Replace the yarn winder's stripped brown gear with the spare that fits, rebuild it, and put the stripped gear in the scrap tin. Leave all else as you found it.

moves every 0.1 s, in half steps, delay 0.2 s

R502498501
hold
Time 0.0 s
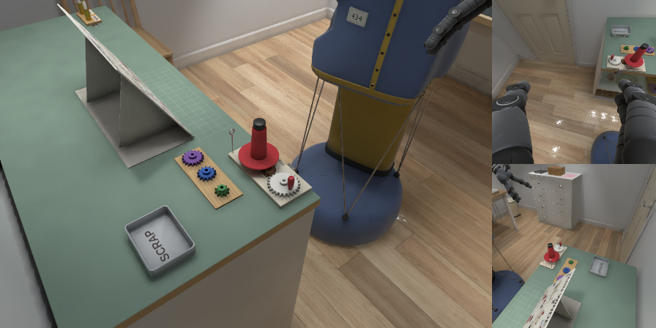C545 R613581409458568440428515568152t500408677i515590678m485590678e563469495

hold
R501498503
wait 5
Rt500501500i500499500m500499500
R493500501498506495500t500509500i500491500m500491500e502492516
R484502502495514487500t500512500i500488500m500488500e498484532
R472500504492522477500t500511499i500489499m500489499e471490518
R462502503489530469500t500508499i500490499m500490499e441500497
R452504501487536464500t500506500i500489500m500489500e426508486
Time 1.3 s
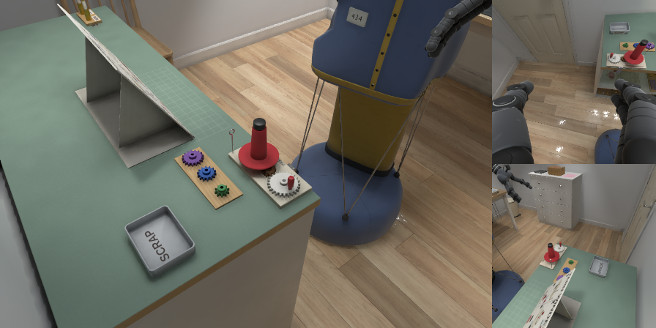C545 R611582409458569441435522572138t500419677i515579679m485579679e561467499

R448504500488540462500t500506500i500488500m500488500e424508494
R449504502488542462500t500506500i500488500m500488500e446494521
R451504503489544465500t500507500i500488500m500488500e449496522
R453502504489544465500t500508500i500488500m500488500e433508504
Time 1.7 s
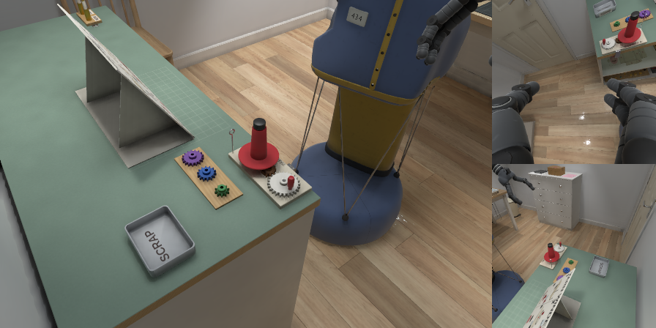C545 R601583409462574445461541583118t500426677i515567678m485567678e549468498

R450506501489544465500t500509500i500488500m500488500e420516495
R446506499491546466500t500509500i500488496m500488496e422518493
R449506502492546466500t500509500i500488491m500488491
R452504501492546468500t500510500i500487484m500487484
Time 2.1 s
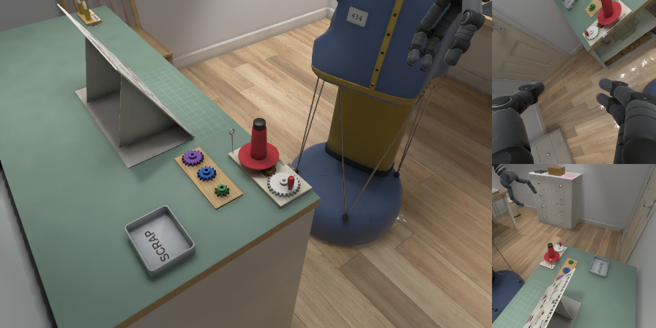C545 R589585409466580451509554583090t500437677i515550678m485550678e531469500

R452504501491548470500t500510500i500488487m500488487
R452504501493548471500t500511494i500496493m500496493e438520504
R452506501493548471500t500512488i500497497m500497497e458502528
R450506501495550472500t500512485e460502529
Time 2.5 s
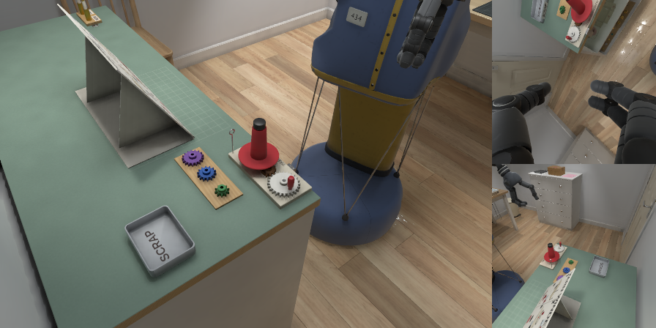C545 R578586409470585457546553571064t500448677i515535663m485535663e519473499

R452504501495550472500t500512491i500500499m500500499e447516512
R451506499494550474500t500509499i500493498m500493498e436526503
R451508499496550474500t500498500i500499500m500499500e436530501
R452508500497552475500t500498496e440530503
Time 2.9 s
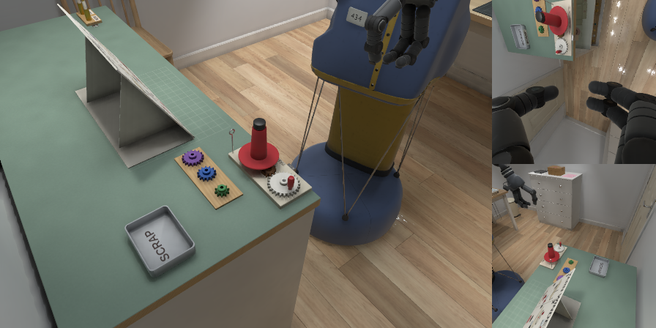C545 R567588410474589463579542545045t500464662i515532660m485532660e508475504

R452506501497552477500t500500496e442530504
R452506501497552477500t500505498i500496499m500496499e444530505
R452508500499554478500t500501499i500501500m500501500e451526508
R451510499500554480500e474508521
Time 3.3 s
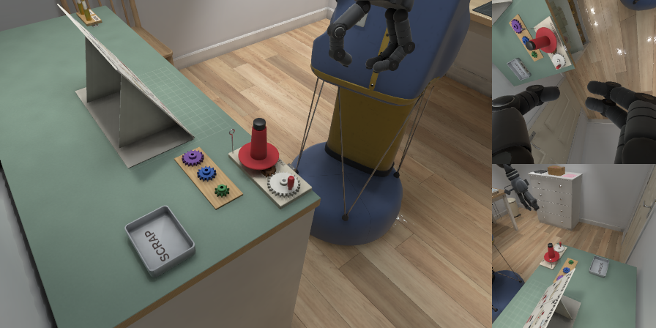C545 R554590409479593470597523504042t500466659i515531660m485531660e492483505

R451510499500554480500e475506522
R452506501500554480500e462518512
R450508501501554481500e453530504
R451510499503554484500e456534501
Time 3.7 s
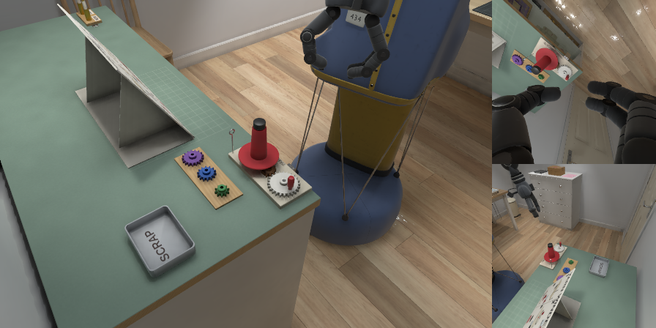C545 R543593409484596477593507463042t500467658i515531660m485531660e485485509

R451510497502556486500e461532501
R452510500504556486500e474514511
R452508501504554486500e487500516
R454508500504556486500e480510511
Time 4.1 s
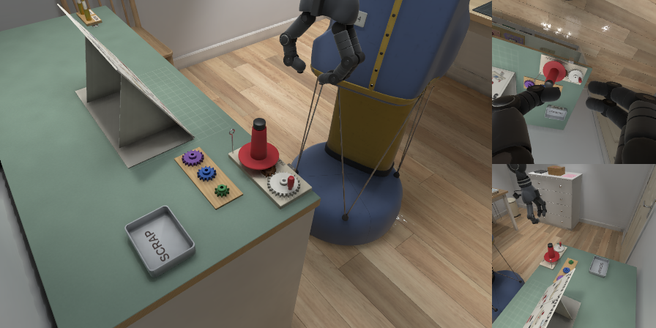C545 R531596409489598485569496428042t500467658i515531660m485531660e477491510

R452508500505556487500e469526502
R449510498506556490500e467532497
R451512499506556492500e482516501
R454518500508554492500e494502504
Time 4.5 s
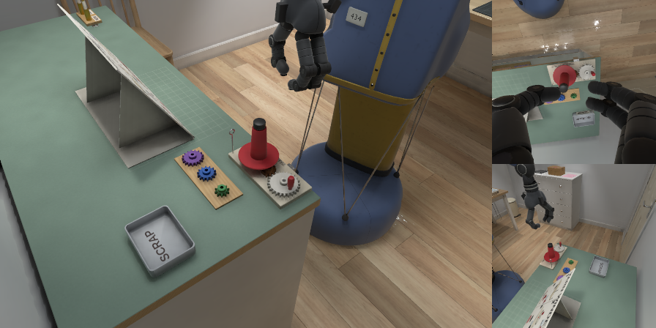C545 R520598409495600492533494406042t500467658i515531660m485531660e472494512

R459524500508550492500e486512496
R466538499507542494500e474530489
R474550500503530497500
R488542502503514499500
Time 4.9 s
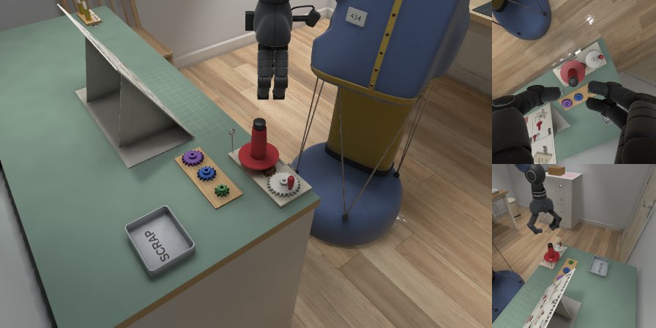C545 R510603409499600499493499400042t500467658i515531660m485531660e469497511

R499526502500504500500
R504512500
hold
hold
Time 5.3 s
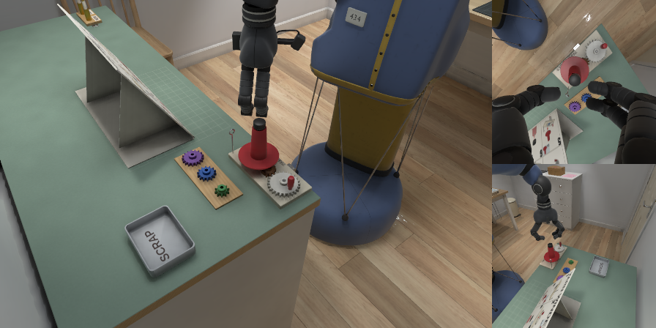C545 R507611409501600500483500402042t500467658i515531660m485531660e466502510

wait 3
R504496502
R506494502
hold
hold
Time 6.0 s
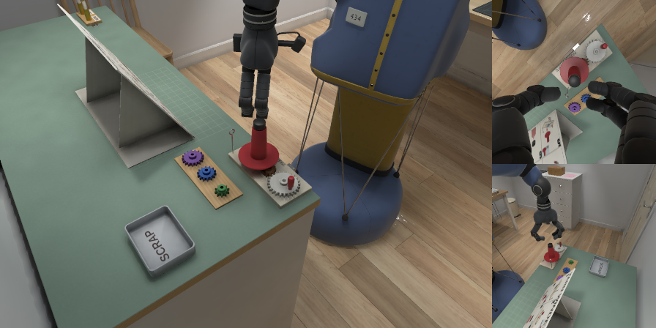C545 R507612409501600500483500401042t500467658i515531660m485531660e465502510

hold
R504516502t500506500i500495500m500495500
R506536502
R506550502i500495500m500495500e487522484
R506550502t500500499i500499500m500499500
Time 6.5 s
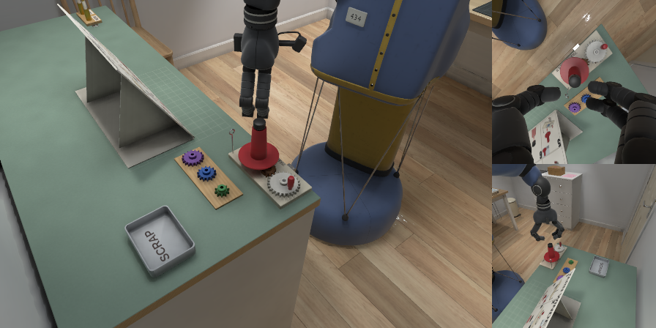C545 R508614410500600500483500401037t500470658i515529660m485529660e464504508

R506540502t500505497i500495498m500495498
R504528502t500499500i500499500m500499500
R504514502t500505498i500494498m500494498
Rt500499502i500501501m500501501
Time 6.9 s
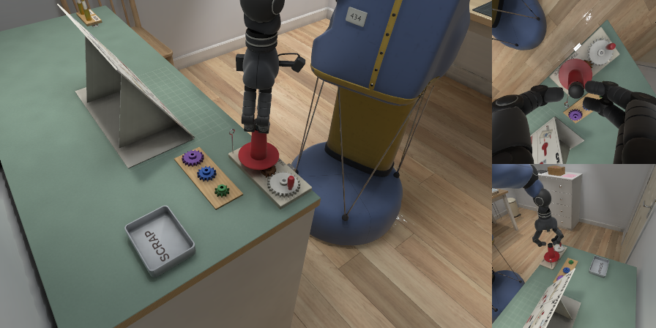C545 R508624410500600500483500401030t500473657i515526659m485526659e462507506

hold
hold
Rt500504501i500496501m500501501
Rt500505500
Rt500505500i500495500
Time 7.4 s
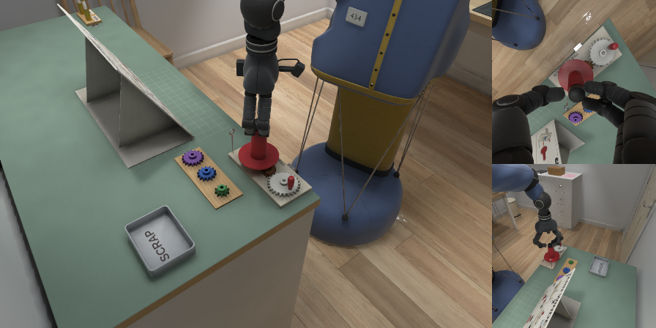C545 R508626410500600500483500401028t500474658i515525660m485525660e462508505

Rt500503500i500499500
R502498501t500503500
hold
Rt500501498i500496498m500497498
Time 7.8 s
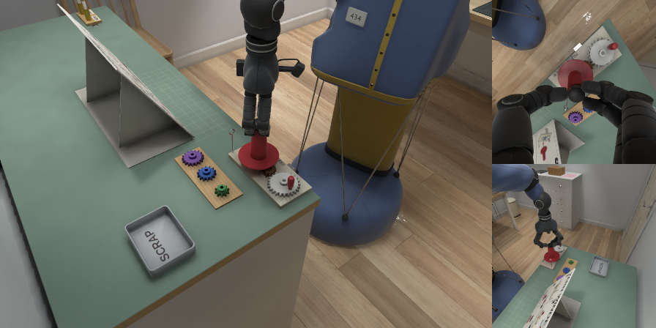C545 R508626410500600500483500401021t500480659i515521661m485525660e462508505

Rt500507495i500490496m500491496
Rt500513492i500486493m500487494
Rt500515491i500484492m500486494
R502496501500494500500t500516491i500484492m500486494
R502496501500460500500e509492499
R502498501499422502500t500517490i500483491m500485493
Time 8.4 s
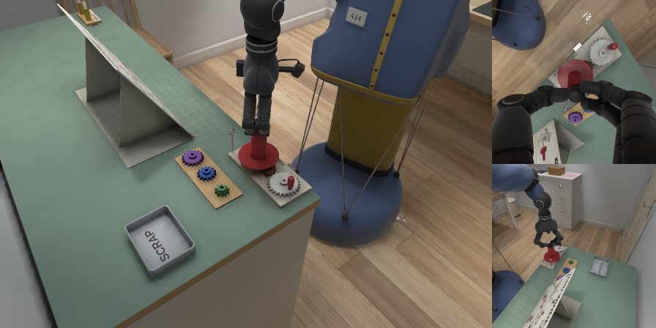C545 R508626410501600500485500401016t500481657i515519660m485522659e462508505

R502498501499404502500e519480501
R500498500500402500500t500516490i500485492m500486493
R503498499500402500500t500515492i500486493m500487494e520478500
R503498499500402500500t500514492
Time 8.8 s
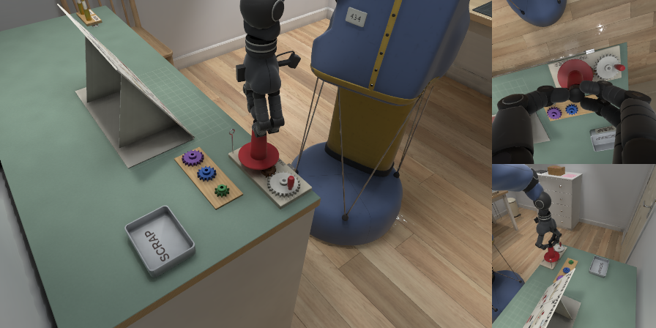C545 R508626410500600500539500408016t500481657i515518660m485522659e464505506

R505498498500402500500t500515492e524476499
R505498498500402500500
R507498499499402502500t500514492i500487493m500488494e524478499
R507498499497402501500e524478499
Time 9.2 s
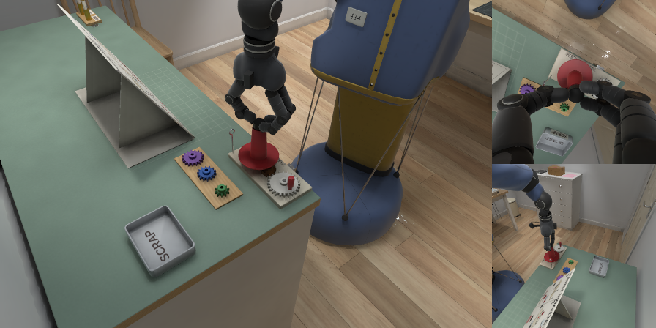C545 R507626410500600500591500459016t500481658i515518660m485521659e469499507

R507498499500402500500
R509498499500404500500t500514493i500489494m500489495e528478496
R511498500500404500500e529476499
R511498500500402500500m500490495e529478497
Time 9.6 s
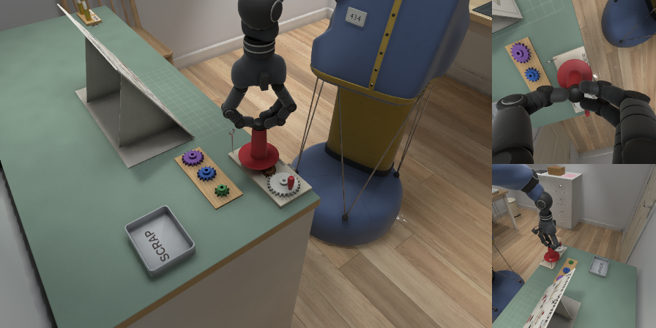C545 R507626409500600500595500531016t500481658i515517660m485521659e475494507

R511500500500402500500e529480497
R512500503500402500500e529480497
R512500503500402500500e532480496
R512500503500402500500e532478496
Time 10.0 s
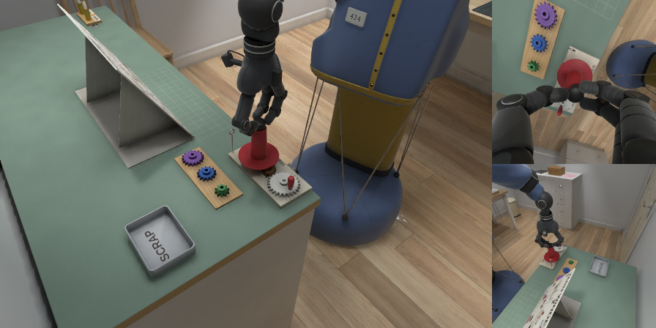C545 R507625408500600500541500591016t500480658i515517660m485520659e484487507

R513500505500402500500e532480496
R513500505500402500500t500513493m500491495e535480495
R512500507500402500500e536480496
R512500507500404500500e535482495
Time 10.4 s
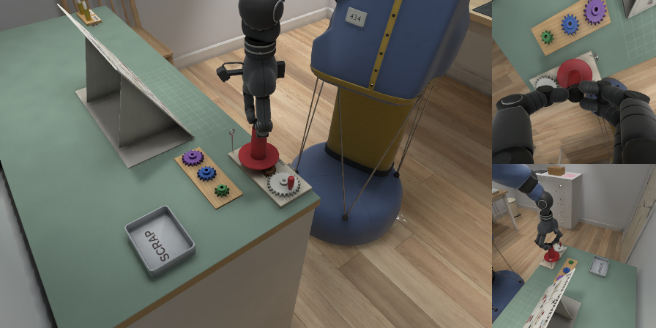C545 R507625408500600500477500597016t500480658i515517660m485520659e490483507

R511500509500404500500e535482493
R511500509500404500500e536482496
R509500510500404500500
R509500510500406500500e514494497
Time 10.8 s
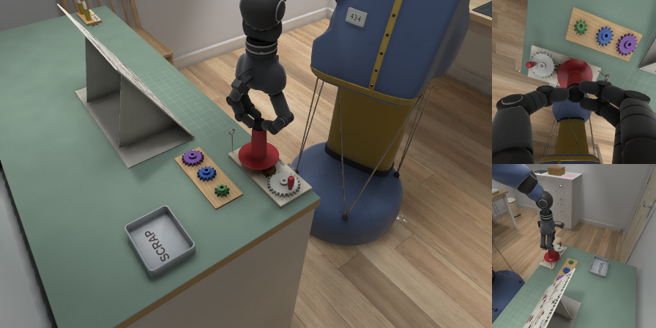C545 R508625408500600500413500549016t500481658i515517660m485521659e501477506

R507500509498408499500e498500499
R504500510501408498500t500514493i500486494m500488495e492504499
R504500510501408498500e493506497
R503502508500410500500e493504497
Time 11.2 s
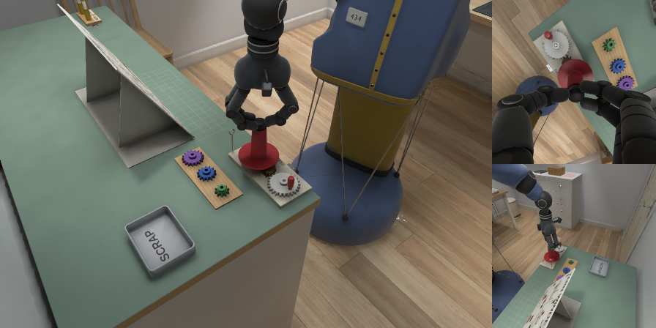C545 R508625408500600499401500489016t500481658i515518660m485521659e504476506

R503502508500436500500
R502502505500474500500t500512493i500487493
R502502505
Ri500487494m500488495
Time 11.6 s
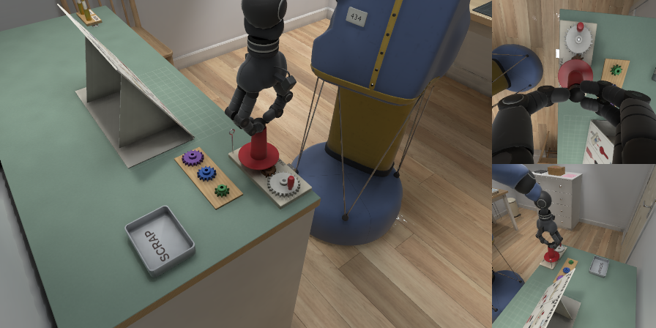C545 R508625409500600500421500439016t500482658i515518660m485522660e504475507

Rt500510494i500489494m500490495
Rt500505498i500495498m500495498e482512497
Rt500499500i500500501m500500501e473516497
R502502505501504498500t500498500i500502500m500502500e468518498
R502502505500508500500t500497500i500503500m500503500e467518497
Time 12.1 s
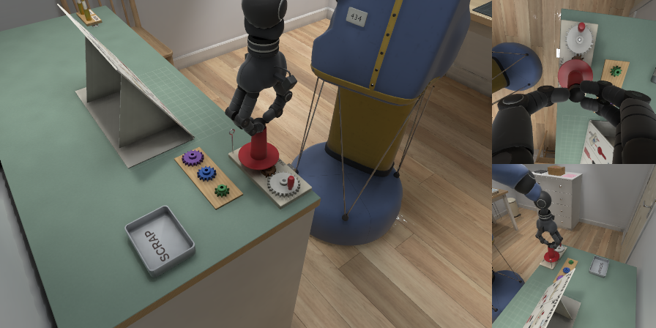C545 R508625409500600499421499438016t500481658i515518660m485522660e502476507

R503502503502536501500t500496500i500503500m500504500e426542499
R504500502502572501500t500494501i500505500m500505500e374580499
R500500500500594500500t500495500i500505499m500503500e382582498
R500498500500600500500t500497500m500501500
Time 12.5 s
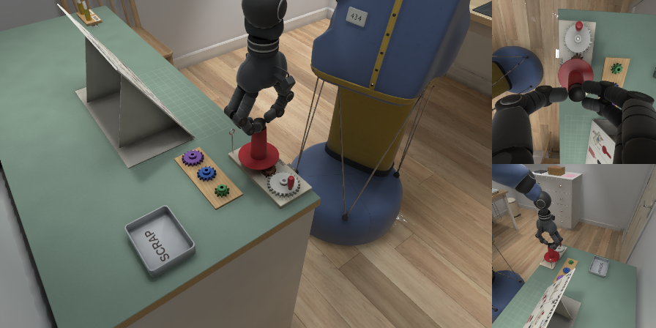C545 R509625409500600500411500454024t500477658i515523661m485526660e486486508

R505496498502598501500i500501500m500498500
R507496499502596501500i500499500
R503498499502596501500m500498500
R500500500500596500500e474528494
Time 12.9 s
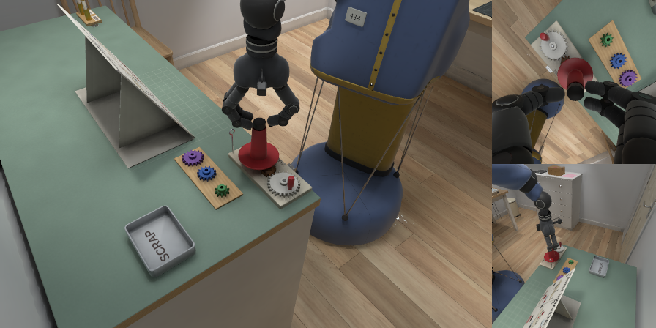C545 R509625409500600500403500526031t500473658i515527660m485527660e474495507

R501498498500596500500
R500496500502596501500
R500498500502596501500e479526493
R503500499500596500500
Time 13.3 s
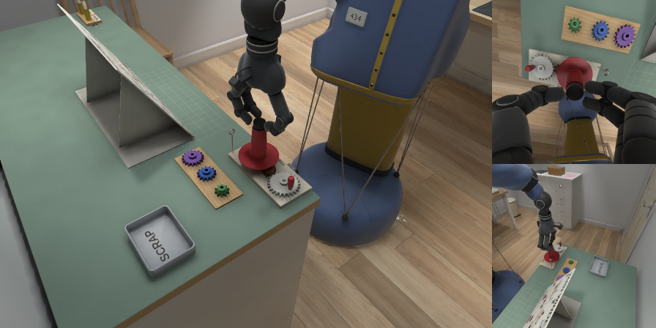C545 R508626409500600500438501579030t500473658i515526660m485525660e470499506

R503498499500596500500
R500496500502596501500e481524494
R502498501502596501500
R504498502502596501500
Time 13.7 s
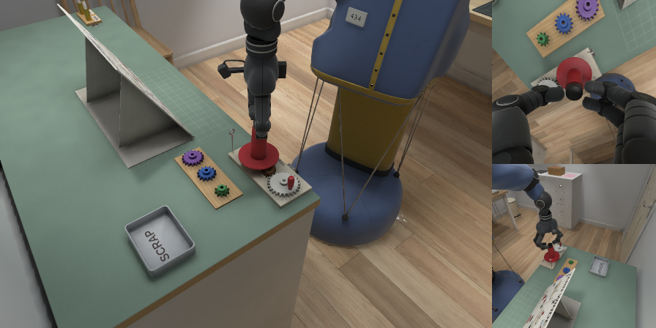C545 R508626409500600500507500600030t500473658i515526660m485525660e465505506

R501498503500592500500e490514498
R499498502500586500500e498502499
R504496502502586501500
R504498502502592501500
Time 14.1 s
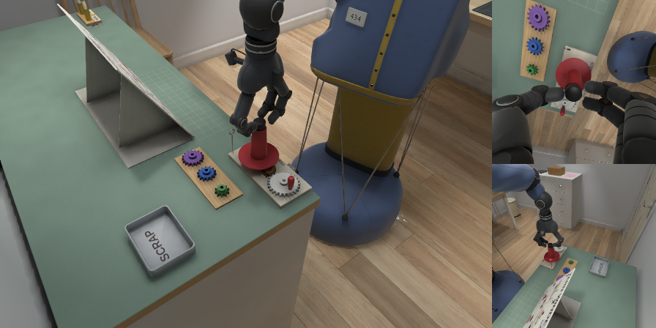C545 R507626409500600500577500564030t500473658i515526660m485525660e462508505

R501498503500596500500e482526497
R501498503500596500500
R504496502500596500500e484524496
R504498502502594501500
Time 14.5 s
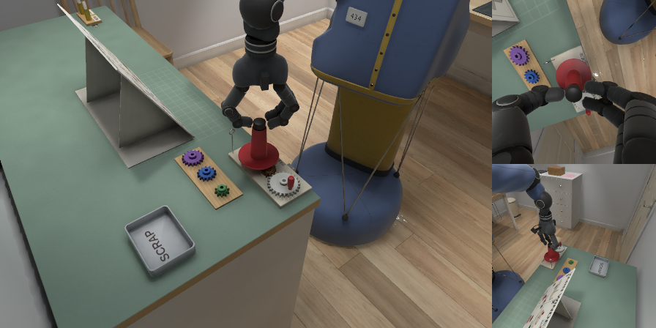C545 R507626409500600500600500499030t500473658i515526660m485525660e458513504

R504498502502594501500e487522495
R504498502500596500500
R504498502500596500500e484524496
R504498502500596500500
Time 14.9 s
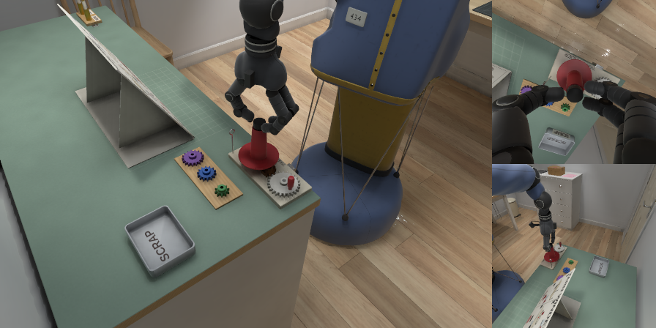C545 R508625410500600500574500432030t500473658i515526660m485525660e456518504

R504498502500596500500e489520495
R504498502500596500500
R504498500502578501500
R504498500500540500500
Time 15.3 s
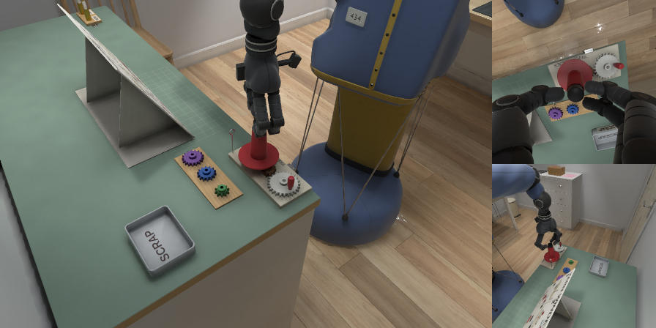C545 R508626410500600500509500400030t500473658i515526660m485525660e453522503

R504498500500510500500
hold
hold
R502498501t500504500i500495500m500495500
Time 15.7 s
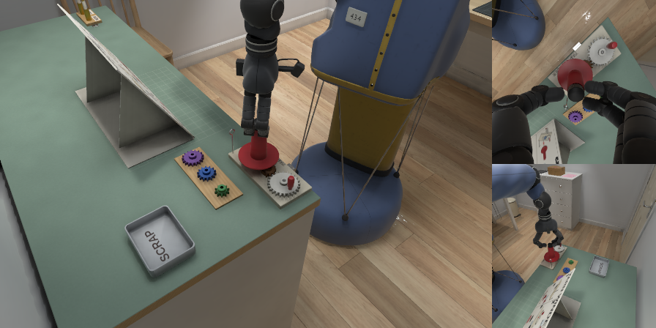C545 R508626410500600500482500402030t500473658i515526660m485525660e452523502

hold
Rt500504500i500495500m500495500
Rt500503500i500495500m500499500
Rt500503500i500500499m500501500
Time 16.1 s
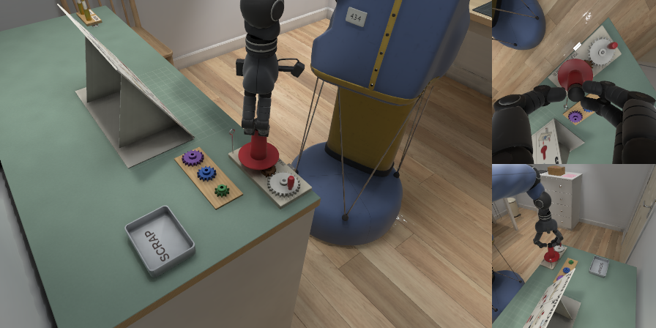C545 R508626410500600500483500402022t500477658i515521660m485522660e453523502

Ri500501500m500501500
Rt500501499i500497499m500497499
Rt500508495i500490496m500490496
Rt500512493i500486494m500486494
Rt500512493i500487494m500487494
R504496502500482500500t500513493i500487493m500487493e501496503
R501496503500442500500t500514492i500485493m500485493
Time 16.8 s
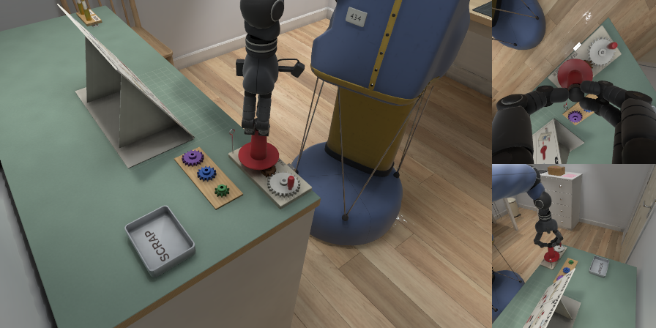C545 R508626410500600500483500402016t500481657i515519660m485520660e453523502

R501498503500414500500t500515491i500485492m500485492e507486505
R502498501500404500500t500514492
R502498501500402500500t500513493i500486493m500486493e509482504
R502498501500402500500i500487493
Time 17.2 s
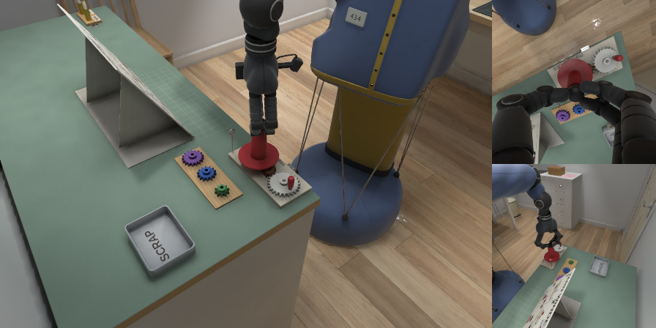C545 R508626410500600500520500402016t500481657i515519660m485520660e454521503

R504498500497400501500t500512493m500487493e511482505
R504498500497400501500
R504498500500402500500t500512494i500488494e513482501
R506498500500402500500
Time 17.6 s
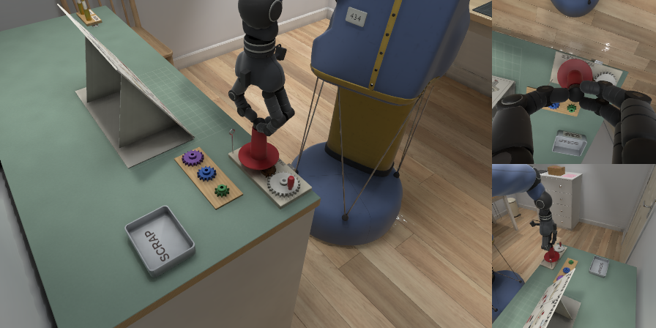C545 R507626409500600500581500441016t500481657i515518660m485520660e456516504

R506498500499402502500e514480502
R506498500500402500500
R506498500500400500500e516480503
R506498500498400499500t500512494m500489494
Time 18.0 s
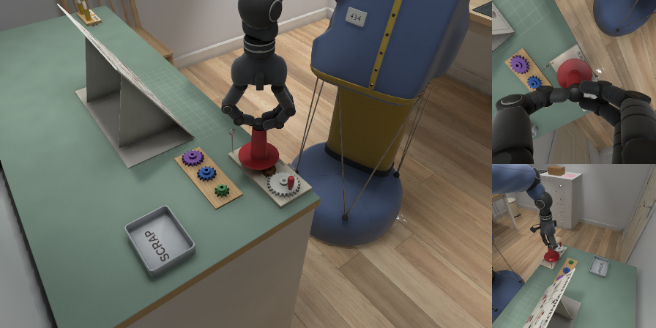C545 R507625409500600500598500519016t500480657i515518660m485519660e460511504

R508498501498402499500i500490495e516480504
R508498501500402500500e519478501
R508498501499402502500e520478500
R510498502500402500500e518478503
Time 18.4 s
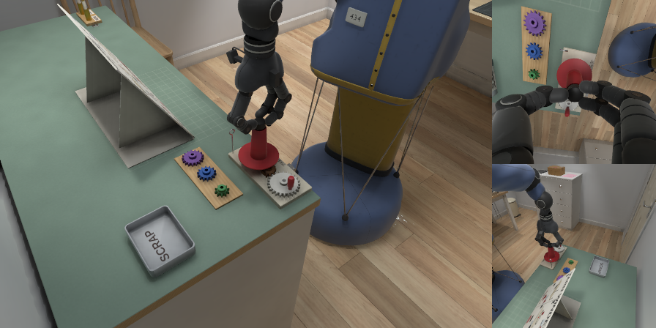C545 R507625409500600500566500575016t500480657i515517659m485519660e463507505

R509498504500400500500e518480503
R509498504498400499500e518480503
R509498504498402499500e518478503
R509498504500402500500e522478500
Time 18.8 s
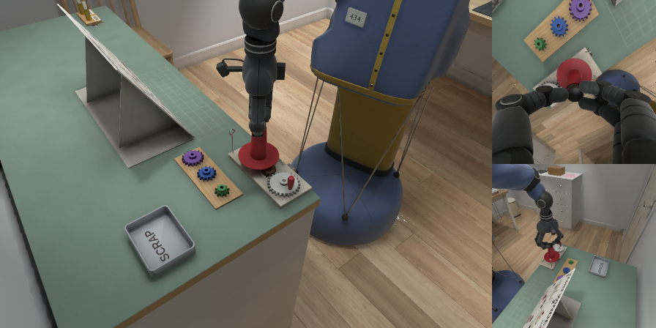C545 R507625408500600500498500600016t500480657i515517659m485519660e468501506

R508498506500402500500e523478501
R508498506498402499500e523478503
R508500506498400499500
R508500508500402500500
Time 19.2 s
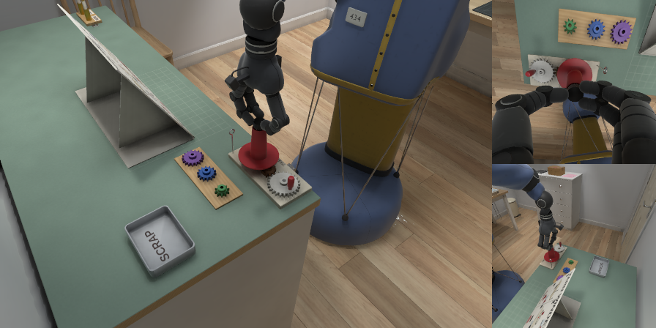C545 R508625408500600500425500566016t500480657i515518659m485519660e475494507

R508500508500402500500
R508500508498402499500e527478503
R506500507498402499500
R506500507500402500500
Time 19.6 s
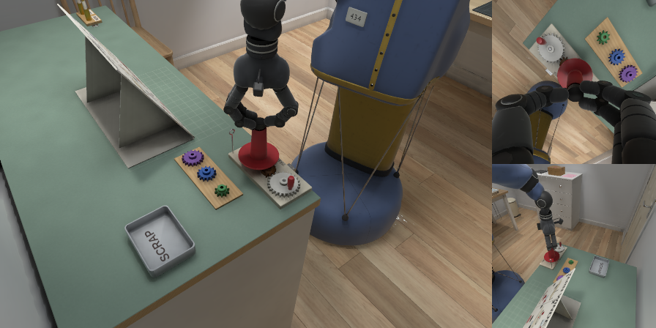C545 R508625409500600500400500507016t500480657i515518660m485519660e479490507

R504500506500420500500
R504500506500458500500
hold
hold
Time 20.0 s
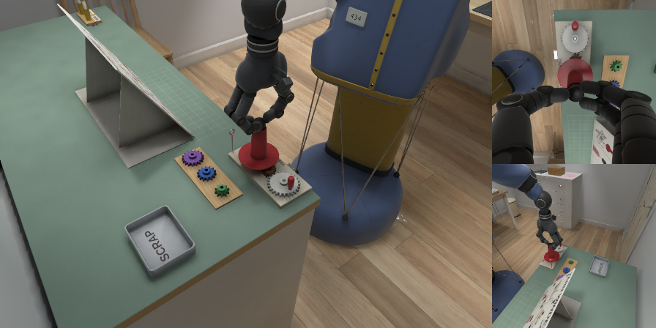C545 R508625409500600500418500443016t500481657i515519660m485520660e486485508

Rt500508496i500490495m500490495
R505500504500502500500t500503498i500496498m500496498
R505500504500504500500t500499500i500501500m500501500
R505500504500512500500t500498500i500502500m500502500
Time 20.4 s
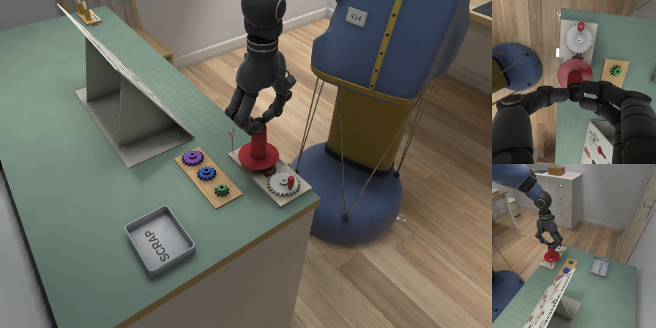C545 R508625409500600500421500439016t500481657i515519660m485520660e486485508

R504500502500546500500t500497500i500503500m500503500e458534496
R504498502500580500500t500496500i500503500m500503500
R502500501501594498500t500495501i500504500m500503500
R503498499500596500500m500502500
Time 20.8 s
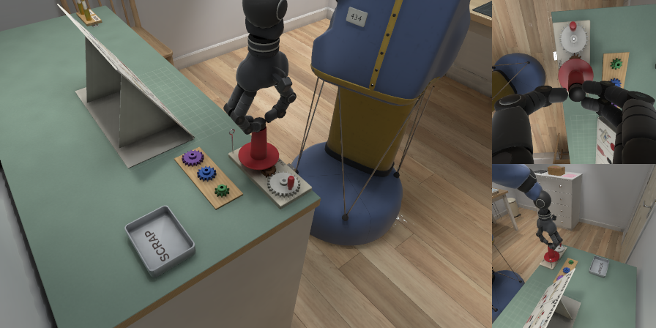C545 R508625409500600500405500468023t500478657i515523660m485524660e480490508

R503498499502596501500
R503496499502596501500t500499501
R503498499500596500500
R503498497500596500500e474526494
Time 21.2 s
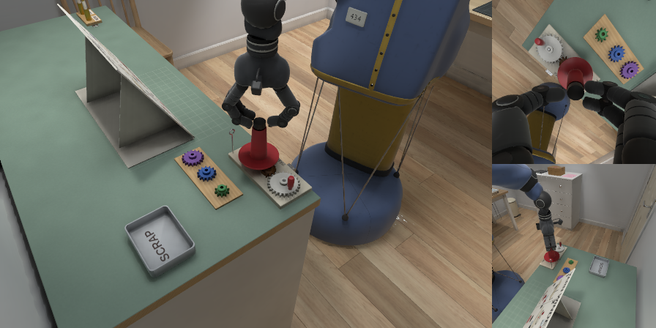C545 R508625409500600500405500531029t500474658i515526660m485526660e474495507

R503498499502596501500i500499500
R503496499502596501500
R501498498500596500500e476528494
R500498500500596500500
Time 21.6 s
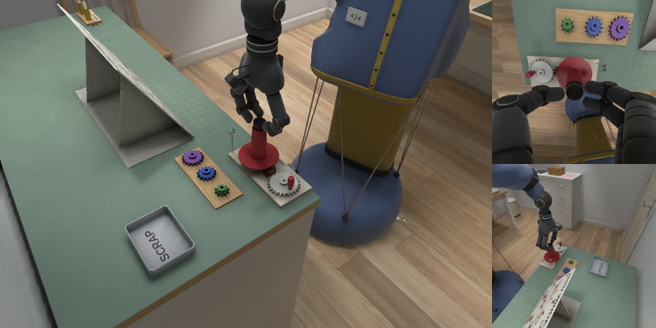C545 R508625409500600500459500591029t500473659i515525660m485526660e467502506

R500498500502596501500
R502498501502596501500e483526493
R502498501500592500500
R503498503500586500500e492510499
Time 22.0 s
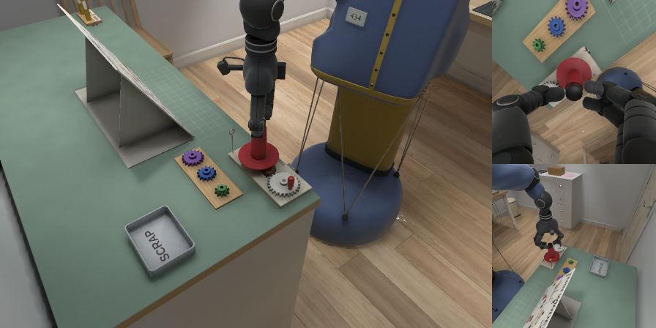C545 R508625409500600500521500598029t500473659i515525660m485526660e464506505

R501498503502586501500
R502496501502592501500e490516494
R502500501500596500500
R502498501500596500500e484524497
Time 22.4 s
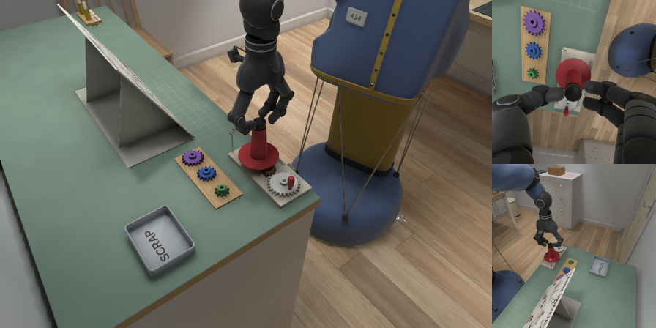C545 R508625409500600500578500562029t500473659i515525660m485526660e462509505

R501498503502596501500
R504496502502596501500m500499500
R504498502500596500500e484522496
R504498502500596500500
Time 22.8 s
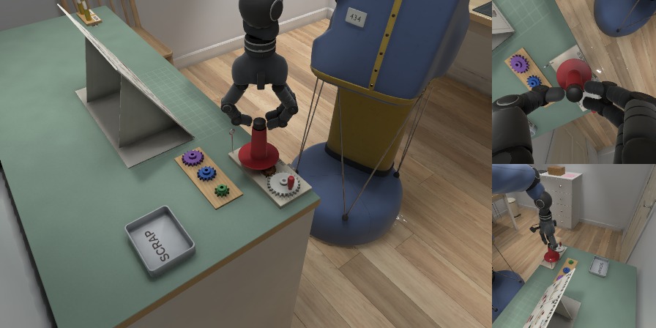C545 R507625409500600500599500484029t500473659i515525660m485526660e457515504

R503498503502596501500
R504498502500596500500e487524495
R504498502500596500500
R506496502500596500500e489520495
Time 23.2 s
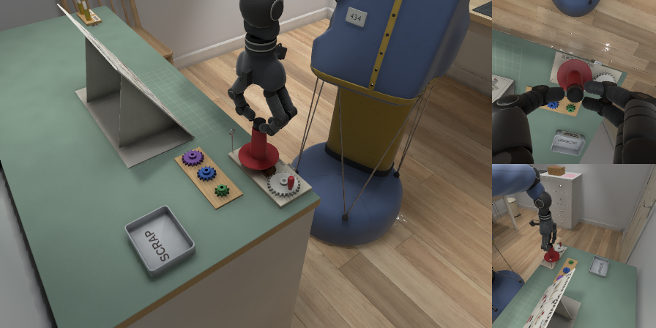C545 R508626410500600500563500422029t500473659i515525660m485525660e455519503

R504498502500596500500
R504498500500594500500e490520494
R504498500500566500500
R504498502500528500500
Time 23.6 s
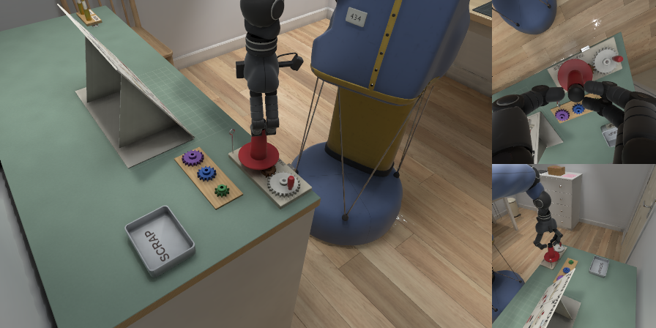C545 R508625410500600500503500400029t500473659i515525660m485525660e453522503

hold
hold
Rt500501500i500498500m500498500
Rt500505500i500495500m500495500
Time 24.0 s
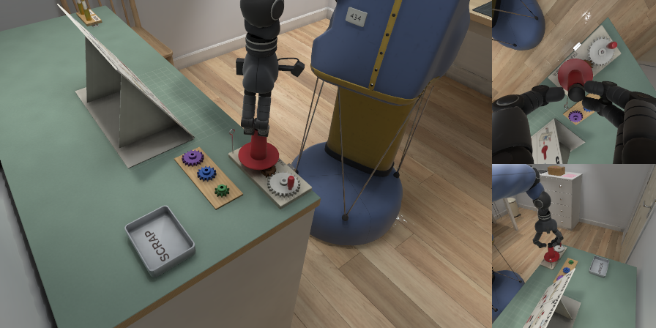C545 R508625410500600500482500402029t500474659i515525660m485525660e452524502

Ri500495500m500495500
Rt500504500i500495500m500498500
Rt500503500i500500499m500500499
Rt500503500i500501500
Rt500499499i500498499m500498499
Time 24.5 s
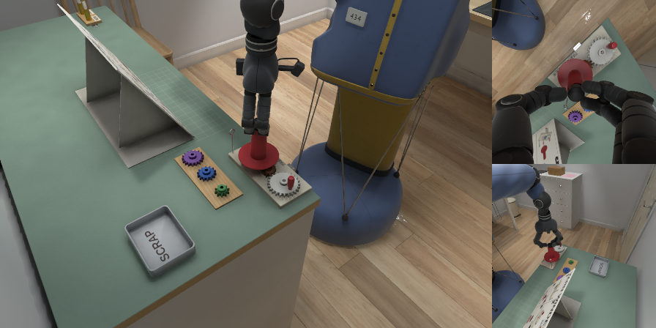C545 R508625410500600500482500402020t500478659i515521661m485522661e452524502

Rt500506495i500490496m500491496
Rt500514491i500484493m500485493
Rt500517489i500483491m500483491
R504496502500498500500t500516491i500484492m500484492
R502496501500470500500t500516491i500483492m500483492
R502496501500432500500i500484492e506490502
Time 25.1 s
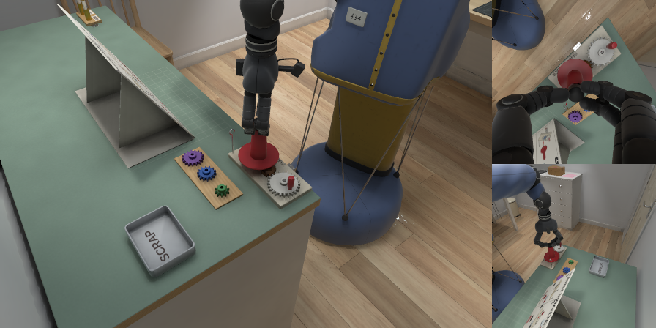C545 R508626410500600500482500402016t500481656i515519660m485520659e452524502

R502496501500408500500t500515492m500484492
R502498501499402502500t500514492i500485492m500485492e510484502
R502498501499402502500t500513493i500486493m500486493
R504498502500402500500i500487493e512482503
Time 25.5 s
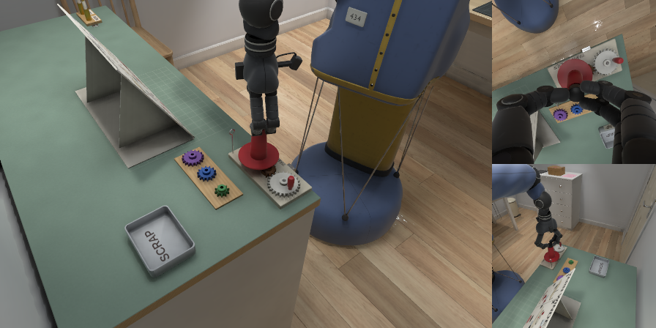C545 R508625410501600500534500406016t500481657i515519660m485520660e454520503

R504498500500404500500t500512494m500487494
R504498500500404500500e512482503
R506498500500402500500i500488494
R506498500499402502500
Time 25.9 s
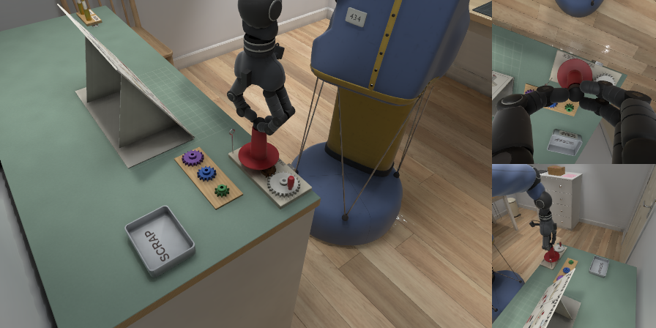C545 R507625409500600500589500454016t500481657i515518660m485520660e457516504

R506498500497402501500t500512494m500488494e514480504
R506498500498402499500i500489494m500489494
R506498500500402500500t500512495
R506498500500402500500e517480501
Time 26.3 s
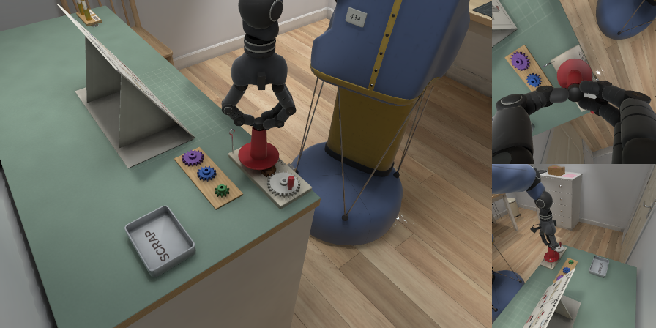C545 R507625409500600500597500526016t500480657i515518660m485519660e460511505

R508498501500404500500
R507498503497402501500e516478503
R507498503498402499500e516478503
R507500503500404500500e519480501
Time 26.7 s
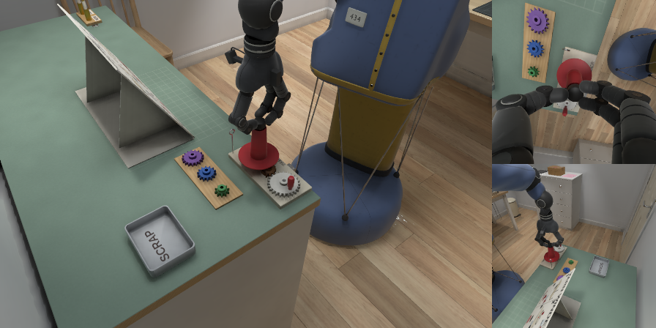C545 R507625409500600501562500579016t500480657i515517660m485518660e463507505

R509500504500402500500e519480501
R509500504498402499500e518480503
R509500504498402499500
R508500506499402502500
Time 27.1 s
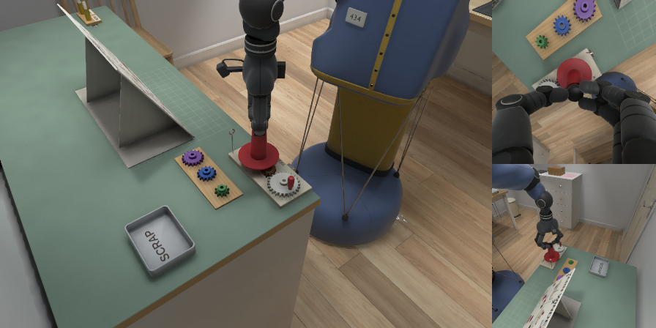C545 R507625408500600500492500600016t500480657i515518660m485518660e468502506

R508500506499402502500
R508500506500404500500e523478503
R508500506500404500500e524476504
R508500508500402500500e523478501
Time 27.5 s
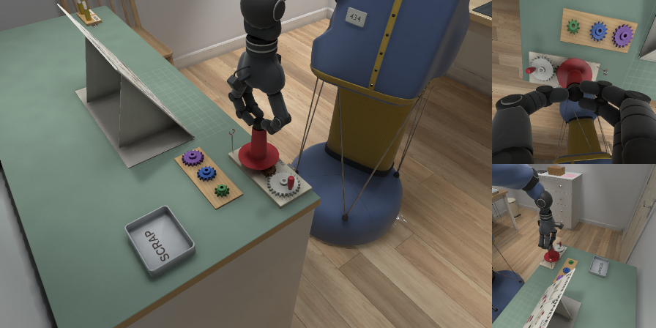C545 R508625408500600500421500561016t500480657i515518660m485519660e474495507

R506500507500402500500e523480503
R506500507498402499500e524480504
R506500507498402499500e525478502
R504500506500404500500e527480498
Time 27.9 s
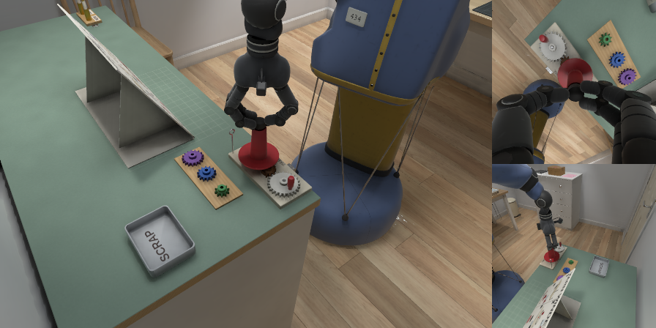C545 R508625409500600500400500492016t500481657i515519660m485520660e480490508

R504500506500432500500
R505500504500472500500
R503502503
hold
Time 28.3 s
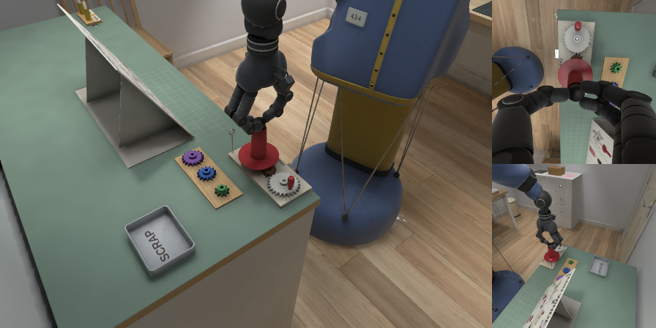C545 R508625409500600500421500439016t500482657i515519660m485520660e485486508

Rt500509495i500489494
Rt500504498i500495498m500495498
R503500503500502500500t500499500i500500501m500500501
R505500504500504500500t500498500i500502500m500502500
R503500503500508500500t500497500i500503500m500503500
R504500502500536500500t500496500i500503499m500504499
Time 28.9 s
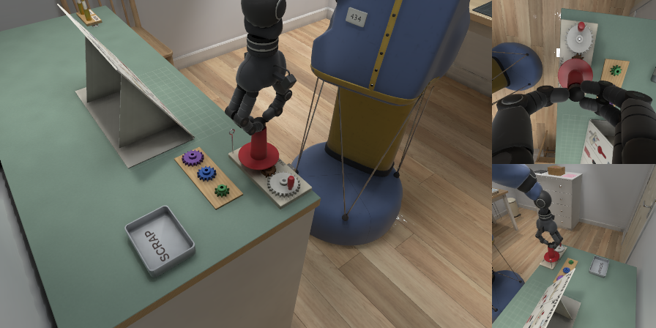C545 R508625409500600500421500439018t500480657i515520661m485521661e485486508

R504500500500572500500t500495500i500504499m500504499e448542494
R503498499500590500500t500496501m500503500
R498498499500596500500i500502500m500501500
R503496499502596501500m500499500
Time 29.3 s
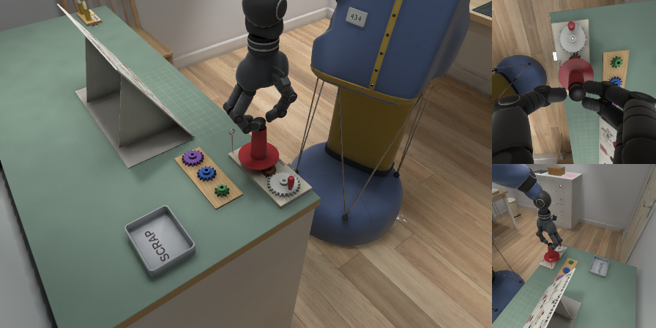C545 R509625409500600500407500463026t500476657i515524660m485525660e480490508

R505498498502596501500i500499500m500499500
R503498497500596500500t500499500i500499500
R501498498500596500500
R500498500502596501500e479524493
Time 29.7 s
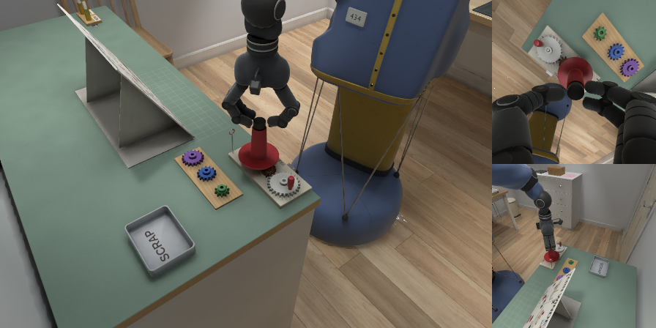C545 R508625409500600500410500543029t500474658i515526660m485525660e470499507

R503498499502596501500
R503498499500596500500
R500498500500596500500e478526495
R499498502502596501500
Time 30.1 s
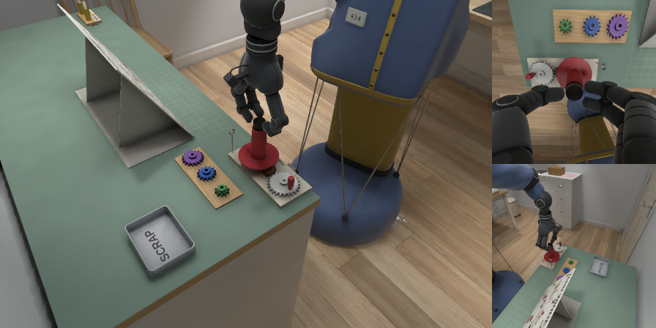C545 R508625409500600500462500593029t500473658i515525660m485525660e465504506

R502496501502596501500
R502498501502592501500e491514496
R502498501500586500500e499504497
R504496502500586500500
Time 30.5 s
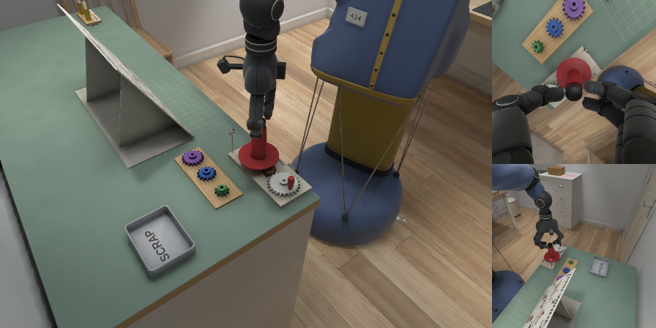C545 R508625409500600500525500597029t500473658i515525660m485525660e462508505

R501498503500592500500
R499500502502596501500e485524494
R502500501502596501500
R506496500502596501500
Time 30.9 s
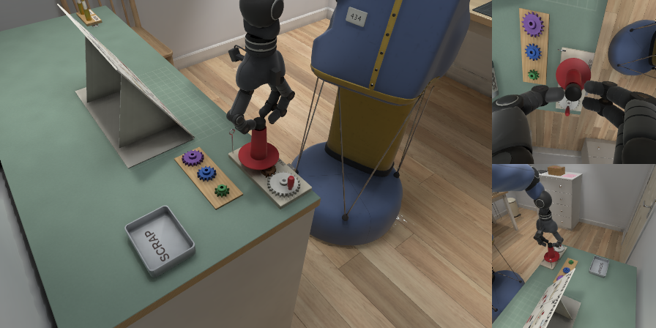C545 R507625409500600500586500551029t500473658i515525660m485525660e459512505

R503496503500596500500e484522496
R501498503500594500500
R503498503500596500500e486522496
R504498502500596500500
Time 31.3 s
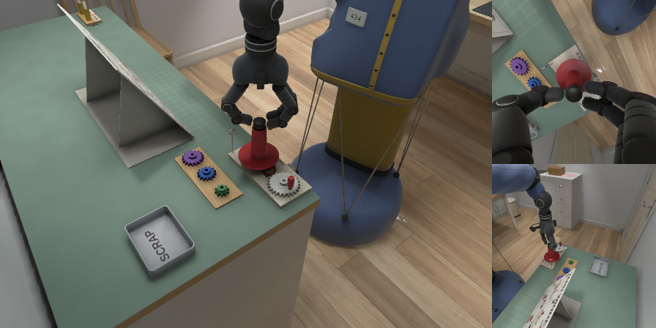C545 R508625409500600500599500490029t500473658i515525660m485525660e457515504

R504498502502596501500
R504498502502596501500e490520494
R504498500500596500500
R504498500500594500500e488520497
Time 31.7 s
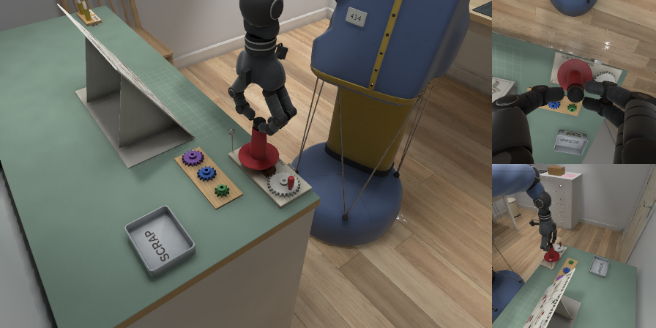C545 R508625410500600500560500420029t500473658i515525660m485525660e454520503

R504498502500590500500e498504499
R504498502500578500500
R504496500500544500500
hold
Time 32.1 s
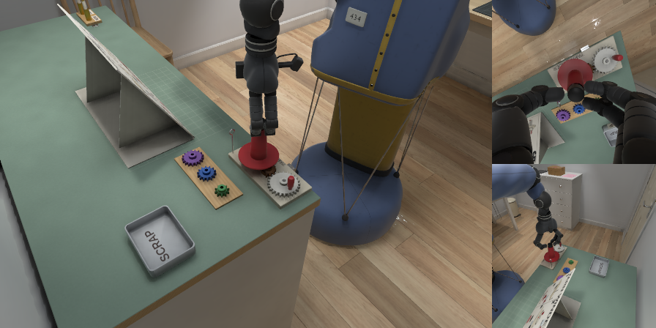C545 R508625410500600500495500400029t500473658i515525660m485525660e453522502

Re502498501
hold
hold
Rt500505500i500495500m500495500
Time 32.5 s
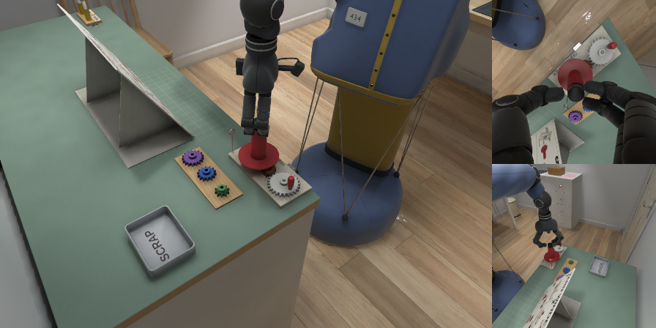C545 R508625410500600500483500402029t500473658i515525660m485525660e453522502

hold
Ri500495500m500495500
Rt500503500i500495500m500500501
R504498502i500501500m500501500
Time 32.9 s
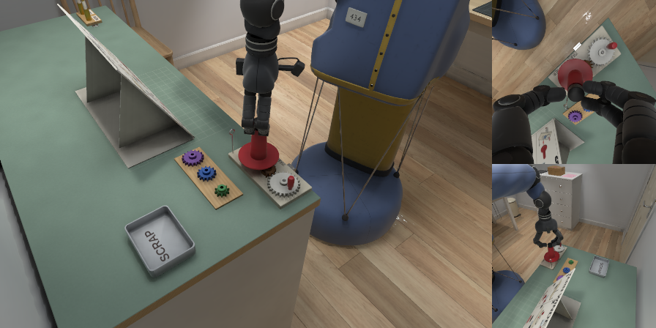C545 R508625410500600500483500401022t500477658i515521660m485522660e453522502

Rt500499500i500499499m500499499
Rt500506496i500492496m500491496
Rt500513492i500486493m500486493
R502498501500488500500t500516490i500484492m500484492
R501496503500452500500t500516491i500485492m500484492
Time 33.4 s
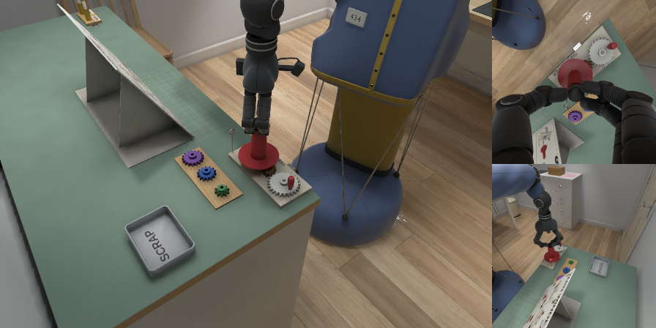C545 R508625410500600500483500401017t500480657i515519659m485520660e453522502

R501496503500418500500e505486504
R502496501500404500500t500515492
R502498501500402500500t500514492m500485492e509482504
R502498501500402500500t500513493i500486493m500485493
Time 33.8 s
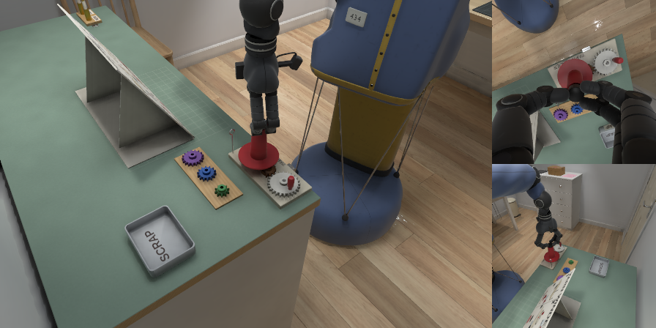C545 R508625410500600500525500403016t500481657i515518660m485520660e454520503

R504498502499402502500e511482505
R504498500499402502500t500512493i500487493m500486493
R504498500500402500500m500487493e512482503
R504498500500402500500t500512494i500489494
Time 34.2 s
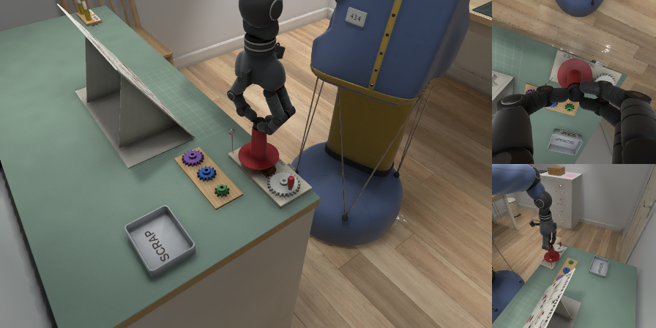C545 R507625409500600500584500446016t500481657i515518660m485520660e457516504

R506498500500402500500e514480504
R506498500500404500500
R506498500500404500500e514482504
R506498500498402499500t500512494m500489494
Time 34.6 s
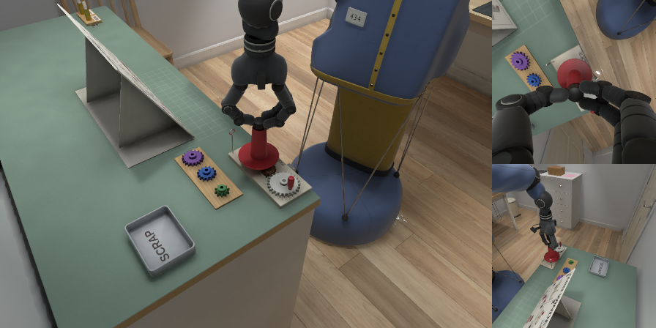C545 R507625409500600500597500525016t500480657i515518659m485519660e461510505

R508498501498402499500e516480503
R508498501500402500500e520476500
R510498502499402502500e520478500
R510498502499402502500e519480501
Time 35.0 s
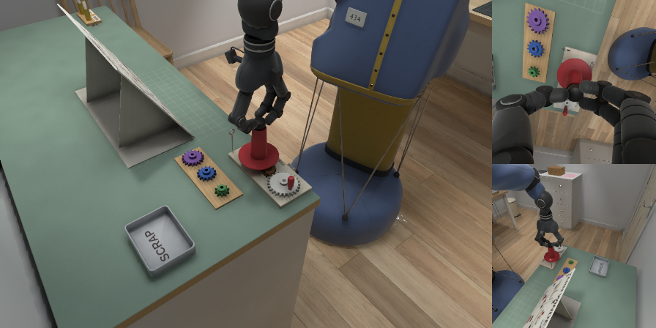C545 R507625409500600500554500584016t500480657i515517659m485519660e465505505

R509498504500402500500e519480501
R509498504500402500500e519478501
R509498504500402500500e521478502
R509500504500402500500e521480502
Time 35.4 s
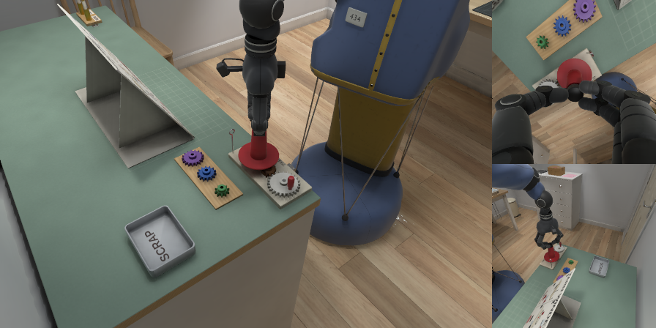C545 R507625408500600500483500599016t500480657i515517659m485519660e470499506

R508500506498402499500e521480502
R508500506498402499500e521478502
R508500506500402500500e523480501
R508500508500402500500e526480500
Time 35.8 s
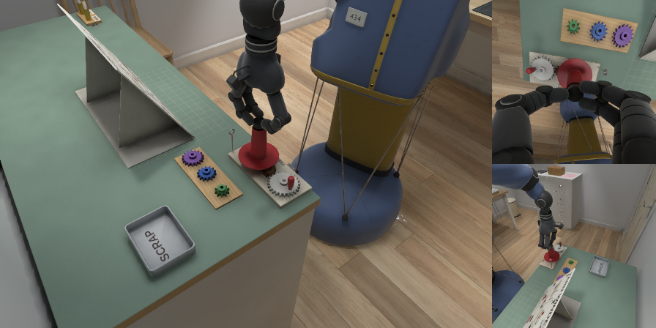C545 R508625408500600500421500561016t500480657i515518659m485519660e475494507

R508500508500404500500e525480502
R508500508500404500500e526480500
R506500507500402500500e526480500
R506500507498402499500t500511495m500488493e526480500
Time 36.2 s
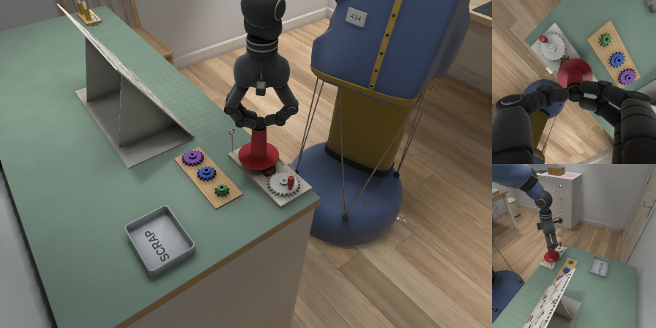C545 R508625409500600500400500502016t500480657i515518659m485519660e480490507

R504500506498414499500
R504500506500452500500
hold
hold
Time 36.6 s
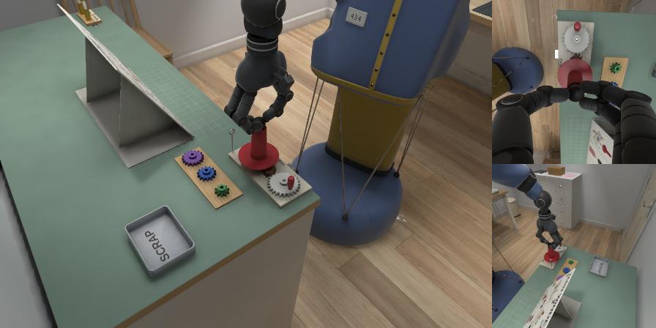C545 R508625409500600499420500440016t500481657i515519660m485520660e487485508

Rt500509496m500488494
Rt500504498i500495497m500494497
R505500504500504500500t500499500i500501500m500501500
R505500504500514500500t500498500i500502500m500502500
R504500502500546500500t500497500i500503500m500503500e454536496
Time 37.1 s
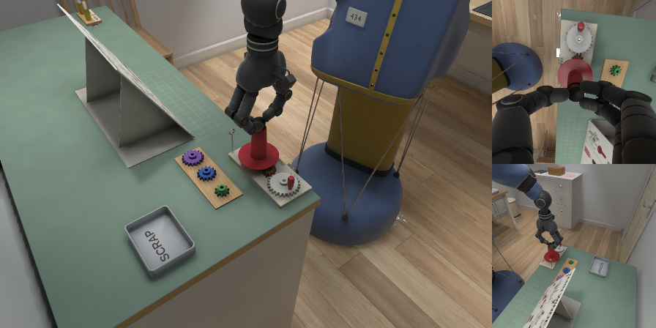C545 R508625409500600500421500439017t500480657i515520660m485521660e487484508

R504500502500580500500t500496500i500503500m500503500
R502500501501596498500t500496500i500503500m500503500
R504498500502598501500m500501500
R504498500502596501500
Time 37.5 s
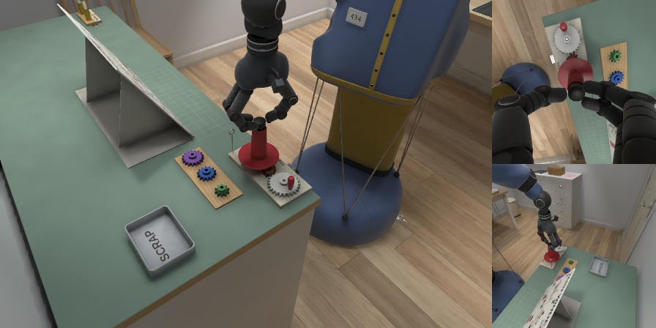C545 R508625409501600499401500486025t500476657i515524660m485525660e478491508

R503498497500596500500t500499501
R501498498500596500500t500499501
R501498498502596501500t500499501e477524493
R501498498502596501500
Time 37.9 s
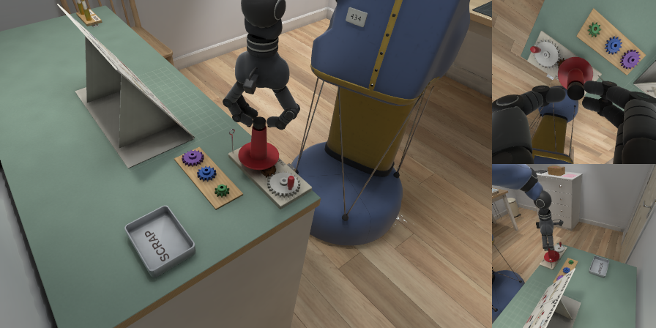C545 R508625409500600500412501548028t500475657i515525660m485525660e473496507

R503496499502596501500
R502498501500596500500i500501500e478526495
R500498500500596500500
R502496501502596501500
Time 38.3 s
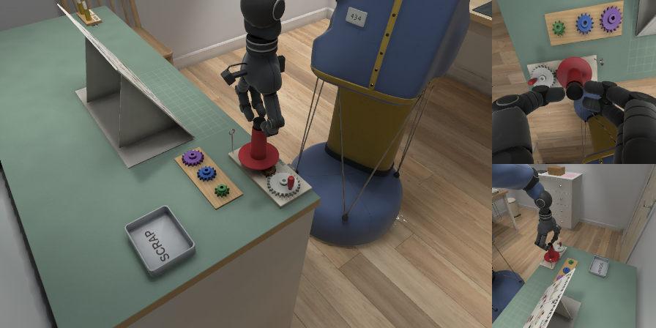C545 R508625409500600500467500595028t500474658i515525660m485525660e468501506

R502498501502594501500e482526492
R502498501501590503500
R502498501500586500500e489516495
R502498501500588500500e492508499
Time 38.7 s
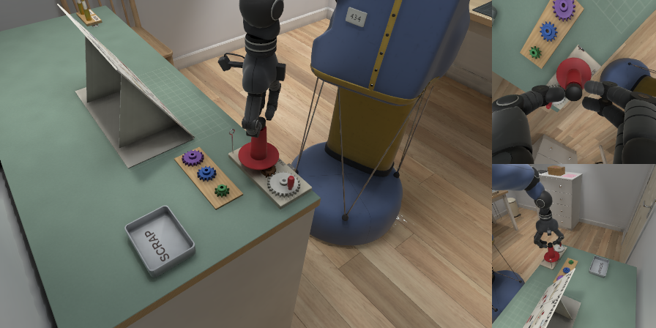C545 R508625409500600500546500589029t500474658i515525660m485525660e463507505

R501498503502592501500
R502498501502596501500e484522496
R502498501500596500500
R503498503500596500500e482524497
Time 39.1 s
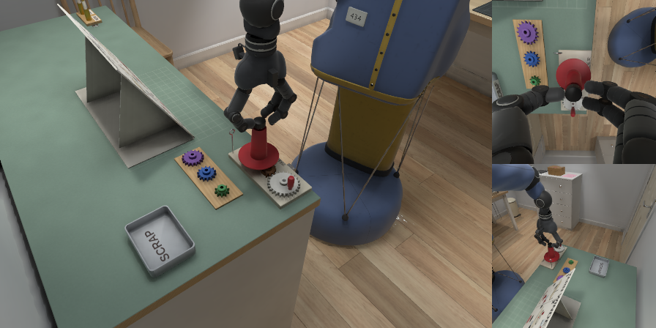C545 R508625409500600500588500547029t500474658i515526660m485525660e461509505

R503498503500596500500
R504498502502596501500
R504498502502596501500e487524495
R502498501500596500500
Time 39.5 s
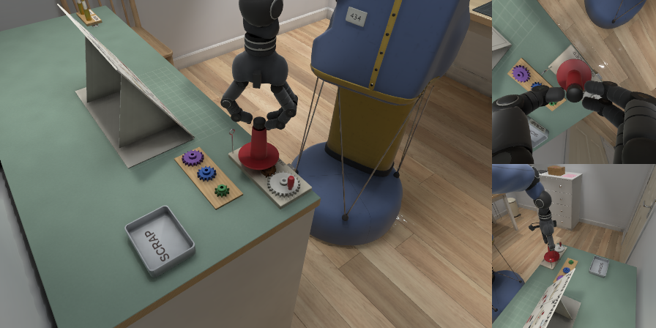C545 R508625410500600500594500466029t500474658i515526660m485525660e457515504

R504496502500594500500e486522496
R504498502500596500500
R506498500500596500500e489520495
R504498502502596501500
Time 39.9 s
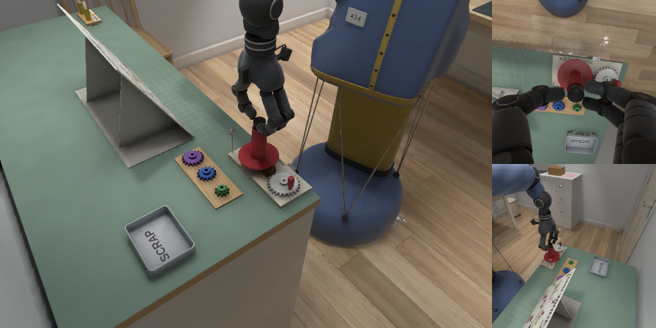C545 R508625410500600500547500412029t500474658i515526660m485525660e454520503

R504498502502594501500e490520494
R504498500500566500500
R502498501500528500500
hold
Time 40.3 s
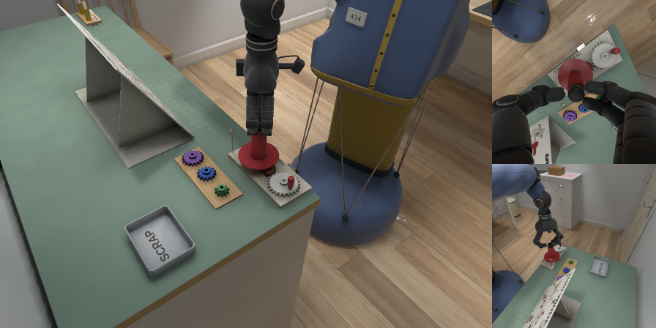C545 R508625410500600500485500401029t500474658i515526660m485525660e453523502

hold
R504496500t500501501i500498500m500498500
Rt500505501i500495500m500495500
Rt500505500i500495500m500495500
Rt500504500i500495500m500495500
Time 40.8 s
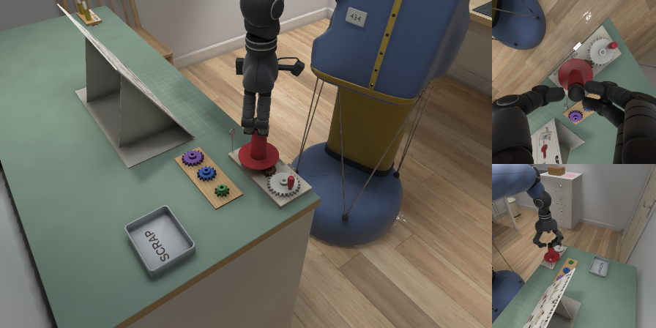C545 R508625410500600500483500402028t500474658i515525660m485525660e453523502

Rt500503500i500495500m500500499
Rt500499500i500500499
Rt500503497i500496497m500494497
Rt500510493i500490495m500488495
Rt500513492i500487494m500486494
R504498502500472500500t500513493i500487494m500486494
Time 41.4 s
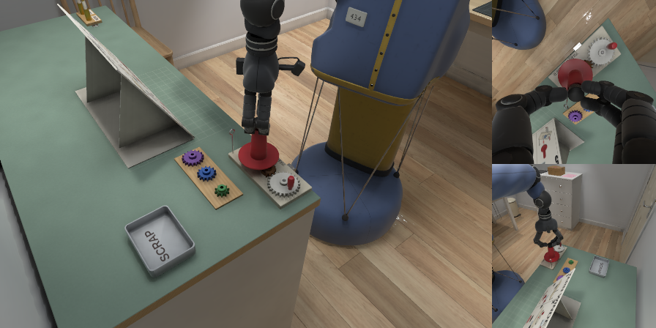C545 R508625410500600500483500401018t500480658i515520660m485521660e453523502

R501498503500430500500t500514492i500486493m500485492e504490506
R501498503500408500500t500515492i500485493m500484492
R502498501500402500500t500514492i500486493e506484507
R502498501500402500500
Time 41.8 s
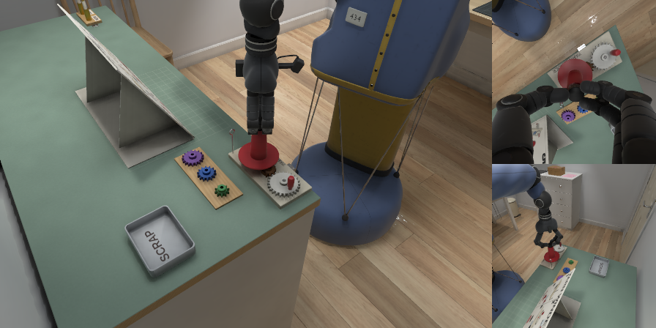C545 R508625410500600500516500401016t500481656i515519659m485520660e454521503

R504498502500402500500t500513493i500487493m500485493e509482504
R504498500500402500500
R504498500497402501500t500512494i500488494m500486493e511482505
R504498500497402501500m500487493
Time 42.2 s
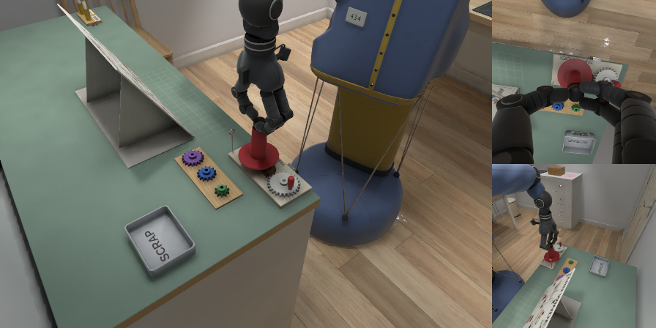C545 R507625409500600500578500438015t500481657i515518660m485520660e456516503

R506498502500400500500t500512494i500489494e513482501
R506498500500400500500t500511494
R506498500500402500500i500490494m500488493e514480502
R506498500500402500500t500511495
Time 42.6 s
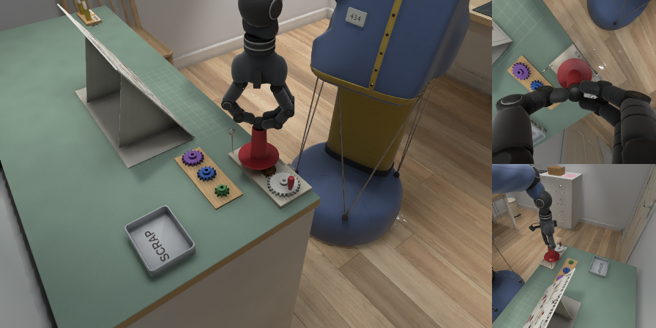C545 R507625409500600500600500507015t500480657i515518659m485519660e459512504

R506498500499402502500e516480503
R508498501497402501500t500512495
R508498501500402500500e518478503
R507498503500400500500e522476500
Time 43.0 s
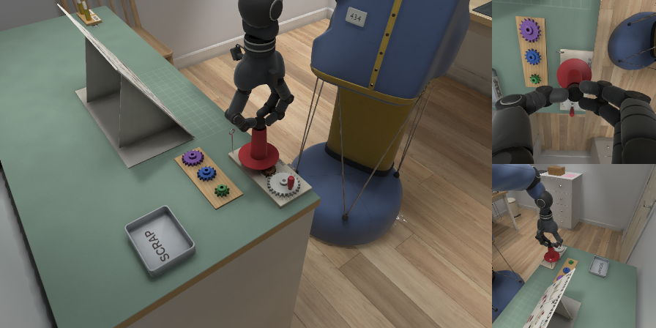C545 R507625409500600500575500566016t500480657i515517659m485519660e462508505

R507498503500400500500e519478501
R509498504500402500500e519480501
R509500504500402500500e519480501
R509500504498402499500e521480502
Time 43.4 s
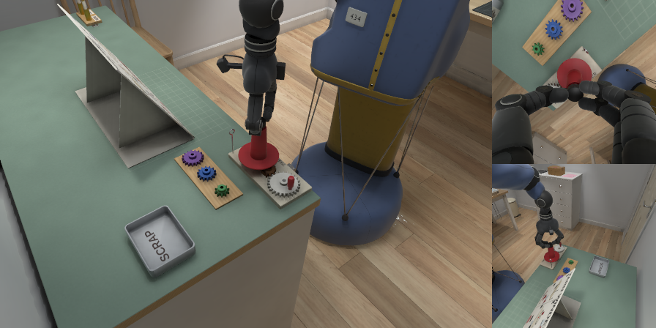C545 R507625408500600500502500600016t500480657i515518659m485519660e468501506

R508500506498402499500
R508500506499402502500
R508500506499402502500e524478499
R508500506500402500500e525476502
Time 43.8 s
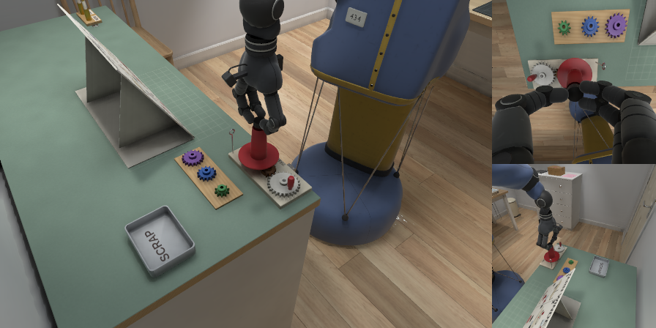C545 R508625408500600500434500575016t500480657i515518659m485519660e473496507

R506500507500402500500e523478501
R506500507500402500500e523480501
R506500507500402500500i500488494m500487493e525480502
R506500507500402500500e525480502
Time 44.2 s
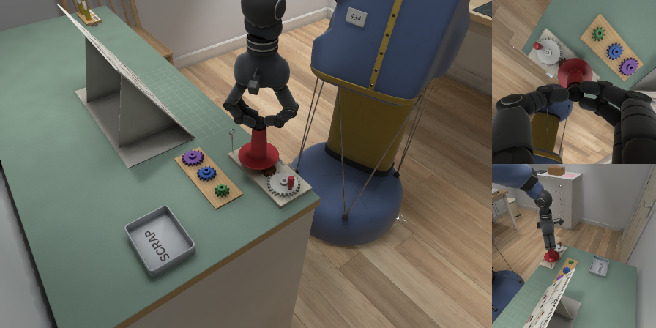C545 R508624409500600500402500520016t500481657i515518659m485519660e478492507

R504500506500402500500e526480500
R504500506500430500500
R505500504500472500500
R505500504501494498500
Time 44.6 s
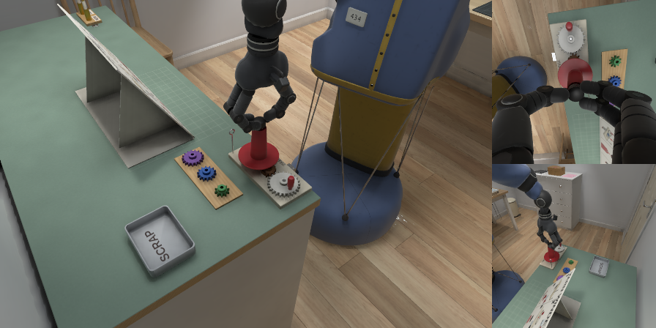C545 R508624409500600500414500449016t500481657i515519659m485520660e484486508

hold
R505500504500500500500
R505498504
R505492504t500510496i500488494m500486492
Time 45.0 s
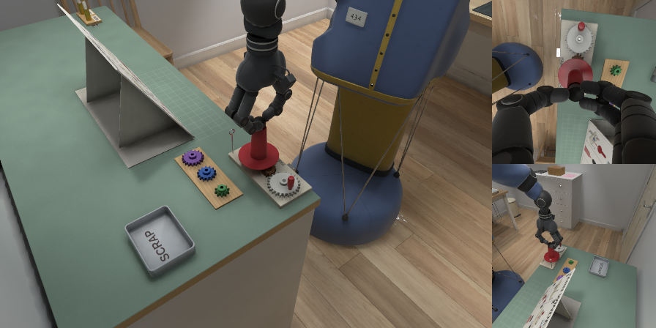C545 R508624409500600500421500438016t500481657i515519659m485520660e485486508

R505488504
R505488504
R503492503
Rt500509495i500490495m500488493
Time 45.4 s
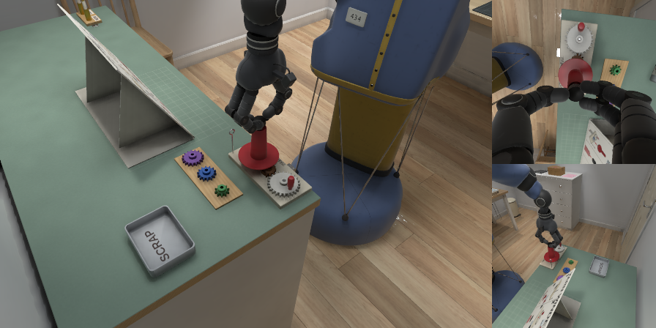C545 R508623409500600500421500438015t500481658i515518660m485519660e486485509

Rt500508495i500492495m500490494
Rt500507496i500493496m500491495
Rm500492495
Rt500505497i500495497m500494496
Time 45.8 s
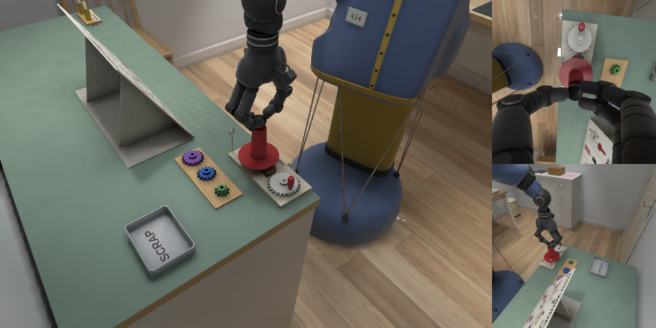C545 R508623410500600500421500438015t500480659i515518659m485518659e486485509

R504496502i500495498
R503484499500504500500
R500470494500508500500t500506497
R489474469500514500500
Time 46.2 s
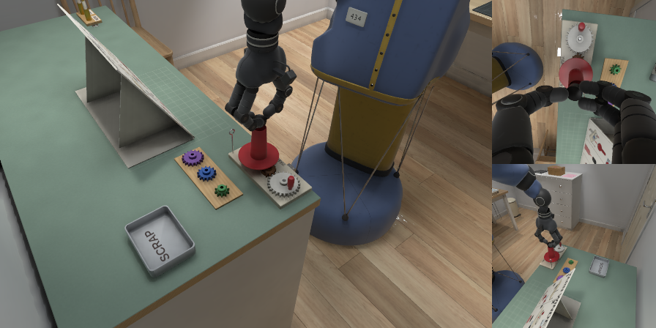C545 R508622410500600500421500439016t500479658i515517659m485518659e486485510

R478492434500520500500e512518451
R470510407500526500500m500493497
R464518394500528500500t500507496i500495497
R463522391499528502500t500509495i500494497m500492496
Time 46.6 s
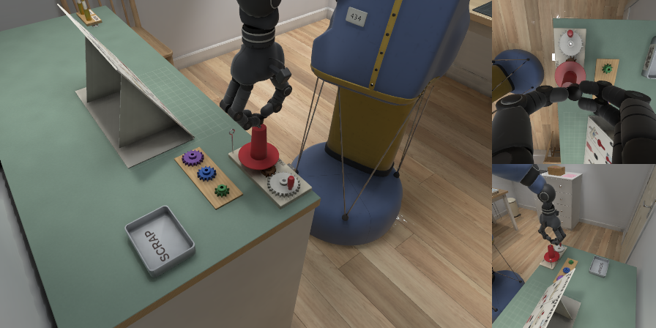C545 R506619402501600500415500447016t500479658i515517659m485518658e487486505

R464524394499528502500t500510494i500492496m500491495
R468542406499526502500
R473572424497520501500
R485594453497512503500
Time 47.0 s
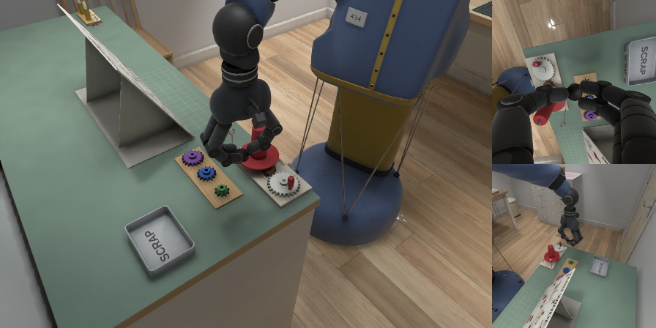C545 R497624379501600501406501466015t500480658i515517659m485518659e491496486

R495600481497506503500
R502590496e462564471
R502574501e457564480
R502554501e470550483
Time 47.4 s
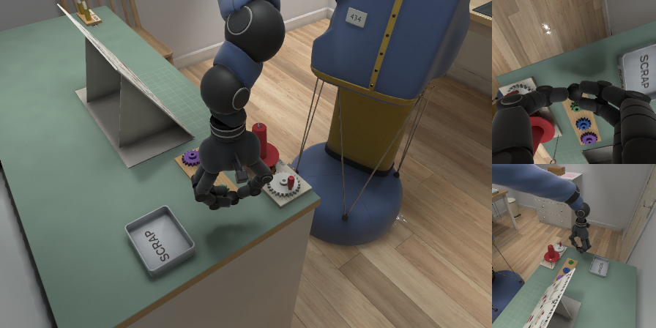C545 R493645367500600501403501476015t500480658i515517659m485518659e486514471

R504534502
R504516502
hold
hold
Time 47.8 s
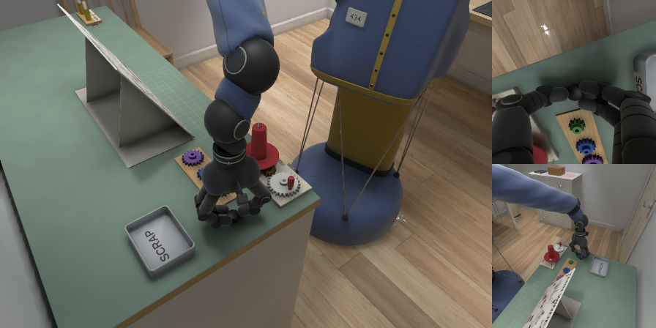C545 R493656367500600500403500476015t500480658i515517659m485518659e482520469

Rt500507497i500495498m500494497
Rt500502499i500499499m500498499
Rt500499500i500501500m500501500
Rt500497500i500503500m500502500
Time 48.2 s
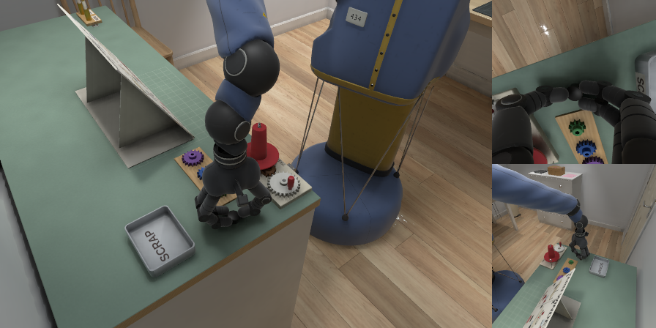C545 R493656367500600500403500476016t500480658i515517659m485518659e482520469

Rt500496500i500504500m500504500
Rt500496500m500504500
Rt500497500i500502500
Rt500498501i500502501m500501501
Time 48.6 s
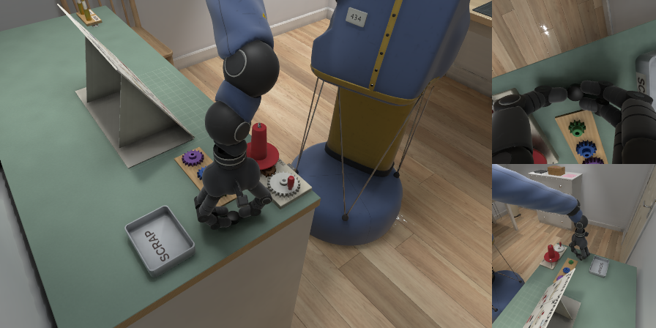C545 R493657367500600500403500476022t500477657i515521659m485521659e482520469

Rt500499501m500501501
hold
Ri500501500
Ri500501500
hold
R502492501t500495500i500506500m500506500
R502476501t500490501i500511500m500511501
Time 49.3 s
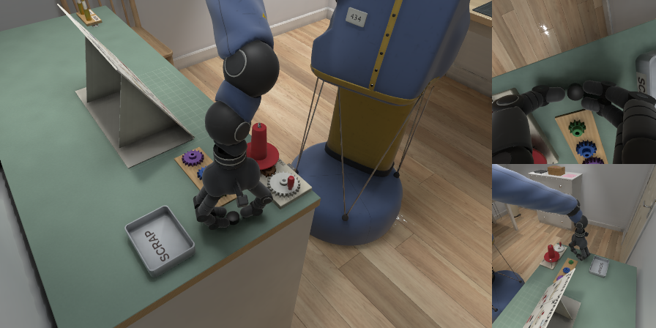C545 R493657367500600500403500476027t500474658i515523660m485523660e482520469

R504454502i500509500
R504428500t500495500
R503406503499502502500m500502500
R506390511496508505500
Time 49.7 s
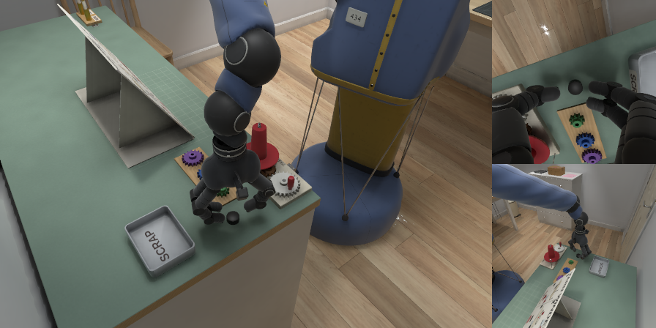C545 R493650368500600500403500476045t500465659i515533660m485533660e483517471

R513390527490518509500
R519404547480532516500
R524424562471542523500
R528448568467544523500
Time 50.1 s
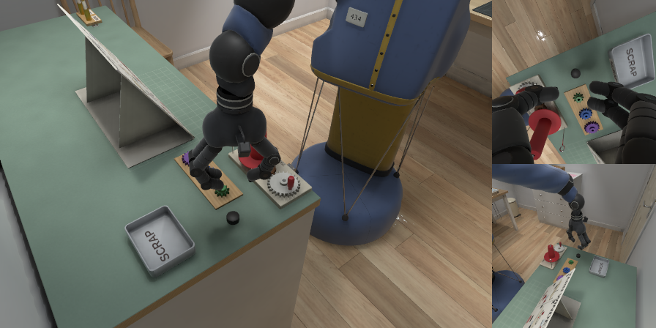C545 R495625373492599491401491491047t500464659i515534660m485534660e484501486

R528466568464544519500e490460570
R529480566461544516500e497466558
R528486568458544513500e505470545
R528490568456542512500
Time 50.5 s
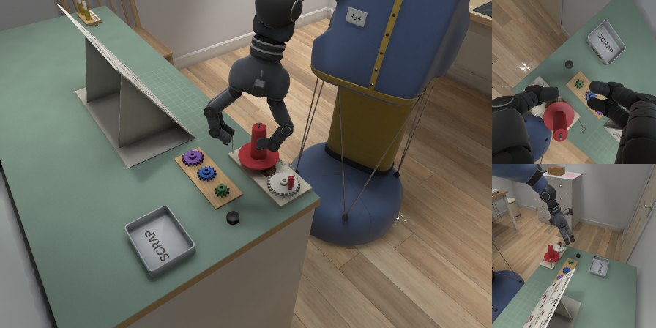C545 R499617386474592472405480524047t500464659i515534660m485534660e482493499

R528492568455538509500
R529502566453536508500
R523520559456532506500e537496464
R517550542468522504500e528518434
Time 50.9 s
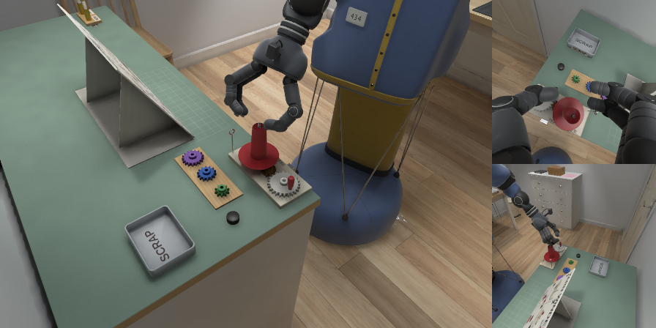C545 R504615400456576453419488557047t500464659i515534660m485534660e485486508

R510574524482514501500e524534417
R505578509493506501500e518540421
R504564502e509538437
R503544503
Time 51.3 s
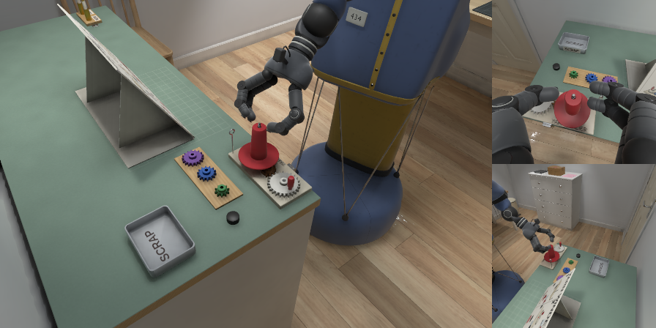C545 R507627408448565445428501569047t500464659i515534660m485534660e493488496

R503526503
R504510502
hold
hold
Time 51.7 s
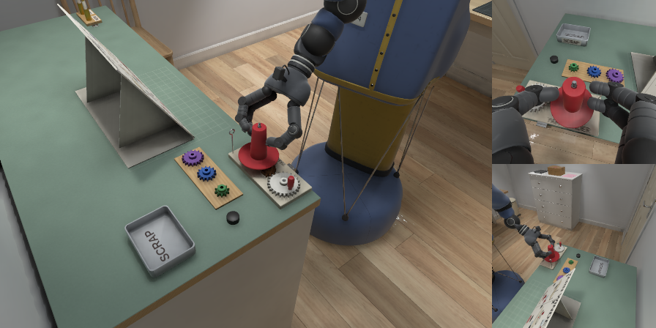C545 R507636408447564445428500569047t500464659i515534660m485534660e495494486

Rt500501500i500498500m500498500
Rt500509500i500490500m500490500
Rt500511500i500488500m500488500
Rt500512500i500488500m500488500
Rt500500499i500500499m500500499
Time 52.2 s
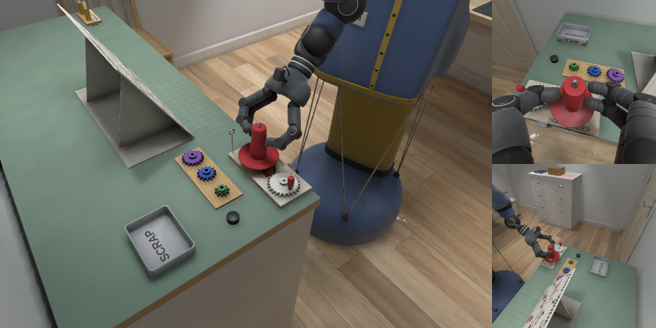C545 R507636408447564445428500569036t500469659i515528660m485528661e495494485

Rt500502497i500498497m500498497
Rt500506496i500495496m500495496
Rt500508496
Rt500509497i500493498m500493498
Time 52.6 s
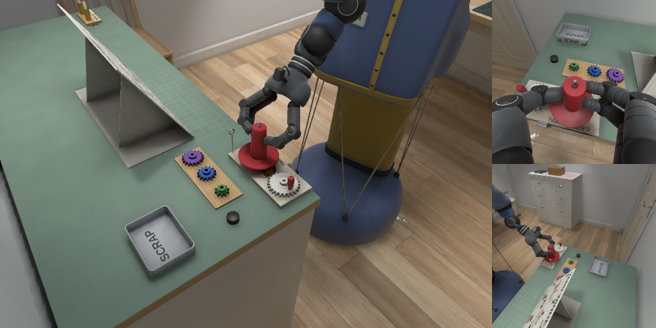C545 R507636408447564445428500569030t500472658i515525660m485525660e495494485

R504484502
R502464501m500492498
R502440501m500492497
R502420501i500493497e493460564
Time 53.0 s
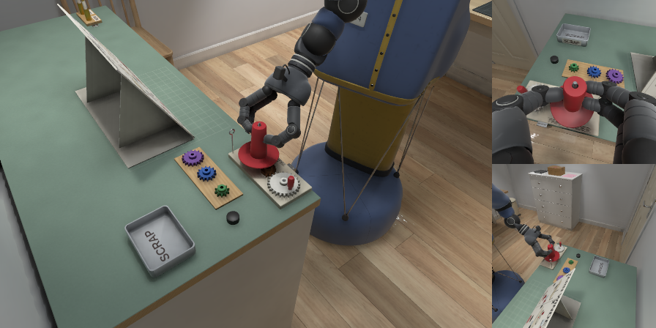C545 R507633408447564445428500569029t500474658i515524660m485525660e494492488

R502410501e495456574
R503408499e494462576
R493410495e486472574
R480414490e477480571
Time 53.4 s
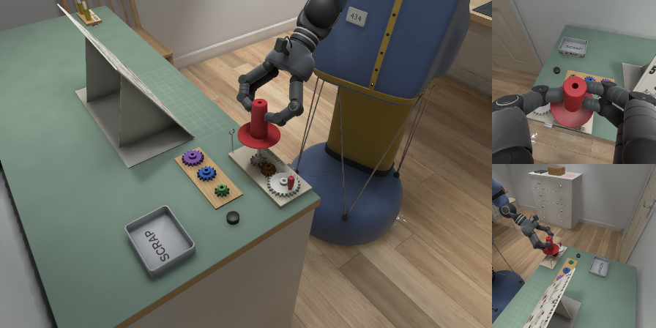C545 R507617408447564445428500569028t500473658i515524660m485525660e494485500

R453444478500502500500e458502549
R424486464e441530523
R408512455e432544508
R406518456e433548504
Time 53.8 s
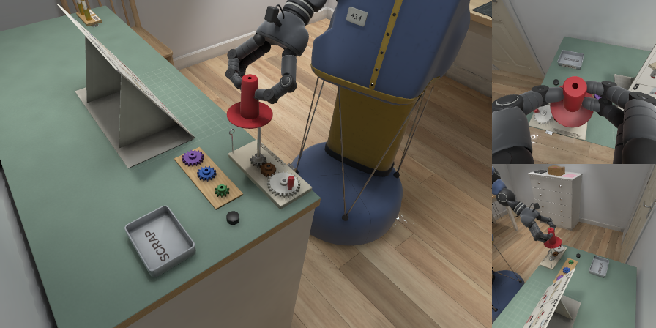C545 R496603403447565446429500570028t500473658i515524660m485525660e486482515

R407516459497502501500e425558503
R407516459e408580502
R406518456e416578504
R406520456e429572505
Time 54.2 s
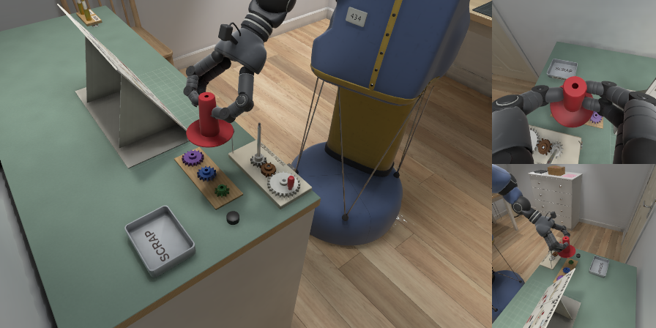C545 R478607395446565446429500571028t500473658i515524660m485525660e474490515

R408518457497502501500e423584502
R406518456e432580502
R405520458499502502500
R408516457e458560497
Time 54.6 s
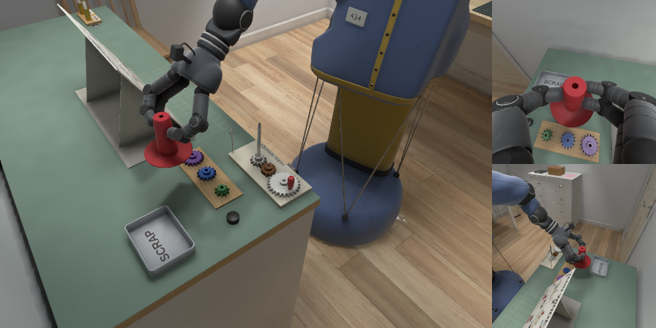C545 R453613383446565447430500572028t500473658i515524660m485525660e455510516

R408516455e446580499
R406520456497502501500
R410532460
R424542464
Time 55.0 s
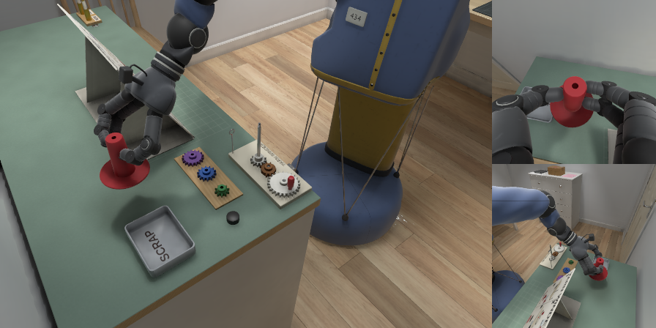C545 R432618374445566448431500573028t500473658i515524660m485525660e446523515

R448564474
R476582485
R494584493e469580487
R503572497497500501500e469580491
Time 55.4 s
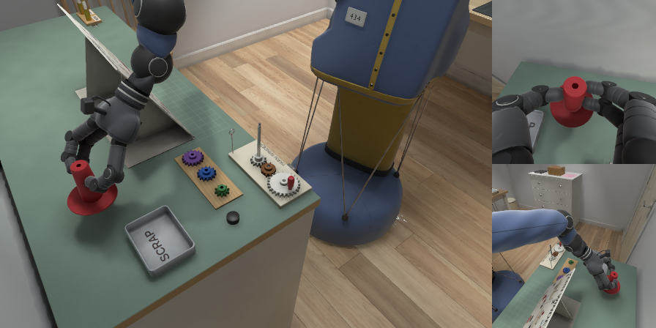C545 R419632368444565448432500573028t500473658i515524660m485525660e442534511

R504554502e482552492
R506532502e492526494
R506514500e497512497
Re497512497
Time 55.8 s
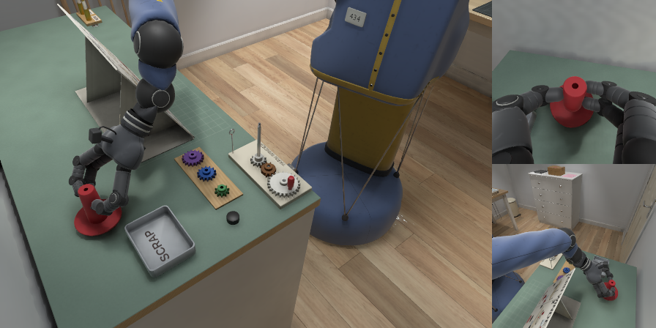C545 R419644368444565448432500573028t500473658i515524660m485525660e438544510

hold
R502498501
Rt500507497
Rt500503499i500497499m500497499
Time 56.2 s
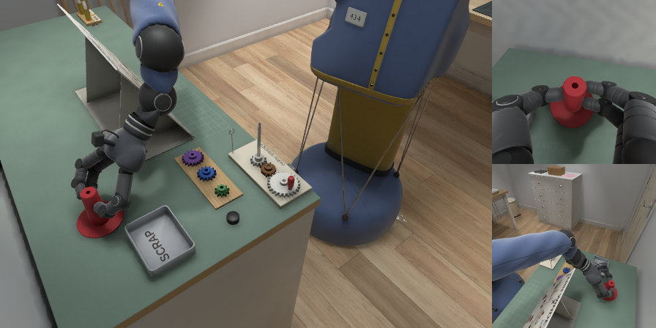C545 R419645368444565448432500573028t500473658i515524660m485525660e438546509

Rt500499500i500501500m500501500
Rt500498500i500502500m500502500
Rt500497500i500503500m500503500
Rt500497500i500503500m500504500
hold
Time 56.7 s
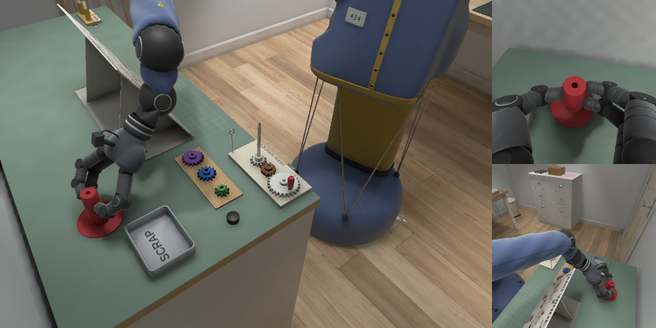C545 R419645368444565448432500573032t500471658i515526660m485526660e438546509

Ri500502500
hold
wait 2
R502480501t500496500i500505500m500505500
R504460502
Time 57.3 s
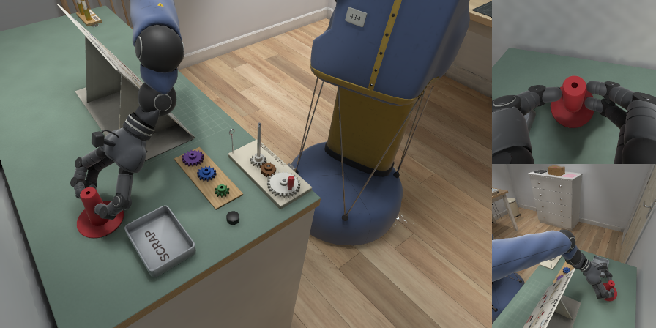C545 R419645368444565448432500573038t500469658i515529660m485529660e438546509

R510432502502498501500
R520416504506496500500m500501500e516456509
R551420513519488501500e526442500
R584438518532478501500e532442490
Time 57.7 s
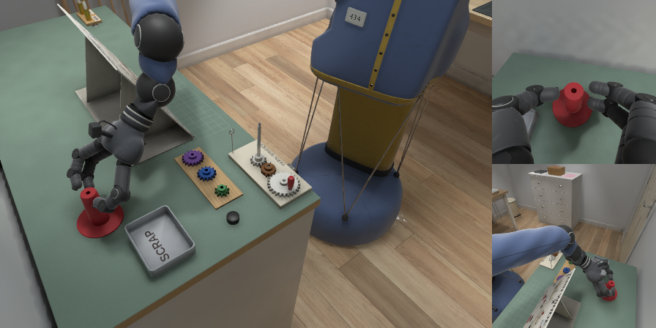C545 R420637368445565448431500572046t500465658i515534660m485534660e438542511

R603464524539472499500e535450480
R613488526542468498500e536458472
R614496528540466497500e534464471
R616498529541464496500e535468469
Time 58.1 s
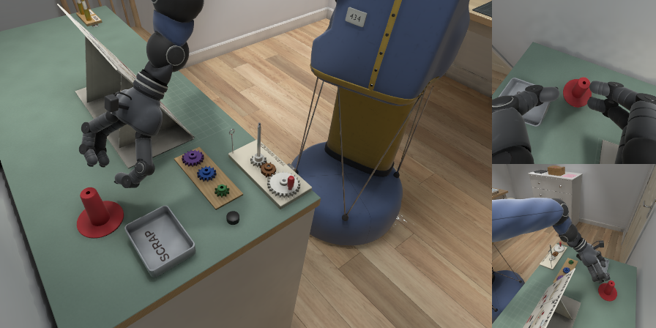C545 R438625373453576455419484557047t500465658i515534660m485534660e447526509

R617496527539462495500e535472469
R617498527538462492500e534478466
R614498528536460491500e531480467
R615498527534460491500e531484467
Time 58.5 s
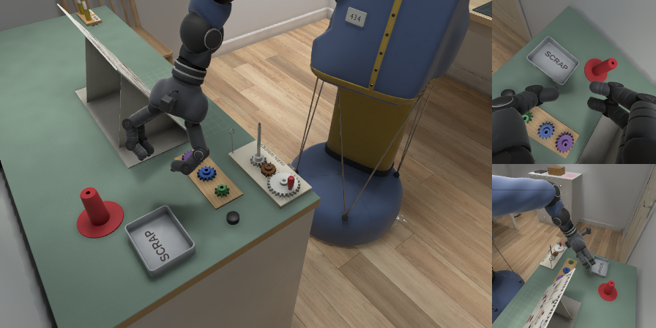C545 R463625379465588467407474527047t500465658i515534660m485534660e455519504

R617500527533458488500e530488465
R617500527532458485500e527492466
R617498527529458484500e529490467
R614502528527456483500e545470471
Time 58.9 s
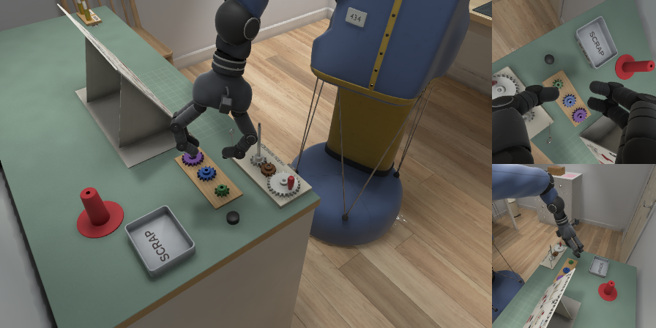C545 R484625385478595479403476496047t500465658i515534660m485534660e460515499

R607510530525458482500e541474474
R593520532520462483500e520500474
R556538532514474487500e494522482
R523548529508486490500
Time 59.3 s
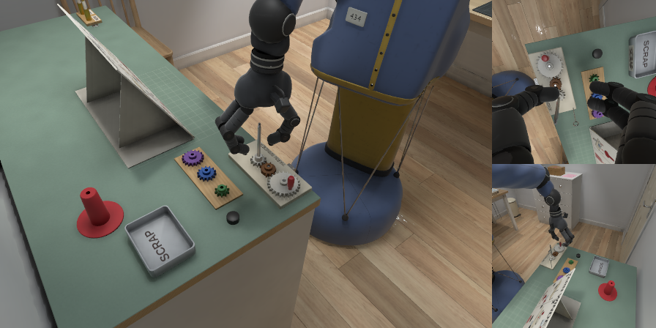C545 R511626393494600495409493459047t500465658i515534660m485534660e470510492

R506542522
R501526513501498498500
R501510507
hold
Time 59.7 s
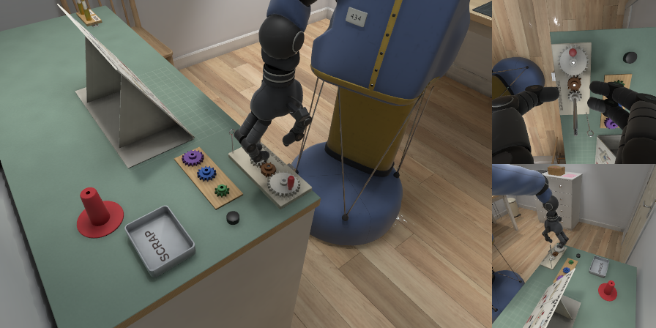C545 R515636398500600500413500450047t500465658i515534660m485534660e467514491

hold
hold
hold
R501514503
R498530506500502500500
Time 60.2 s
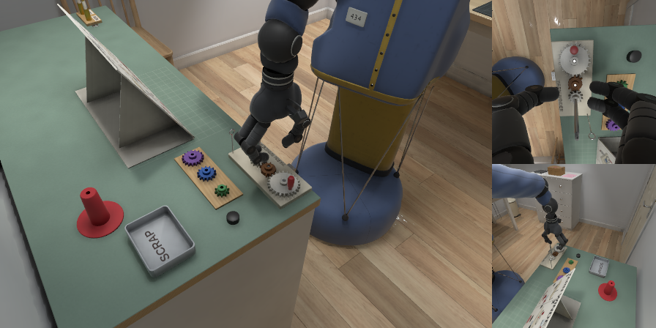C545 R515636399500600500414500450047t500465658i515534660m485534660e466514491

R496548509
R495556511500502500500
R498556510500502500500
R500548506
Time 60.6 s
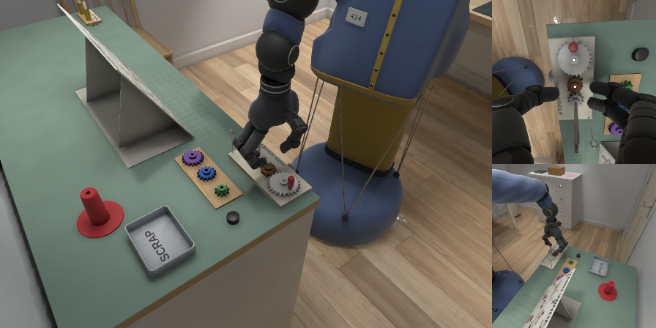C545 R514645400500600500413500451047t500465658i515534660m485534660e463520489

R501532503
R504520502
R504508502
hold
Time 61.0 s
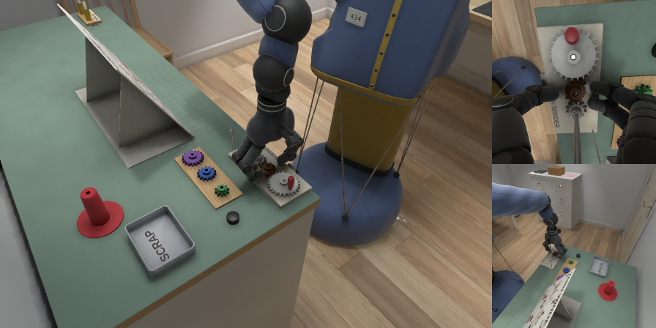C545 R514654401500600500413500451047t500465658i515534660m485534660e461525487

hold
Rt500503500i500496500m500496500
Rt500511500i500488500m500488500
Ri500488500
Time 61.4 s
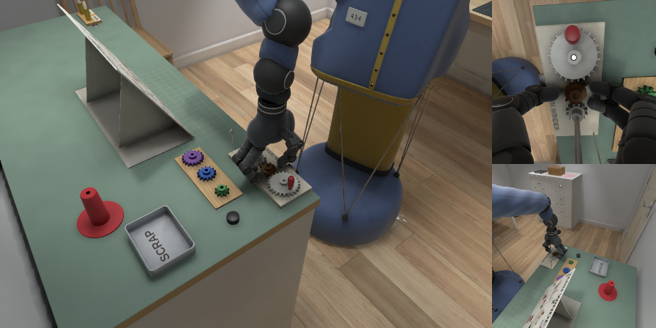C545 R514655401500600500413500451046t500465658i515534660m485534660e461525487

Rt500501500i500501500m500501500
Rt500502498i500500499m500500499
Rt500506497i500497498m500497498
R503498499t500509496i500493497m500493497
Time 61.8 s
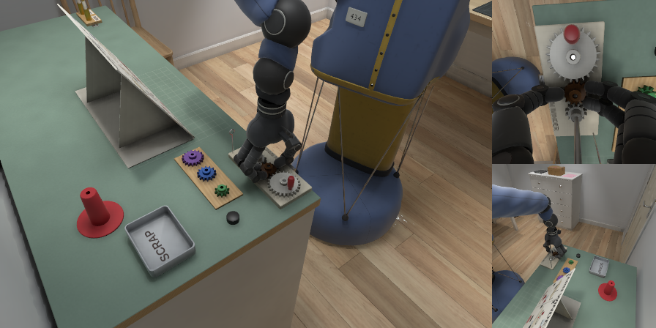C545 R514655401500600500413500451032t500472658i515527659m485527659e461525487

R503490499
R502480501t500508497i500492498m500492498e505488504
R502468501i500492498m500493498
R504458502t500509497
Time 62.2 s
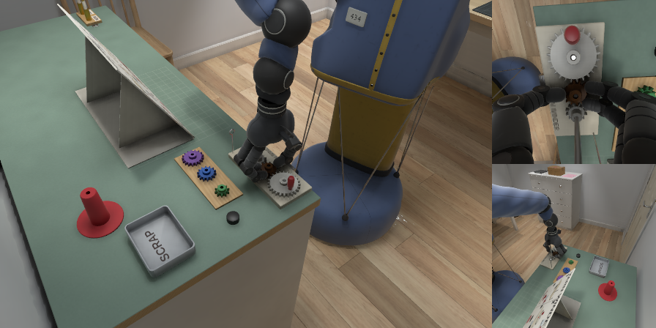C545 R514654401500600500413500451027t500475657i515526659m485525658e461525487

R502452501t500510496i500491497m500493498
R503448499
R503456499t500511495i500490497
R502472501
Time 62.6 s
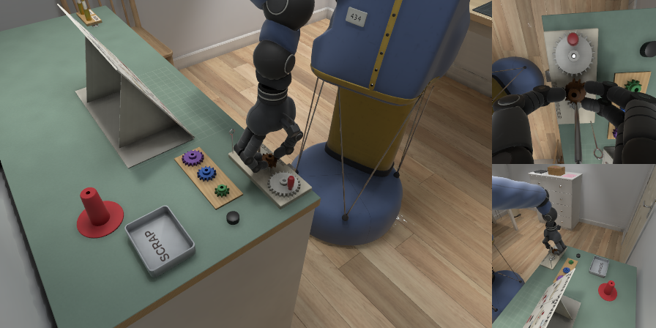C545 R514644401500600500413500451026t500475658i515525659m485523659e463519491

R502486501
hold
hold
hold
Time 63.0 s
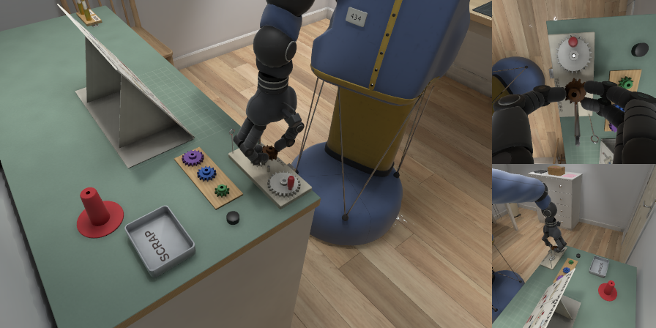C545 R514640401500600500413500451026t500476659i515525660m485523659e463517492

hold
R508482492
R508464482499504502500
R492454466495514507500
R472454458488524512500
R450468459482534516500e508486506
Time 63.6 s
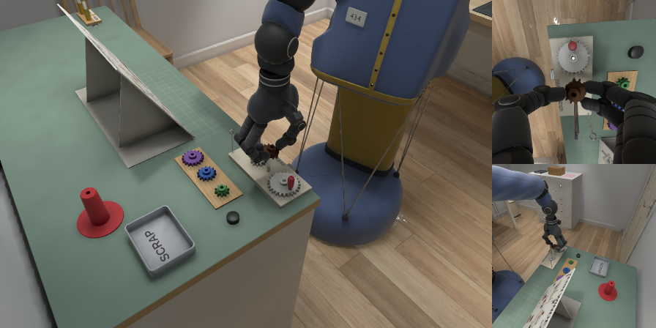C545 R514635398499600499411499454026t500476659i515525660m485523659e466514492

R436486462478540517500e499494508
R433494459475542518500
R438496450473542517500
R446494443471540516500
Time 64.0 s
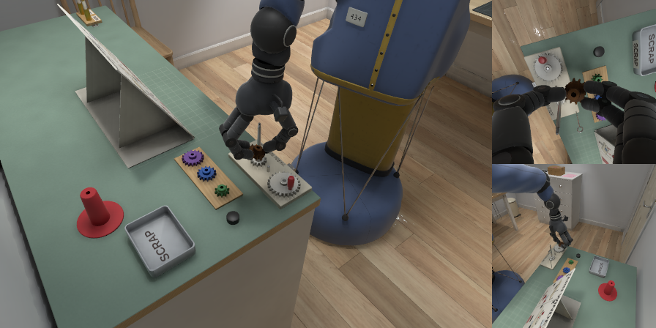C545 R502630389487598488403484479026t500476659i515525660m485523659e467512493

R448492437470540514500t500511493i500491496m500494499
R449492435469540513500
R451494436467538512500
R449500442463536510500e500522478
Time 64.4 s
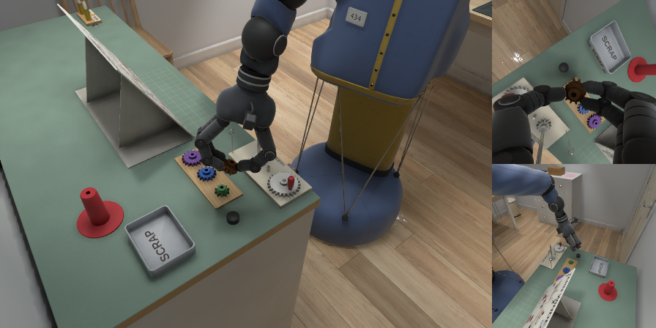C545 R490629377473593476404475509026t500476659i515525660m485523659e468514490

R444504446461536510500e497524481
R442508452460536507500
R440512457460534507500
R437518465461530505500
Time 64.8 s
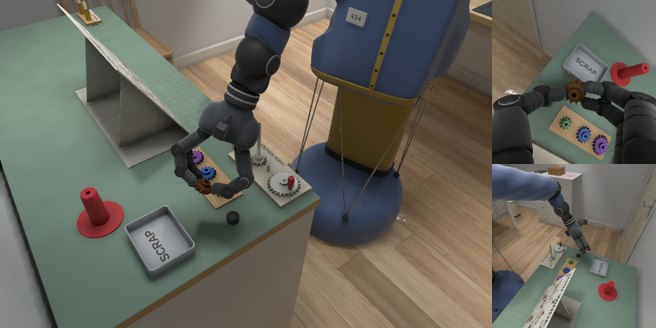C545 R478629364459583463413475542026t500476659i515525660m485523660e469517485

R441520471462528503500
R448522480466522503500
R458518487472516504500
R470514494480512502500
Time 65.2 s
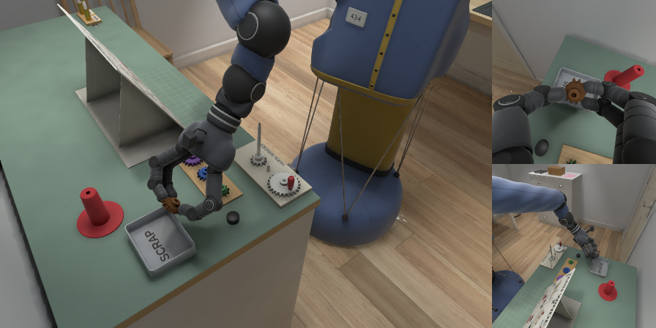C545 R464632355447570453427489567026t500476659i515525660m485523660e465525482

R484508497487508501500
R494504498493504501500
hold
hold
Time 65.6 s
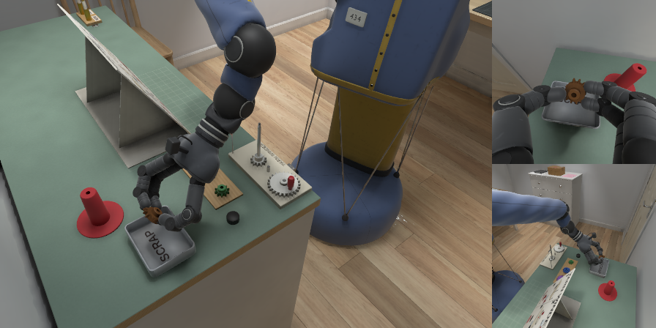C545 R456636353441562448434500575026t500476659i515525660m485523660e462531482

R504496502
hold
hold
R506516500e499510493
R508536501500498500500e497522488
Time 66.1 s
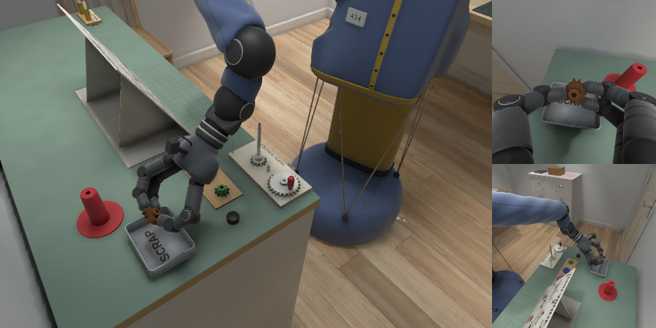C545 R456636352441562448434500575026t500476659i515525660m485523660e462531482

R506548500e495530485
R504548502
R504538502
R504526502
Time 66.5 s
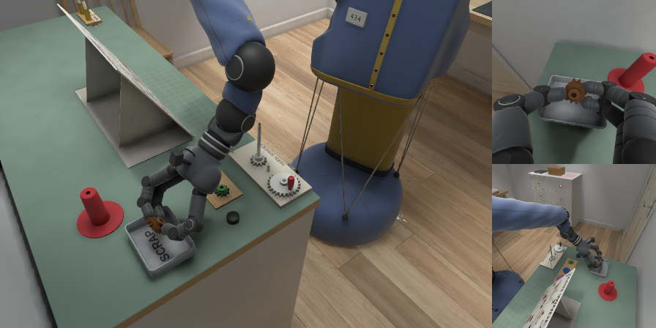C545 R457646352441562448433500575026t500476659i515525660m485523660e462535479

R504512502
hold
hold
hold
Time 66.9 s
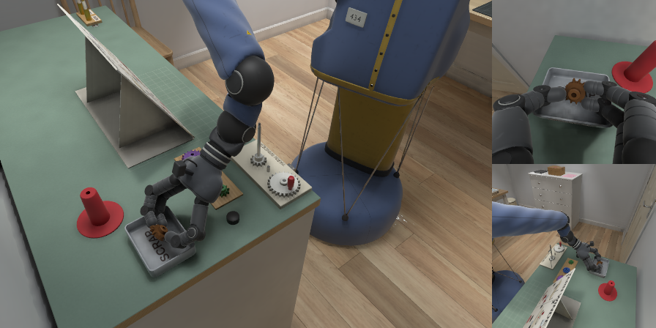C545 R457650353441562447433500574026t500476659i515525660m485523660e461538478

Rt500506497i500495498m500497499
Rt500499500i500499500m500499500
Rt500498500i500502500m500502500
Rt500497500i500503500m500503500
Rt500496500i500505500m500505500
Ri500502500m500503500
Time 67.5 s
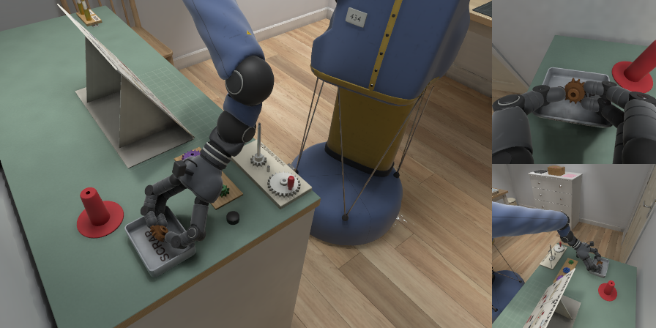C545 R457650353441562447433500574027t500474659i515525660m485524660e461538478

Rm500502500
hold
hold
Rm500501500
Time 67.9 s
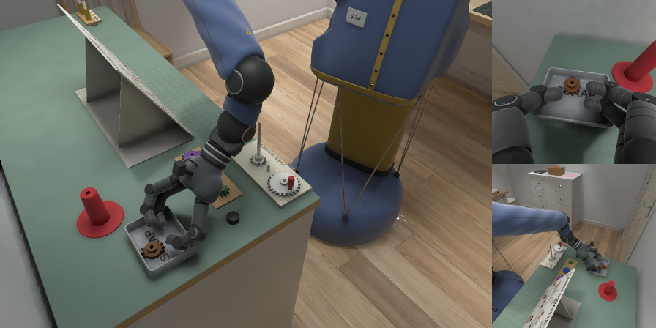C545 R457650353441562447433500574035t500470659i515528660m485527660e461538478

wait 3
R502480501t500494499i500506500m500508500
R501458503m500509500
R496432509504496500500t500496500m500505500
R488418519513492501500
R472436540528482501500m500499500
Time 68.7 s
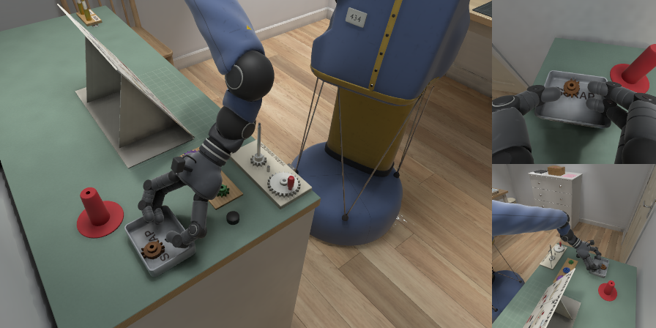C545 R457646353441562447433500574045t500466658i515532660m485534660e461535479

R459466561542470498500e472464571
R461490568549464497500e467480569
R477502566548460494500e455514555
R500506563546458493500e463518541
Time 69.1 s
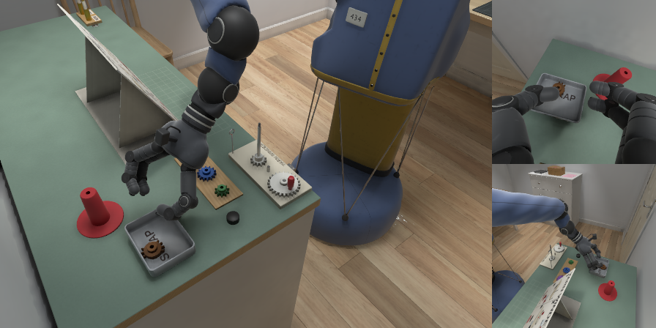C545 R451634361448571453424486563047t500465659i515534660m485535660e457525492

R518506560545456491500
R544500555543454490500
R563498552541454489500
R569498553539452486500
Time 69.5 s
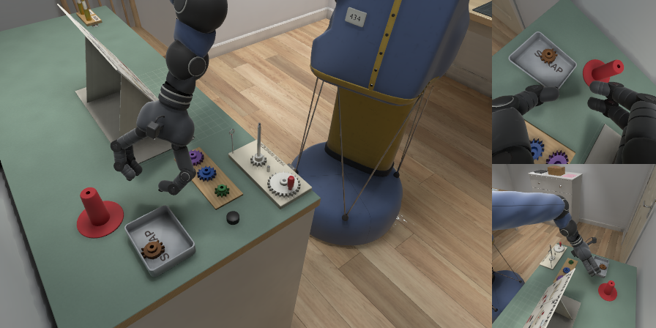C545 R450635375464587466408473529047t500465659i515534660m485534660e451525502

R569502553537452483500
R562506554534454482500
R557510550527456481500e507494494
R545510543523462481500e513486495
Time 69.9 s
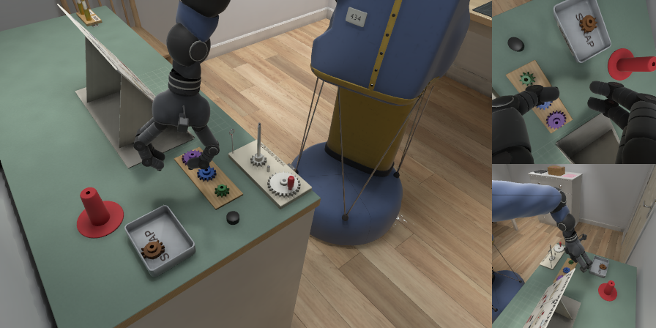C545 R465636389484598485403481483047t500465659i515534660m485534660e453521504

R535508534518470484500e512488492
R526508526513478490500e515486491
R516506518508486492500e519480491
R510502508504494495500e514486493
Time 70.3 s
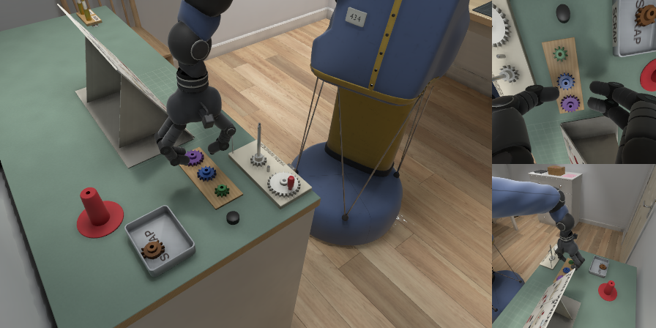C545 R474638398498600497410497456047t500465659i515534660m485534660e456517504

Re504500495
R502498501
hold
hold
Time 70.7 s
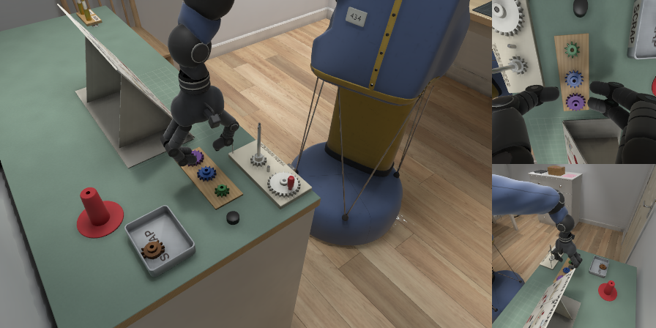C545 R476639400500600500412500452047t500465659i515534660m485534660e458515503

hold
R504512502500496500500e504500491
R506530502500494500500e511496485
R508546501500492500500e514498478
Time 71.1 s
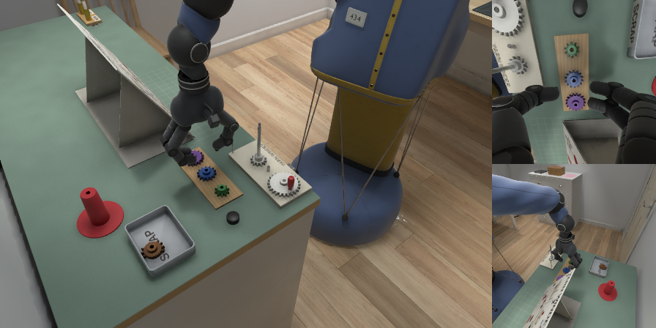C545 R476639400501600500412500452047t500465659i515534660m485534660e458514503

R508554501499490502500e513504475
R506554502e503514477
R504546502e494524484
R502532501498498499500e490524487
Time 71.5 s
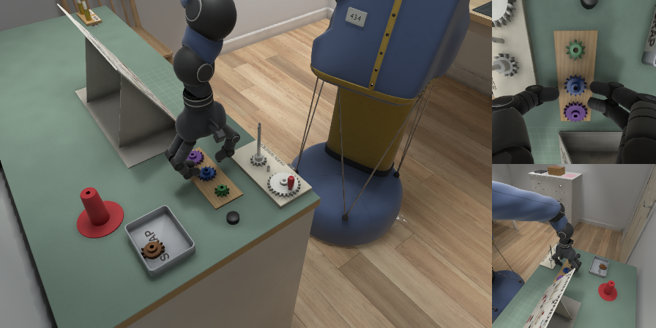C545 R477651400500600500415500447047t500465659i515534660m485534660e461513499

R502520501
R502506501500500500500
R504502502
hold
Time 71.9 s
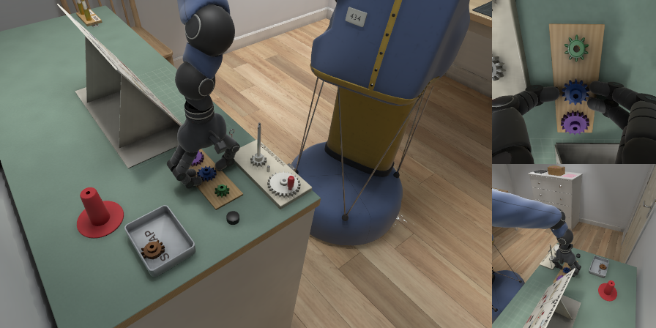C545 R476657400500600500416500446046t500465659i515534660m485534659e460516497

Rm500500501
Rt500503500i500496501m500496501
Rt500511500i500489501m500489501
Ri500488501m500489501
Rt500501499i500501500m500501500
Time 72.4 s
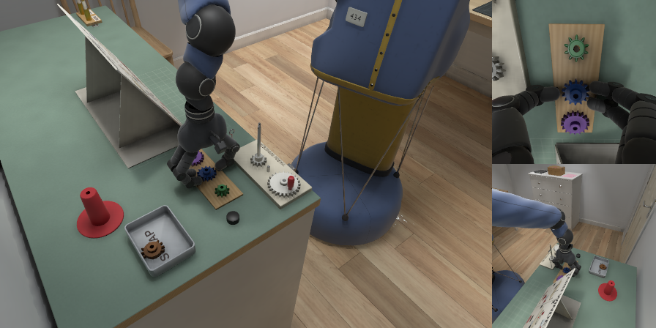C545 R476657400500600500416500446039t500469659i515530660m485530660e460516497

Rt500504497i500499498m500498498
Rt500509495i500495497m500495497
Ri500493497m500493497
R504492500t500510496i500492498m500492498
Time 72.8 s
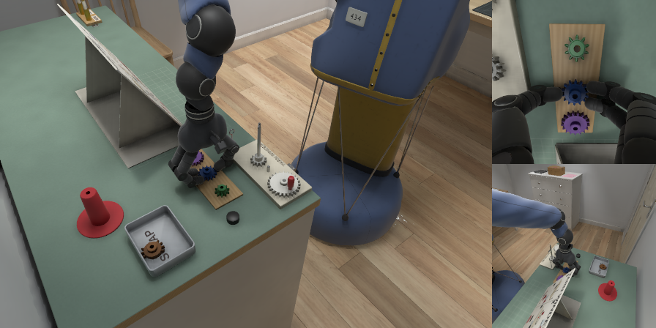C545 R476657400500600500416500446036t500471658i515529659m485529659e460517497

R504482500
R502466501t500510496i500492498m500492498
R502456501t500511496m500491498
R504460502e510482508
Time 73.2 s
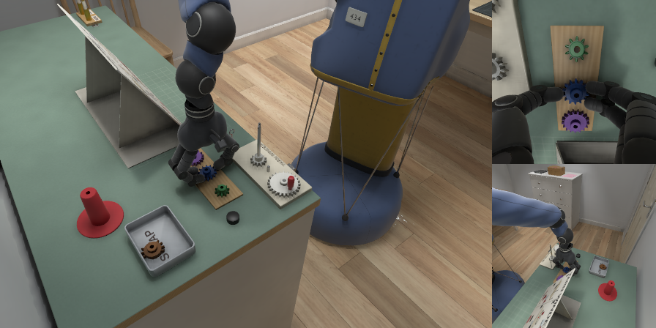C545 R477655400500600500416500446034t500471658i515528659m485529659e461516497

R502470501e512484503
R502482501
hold
hold
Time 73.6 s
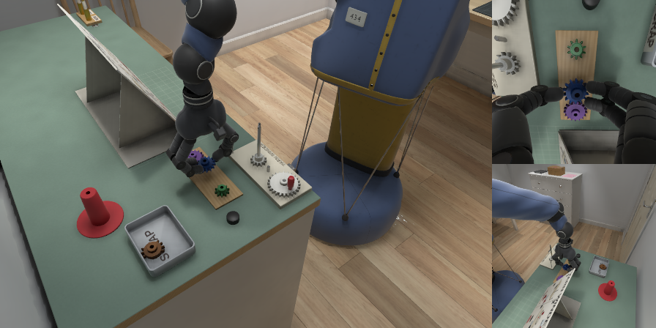C545 R476647400500600500416500446034t500472659i515528660m485529660e463511500

R503498499
hold
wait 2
R503480499500506500500
R506462492499512502500
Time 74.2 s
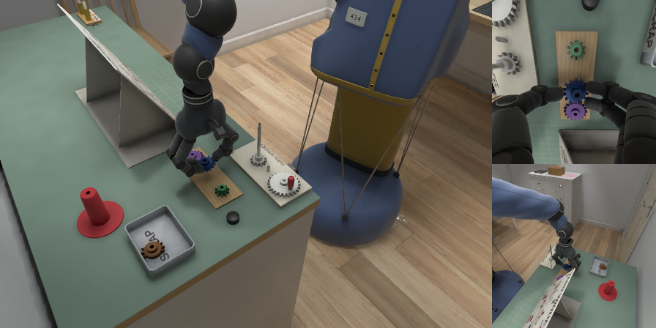C545 R477647400500600500416500446034t500472659i515528660m485529660e463511500

R521444476497510503500i500491497m500490495
R542436461496506505500
R565440460497502507500
R582452470496500509500
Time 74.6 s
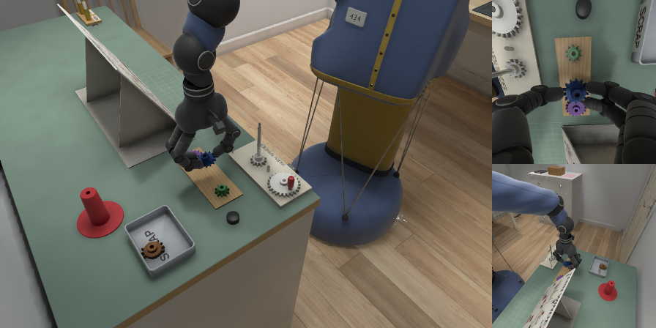C545 R479639397499600498413498451034t500472659i515528660m485529660e468506499

R595470486494500508500
R602486504494500508500
R606490516495498507500e537478485
R602490521496498505500
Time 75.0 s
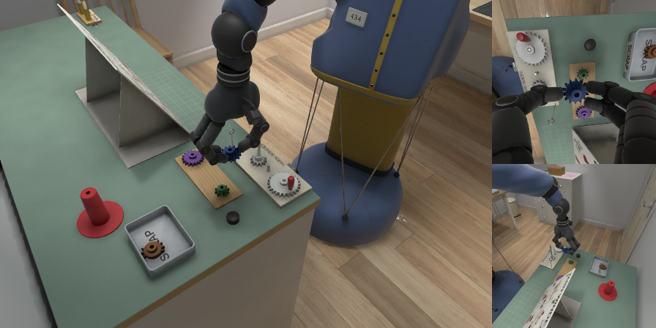C545 R497630391493600495413491452034t500472659i515528660m485528660e477500495

R569504533496500505500
R530528541
R505542535500500500500
R496550520
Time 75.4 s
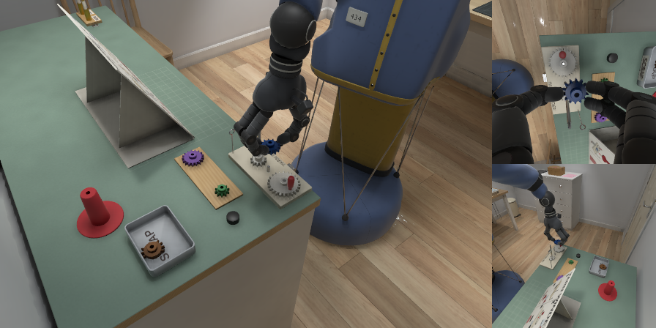C545 R514630396488599492413485452034t500472659i515528660m485528660e482497494

R499552508
R500548504
R500538504
R501526503e494514489
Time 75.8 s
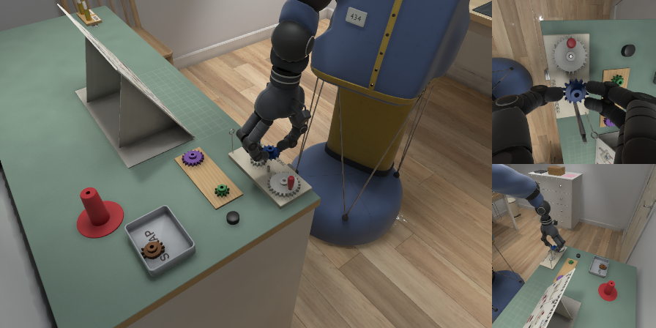C545 R514641401488599492413485452034t500472659i515528660m485528660e478501492

R502512501
R504502502
hold
hold
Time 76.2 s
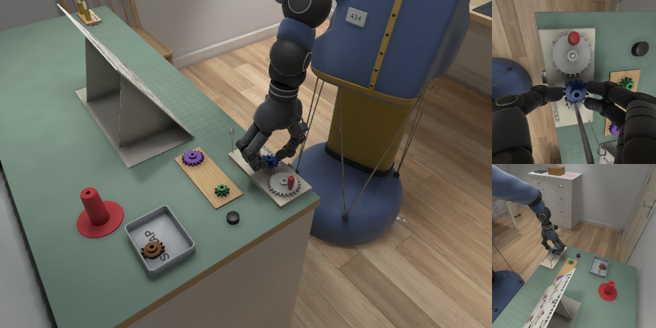C545 R514648401488599492413485452034t500472659i515528660m485528660e477504490

hold
R504504500499500497500
R504510502498500495500
R502514501
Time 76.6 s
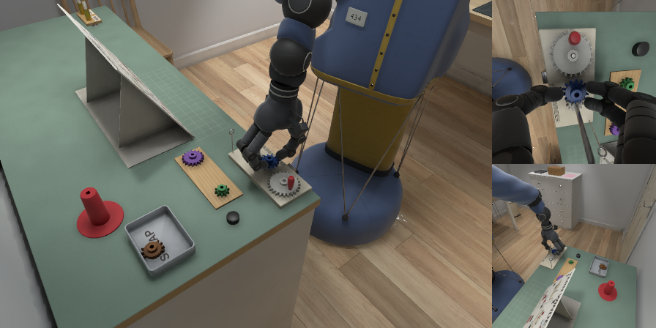C545 R514648402489599492413486452034t500472659i515528660m485528660e476505490

R502510501
R504504500
R504502502
hold
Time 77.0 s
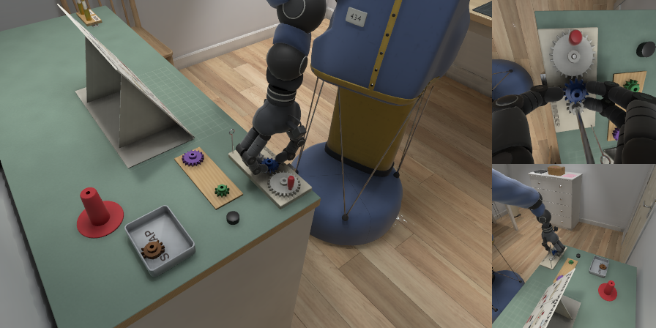C545 R514650401490599491413487452034t500472659i515528660m485529660e474507490

hold
R504494502
R504486502
R504482502
R502484501
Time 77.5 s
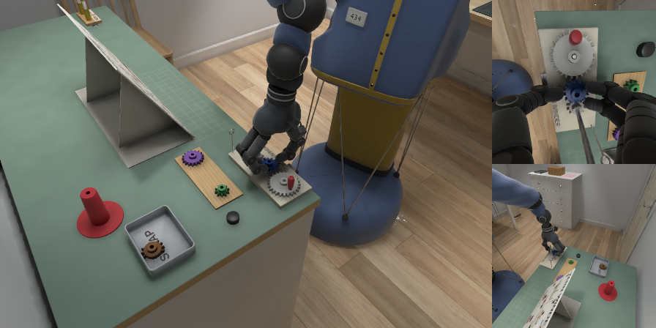C545 R514650402490599491413487452034t500472659i515528660m485529660e474506490

R502490501
hold
hold
hold
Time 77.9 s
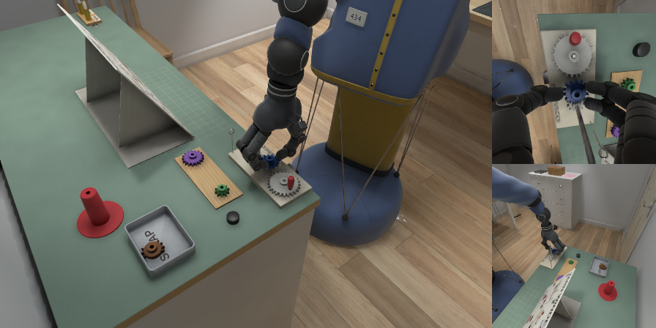C545 R514648402490599491413487452034t500472659i515528660m485529660e475505491

hold
R501504498500498500500
R500510496498496499500
R501514498
R502512501
hold
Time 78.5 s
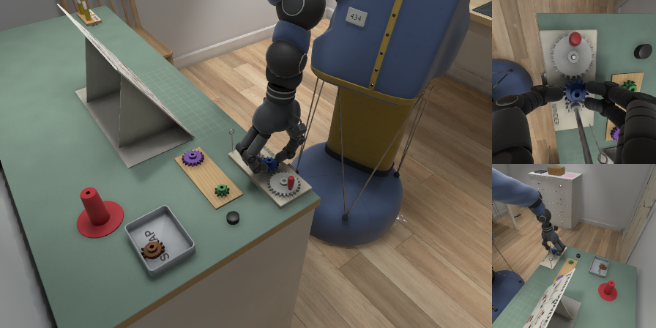C545 R514650401491599490414487451034t500472659i515528660m485529660e474506491

R503500499
hold
hold
R503504499
R503512499
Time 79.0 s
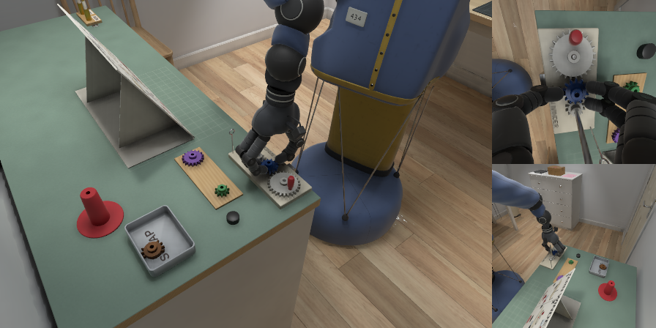C545 R514651401491599490414487451034t500472659i515528660m485529660e473508490

R503514499
R503510499
R503504499
hold
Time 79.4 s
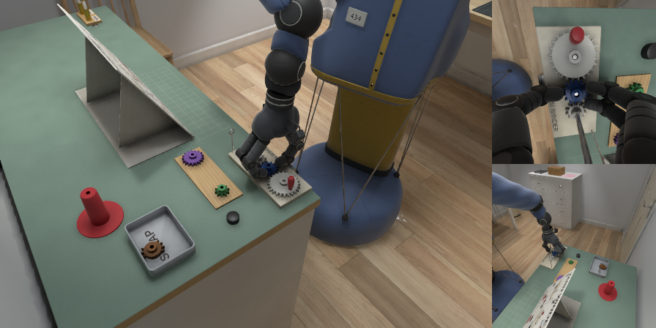C545 R514654401491599490414487451034t500472659i515528660m485528660e473509489

hold
Rt500505498i500496499m500495499
Rt500500501i500499500m500499500
Rt500498500i500502500m500502500
Rt500497500i500503500m500503500
Rt500496500i500504500m500504500
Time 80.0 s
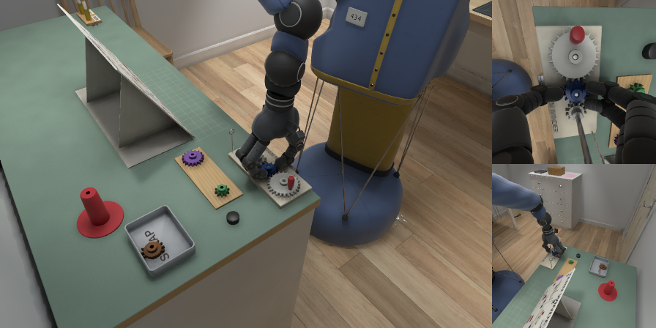C545 R514654401491599490414487451034t500471659i515528660m485529660e473509489

hold
Rt500497501m500501500
Rt500497501m500499500
Rt500497501
Rt500497501
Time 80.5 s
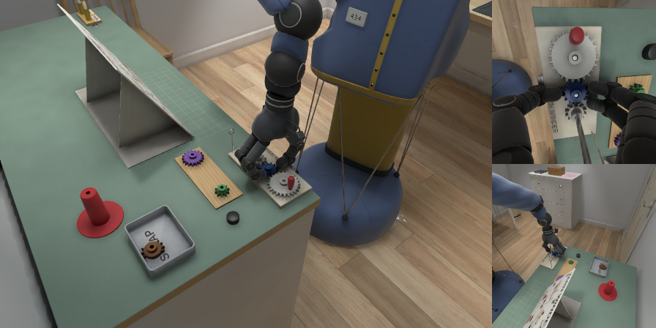C545 R514654401491599490414487451041t500468658i515532660m485531660e473510488

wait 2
R502482501503500499500t500494501i500502500m500502500
R503464499506500496500
R504440495510502491500t500498500m500502500e506480516
R508422492512502488500t500501500e512474518
R512406481510502491500m500501500
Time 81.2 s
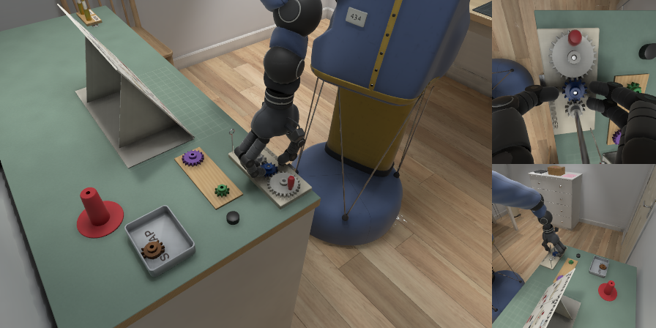C545 R514649401494600493414491451048t500463659i515533660m485533660e474507491

R510404472506504496500
R478422465497516503500
R437448465488530512500
R409476468482538516500
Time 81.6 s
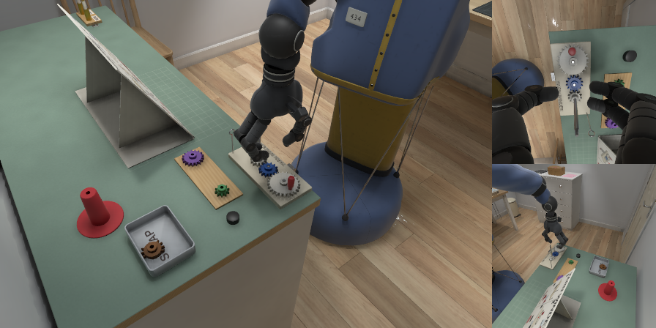C545 R515630396499600498412498453047t500464659i515534660m485534660e478500495

R397492472478542517500
R393498475473542517500e472510521
R393498475471542516500e465518520
R396496474470542514500e442544519
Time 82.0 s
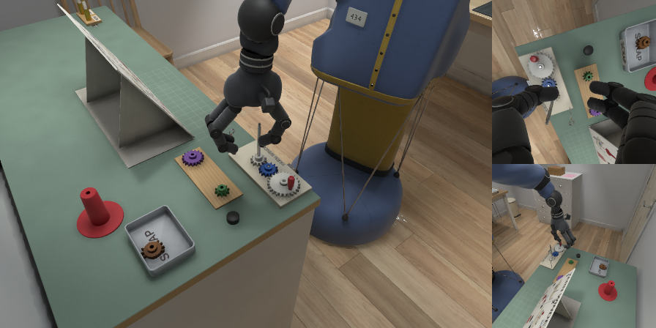C545 R497625390488599488404486478047t500464659i515534660m485534660e475500498

R392500474470542514500e440552518
R389502475469540513500e453540519
R393500475467538512500e461532520
R393496475463538510500e441556523
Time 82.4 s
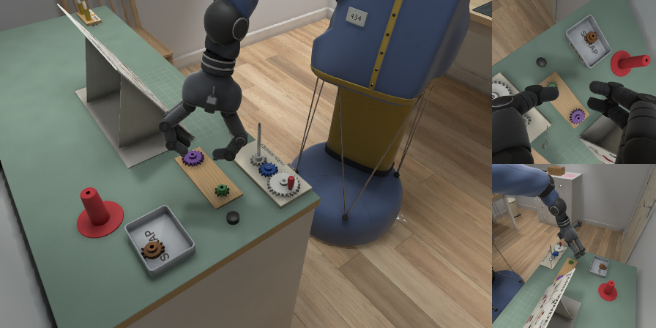C545 R473625383473593475404476513047t500464659i515534660m485534660e465506503

R393498475462536508500e429576524
R391500476461536505500e424590527
R392500474461534505500e437580526
R397500476461532505500
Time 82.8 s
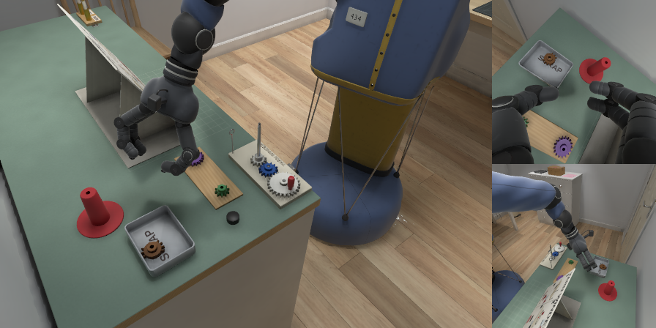C545 R446625376458582460415480548047t500464659i515534660m485534660e450522509

R407502478462528503500
R429512483468520504500
R450526490477514503500
R474526494486508503500
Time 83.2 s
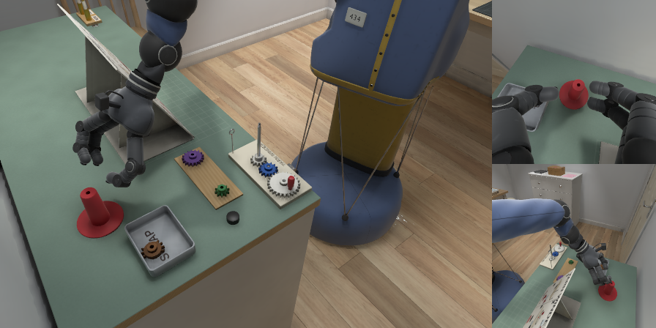C545 R423625371447569451429495570047t500464659i515534660m485534660e442532513

R492522499
R502510501
hold
R504498500
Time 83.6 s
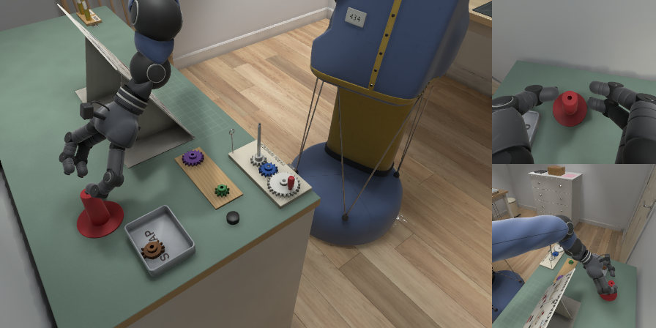C545 R418630369444565448432500574047t500464659i515534660m485534660e440536513

hold
hold
hold
R505514493
R507534488
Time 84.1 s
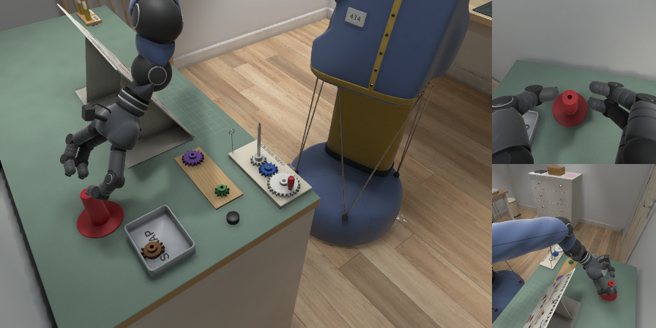C545 R418631369444564448432500573047t500464659i515534660m485534660e440537513

R507548488e499526476
R505550493
R503540499
R502530501
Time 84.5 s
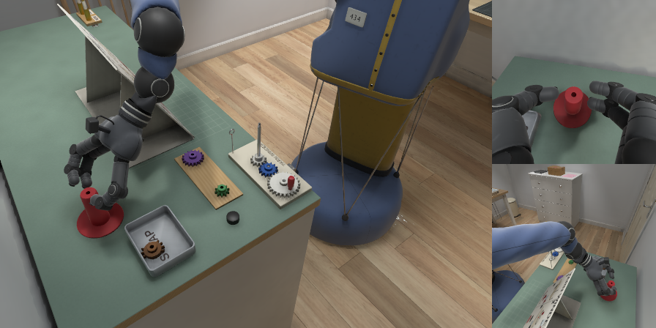C545 R419638367444565448432500573047t500464659i515534660m485534660e440540509

R504512502
hold
hold
hold
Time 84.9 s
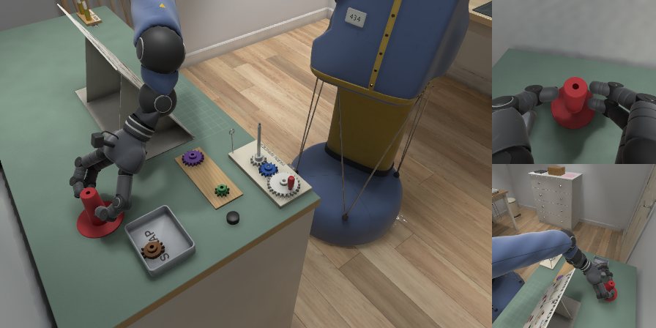C545 R419645367444564448432500573047t500464659i515534660m485534660e439543508

Rt500504499i500496500m500496500
Rt500512499i500488500m500488500
Ri500488500m500488500
Rt500511500i500489500m500489500
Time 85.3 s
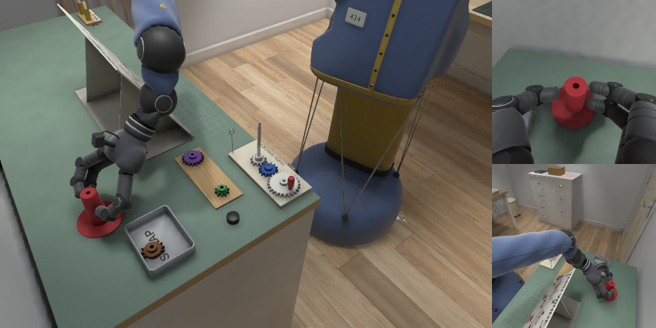C545 R419645367444564448432500573038t500469659i515529660m485530660e439543508

Rt500500499i500500499m500500499
Rt500503497i500498497m500498497
Rt500507495i500495496m500495496
hold
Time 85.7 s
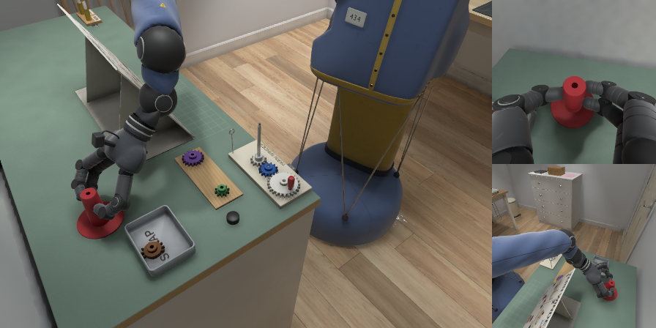C545 R419645367444564448432500573030t500472659i515525661m485525661e439543508

R502494501t500508497i500493498m500492498
R502480501
R503462499t500508497
R504436500m500492497
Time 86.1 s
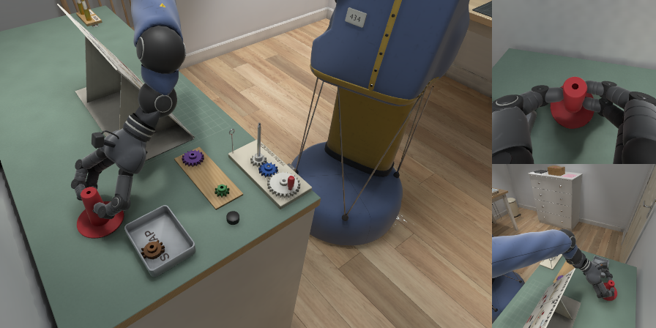C545 R419644367444564448432500573028t500474658i515524660m485525660e439543508

R504416502
R511408505e513456516
R522408509
R546424515
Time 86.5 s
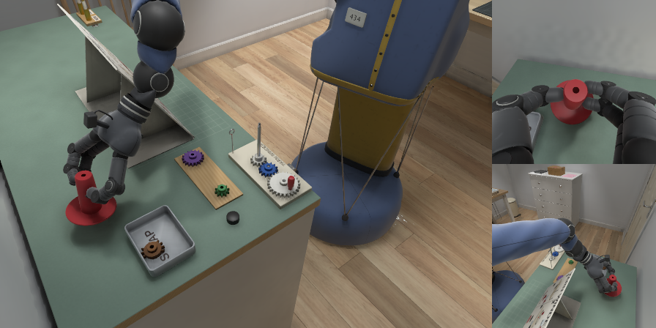C545 R419631367444564448432500573028t500474658i515523660m485525660e440538511

R566444523502498501500
R581464530
R588478533
R591486532501498498500e517474496
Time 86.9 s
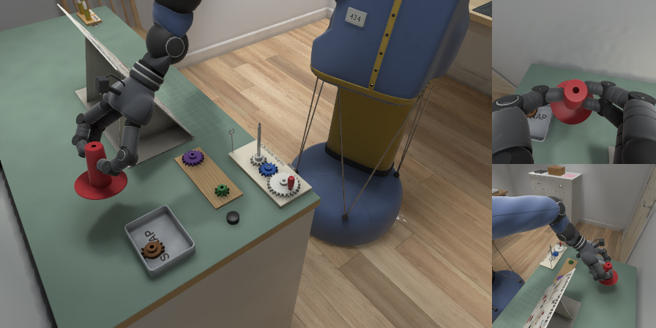C545 R430616371444564447431500572028t500474658i515523660m485525660e444528514

R593488532e520472493
R590486534e522472490
R591486532502498501500e523474486
R593486532e526472485
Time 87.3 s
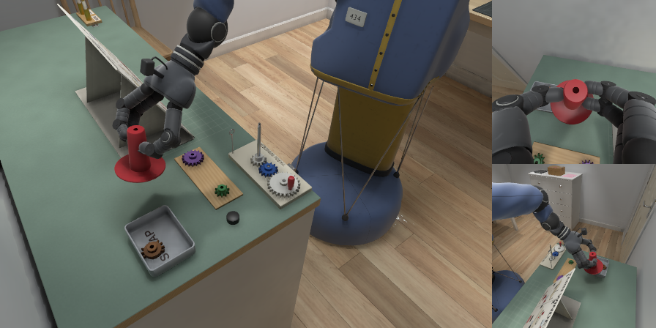C545 R449613379445564446430501572027t500474658i515523660m485525660e448521515

R592486534e527472483
R590486534503498499500t500509497m500491496e536464482
R591486532e559436484
R593488532e564436481
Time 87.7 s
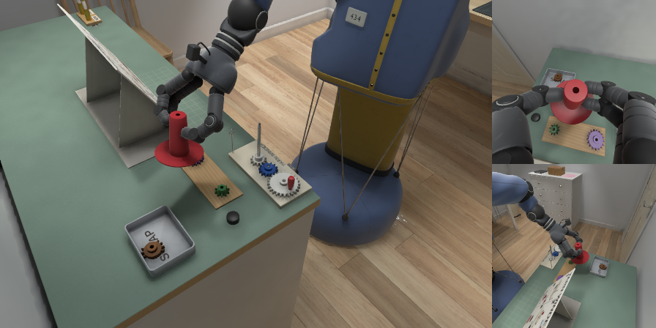C545 R468610386446564445429500571027t500474658i515523660m485525660e454514512

R591486532500498500500e555450482
R577490528e563444490
R563490525e562446491
R547492518e539470495
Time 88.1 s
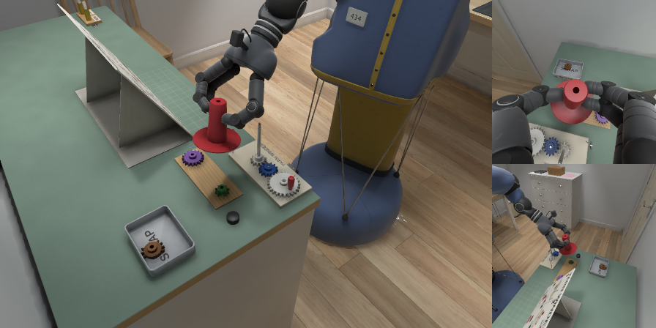C545 R487608393447564444428500569027t500474658i515523660m485525660e467501509

R530494511
R516498504
hold
hold
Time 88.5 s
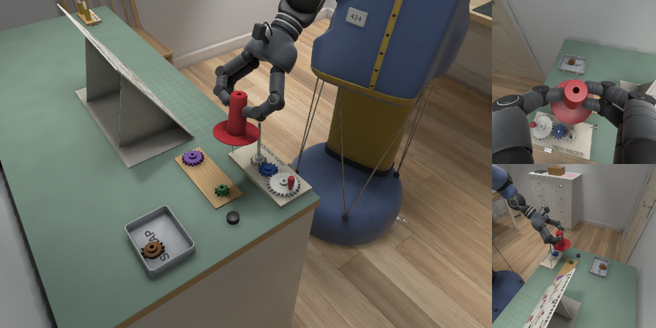C545 R496607396447564445428500569027t500474658i515523660m485525660e478492507

hold
hold
R514496513505498498500
R527496524509498495500
R537494535511500494500
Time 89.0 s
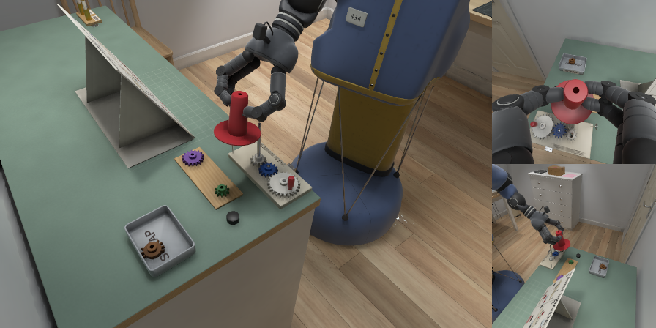C545 R496607397447565445428500569027t500474658i515523660m485525660e478492507

R542496539512502492500
R539502536512500492500e505490509
R533508529511500494500
R521514517507500494500
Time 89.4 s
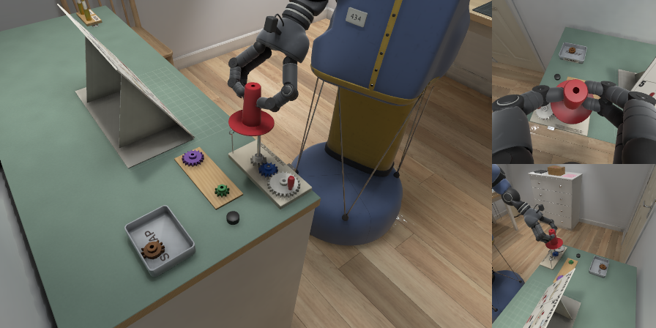C545 R504607405451572450428498569027t500474658i515523660m485525660e479490510

R508518506503500497500
R502518501
R504514500
R504506500
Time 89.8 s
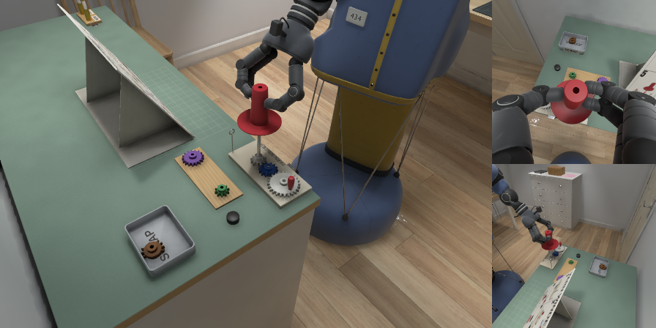C545 R507610408453575453428497569027t500474658i515523660m485525660e479489509

R504500502
hold
hold
R503512499
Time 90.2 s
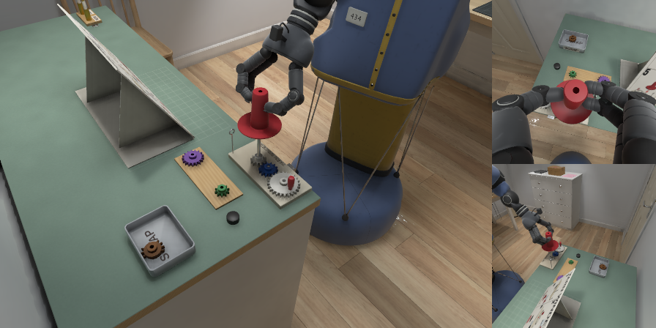C545 R507612408453575453428497569027t500474658i515523660m485525660e479490507

R503528499
R502542501
R504554502e495526465
R504558502e497528462
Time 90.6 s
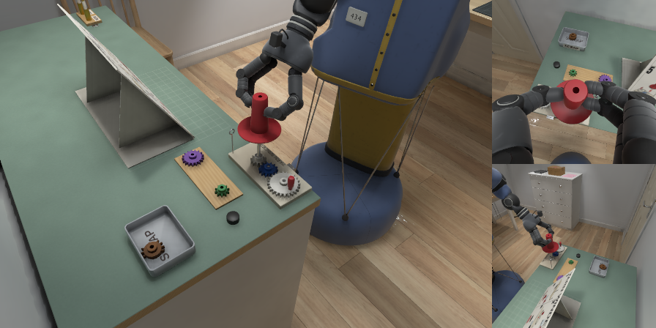C545 R507618408453575454428497569027t500474658i515523660m485525660e478493503

R504556500e495532461
R502548501e492530466
R504540502
R504528502
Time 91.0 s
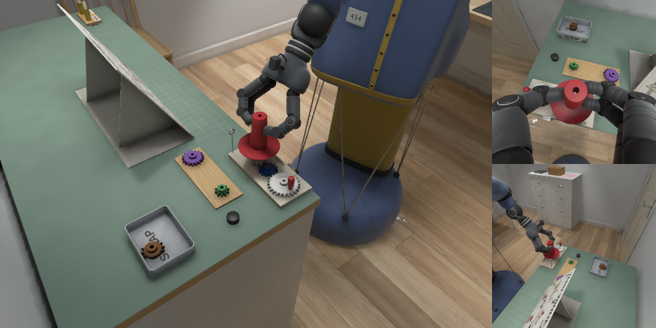C545 R507631408453575454428497569027t500474658i515523660m485525660e479499495

R504518502
hold
R502500501
hold
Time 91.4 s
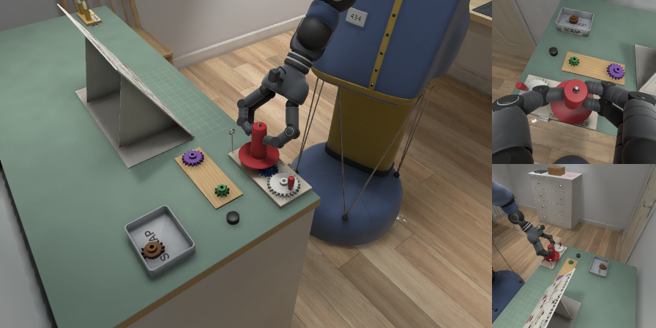C545 R507636408453575453428497569027t500474658i515523660m485525660e478502492

hold
Rt500506498i500495499m500493497
Rt500502499i500498499m500497499
Rt500499500i500501500m500501500
Rt500498500i500502500m500502500
Rt500497500i500503500m500504500
Rt500496500i500504500m500504500
Rt500497500
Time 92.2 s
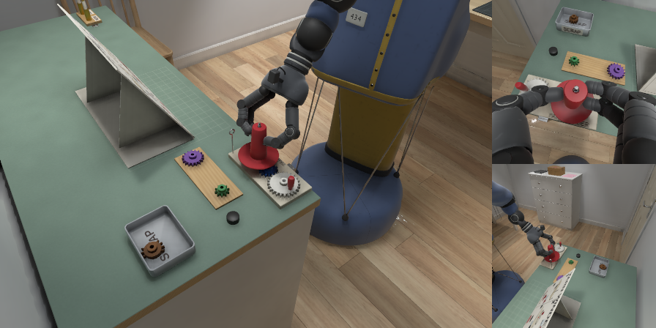C545 R507636408453575453428497569031t500472658i515525661m485527660e478502492

Ri500503500m500501500
hold
hold
hold
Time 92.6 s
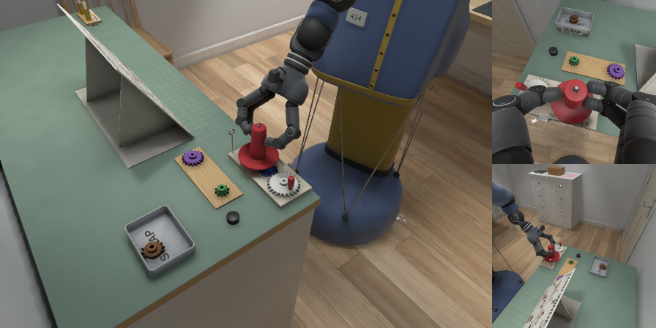C545 R507636408453575453428497569038t500469658i515529661m485530660e478502492

hold
R504480502497500501500t500496500i500504499m500504499
R504460502494500504500
R503434503491500507500m500504500e515464530
R503414499492498510500i500502500e516456544
R496412479506490507500t500499500e494470556
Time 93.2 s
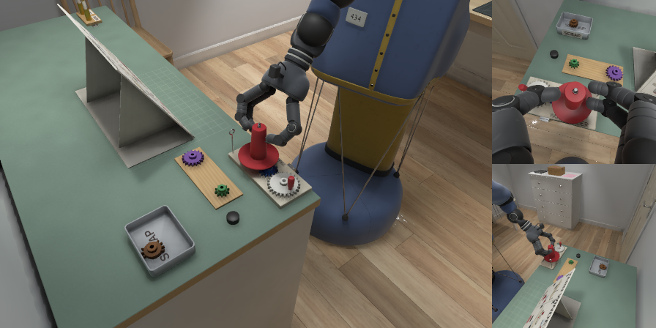C545 R507632408452573452427498569044t500466658i515532660m485532660e479499494

R486428457523478503500e470492555
R477462441537468500500
R478494434544464494500
R477510430545462491500
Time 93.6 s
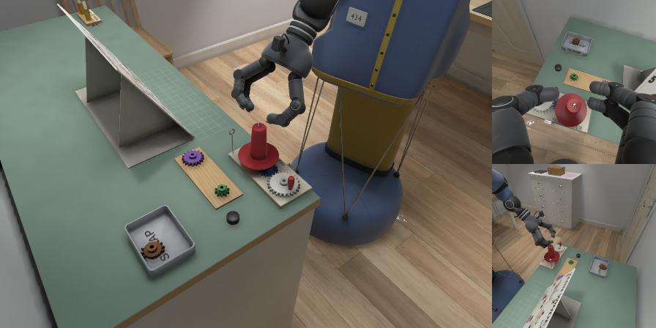C545 R505613402454575452420489559047t500465658i515534660m485534660e477493506

R479512432544458488500
R478514434541456485500e491536459
R478518434539456484500
R476530433536454482500
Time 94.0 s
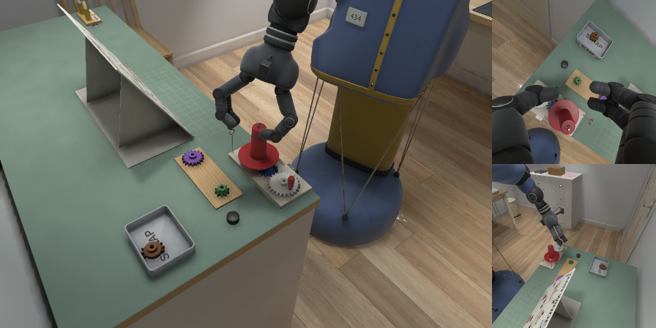C545 R500617387472592471406480527047t500465658i515534660m485534660e473501499

R478544434533454479500
R478562443527460481500
R483576454521468485500
R492574473513480490500
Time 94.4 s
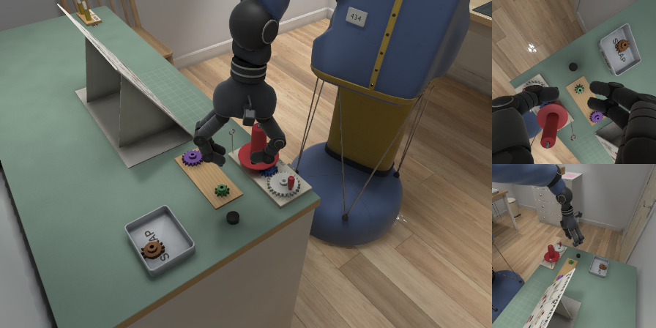C545 R495624375490599489401490494047t500465658i515534660m485534660e475508487

R499564487504490495500
R501544498
R502528501
R504510502500500500500
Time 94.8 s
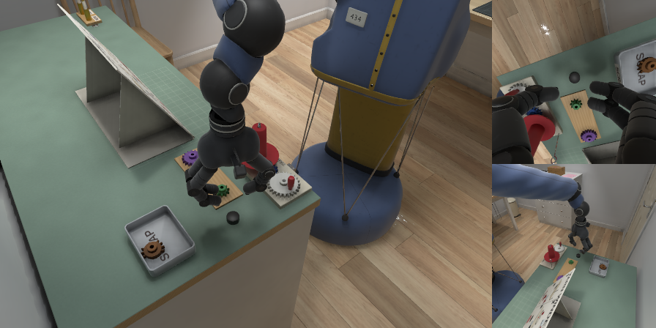C545 R493641368500600501403500476047t500465658i515534660m485534660e477521474

R504502500
R503498499
hold
hold
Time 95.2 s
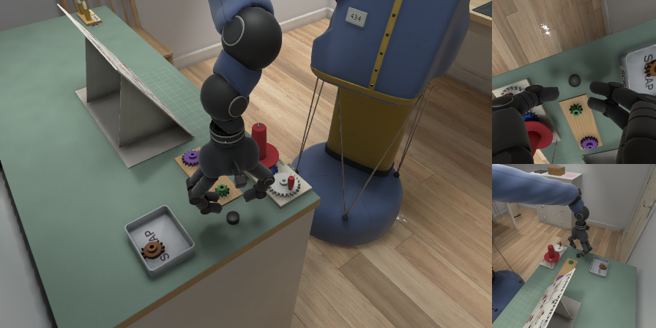C545 R493644368500600501403500476047t500465658i515534660m485534660e477522473

hold
R504516500t500504500i500495500m500495500
R506536500
R506550500i500495500m500495500
R504550500i500500501m500499500
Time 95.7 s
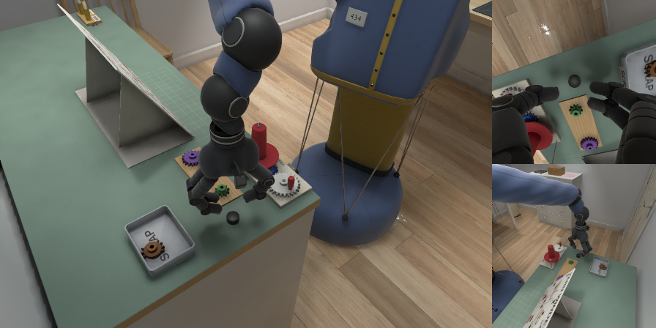C545 R493645368500600500403500476045t500465658i515533660m485533660e476523473

R504540502t500504499i500498499m500498499
R504526502t500501500i500499500m500499500
R504512502t500503499i500496499m500496499
Rt500501501i500498501m500499501
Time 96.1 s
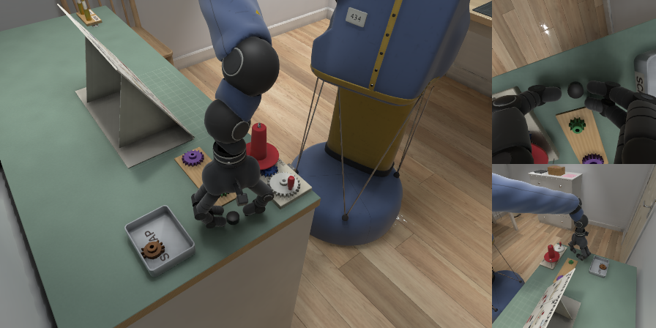C545 R493657368500600501403500476036t500470658i515529660m485529660e474529470

R502498501t500502500i500498500m500498500
Rt500500501i500500501m500500501
Rt500503500i500496500m500496500
Rt500511500i500490500m500490500
Rt500504498i500496498m500496498
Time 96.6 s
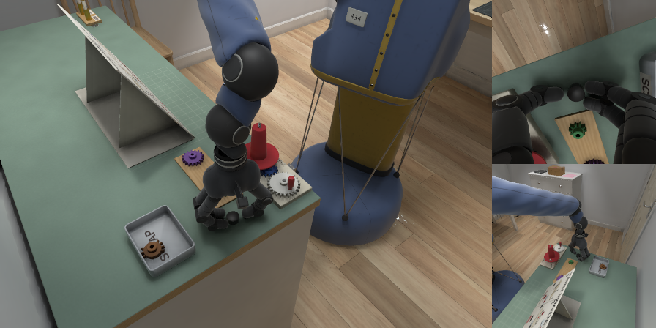C545 R493658368500600500403500476032t500472659i515526660m485526660e474530470

Rt500501500i500498500m500498500
Rt500500499i500497499m500498499
Rt500509496i500491497m500491497
Rt500516491i500485493m500486493
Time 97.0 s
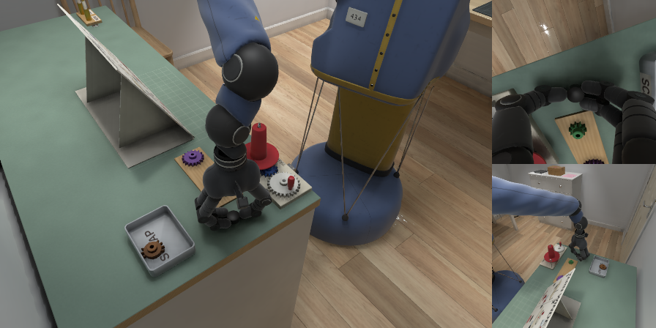C545 R493658368500600500403500476021t500477658i515521659m485521659e474530470

Rt500517490i500485492m500486493
R502494501t500516492i500484493m500486494
R502482501t500512494i500487494m500488495
R502464501500498500500t500511495i500488495m500489496
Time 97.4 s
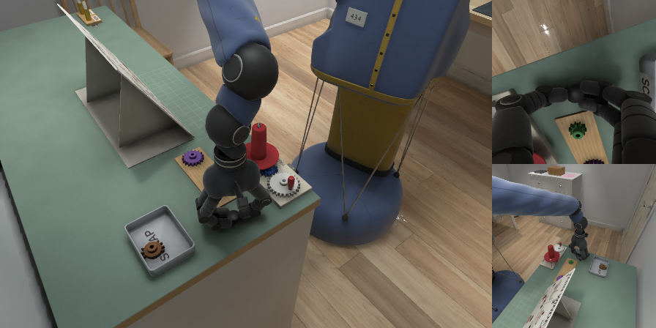C545 R493658368500600500403500476016t500480656i515519659m485518659e474530470

R502438501500494500500i500489495m500490496
R504418502500490500500t500510496m500491496
R504404502500488500500t500509496i500490495
R503400503500488500500t500508496m500492496
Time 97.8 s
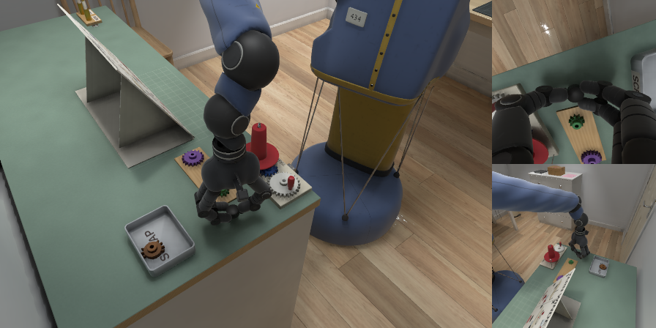C545 R493651368500600500403500474016t500479657i515518660m485517659e475525472

R505402513500488500500t500509496m500491496
R508410527502486501500t500510495i500489494m500490495
R512428549502484501500t500509496i500490495m500491496
R518448566500484500500t500510495i500489494m500490495
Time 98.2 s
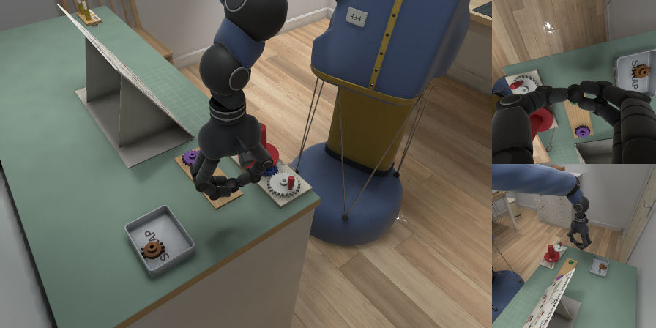C545 R494628370500600499407500464016t500479657i515518660m485517659e480510480

R519468578500486500500t500511495i500488494e481464561
R520486582502488501500e480474559
R522496583503490499500e474484556
R522500583503490499500
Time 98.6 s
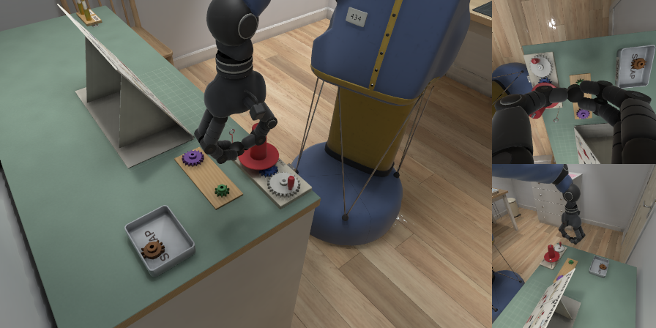C545 R497618385500600499411499454016t500479657i515518660m485517659e477501494

R521500580503490499500
R521500580501490498500
R519500573500490500500
R516498561502492501500
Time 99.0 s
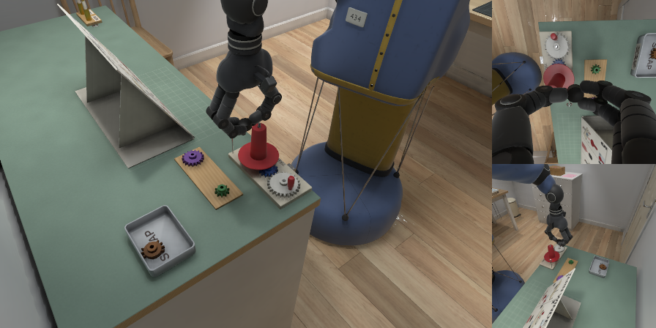C545 R501618403500600500415500447016t500479657i515518660m485517659e470498508

R514500543503494499500
R511500526
R505498513t500509496i500489494m500491495
Rt500506498i500491495m500493496
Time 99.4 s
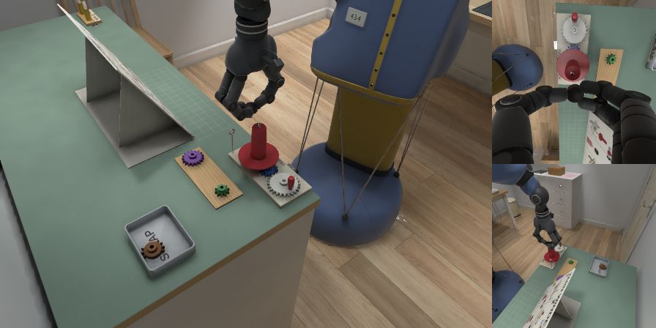C545 R504619415500600499418500442016t500479657i515518660m485517659e467497515

hold
hold
Rt500507497
hold
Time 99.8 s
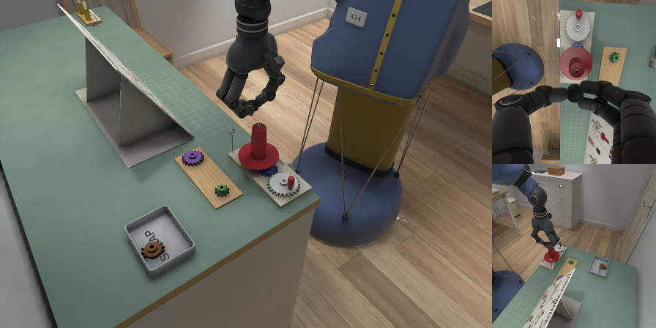C545 R504619416500600500418500442016t500479658i515518660m485517659e467497515

hold
R508504490
R516512478
R521516472
R520518474
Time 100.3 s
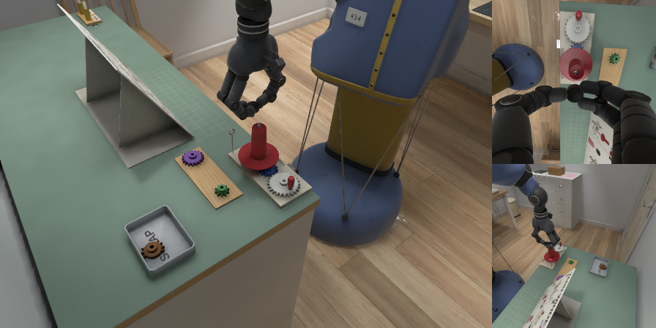C545 R505620414500600500418500442016t500479658i515518660m485517659e467498514

R513518484
R505514493
R503512499
R504512502
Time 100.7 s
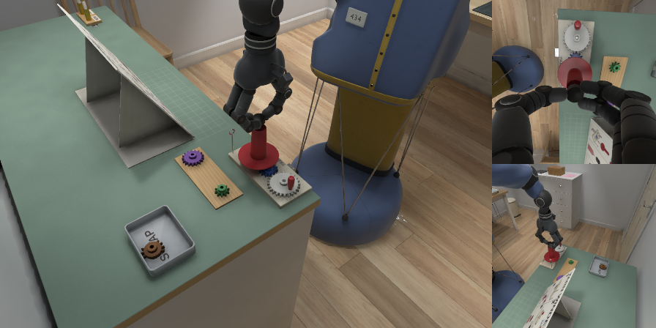C545 R507624409500600500418500442016t500479658i515518660m485517659e469500507

Rt500510496i500490495m500491496
Rm500492496
Rt500512494i500488494m500490495
Rt500514494i500487494m500489495
Rt500515493i500486493m500488495
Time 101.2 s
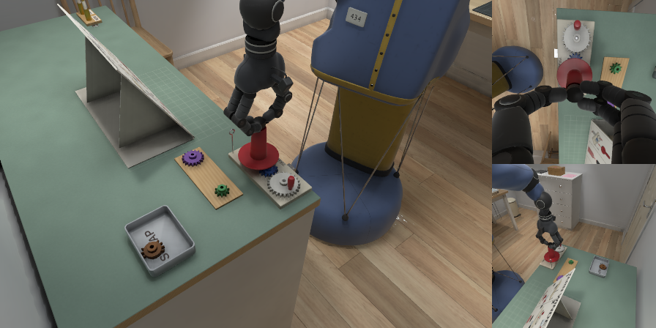C545 R508626409500600500418500442017t500478658i515518659m485517659e468501506

hold
R502502501500506500500t500514493e500502496
R501502503500540500500e491510496
R503502503501578498500
R501502503501596498500
R503502503501600498500e476530494
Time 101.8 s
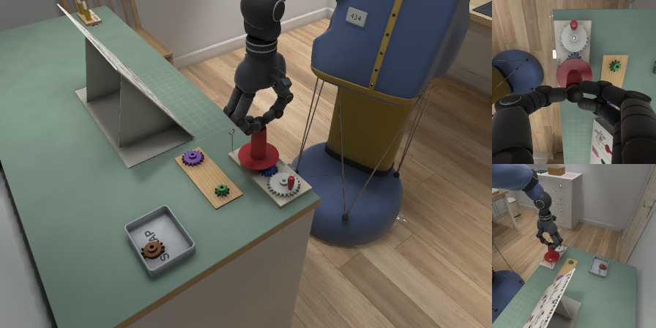C545 R508626409499600499412499453016t500478658i515518659m485517659e468501506

R503502503501600498500t500513494i500487493m500489495
R503502503501600498500
R502502505501598498500
R504502506501596498500e483526495
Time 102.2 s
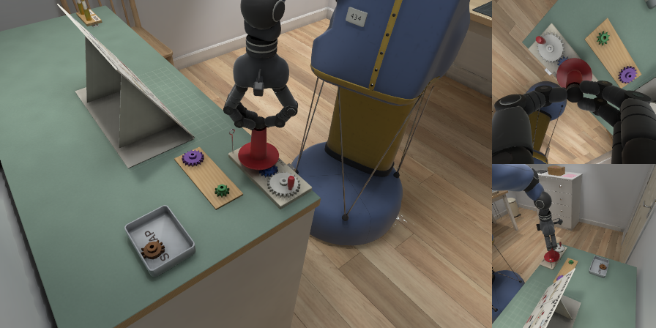C545 R508626409500600499406500533016t500478658i515518659m485517659e462508505

R505502504501596498500
R505502504500596500500
R505502504500594500500
R505502504501594498500t500513494i500489494m500491496e484524496
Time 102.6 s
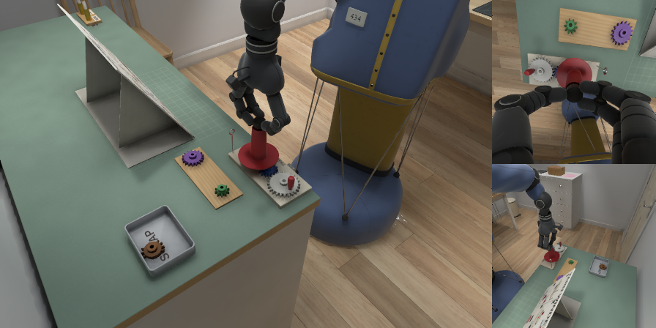C545 R508626409500600500452500588016t500478658i515518659m485516659e459513504

R505500504501594498500
R507500505500594500500
R505500504500594500500
R506500502500596500500e488524493
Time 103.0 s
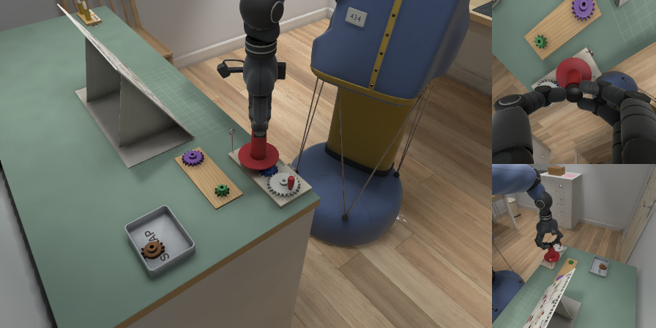C545 R508626409500600500512500599016t500478658i515517659m485516659e457516503

R506500502500596500500
R506500502500594500500
R506500502500592500500e490520492
R506500502501590503500
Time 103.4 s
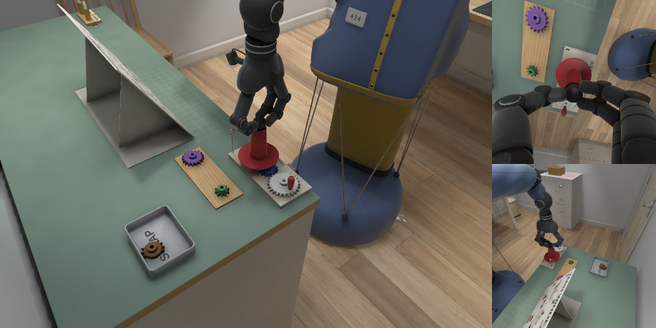C545 R508626409500600500574500567016t500477658i515517659m485516659e454521502

R506500502502588501500e507490499
R506500502500590500500e510486502
R504500502499594502500
R504500502500592500500e489522495
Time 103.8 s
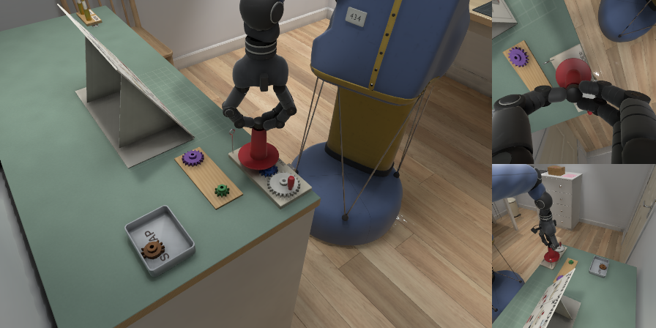C545 R508626409500600500600500497016t500477658i515517659m485516659e454521502

R504500500500588500500e494510498
R504500500502586501500e509486499
R504500502502586501500e507490499
R504500502502588501500
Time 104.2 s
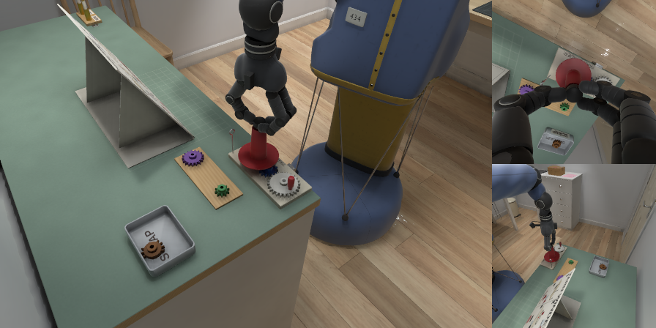C545 R508626409500600500581499441016t500477658i515517659m485516659e453523502

R502500501500592500500e489522495
R502500501500580500500
R504500502500544500500
hold
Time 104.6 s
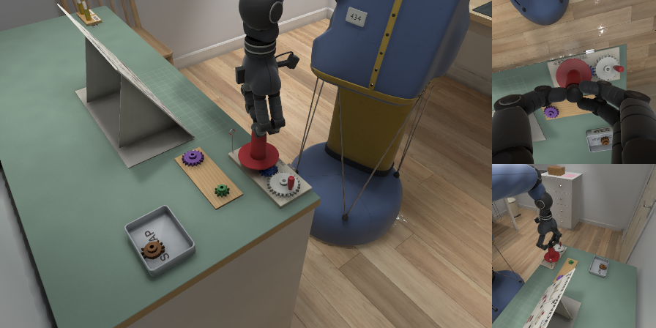C545 R508626409500600500527500404016t500477658i515517659m485516659e453523502

hold
R504500500502498501500t500511495i500491496m500493497e508492497
Rt500505498i500496498m500497499e512482498
R504502500502496501500t500499500i500501500m500501500e513480501
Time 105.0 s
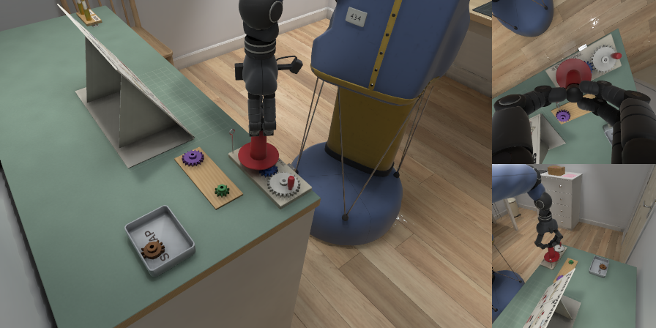C545 R508626409500600499508499400016t500478658i515517659m485516659e452524502

R504502500500486500500t500498500i500502500m500502500e512482503
R504500500500454500500t500497500i500503500m500503500
R504498500500420500500t500496500i500504500m500504500e510482502
R504496502500406500500t500496500i500506500m500507500
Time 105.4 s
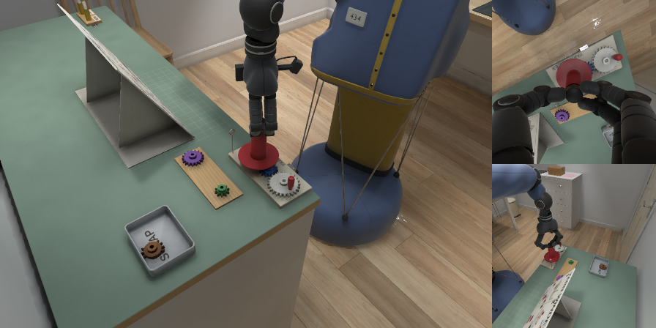C545 R508626409500600500517500402020t500475658i515519660m485518659e456519502

R504496500500402500500t500498500e514480504
R504498502499402502500t500501500m500504501
R506496500497402501500e514480504
R506496502500402500500
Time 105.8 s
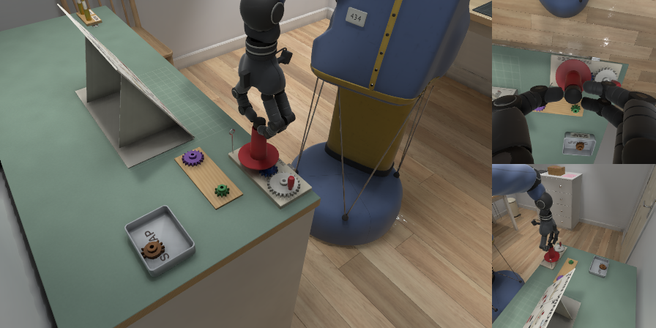C545 R508627409500600500571500430030t500472658i515524660m485524659e458515503

R504496502500404500500e514480504
R504496502500408500500
R504496502500412500500e502496501
R504496500500412500500t500502500
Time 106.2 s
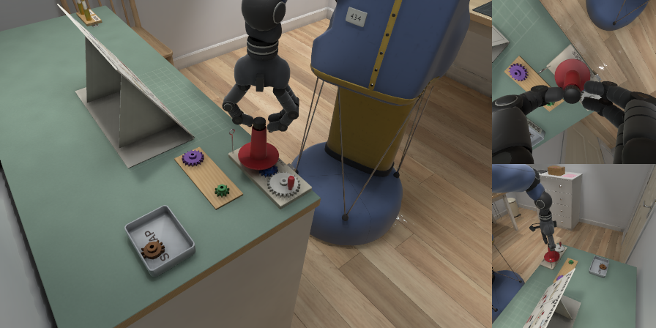C545 R508626409500600500600500505030t500472659i515525660m485525660e462508504

R504498500498406499500
R506498502497404501500e515480506
R505496504499404502500
R506496502500402500500e520478504
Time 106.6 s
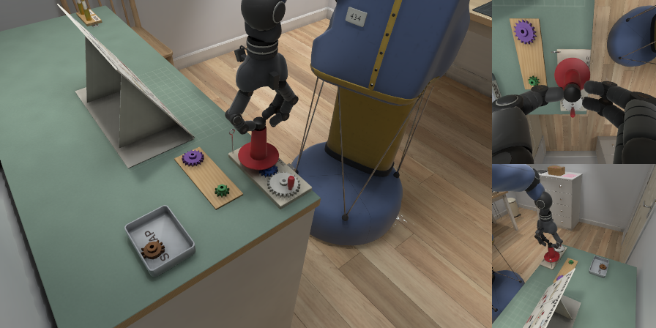C545 R508626409500600500573500568030t500473659i515525660m485525660e464506505

R506496502500402500500
R503496503498402499500t500503499
R504496502498402499500e519476506
R501498503499404502500t500502499
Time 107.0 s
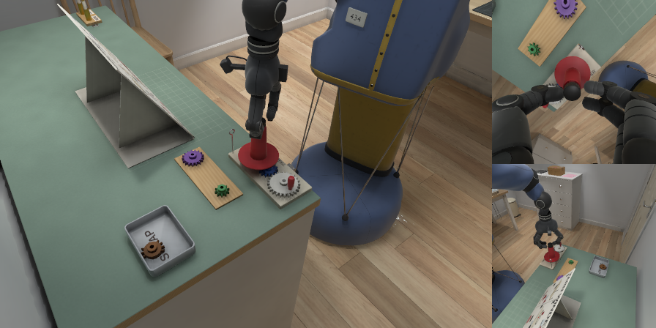C545 R509626409500600500517500599030t500473659i515525660m485525660e468502506

R502496501499404502500
R502496501498402499500e520480504
R501498503498402499500t500499500
R502496501500402500500
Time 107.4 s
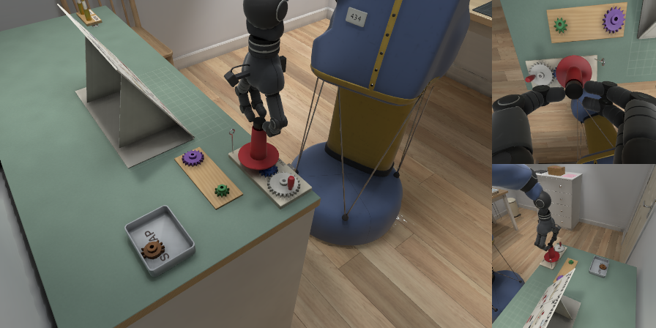C545 R509626410500600500446500584028t500475658i515525660m485525660e473496507

R502498501500404500500e527478498
R501498498500404500500t500499500
R503496499498402499500
R503498499498402499500e529480499
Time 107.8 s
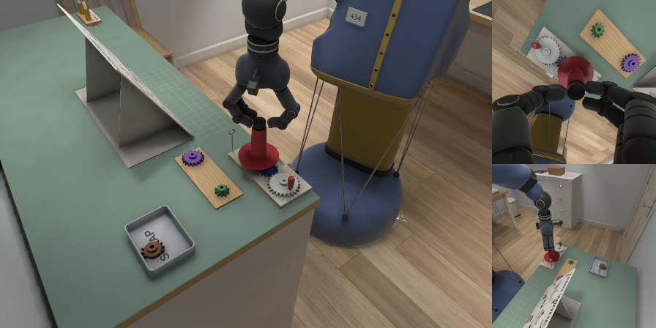C545 R508626410500600500403500525029t500474658i515525660m485525660e479490507

R500498500500404500500
R502498501500432500500
R503496499498472499500
hold
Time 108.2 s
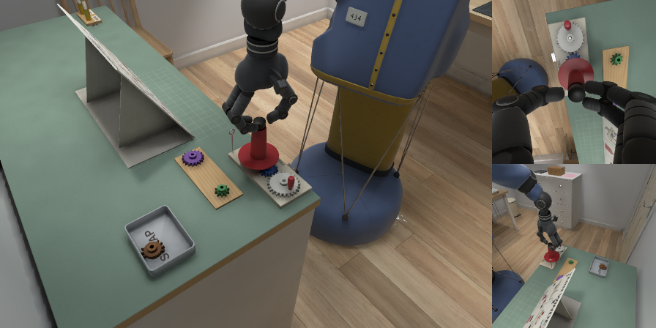C545 R508626409500600500412500452029t500473658i515525660m485525660e487485507

hold
R504498502t500502500i500499500m500498500
Rt500505500i500496500m500495500
hold
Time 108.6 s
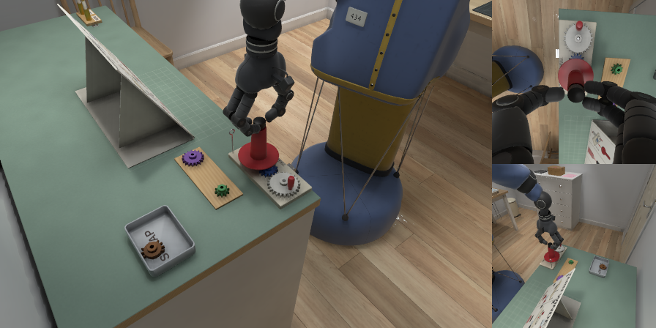C545 R508626409501600500419500442029t500473658i515525660m485525660e487484508

Rt500504500i500496500m500495500
Ri500501500m500501500
Rt500502500i500501500
Rt500499500i500499500m500498499
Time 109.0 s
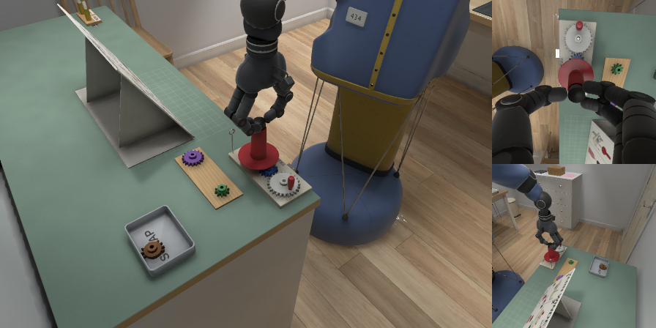C545 R508626409501600500419500442021t500478658i515522660m485522660e487484508

Rt500506496i500491497m500490496
Rt500514491i500485493m500484493
Rt500517489i500484492m500483491
Rt500516490
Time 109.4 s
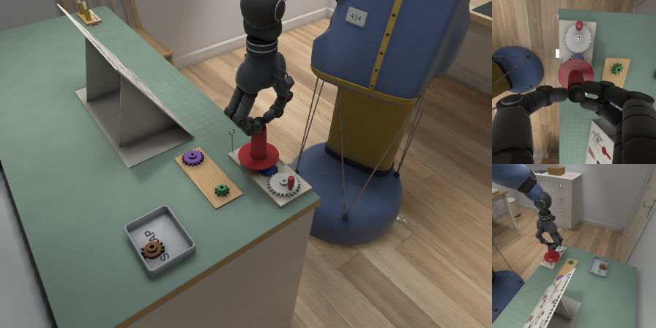C545 R508626409501600500419500442018t500480657i515521660m485520660e487485508

R504494500502530501500t500517491i500483492m500484492e465528496
R503494499502570501500
R503494499500592500500m500483492
R503494499499600502500t500515492i500485493m500484493
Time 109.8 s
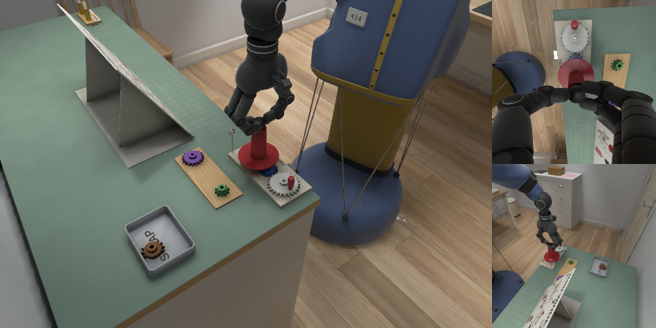C545 R508626409500600500410501456015t500482657i515520660m485519660e484487507

R502494501499600502500t500514493i500486493m500485493
R502494501500600500500t500513493i500487493m500486493
R502496501502600501500t500512494i500488494m500487494e472528495
R501494503502600501500t500511494i500489494m500488494
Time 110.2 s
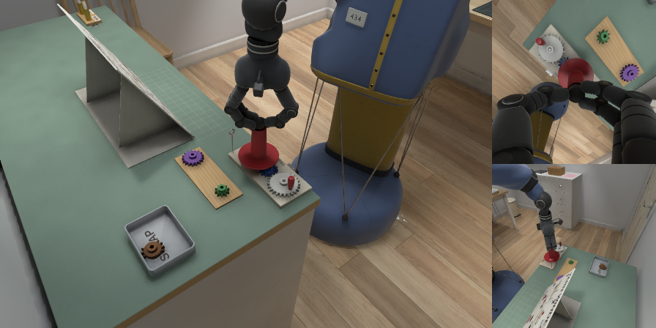C545 R508626409500600500407500537015t500481657i515519660m485518660e474495507

R501494503500598500500t500511495m500490495
R501496503500598500500t500511495i500490495e474526495
R501496503502600501500t500510495
R503496503501600503500i500491495m500491495
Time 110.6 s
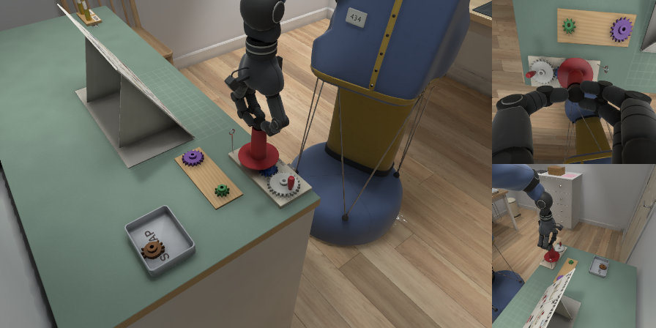C545 R508626408501600500457501590015t500480658i515518660m485518660e468501506

R503496503499598502500e480526496
R503496503500598500500
R502494505502596501500
R502494505502590501500e487518495
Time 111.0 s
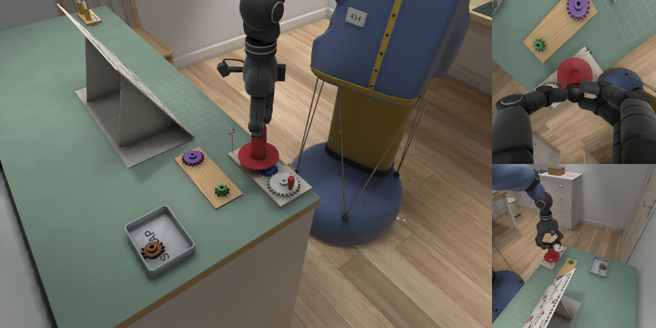C545 R508626408500600499530500595016t500480658i515518660m485518660e463506505

R503494503502590501500e496504498
R504494506500594500500
R504494506500596500500e486518496
R504496506502598501500
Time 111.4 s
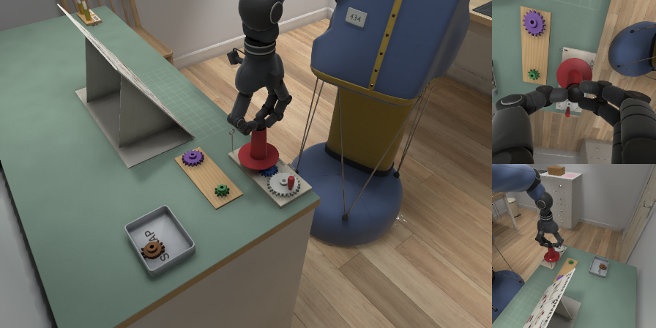C545 R507626408500600500585500553016t500479658i515518660m485518660e461509505

R505496504502598501500
R505494504500596500500e484524497
R505494504500594500500
R505496504502594501500e487522495
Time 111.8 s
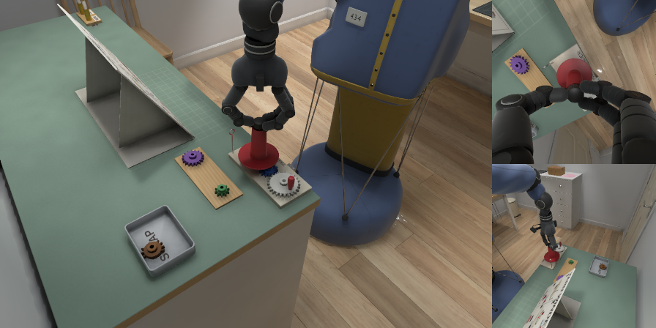C545 R507626409500600500600500492016t500480658i515518660m485518660e459513504

R507496505500594500500
R507494503500596500500e486522496
R507494503501594498500e490520494
R507494503500594500500e489520495
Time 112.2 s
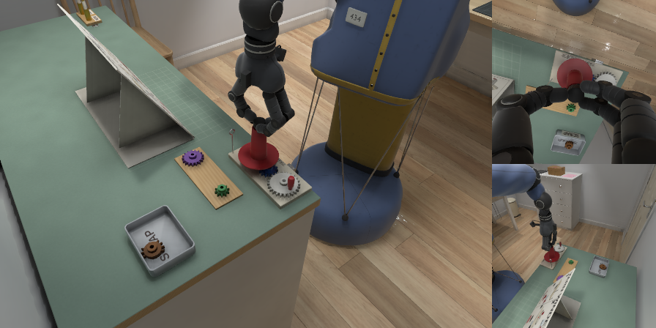C545 R507626409500600500569500428016t500480658i515519660m485518660e456517503

R506494502500588500500e489522495
R506494502500554500500
R506494500500518500500
R504494500
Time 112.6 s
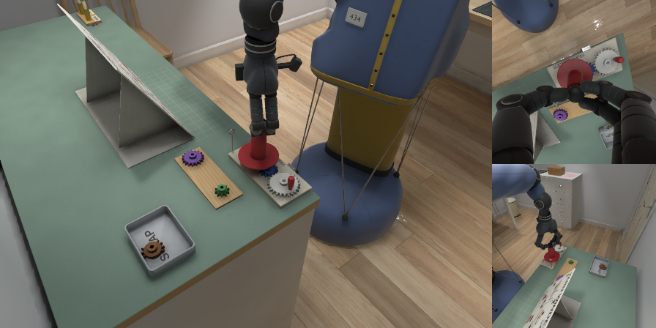C545 R508626410500600500511500401016t500480658i515519661m485519660e454521503

R504494500500500500500
Rt500507497i500492495m500492496
R504494500500498500500t500503499i500497499m500497499e504492502
Rt500499500i500501500m500501500e509482504
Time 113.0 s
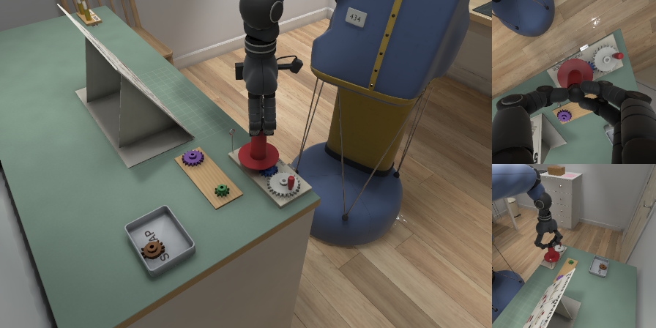C545 R508626410500600500507500400016t500480658i515519661m485519661e453522502

R504496500500496500500t500498500i500502500m500502500e509482504
R504498502500488500500t500497499i500503499m500503499e509482504
R504496502500456500500t500496500i500504500m500504500
R502496501500422500500t500495500i500505499m500505499e511484505
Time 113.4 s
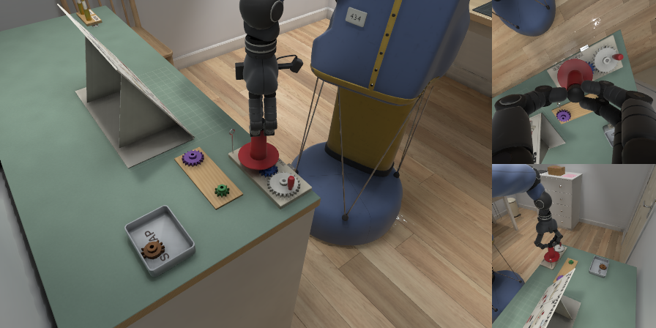C545 R508626410500600500512500401021t500477658i515521661m485521661e456517503

R501498498500408500500t500497501i500503500m500505500
R501498498498404499500m500502500e511482505
R503498499498402499500
R502498501499404502500m500499500e514480504
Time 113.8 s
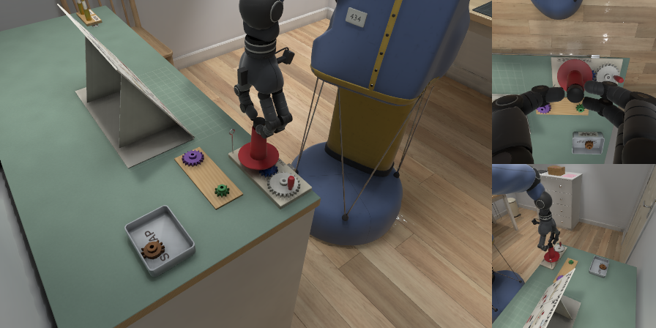C545 R508626409501600500570500429030t500473659i515525660m485526660e459513504

R502498501499408502500
R503496499500412500500
R503496499500412500500
R503498499498408499500
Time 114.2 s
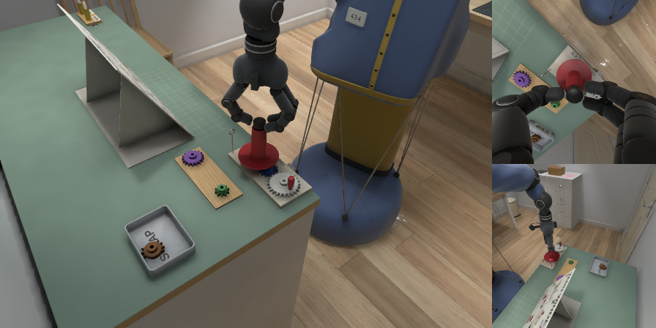C545 R507626409500600500600500491030t500473659i515526660m485526660e462509505

R504498500498402499500
R503498499499402502500
R504498500499404502500e520478500
R505496498500402500500
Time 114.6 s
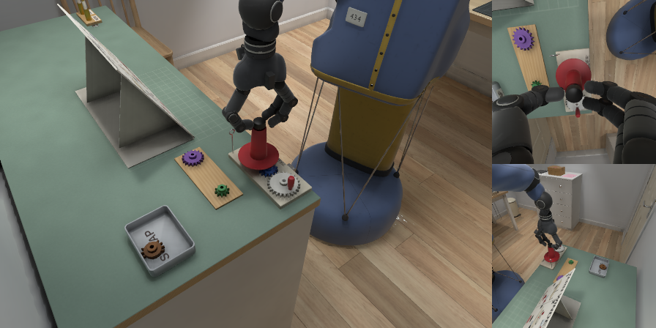C545 R507626409500600500580500560030t500473659i515526660m485525660e465505505

R504496500500402500500e521478502
R503498499498404499500
R504496502498404499500e520478504
R504498502500402500500
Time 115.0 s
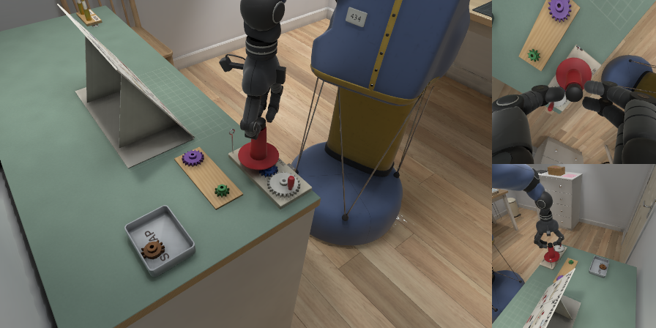C545 R508626409500600500519500598030t500473659i515526660m485525660e470500506

R504498500499402502500
R504498500498402499500e523478503
R504496502498402499500
R503496503498404499500
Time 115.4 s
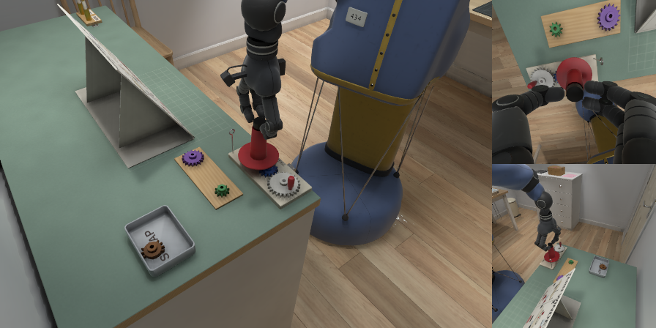C545 R508626409500600500447500585030t500473659i515526660m485525660e475494506

R506498502500404500500e528478501
R504498502500402500500
R504498502500402500500
R501496503498404499500e530478502
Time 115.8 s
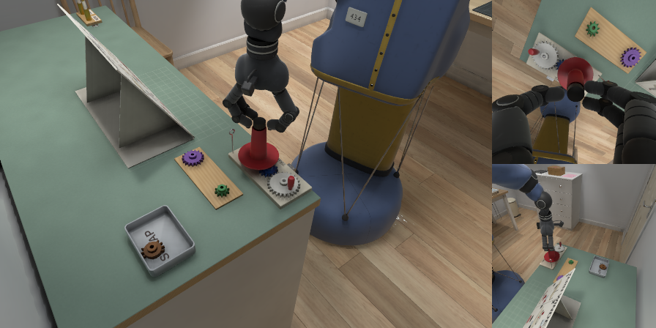C545 R508626409500600500406500535030t500473659i515526660m485525660e480490507

R503498503498404499500
R503498503500404500500
R501498503500428500500
R502496501500468500500
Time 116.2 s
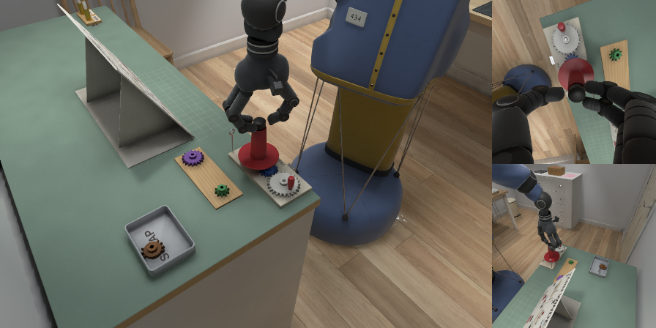C545 R508626409500600500411500454030t500473659i515526660m485525660e489483507

hold
hold
R503498499t500501500i500499500m500499500
Rt500505500i500495500m500495500
Rm500495500
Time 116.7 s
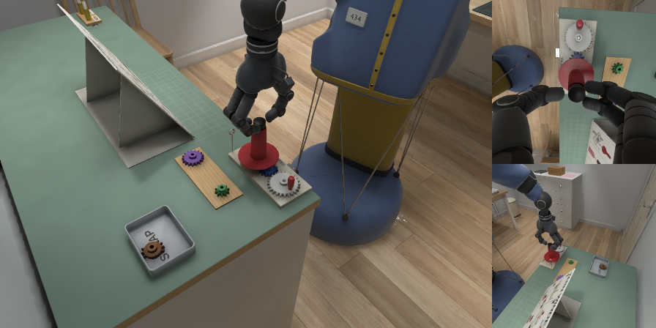C545 R508626410500600501419501442030t500473659i515526660m485525660e491483507

Rt500504500i500495500m500495500
Rt500503500i500498500m500499500
Ri500500499
Rt500499499i500498499m500498499
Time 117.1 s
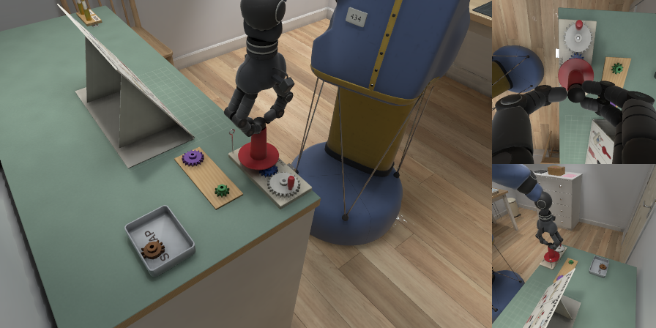C545 R508626409500600501418501442020t500478659i515521661m485521661e491483507

Rt500506496i500492496m500491496
Rt500513492i500485493m500485493
Rt500518489i500483491m500483491
Rt500516490i500484492m500485492
R504494500497526501500t500517491i500484492m500485492e459526500
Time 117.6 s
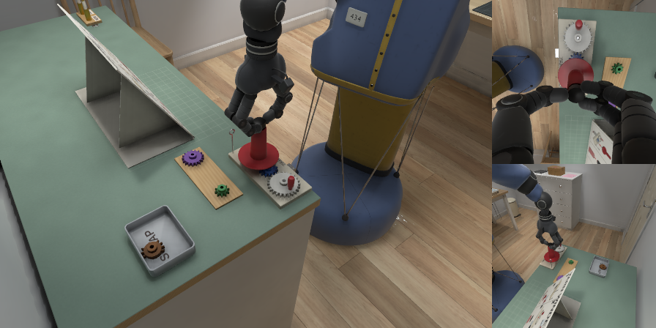C545 R508626409500600501418501442015t500481657i515519659m485518659e491483507

R504494500499566502500t500515492i500484493m500485493e413560500
R503494499500590500500t500514492i500485493m500486493
R503494499500598500500t500513493i500485493m500487494
R504494500502600501500t500512493i500487494m500489494
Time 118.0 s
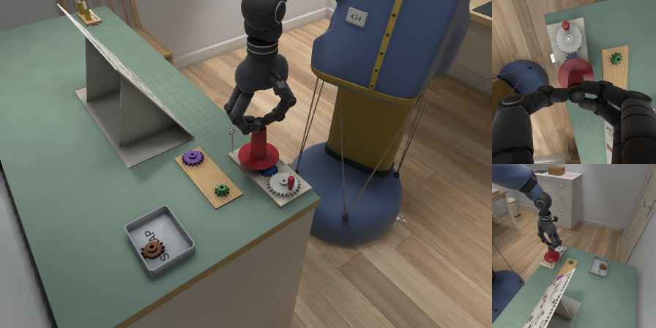C545 R508626409500600500404500471015t500481657i515519660m485518660e482489507

R503494499502600501500t500511494i500488494m500490495
R502494501500600500500t500510495i500489495e472528495
R502494501499598502500m500491495
R502494501502598501500t500510495i500490495
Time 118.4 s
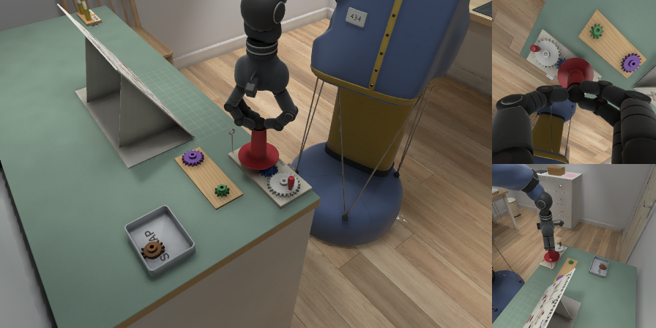C545 R508626409501600500415501552015t500480658i515519660m485518660e472497506

R502494501502600501500t500510495m500492496e476528494
R501496503500600500500t500509495i500491495
R501496503500598500500e478526495
R501494503502598501500m500493496
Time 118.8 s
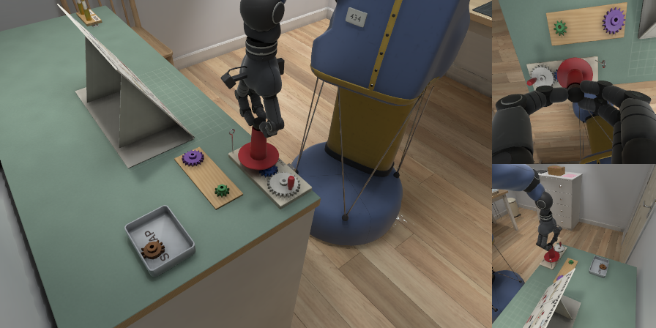C545 R508626408500600500474500596016t500479658i515518660m485517660e466503506

R503494503502598501500
R503496503500596500500e480526496
R503496503500590500500e494508498
R503494503502588501500
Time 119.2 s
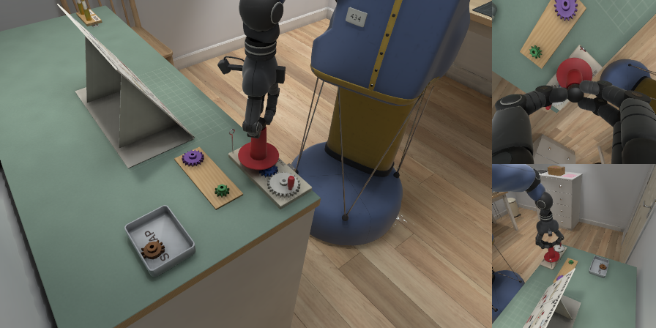C545 R508626408501600500537500593016t500479658i515518660m485517660e463507505

R503494503502594501500e489518495
R502494505500596500500
R502494505500596500500e482524497
R502496505502596501500
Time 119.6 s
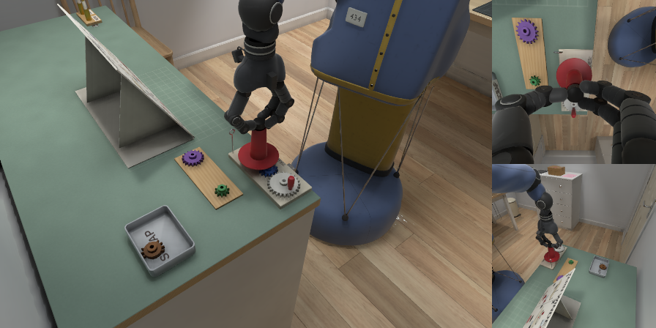C545 R507626409500600500592500539016t500479658i515518660m485517660e460511505

R505494504502594501500e487522495
R505494504500592500500
R505494504500594500500e484524496
R505494504500594500500
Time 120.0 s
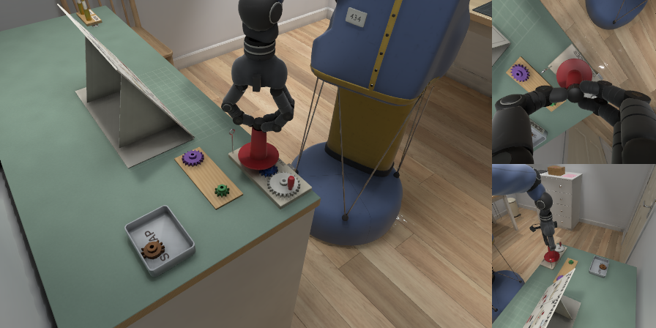C545 R507626409500600500595500469016t500479658i515518660m485518660e457516504

R505494504500594500500t500511495i500490495m500491495e487522495
R505494504500594500500
R507494503502594501500e490520494
R506494502500592500500e492518494
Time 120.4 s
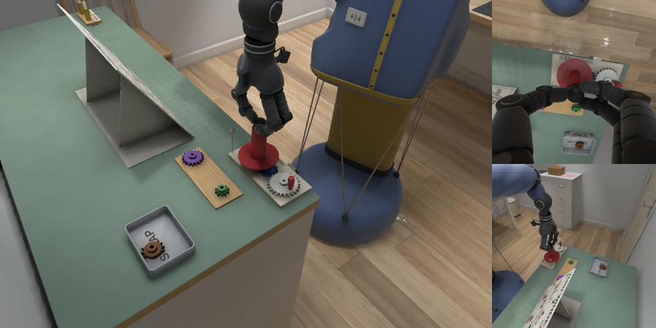C545 R507626409500600500551500414016t500480658i515518661m485518660e454520503

R506494502500562500500t500509496i500491495
R506494502500524500500
hold
hold
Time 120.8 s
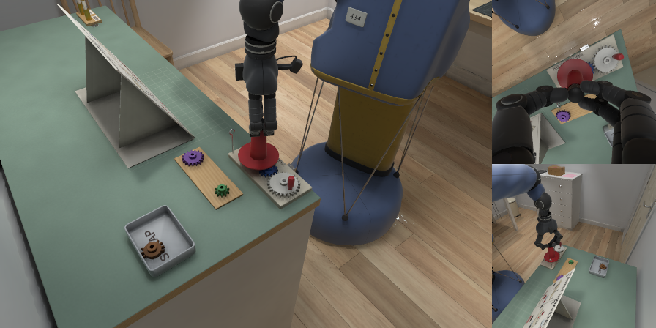C545 R508626410500600500508500400016t500480658i515519661m485518660e453522502

Rt500505498i500494497m500495498e506492502
R504494500500496500500t500501500i500499500m500499500e509482504
R504494500500494500500t500499500i500501500m500501500e511480505
R504496502500486500500t500498500i500502500m500502500e511480505
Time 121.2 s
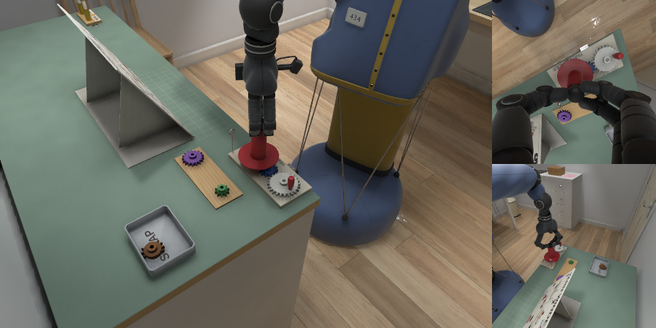C545 R508626410500600500508500400016t500480658i515519661m485519661e453522502

R504498502500456500500t500497499i500503499m500503499
R502498501499424502500t500495500i500506499m500506499e509482504
R503498499497408501500t500496500i500505499
R503496499500402500500i500503499e511482505
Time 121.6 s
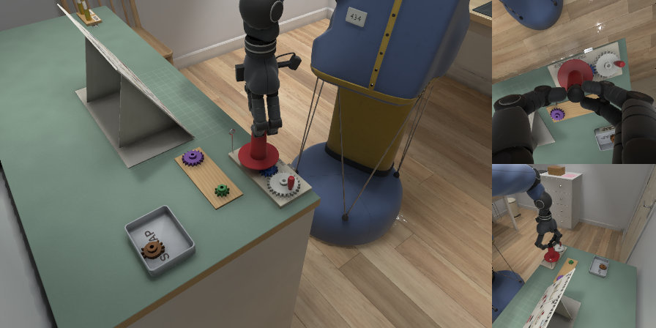C545 R508626410500600501531500405023t500476658i515522661m485522661e456517503

R500498500500402500500m500501500
R503498499500402500500e514480504
R503498499500402500500i500499500
R503496499499404502500e516478503
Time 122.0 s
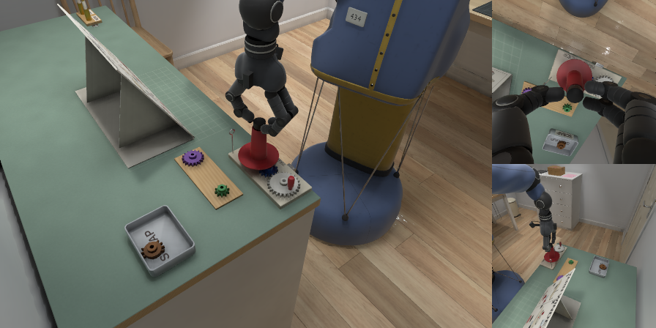C545 R507626409500600500587500451030t500473658i515526660m485526660e459513504

R503498499498408499500e506492502
R503496499500412500500
R503498499500412500500
R504496500498408499500
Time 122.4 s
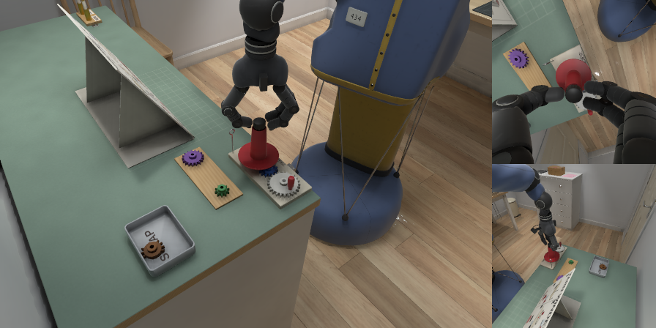C545 R507626409500600500598500521030t500473658i515525660m485526660e462508505

R504498500498404499500e516482504
R504498500499404502500
R504496500499402502500
R503496499500402500500e516480503
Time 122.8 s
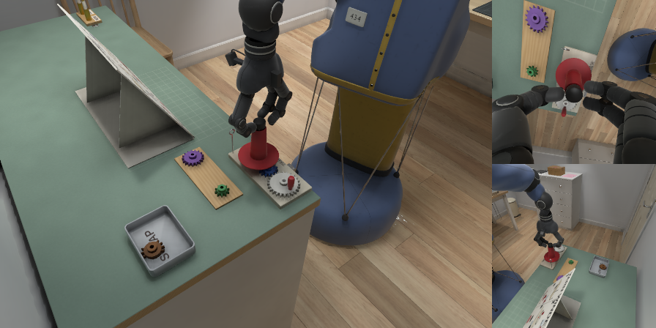C545 R508626409500600500553500585030t500473658i515525660m485526660e467503505

R503498499498404499500
R504498502498404499500e523476503
R506498502500402500500
R506494500498402499500
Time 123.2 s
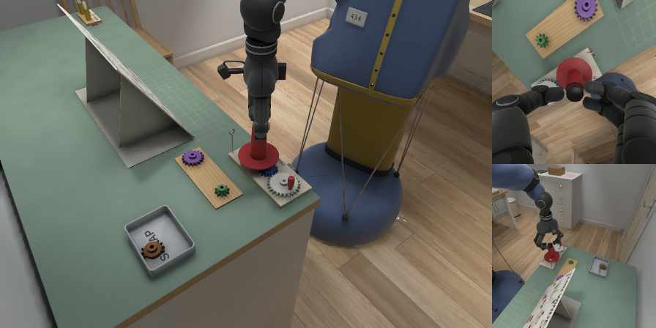C545 R508626408500600500491500600030t500473658i515525660m485526660e470500506

R504498502498402499500e523480503
R501498503499404502500
R504496502499404502500
R504496502498402499500e525478502
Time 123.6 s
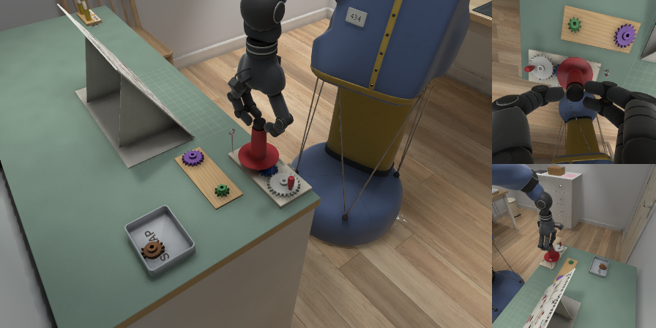C545 R508626409500600500425500567030t500473658i515525660m485526660e476494507

R504498502499402497500
R503498503500402500500
R503498503500404500500
R504498502500404500500e533478499
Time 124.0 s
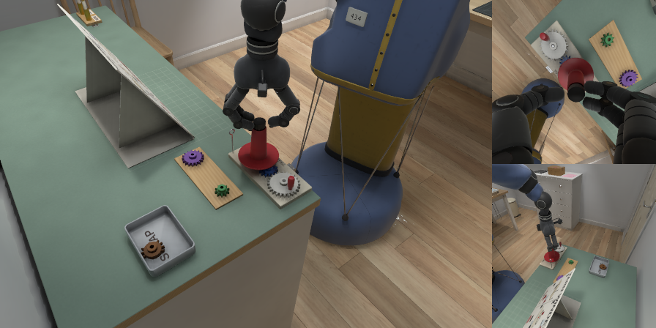C545 R508626409500600500401500489030t500473658i515525660m485526660e484487507

R502498501498428499500
R502496501500468500500
R501498503500494500500
R502498501
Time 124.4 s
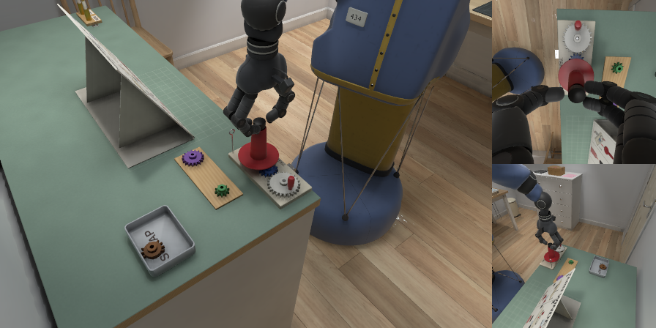C545 R508626409500600500419500442030t500473658i515525660m485526660e490483507

Rt500501500m500499499
Rt500505500i500496500m500495499
Rm500495500
Rt500504500i500495500m500495500
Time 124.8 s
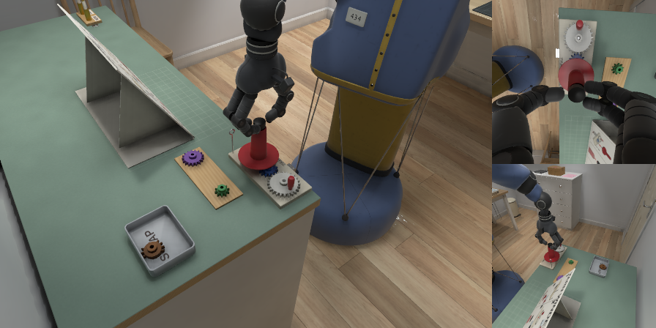C545 R508626409501600500419500442029t500474658i515525660m485526660e489483507

Rt500503500i500501500m500495500
Rm500501500
Rt500499500
Rt500505496i500492497m500493497
Rt500513492i500486494m500486494
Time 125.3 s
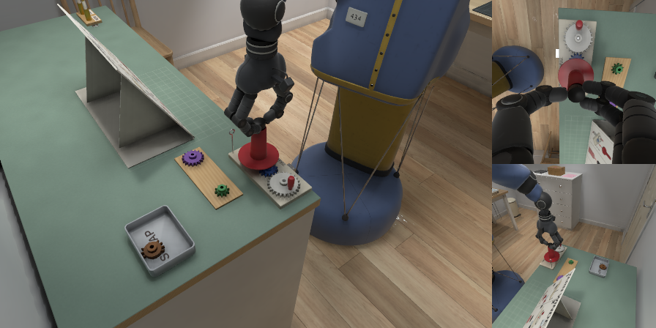C545 R508626409501600500418501442021t500479659i515523660m485522660e489483507

Rt500518489i500482492m500482491
Rt500516491m500484492
R504494502500526500500t500515492i500485493m500485493e475516498
R503494499500566500500t500511495i500488495m500488495
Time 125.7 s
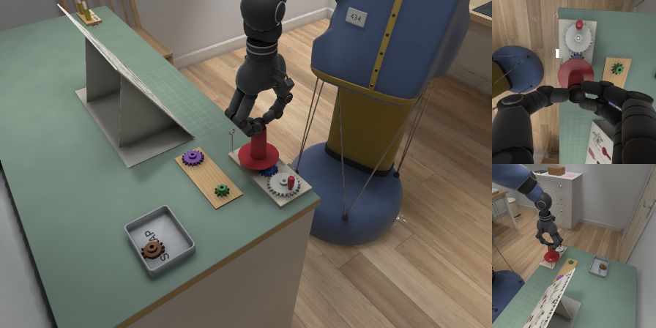C545 R508626409500600500419500442015t500482656i515520659m485519659e489483507

R503494499500592500500t500512494i500487494m500487494
R503494499500598500500t500513493i500487493m500486493
R502496501502600501500t500514492i500486492
R502496501502600501500t500513493i500487493e472528495
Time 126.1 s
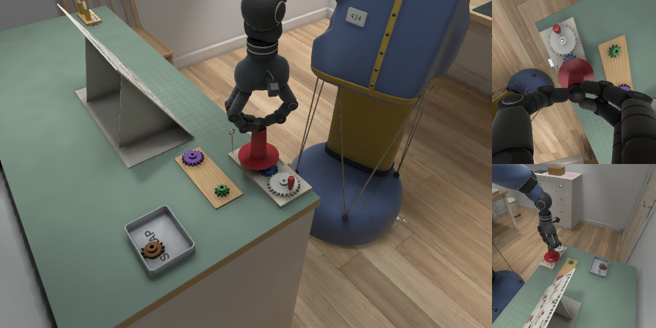C545 R509626409501600500400501498015t500482657i515520660m485519660e481489507

R502494501502598501500t500512494m500488494
R501494503499598502500t500511494i500488494
R501494503499600502500m500489494e468528498
R501494503500600500500i500489494
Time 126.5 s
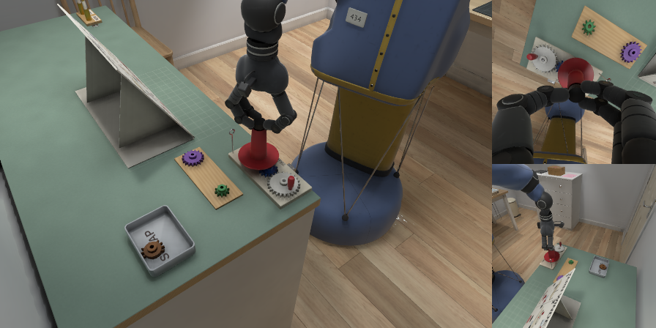C545 R508626408500600500426500567015t500481657i515519660m485518660e475495506

R501494503502598501500t500511495e474526494
R500494504502598501500i500490495m500490495
R502494505502600501500t500511495i500491495m500491495e476526496
R502494505500600500500
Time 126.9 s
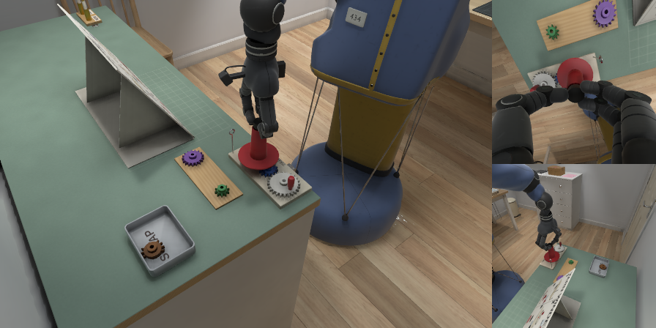C545 R508626408500600500491500600015t500480657i515518660m485517660e469501506

R502494505500600500500e478526495
R502494505502598501500
R504494506502598501500
R504494506502600501500t500510496i500492495e480526496
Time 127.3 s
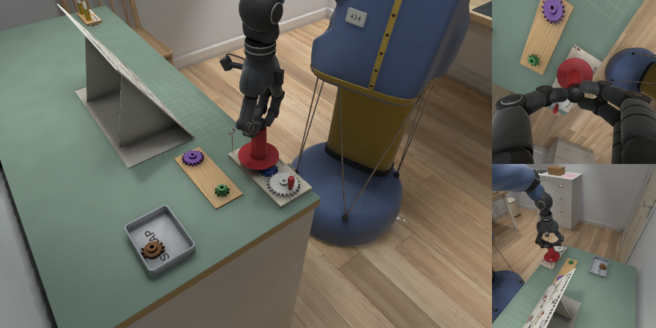C545 R507627408500600500562500579015t500480657i515518660m485518660e464506505

R504494506500598500500
R505494504500598500500e482524497
R505494504501598498500
R507494505503596499500e484524496
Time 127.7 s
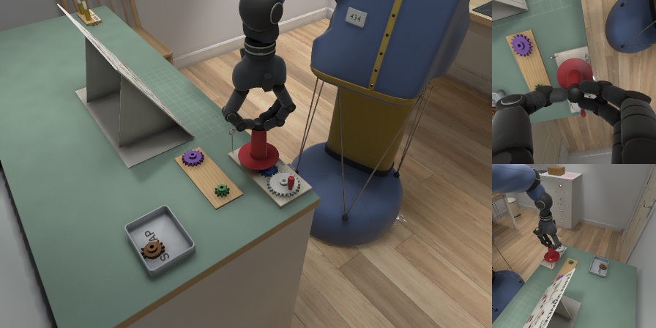C545 R507627409500600499599501515016t500480657i515518660m485518660e460511504

R507494505503594499500e487522495
R507494503500594500500e484522496
R507494503500594500500e484524497
R506494502500594500500e486524496
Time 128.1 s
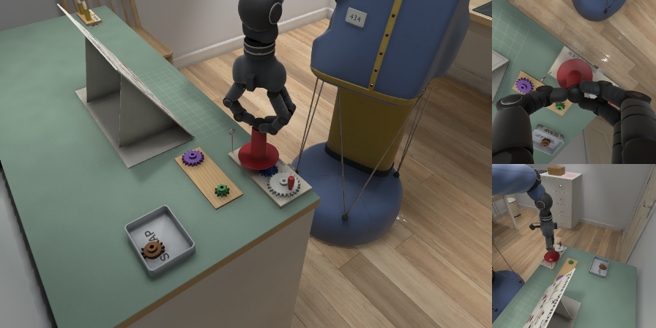C545 R507627409500600500584500446016t500480658i515518660m485518660e457516504

R506494502500594500500
R506494500500592500500e484522496
R506494500500582500500
R506494500500546500500
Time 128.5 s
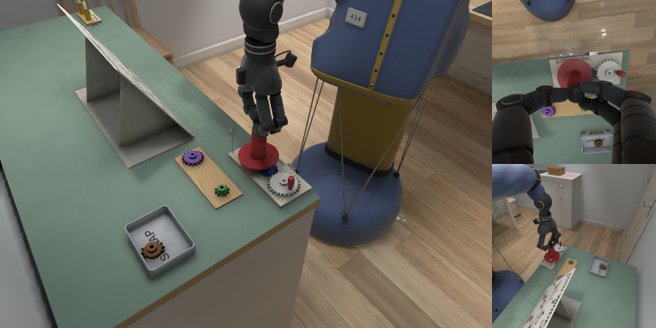C545 R507627410500600500536500407016t500480657i515519660m485518660e455519503

R504494500500514500500
hold
hold
Rt500506497i500494496m500494496e505490504
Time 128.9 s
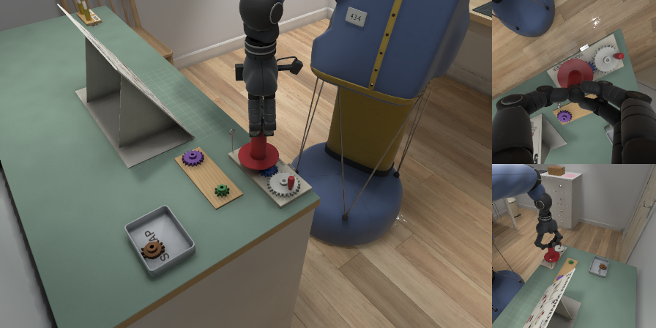C545 R508627410500600501507501400016t500480658i515519660m485518660e453522502

R504494500500496500500t500501499i500498499m500498499e510480506
R504494500500494500500t500499500i500501500m500501500e510480506
R504494500500486500500t500498500i500502500m500502500e510480506
R504496502497456501500t500497500i500504500m500503500
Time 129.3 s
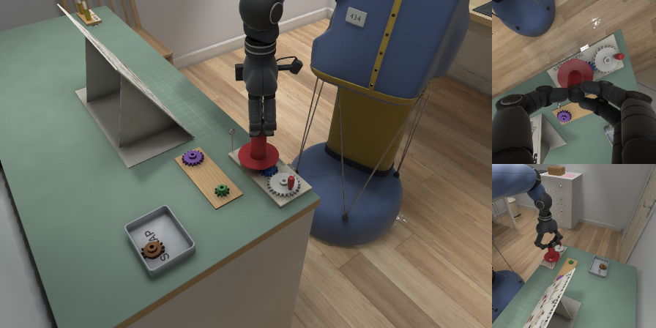C545 R508626410500600501508501400018t500479658i515519660m485519661e455519503

R504498502497424501500t500495500i500505499m500506499e510482506
R500498500500408500500t500495500i500504500m500506499
R501496498500402500500t500498500e514482502
R500498500500402500500t500500501m500501500
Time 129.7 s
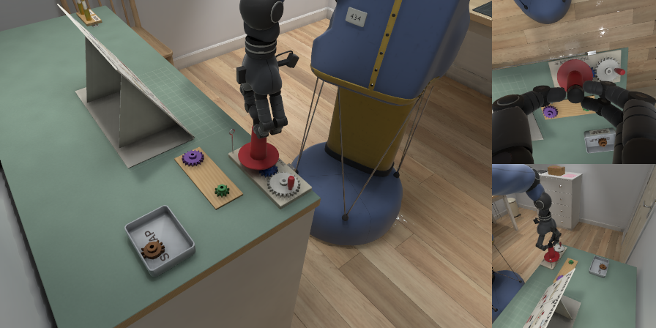C545 R508626410500600500547500412027t500475658i515524660m485524660e457515504

R502498501499402502500t500500501m500499500e514480504
R503498499499408502500
R503496497500412500500
R503498499500412500500
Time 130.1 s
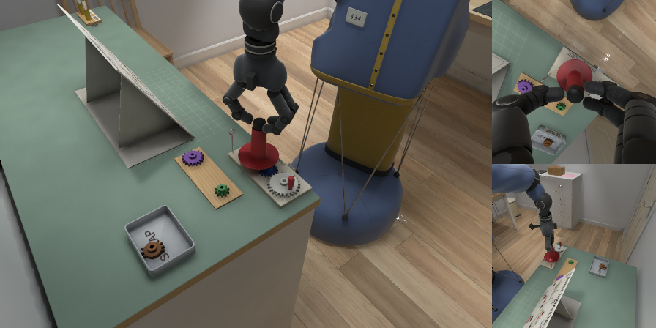C545 R507626409500600500595500467030t500473659i515525660m485526660e461510505

R503498499498408499500
R504496500498404499500
R504496500500402500500
R504498500500402500500e520478500
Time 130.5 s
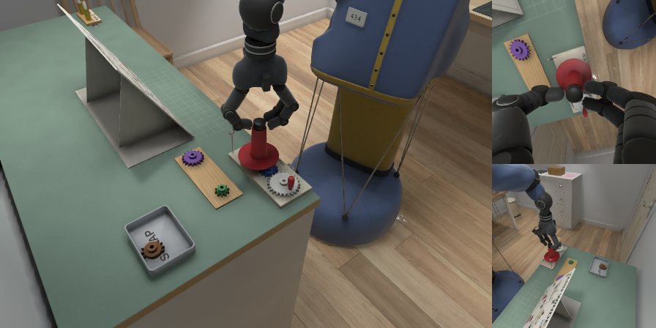C545 R507626409500600500590500544030t500473659i515525660m485525660e464506505

R503498499499404502500
R504498500497404501500
R504498500498402499500e520478504
R502496501500402500500
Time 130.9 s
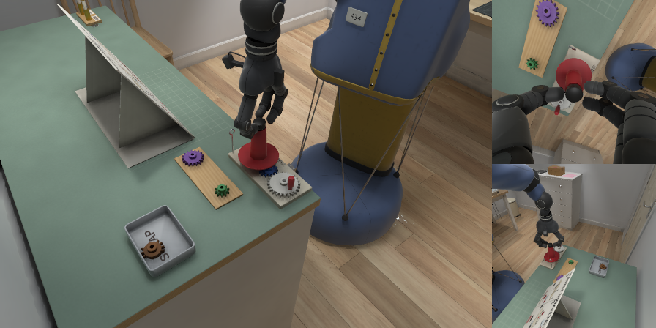C545 R508626409500600500537500593030t500473659i515525660m485525660e469501505

R504496502500404500500
R504496500498402499500e523478503
R504498500498402499500
R506498502500404500500
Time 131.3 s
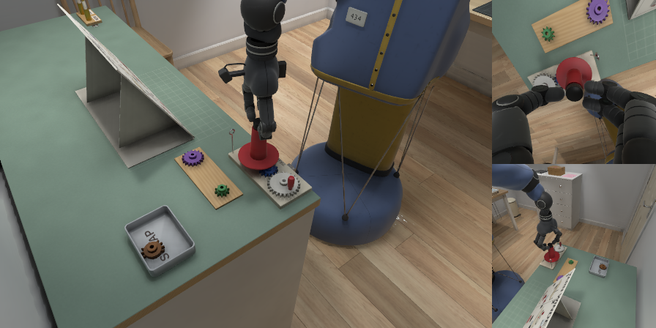C545 R508626409500600500473500596030t500473659i515525660m485525660e473496506

R506498502500404500500e528478501
R503498503498402499500
R503496503498402499500
R501496503500402500500e530478500
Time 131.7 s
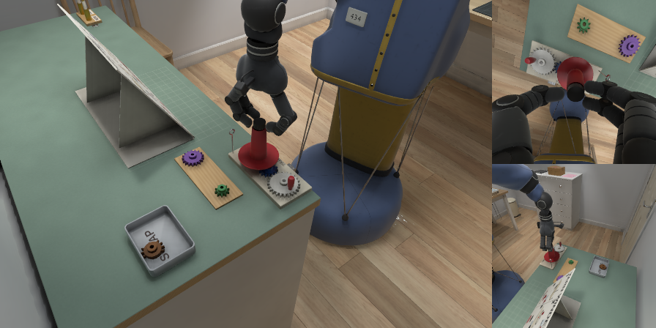C545 R508626409500600500415500552030t500473659i515525660m485525660e480491506

R502498501500402500500
R504498502498404499500
R504498502498404499500e533478499
R501498503500428500500
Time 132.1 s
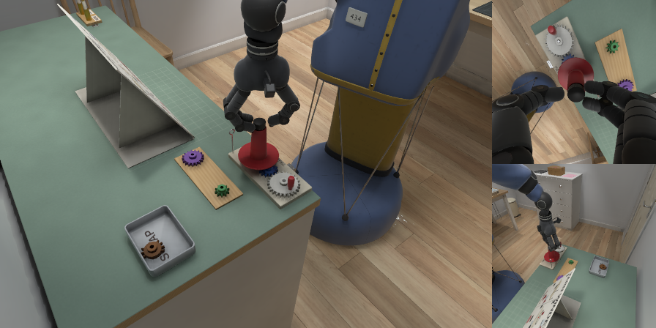C545 R508626409500600501402500480030t500473659i515525660m485525660e487486507

R502496501499468502500
hold
R502498501
Rt500501500i500499500
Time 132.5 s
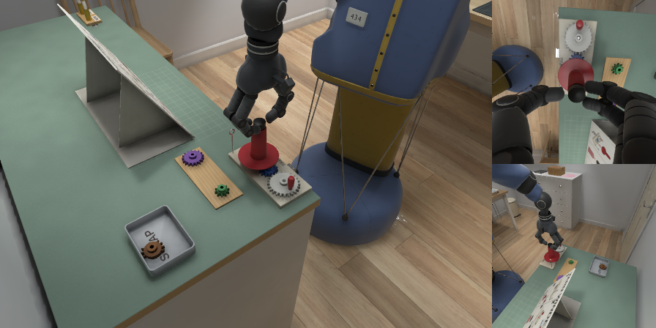C545 R508626409500600500419500441030t500473659i515525660m485525660e493481507

Rt500505500i500495500m500495500
hold
Rt500504500i500495500m500495500
Rt500503500i500500499m500495500
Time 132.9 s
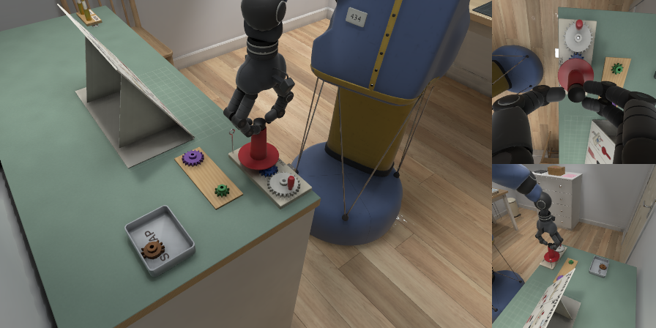C545 R508626409500600500419500442023t500477659i515522661m485522660e492482507

Rt500503500m500501500
Rt500498500i500499500m500499500
Rt500506496i500492497m500493497
Rt500513492i500485494m500486494
Rt500518489i500482491m500483491
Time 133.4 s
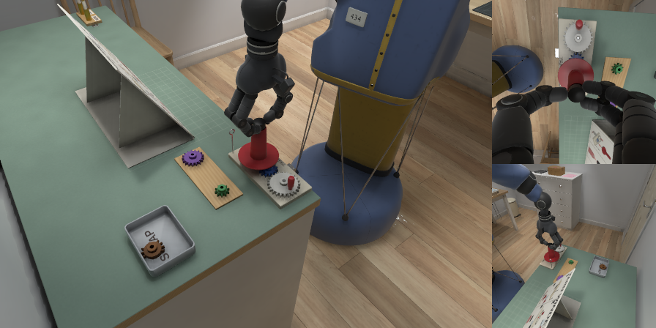C545 R508626409500600500419500442019t500479658i515521660m485520660e492482507

hold
R504496500500526500500m500484492e451530499
R504494500500566500500t500513493i500486494m500487494e405564499
R503494499500592500500t500511495i500488495m500488495
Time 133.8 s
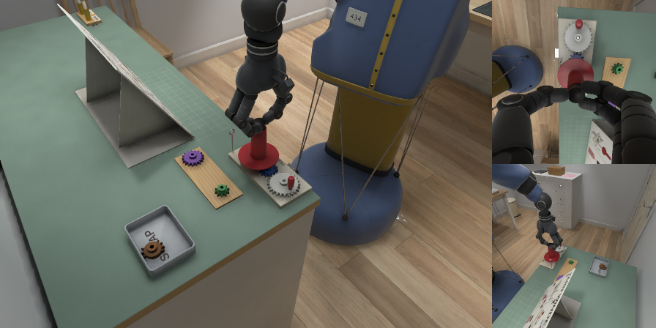C545 R508627409500600500417500444015t500481657i515519660m485518660e492482507

R503494499500600500500t500512494i500487494m500488494
R504494500502600501500t500513493m500488494
R503494499502598501500i500488494m500489494
R502494501500598500500t500511494e472528495
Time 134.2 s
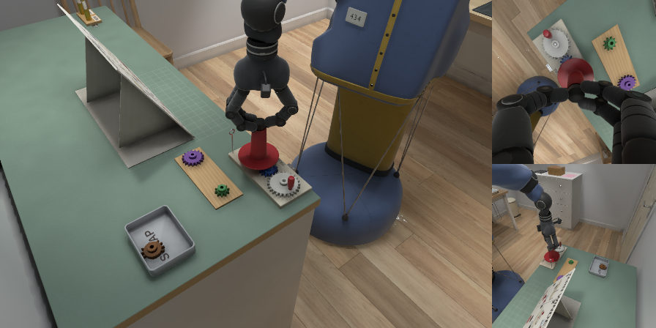C545 R508626409500600500402500518015t500481658i515519660m485518660e475494506

R502494501499598502500i500489495m500490495
R502496501500598500500t500510495i500490495
R501494503500598500500m500491495e476528496
R501494503502598501500
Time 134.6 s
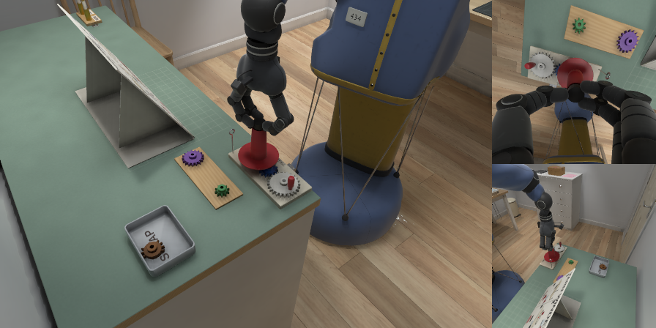C545 R508627408500600500433500574016t500480658i515519660m485518660e471498506

R501496503502600501500i500491495
R501494503500598500500t500510495m500492496e478526495
R501494503500598500500
R503494503502596501500
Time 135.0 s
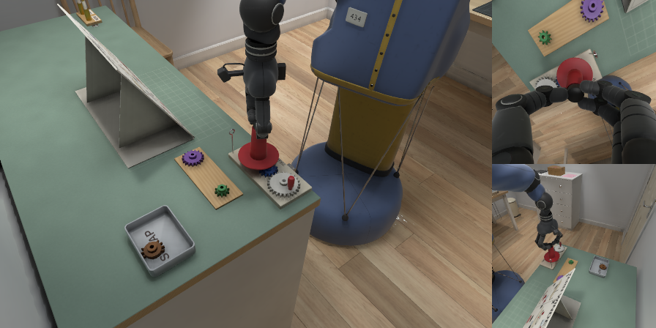C545 R508627408500600500501500600016t500480658i515518660m485517660e466504505

R503494503502590501500e487520495
R503496503502588501500e498504499
R502494505502592501500
R502494505502596501500e486518496
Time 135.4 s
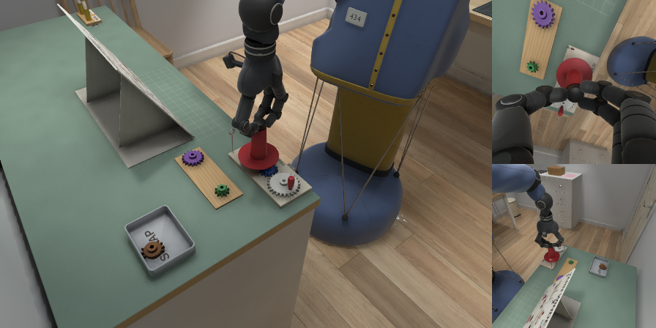C545 R507627408500600500566500575016t500479658i515518660m485517660e462509504

R502496505500598500500
R504496506500598500500e482524497
R504494506502596501500
R505494504502594501500
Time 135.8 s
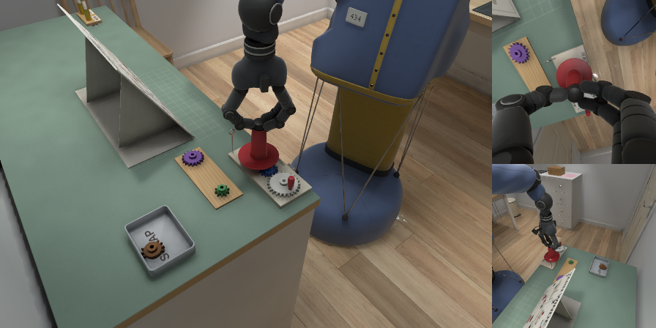C545 R507627409500600500599500511016t500479658i515518660m485518660e459512504

R505496504500594500500e486522496
R505494504500594500500
R505494504500594500500
R504494502500594500500t500507496i500495496m500491495e489522495
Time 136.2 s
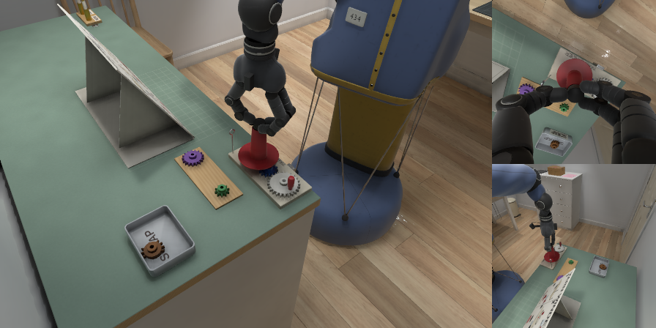C545 R507627409500600500577500436016t500480658i515517660m485519661e456517503

R504494500502594501500t500507497i500496497
R503494499500590500500t500508497i500495497m500488494
R500496500500558500500i500496498e489514500
R498496499500522500500t500509496i500497498
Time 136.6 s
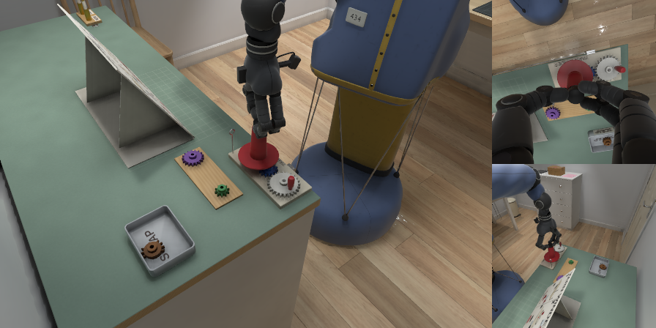C545 R508627410500600500518500402015t500480658i515515659m485521661e453522502

R498496499m500486493
hold
Rt500507497i500499499m500489495
Rt500503499m500496499
R497496501500502500500t500499500i500501500m500501500
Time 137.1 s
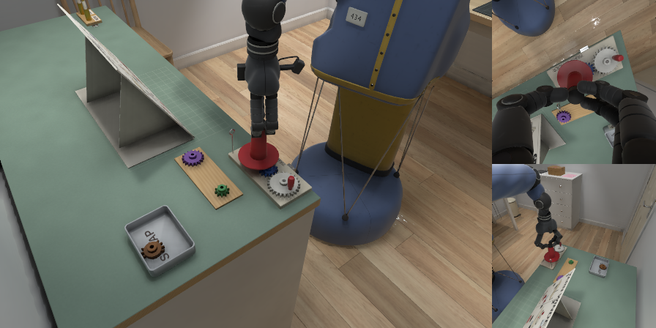C545 R508627410500600500509500400015t500480658i515514659m485522661e453522502

Rt500498500i500502500m500502500
Rt500497500i500503500m500502500
Rt500496500i500504500m500503500
Rt500496500i500509500m500503499
Ri500510501m500501499
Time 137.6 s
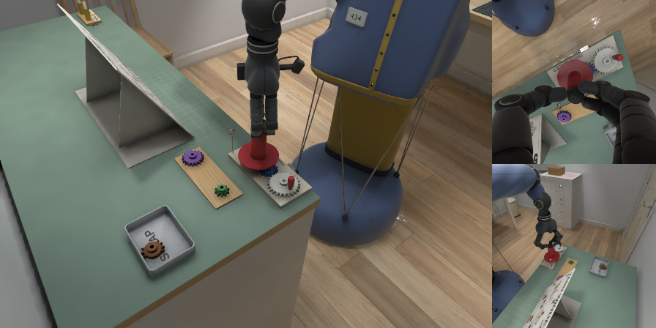C545 R508626410500600500508500400022t500477659i515517659m485525662e453522502

Ri500509501m500499499
Ri500503500
Ri500499500
hold
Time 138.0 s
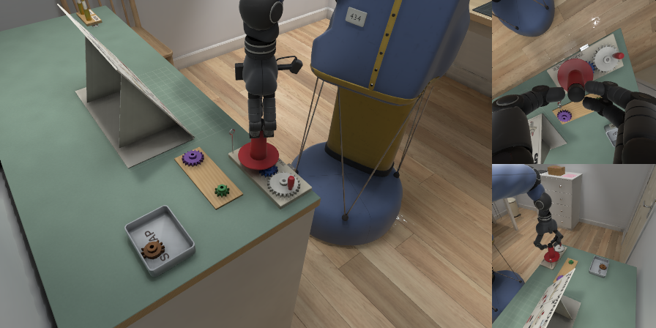C545 R507626410500600500507500400030t500474659i515527660m485526661e453522502

hold
R503482499t500496500i500503500m500503500e512476507
R503464499t500489502i500512504m500512503e527448518
R506444502497500501500t500487509i500520517m500520516e536428533
R505432504490500504500t500485515i500516515m500516515e528434547
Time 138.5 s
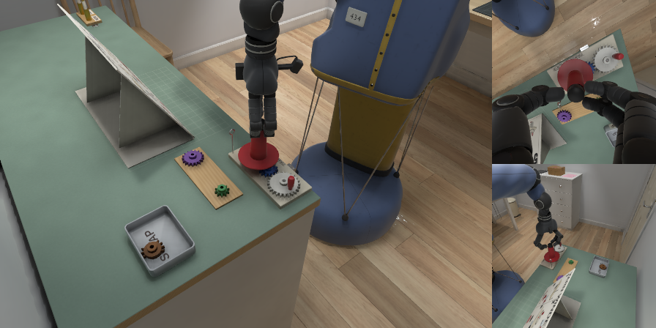C545 R508624409500600500508500400033t500471659i515527660m485527661e456516504

R502426505472500510500i500508509e501454570
R501426507457500514500t500495507m500502503e479474591
R502430510450500516500t500499502i500500501e472484597
R507436509447500517500e475492591
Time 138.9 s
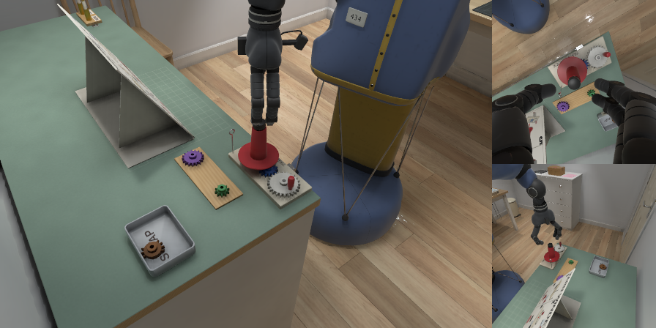C545 R508610410495599486508486401068t500455674i515545676m485545676e458504519

R508442506450500516500t500499500e477498579
R507448505454500516500e472514562
R504458506462500512500e472520545
R503466503470500509500
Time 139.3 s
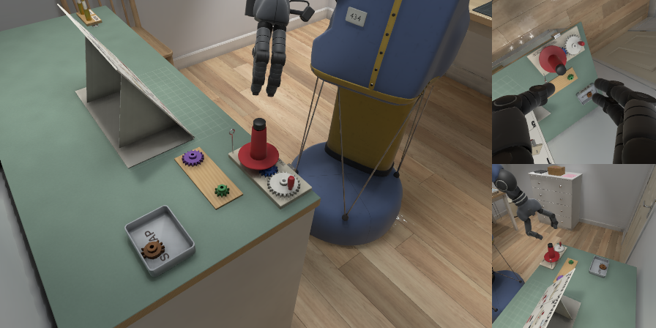C545 R508598410485587454511455411069t500454675i515545676m485546677e455502533

R504476502479500509500
R504484502487500505500
R504492502
R502496501497500501500
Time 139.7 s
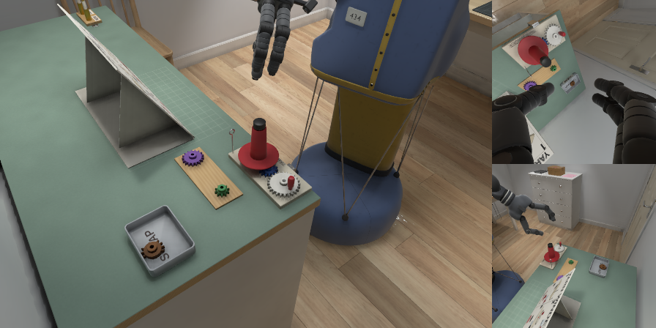C545 R508590411478572434516436425070t500453675i515545676m485546677e452504540

hold
hold
R504498502
hold
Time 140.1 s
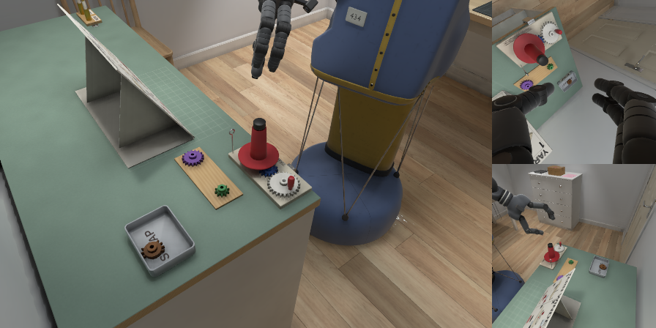C545 R508589411478571433516435426070t500453675i515545676m485546677e452504540

hold
hold
hold
hold
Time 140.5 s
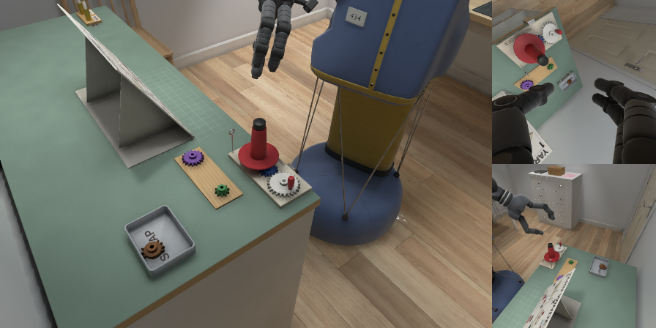C545 R508589411478571433516435426070t500453675i515545676m485546677e452504540

hold
hold
hold
hold
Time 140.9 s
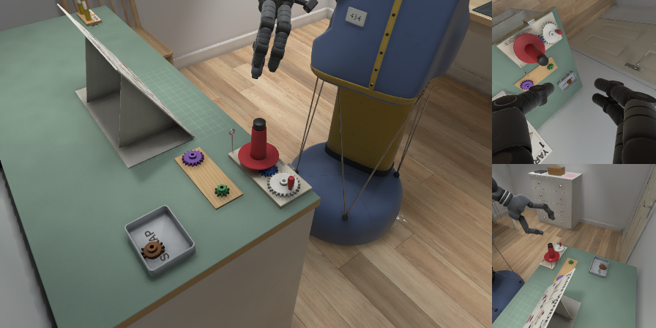C545 R508589411478571433516435426070t500453675i515545676m485546677e452504540

done
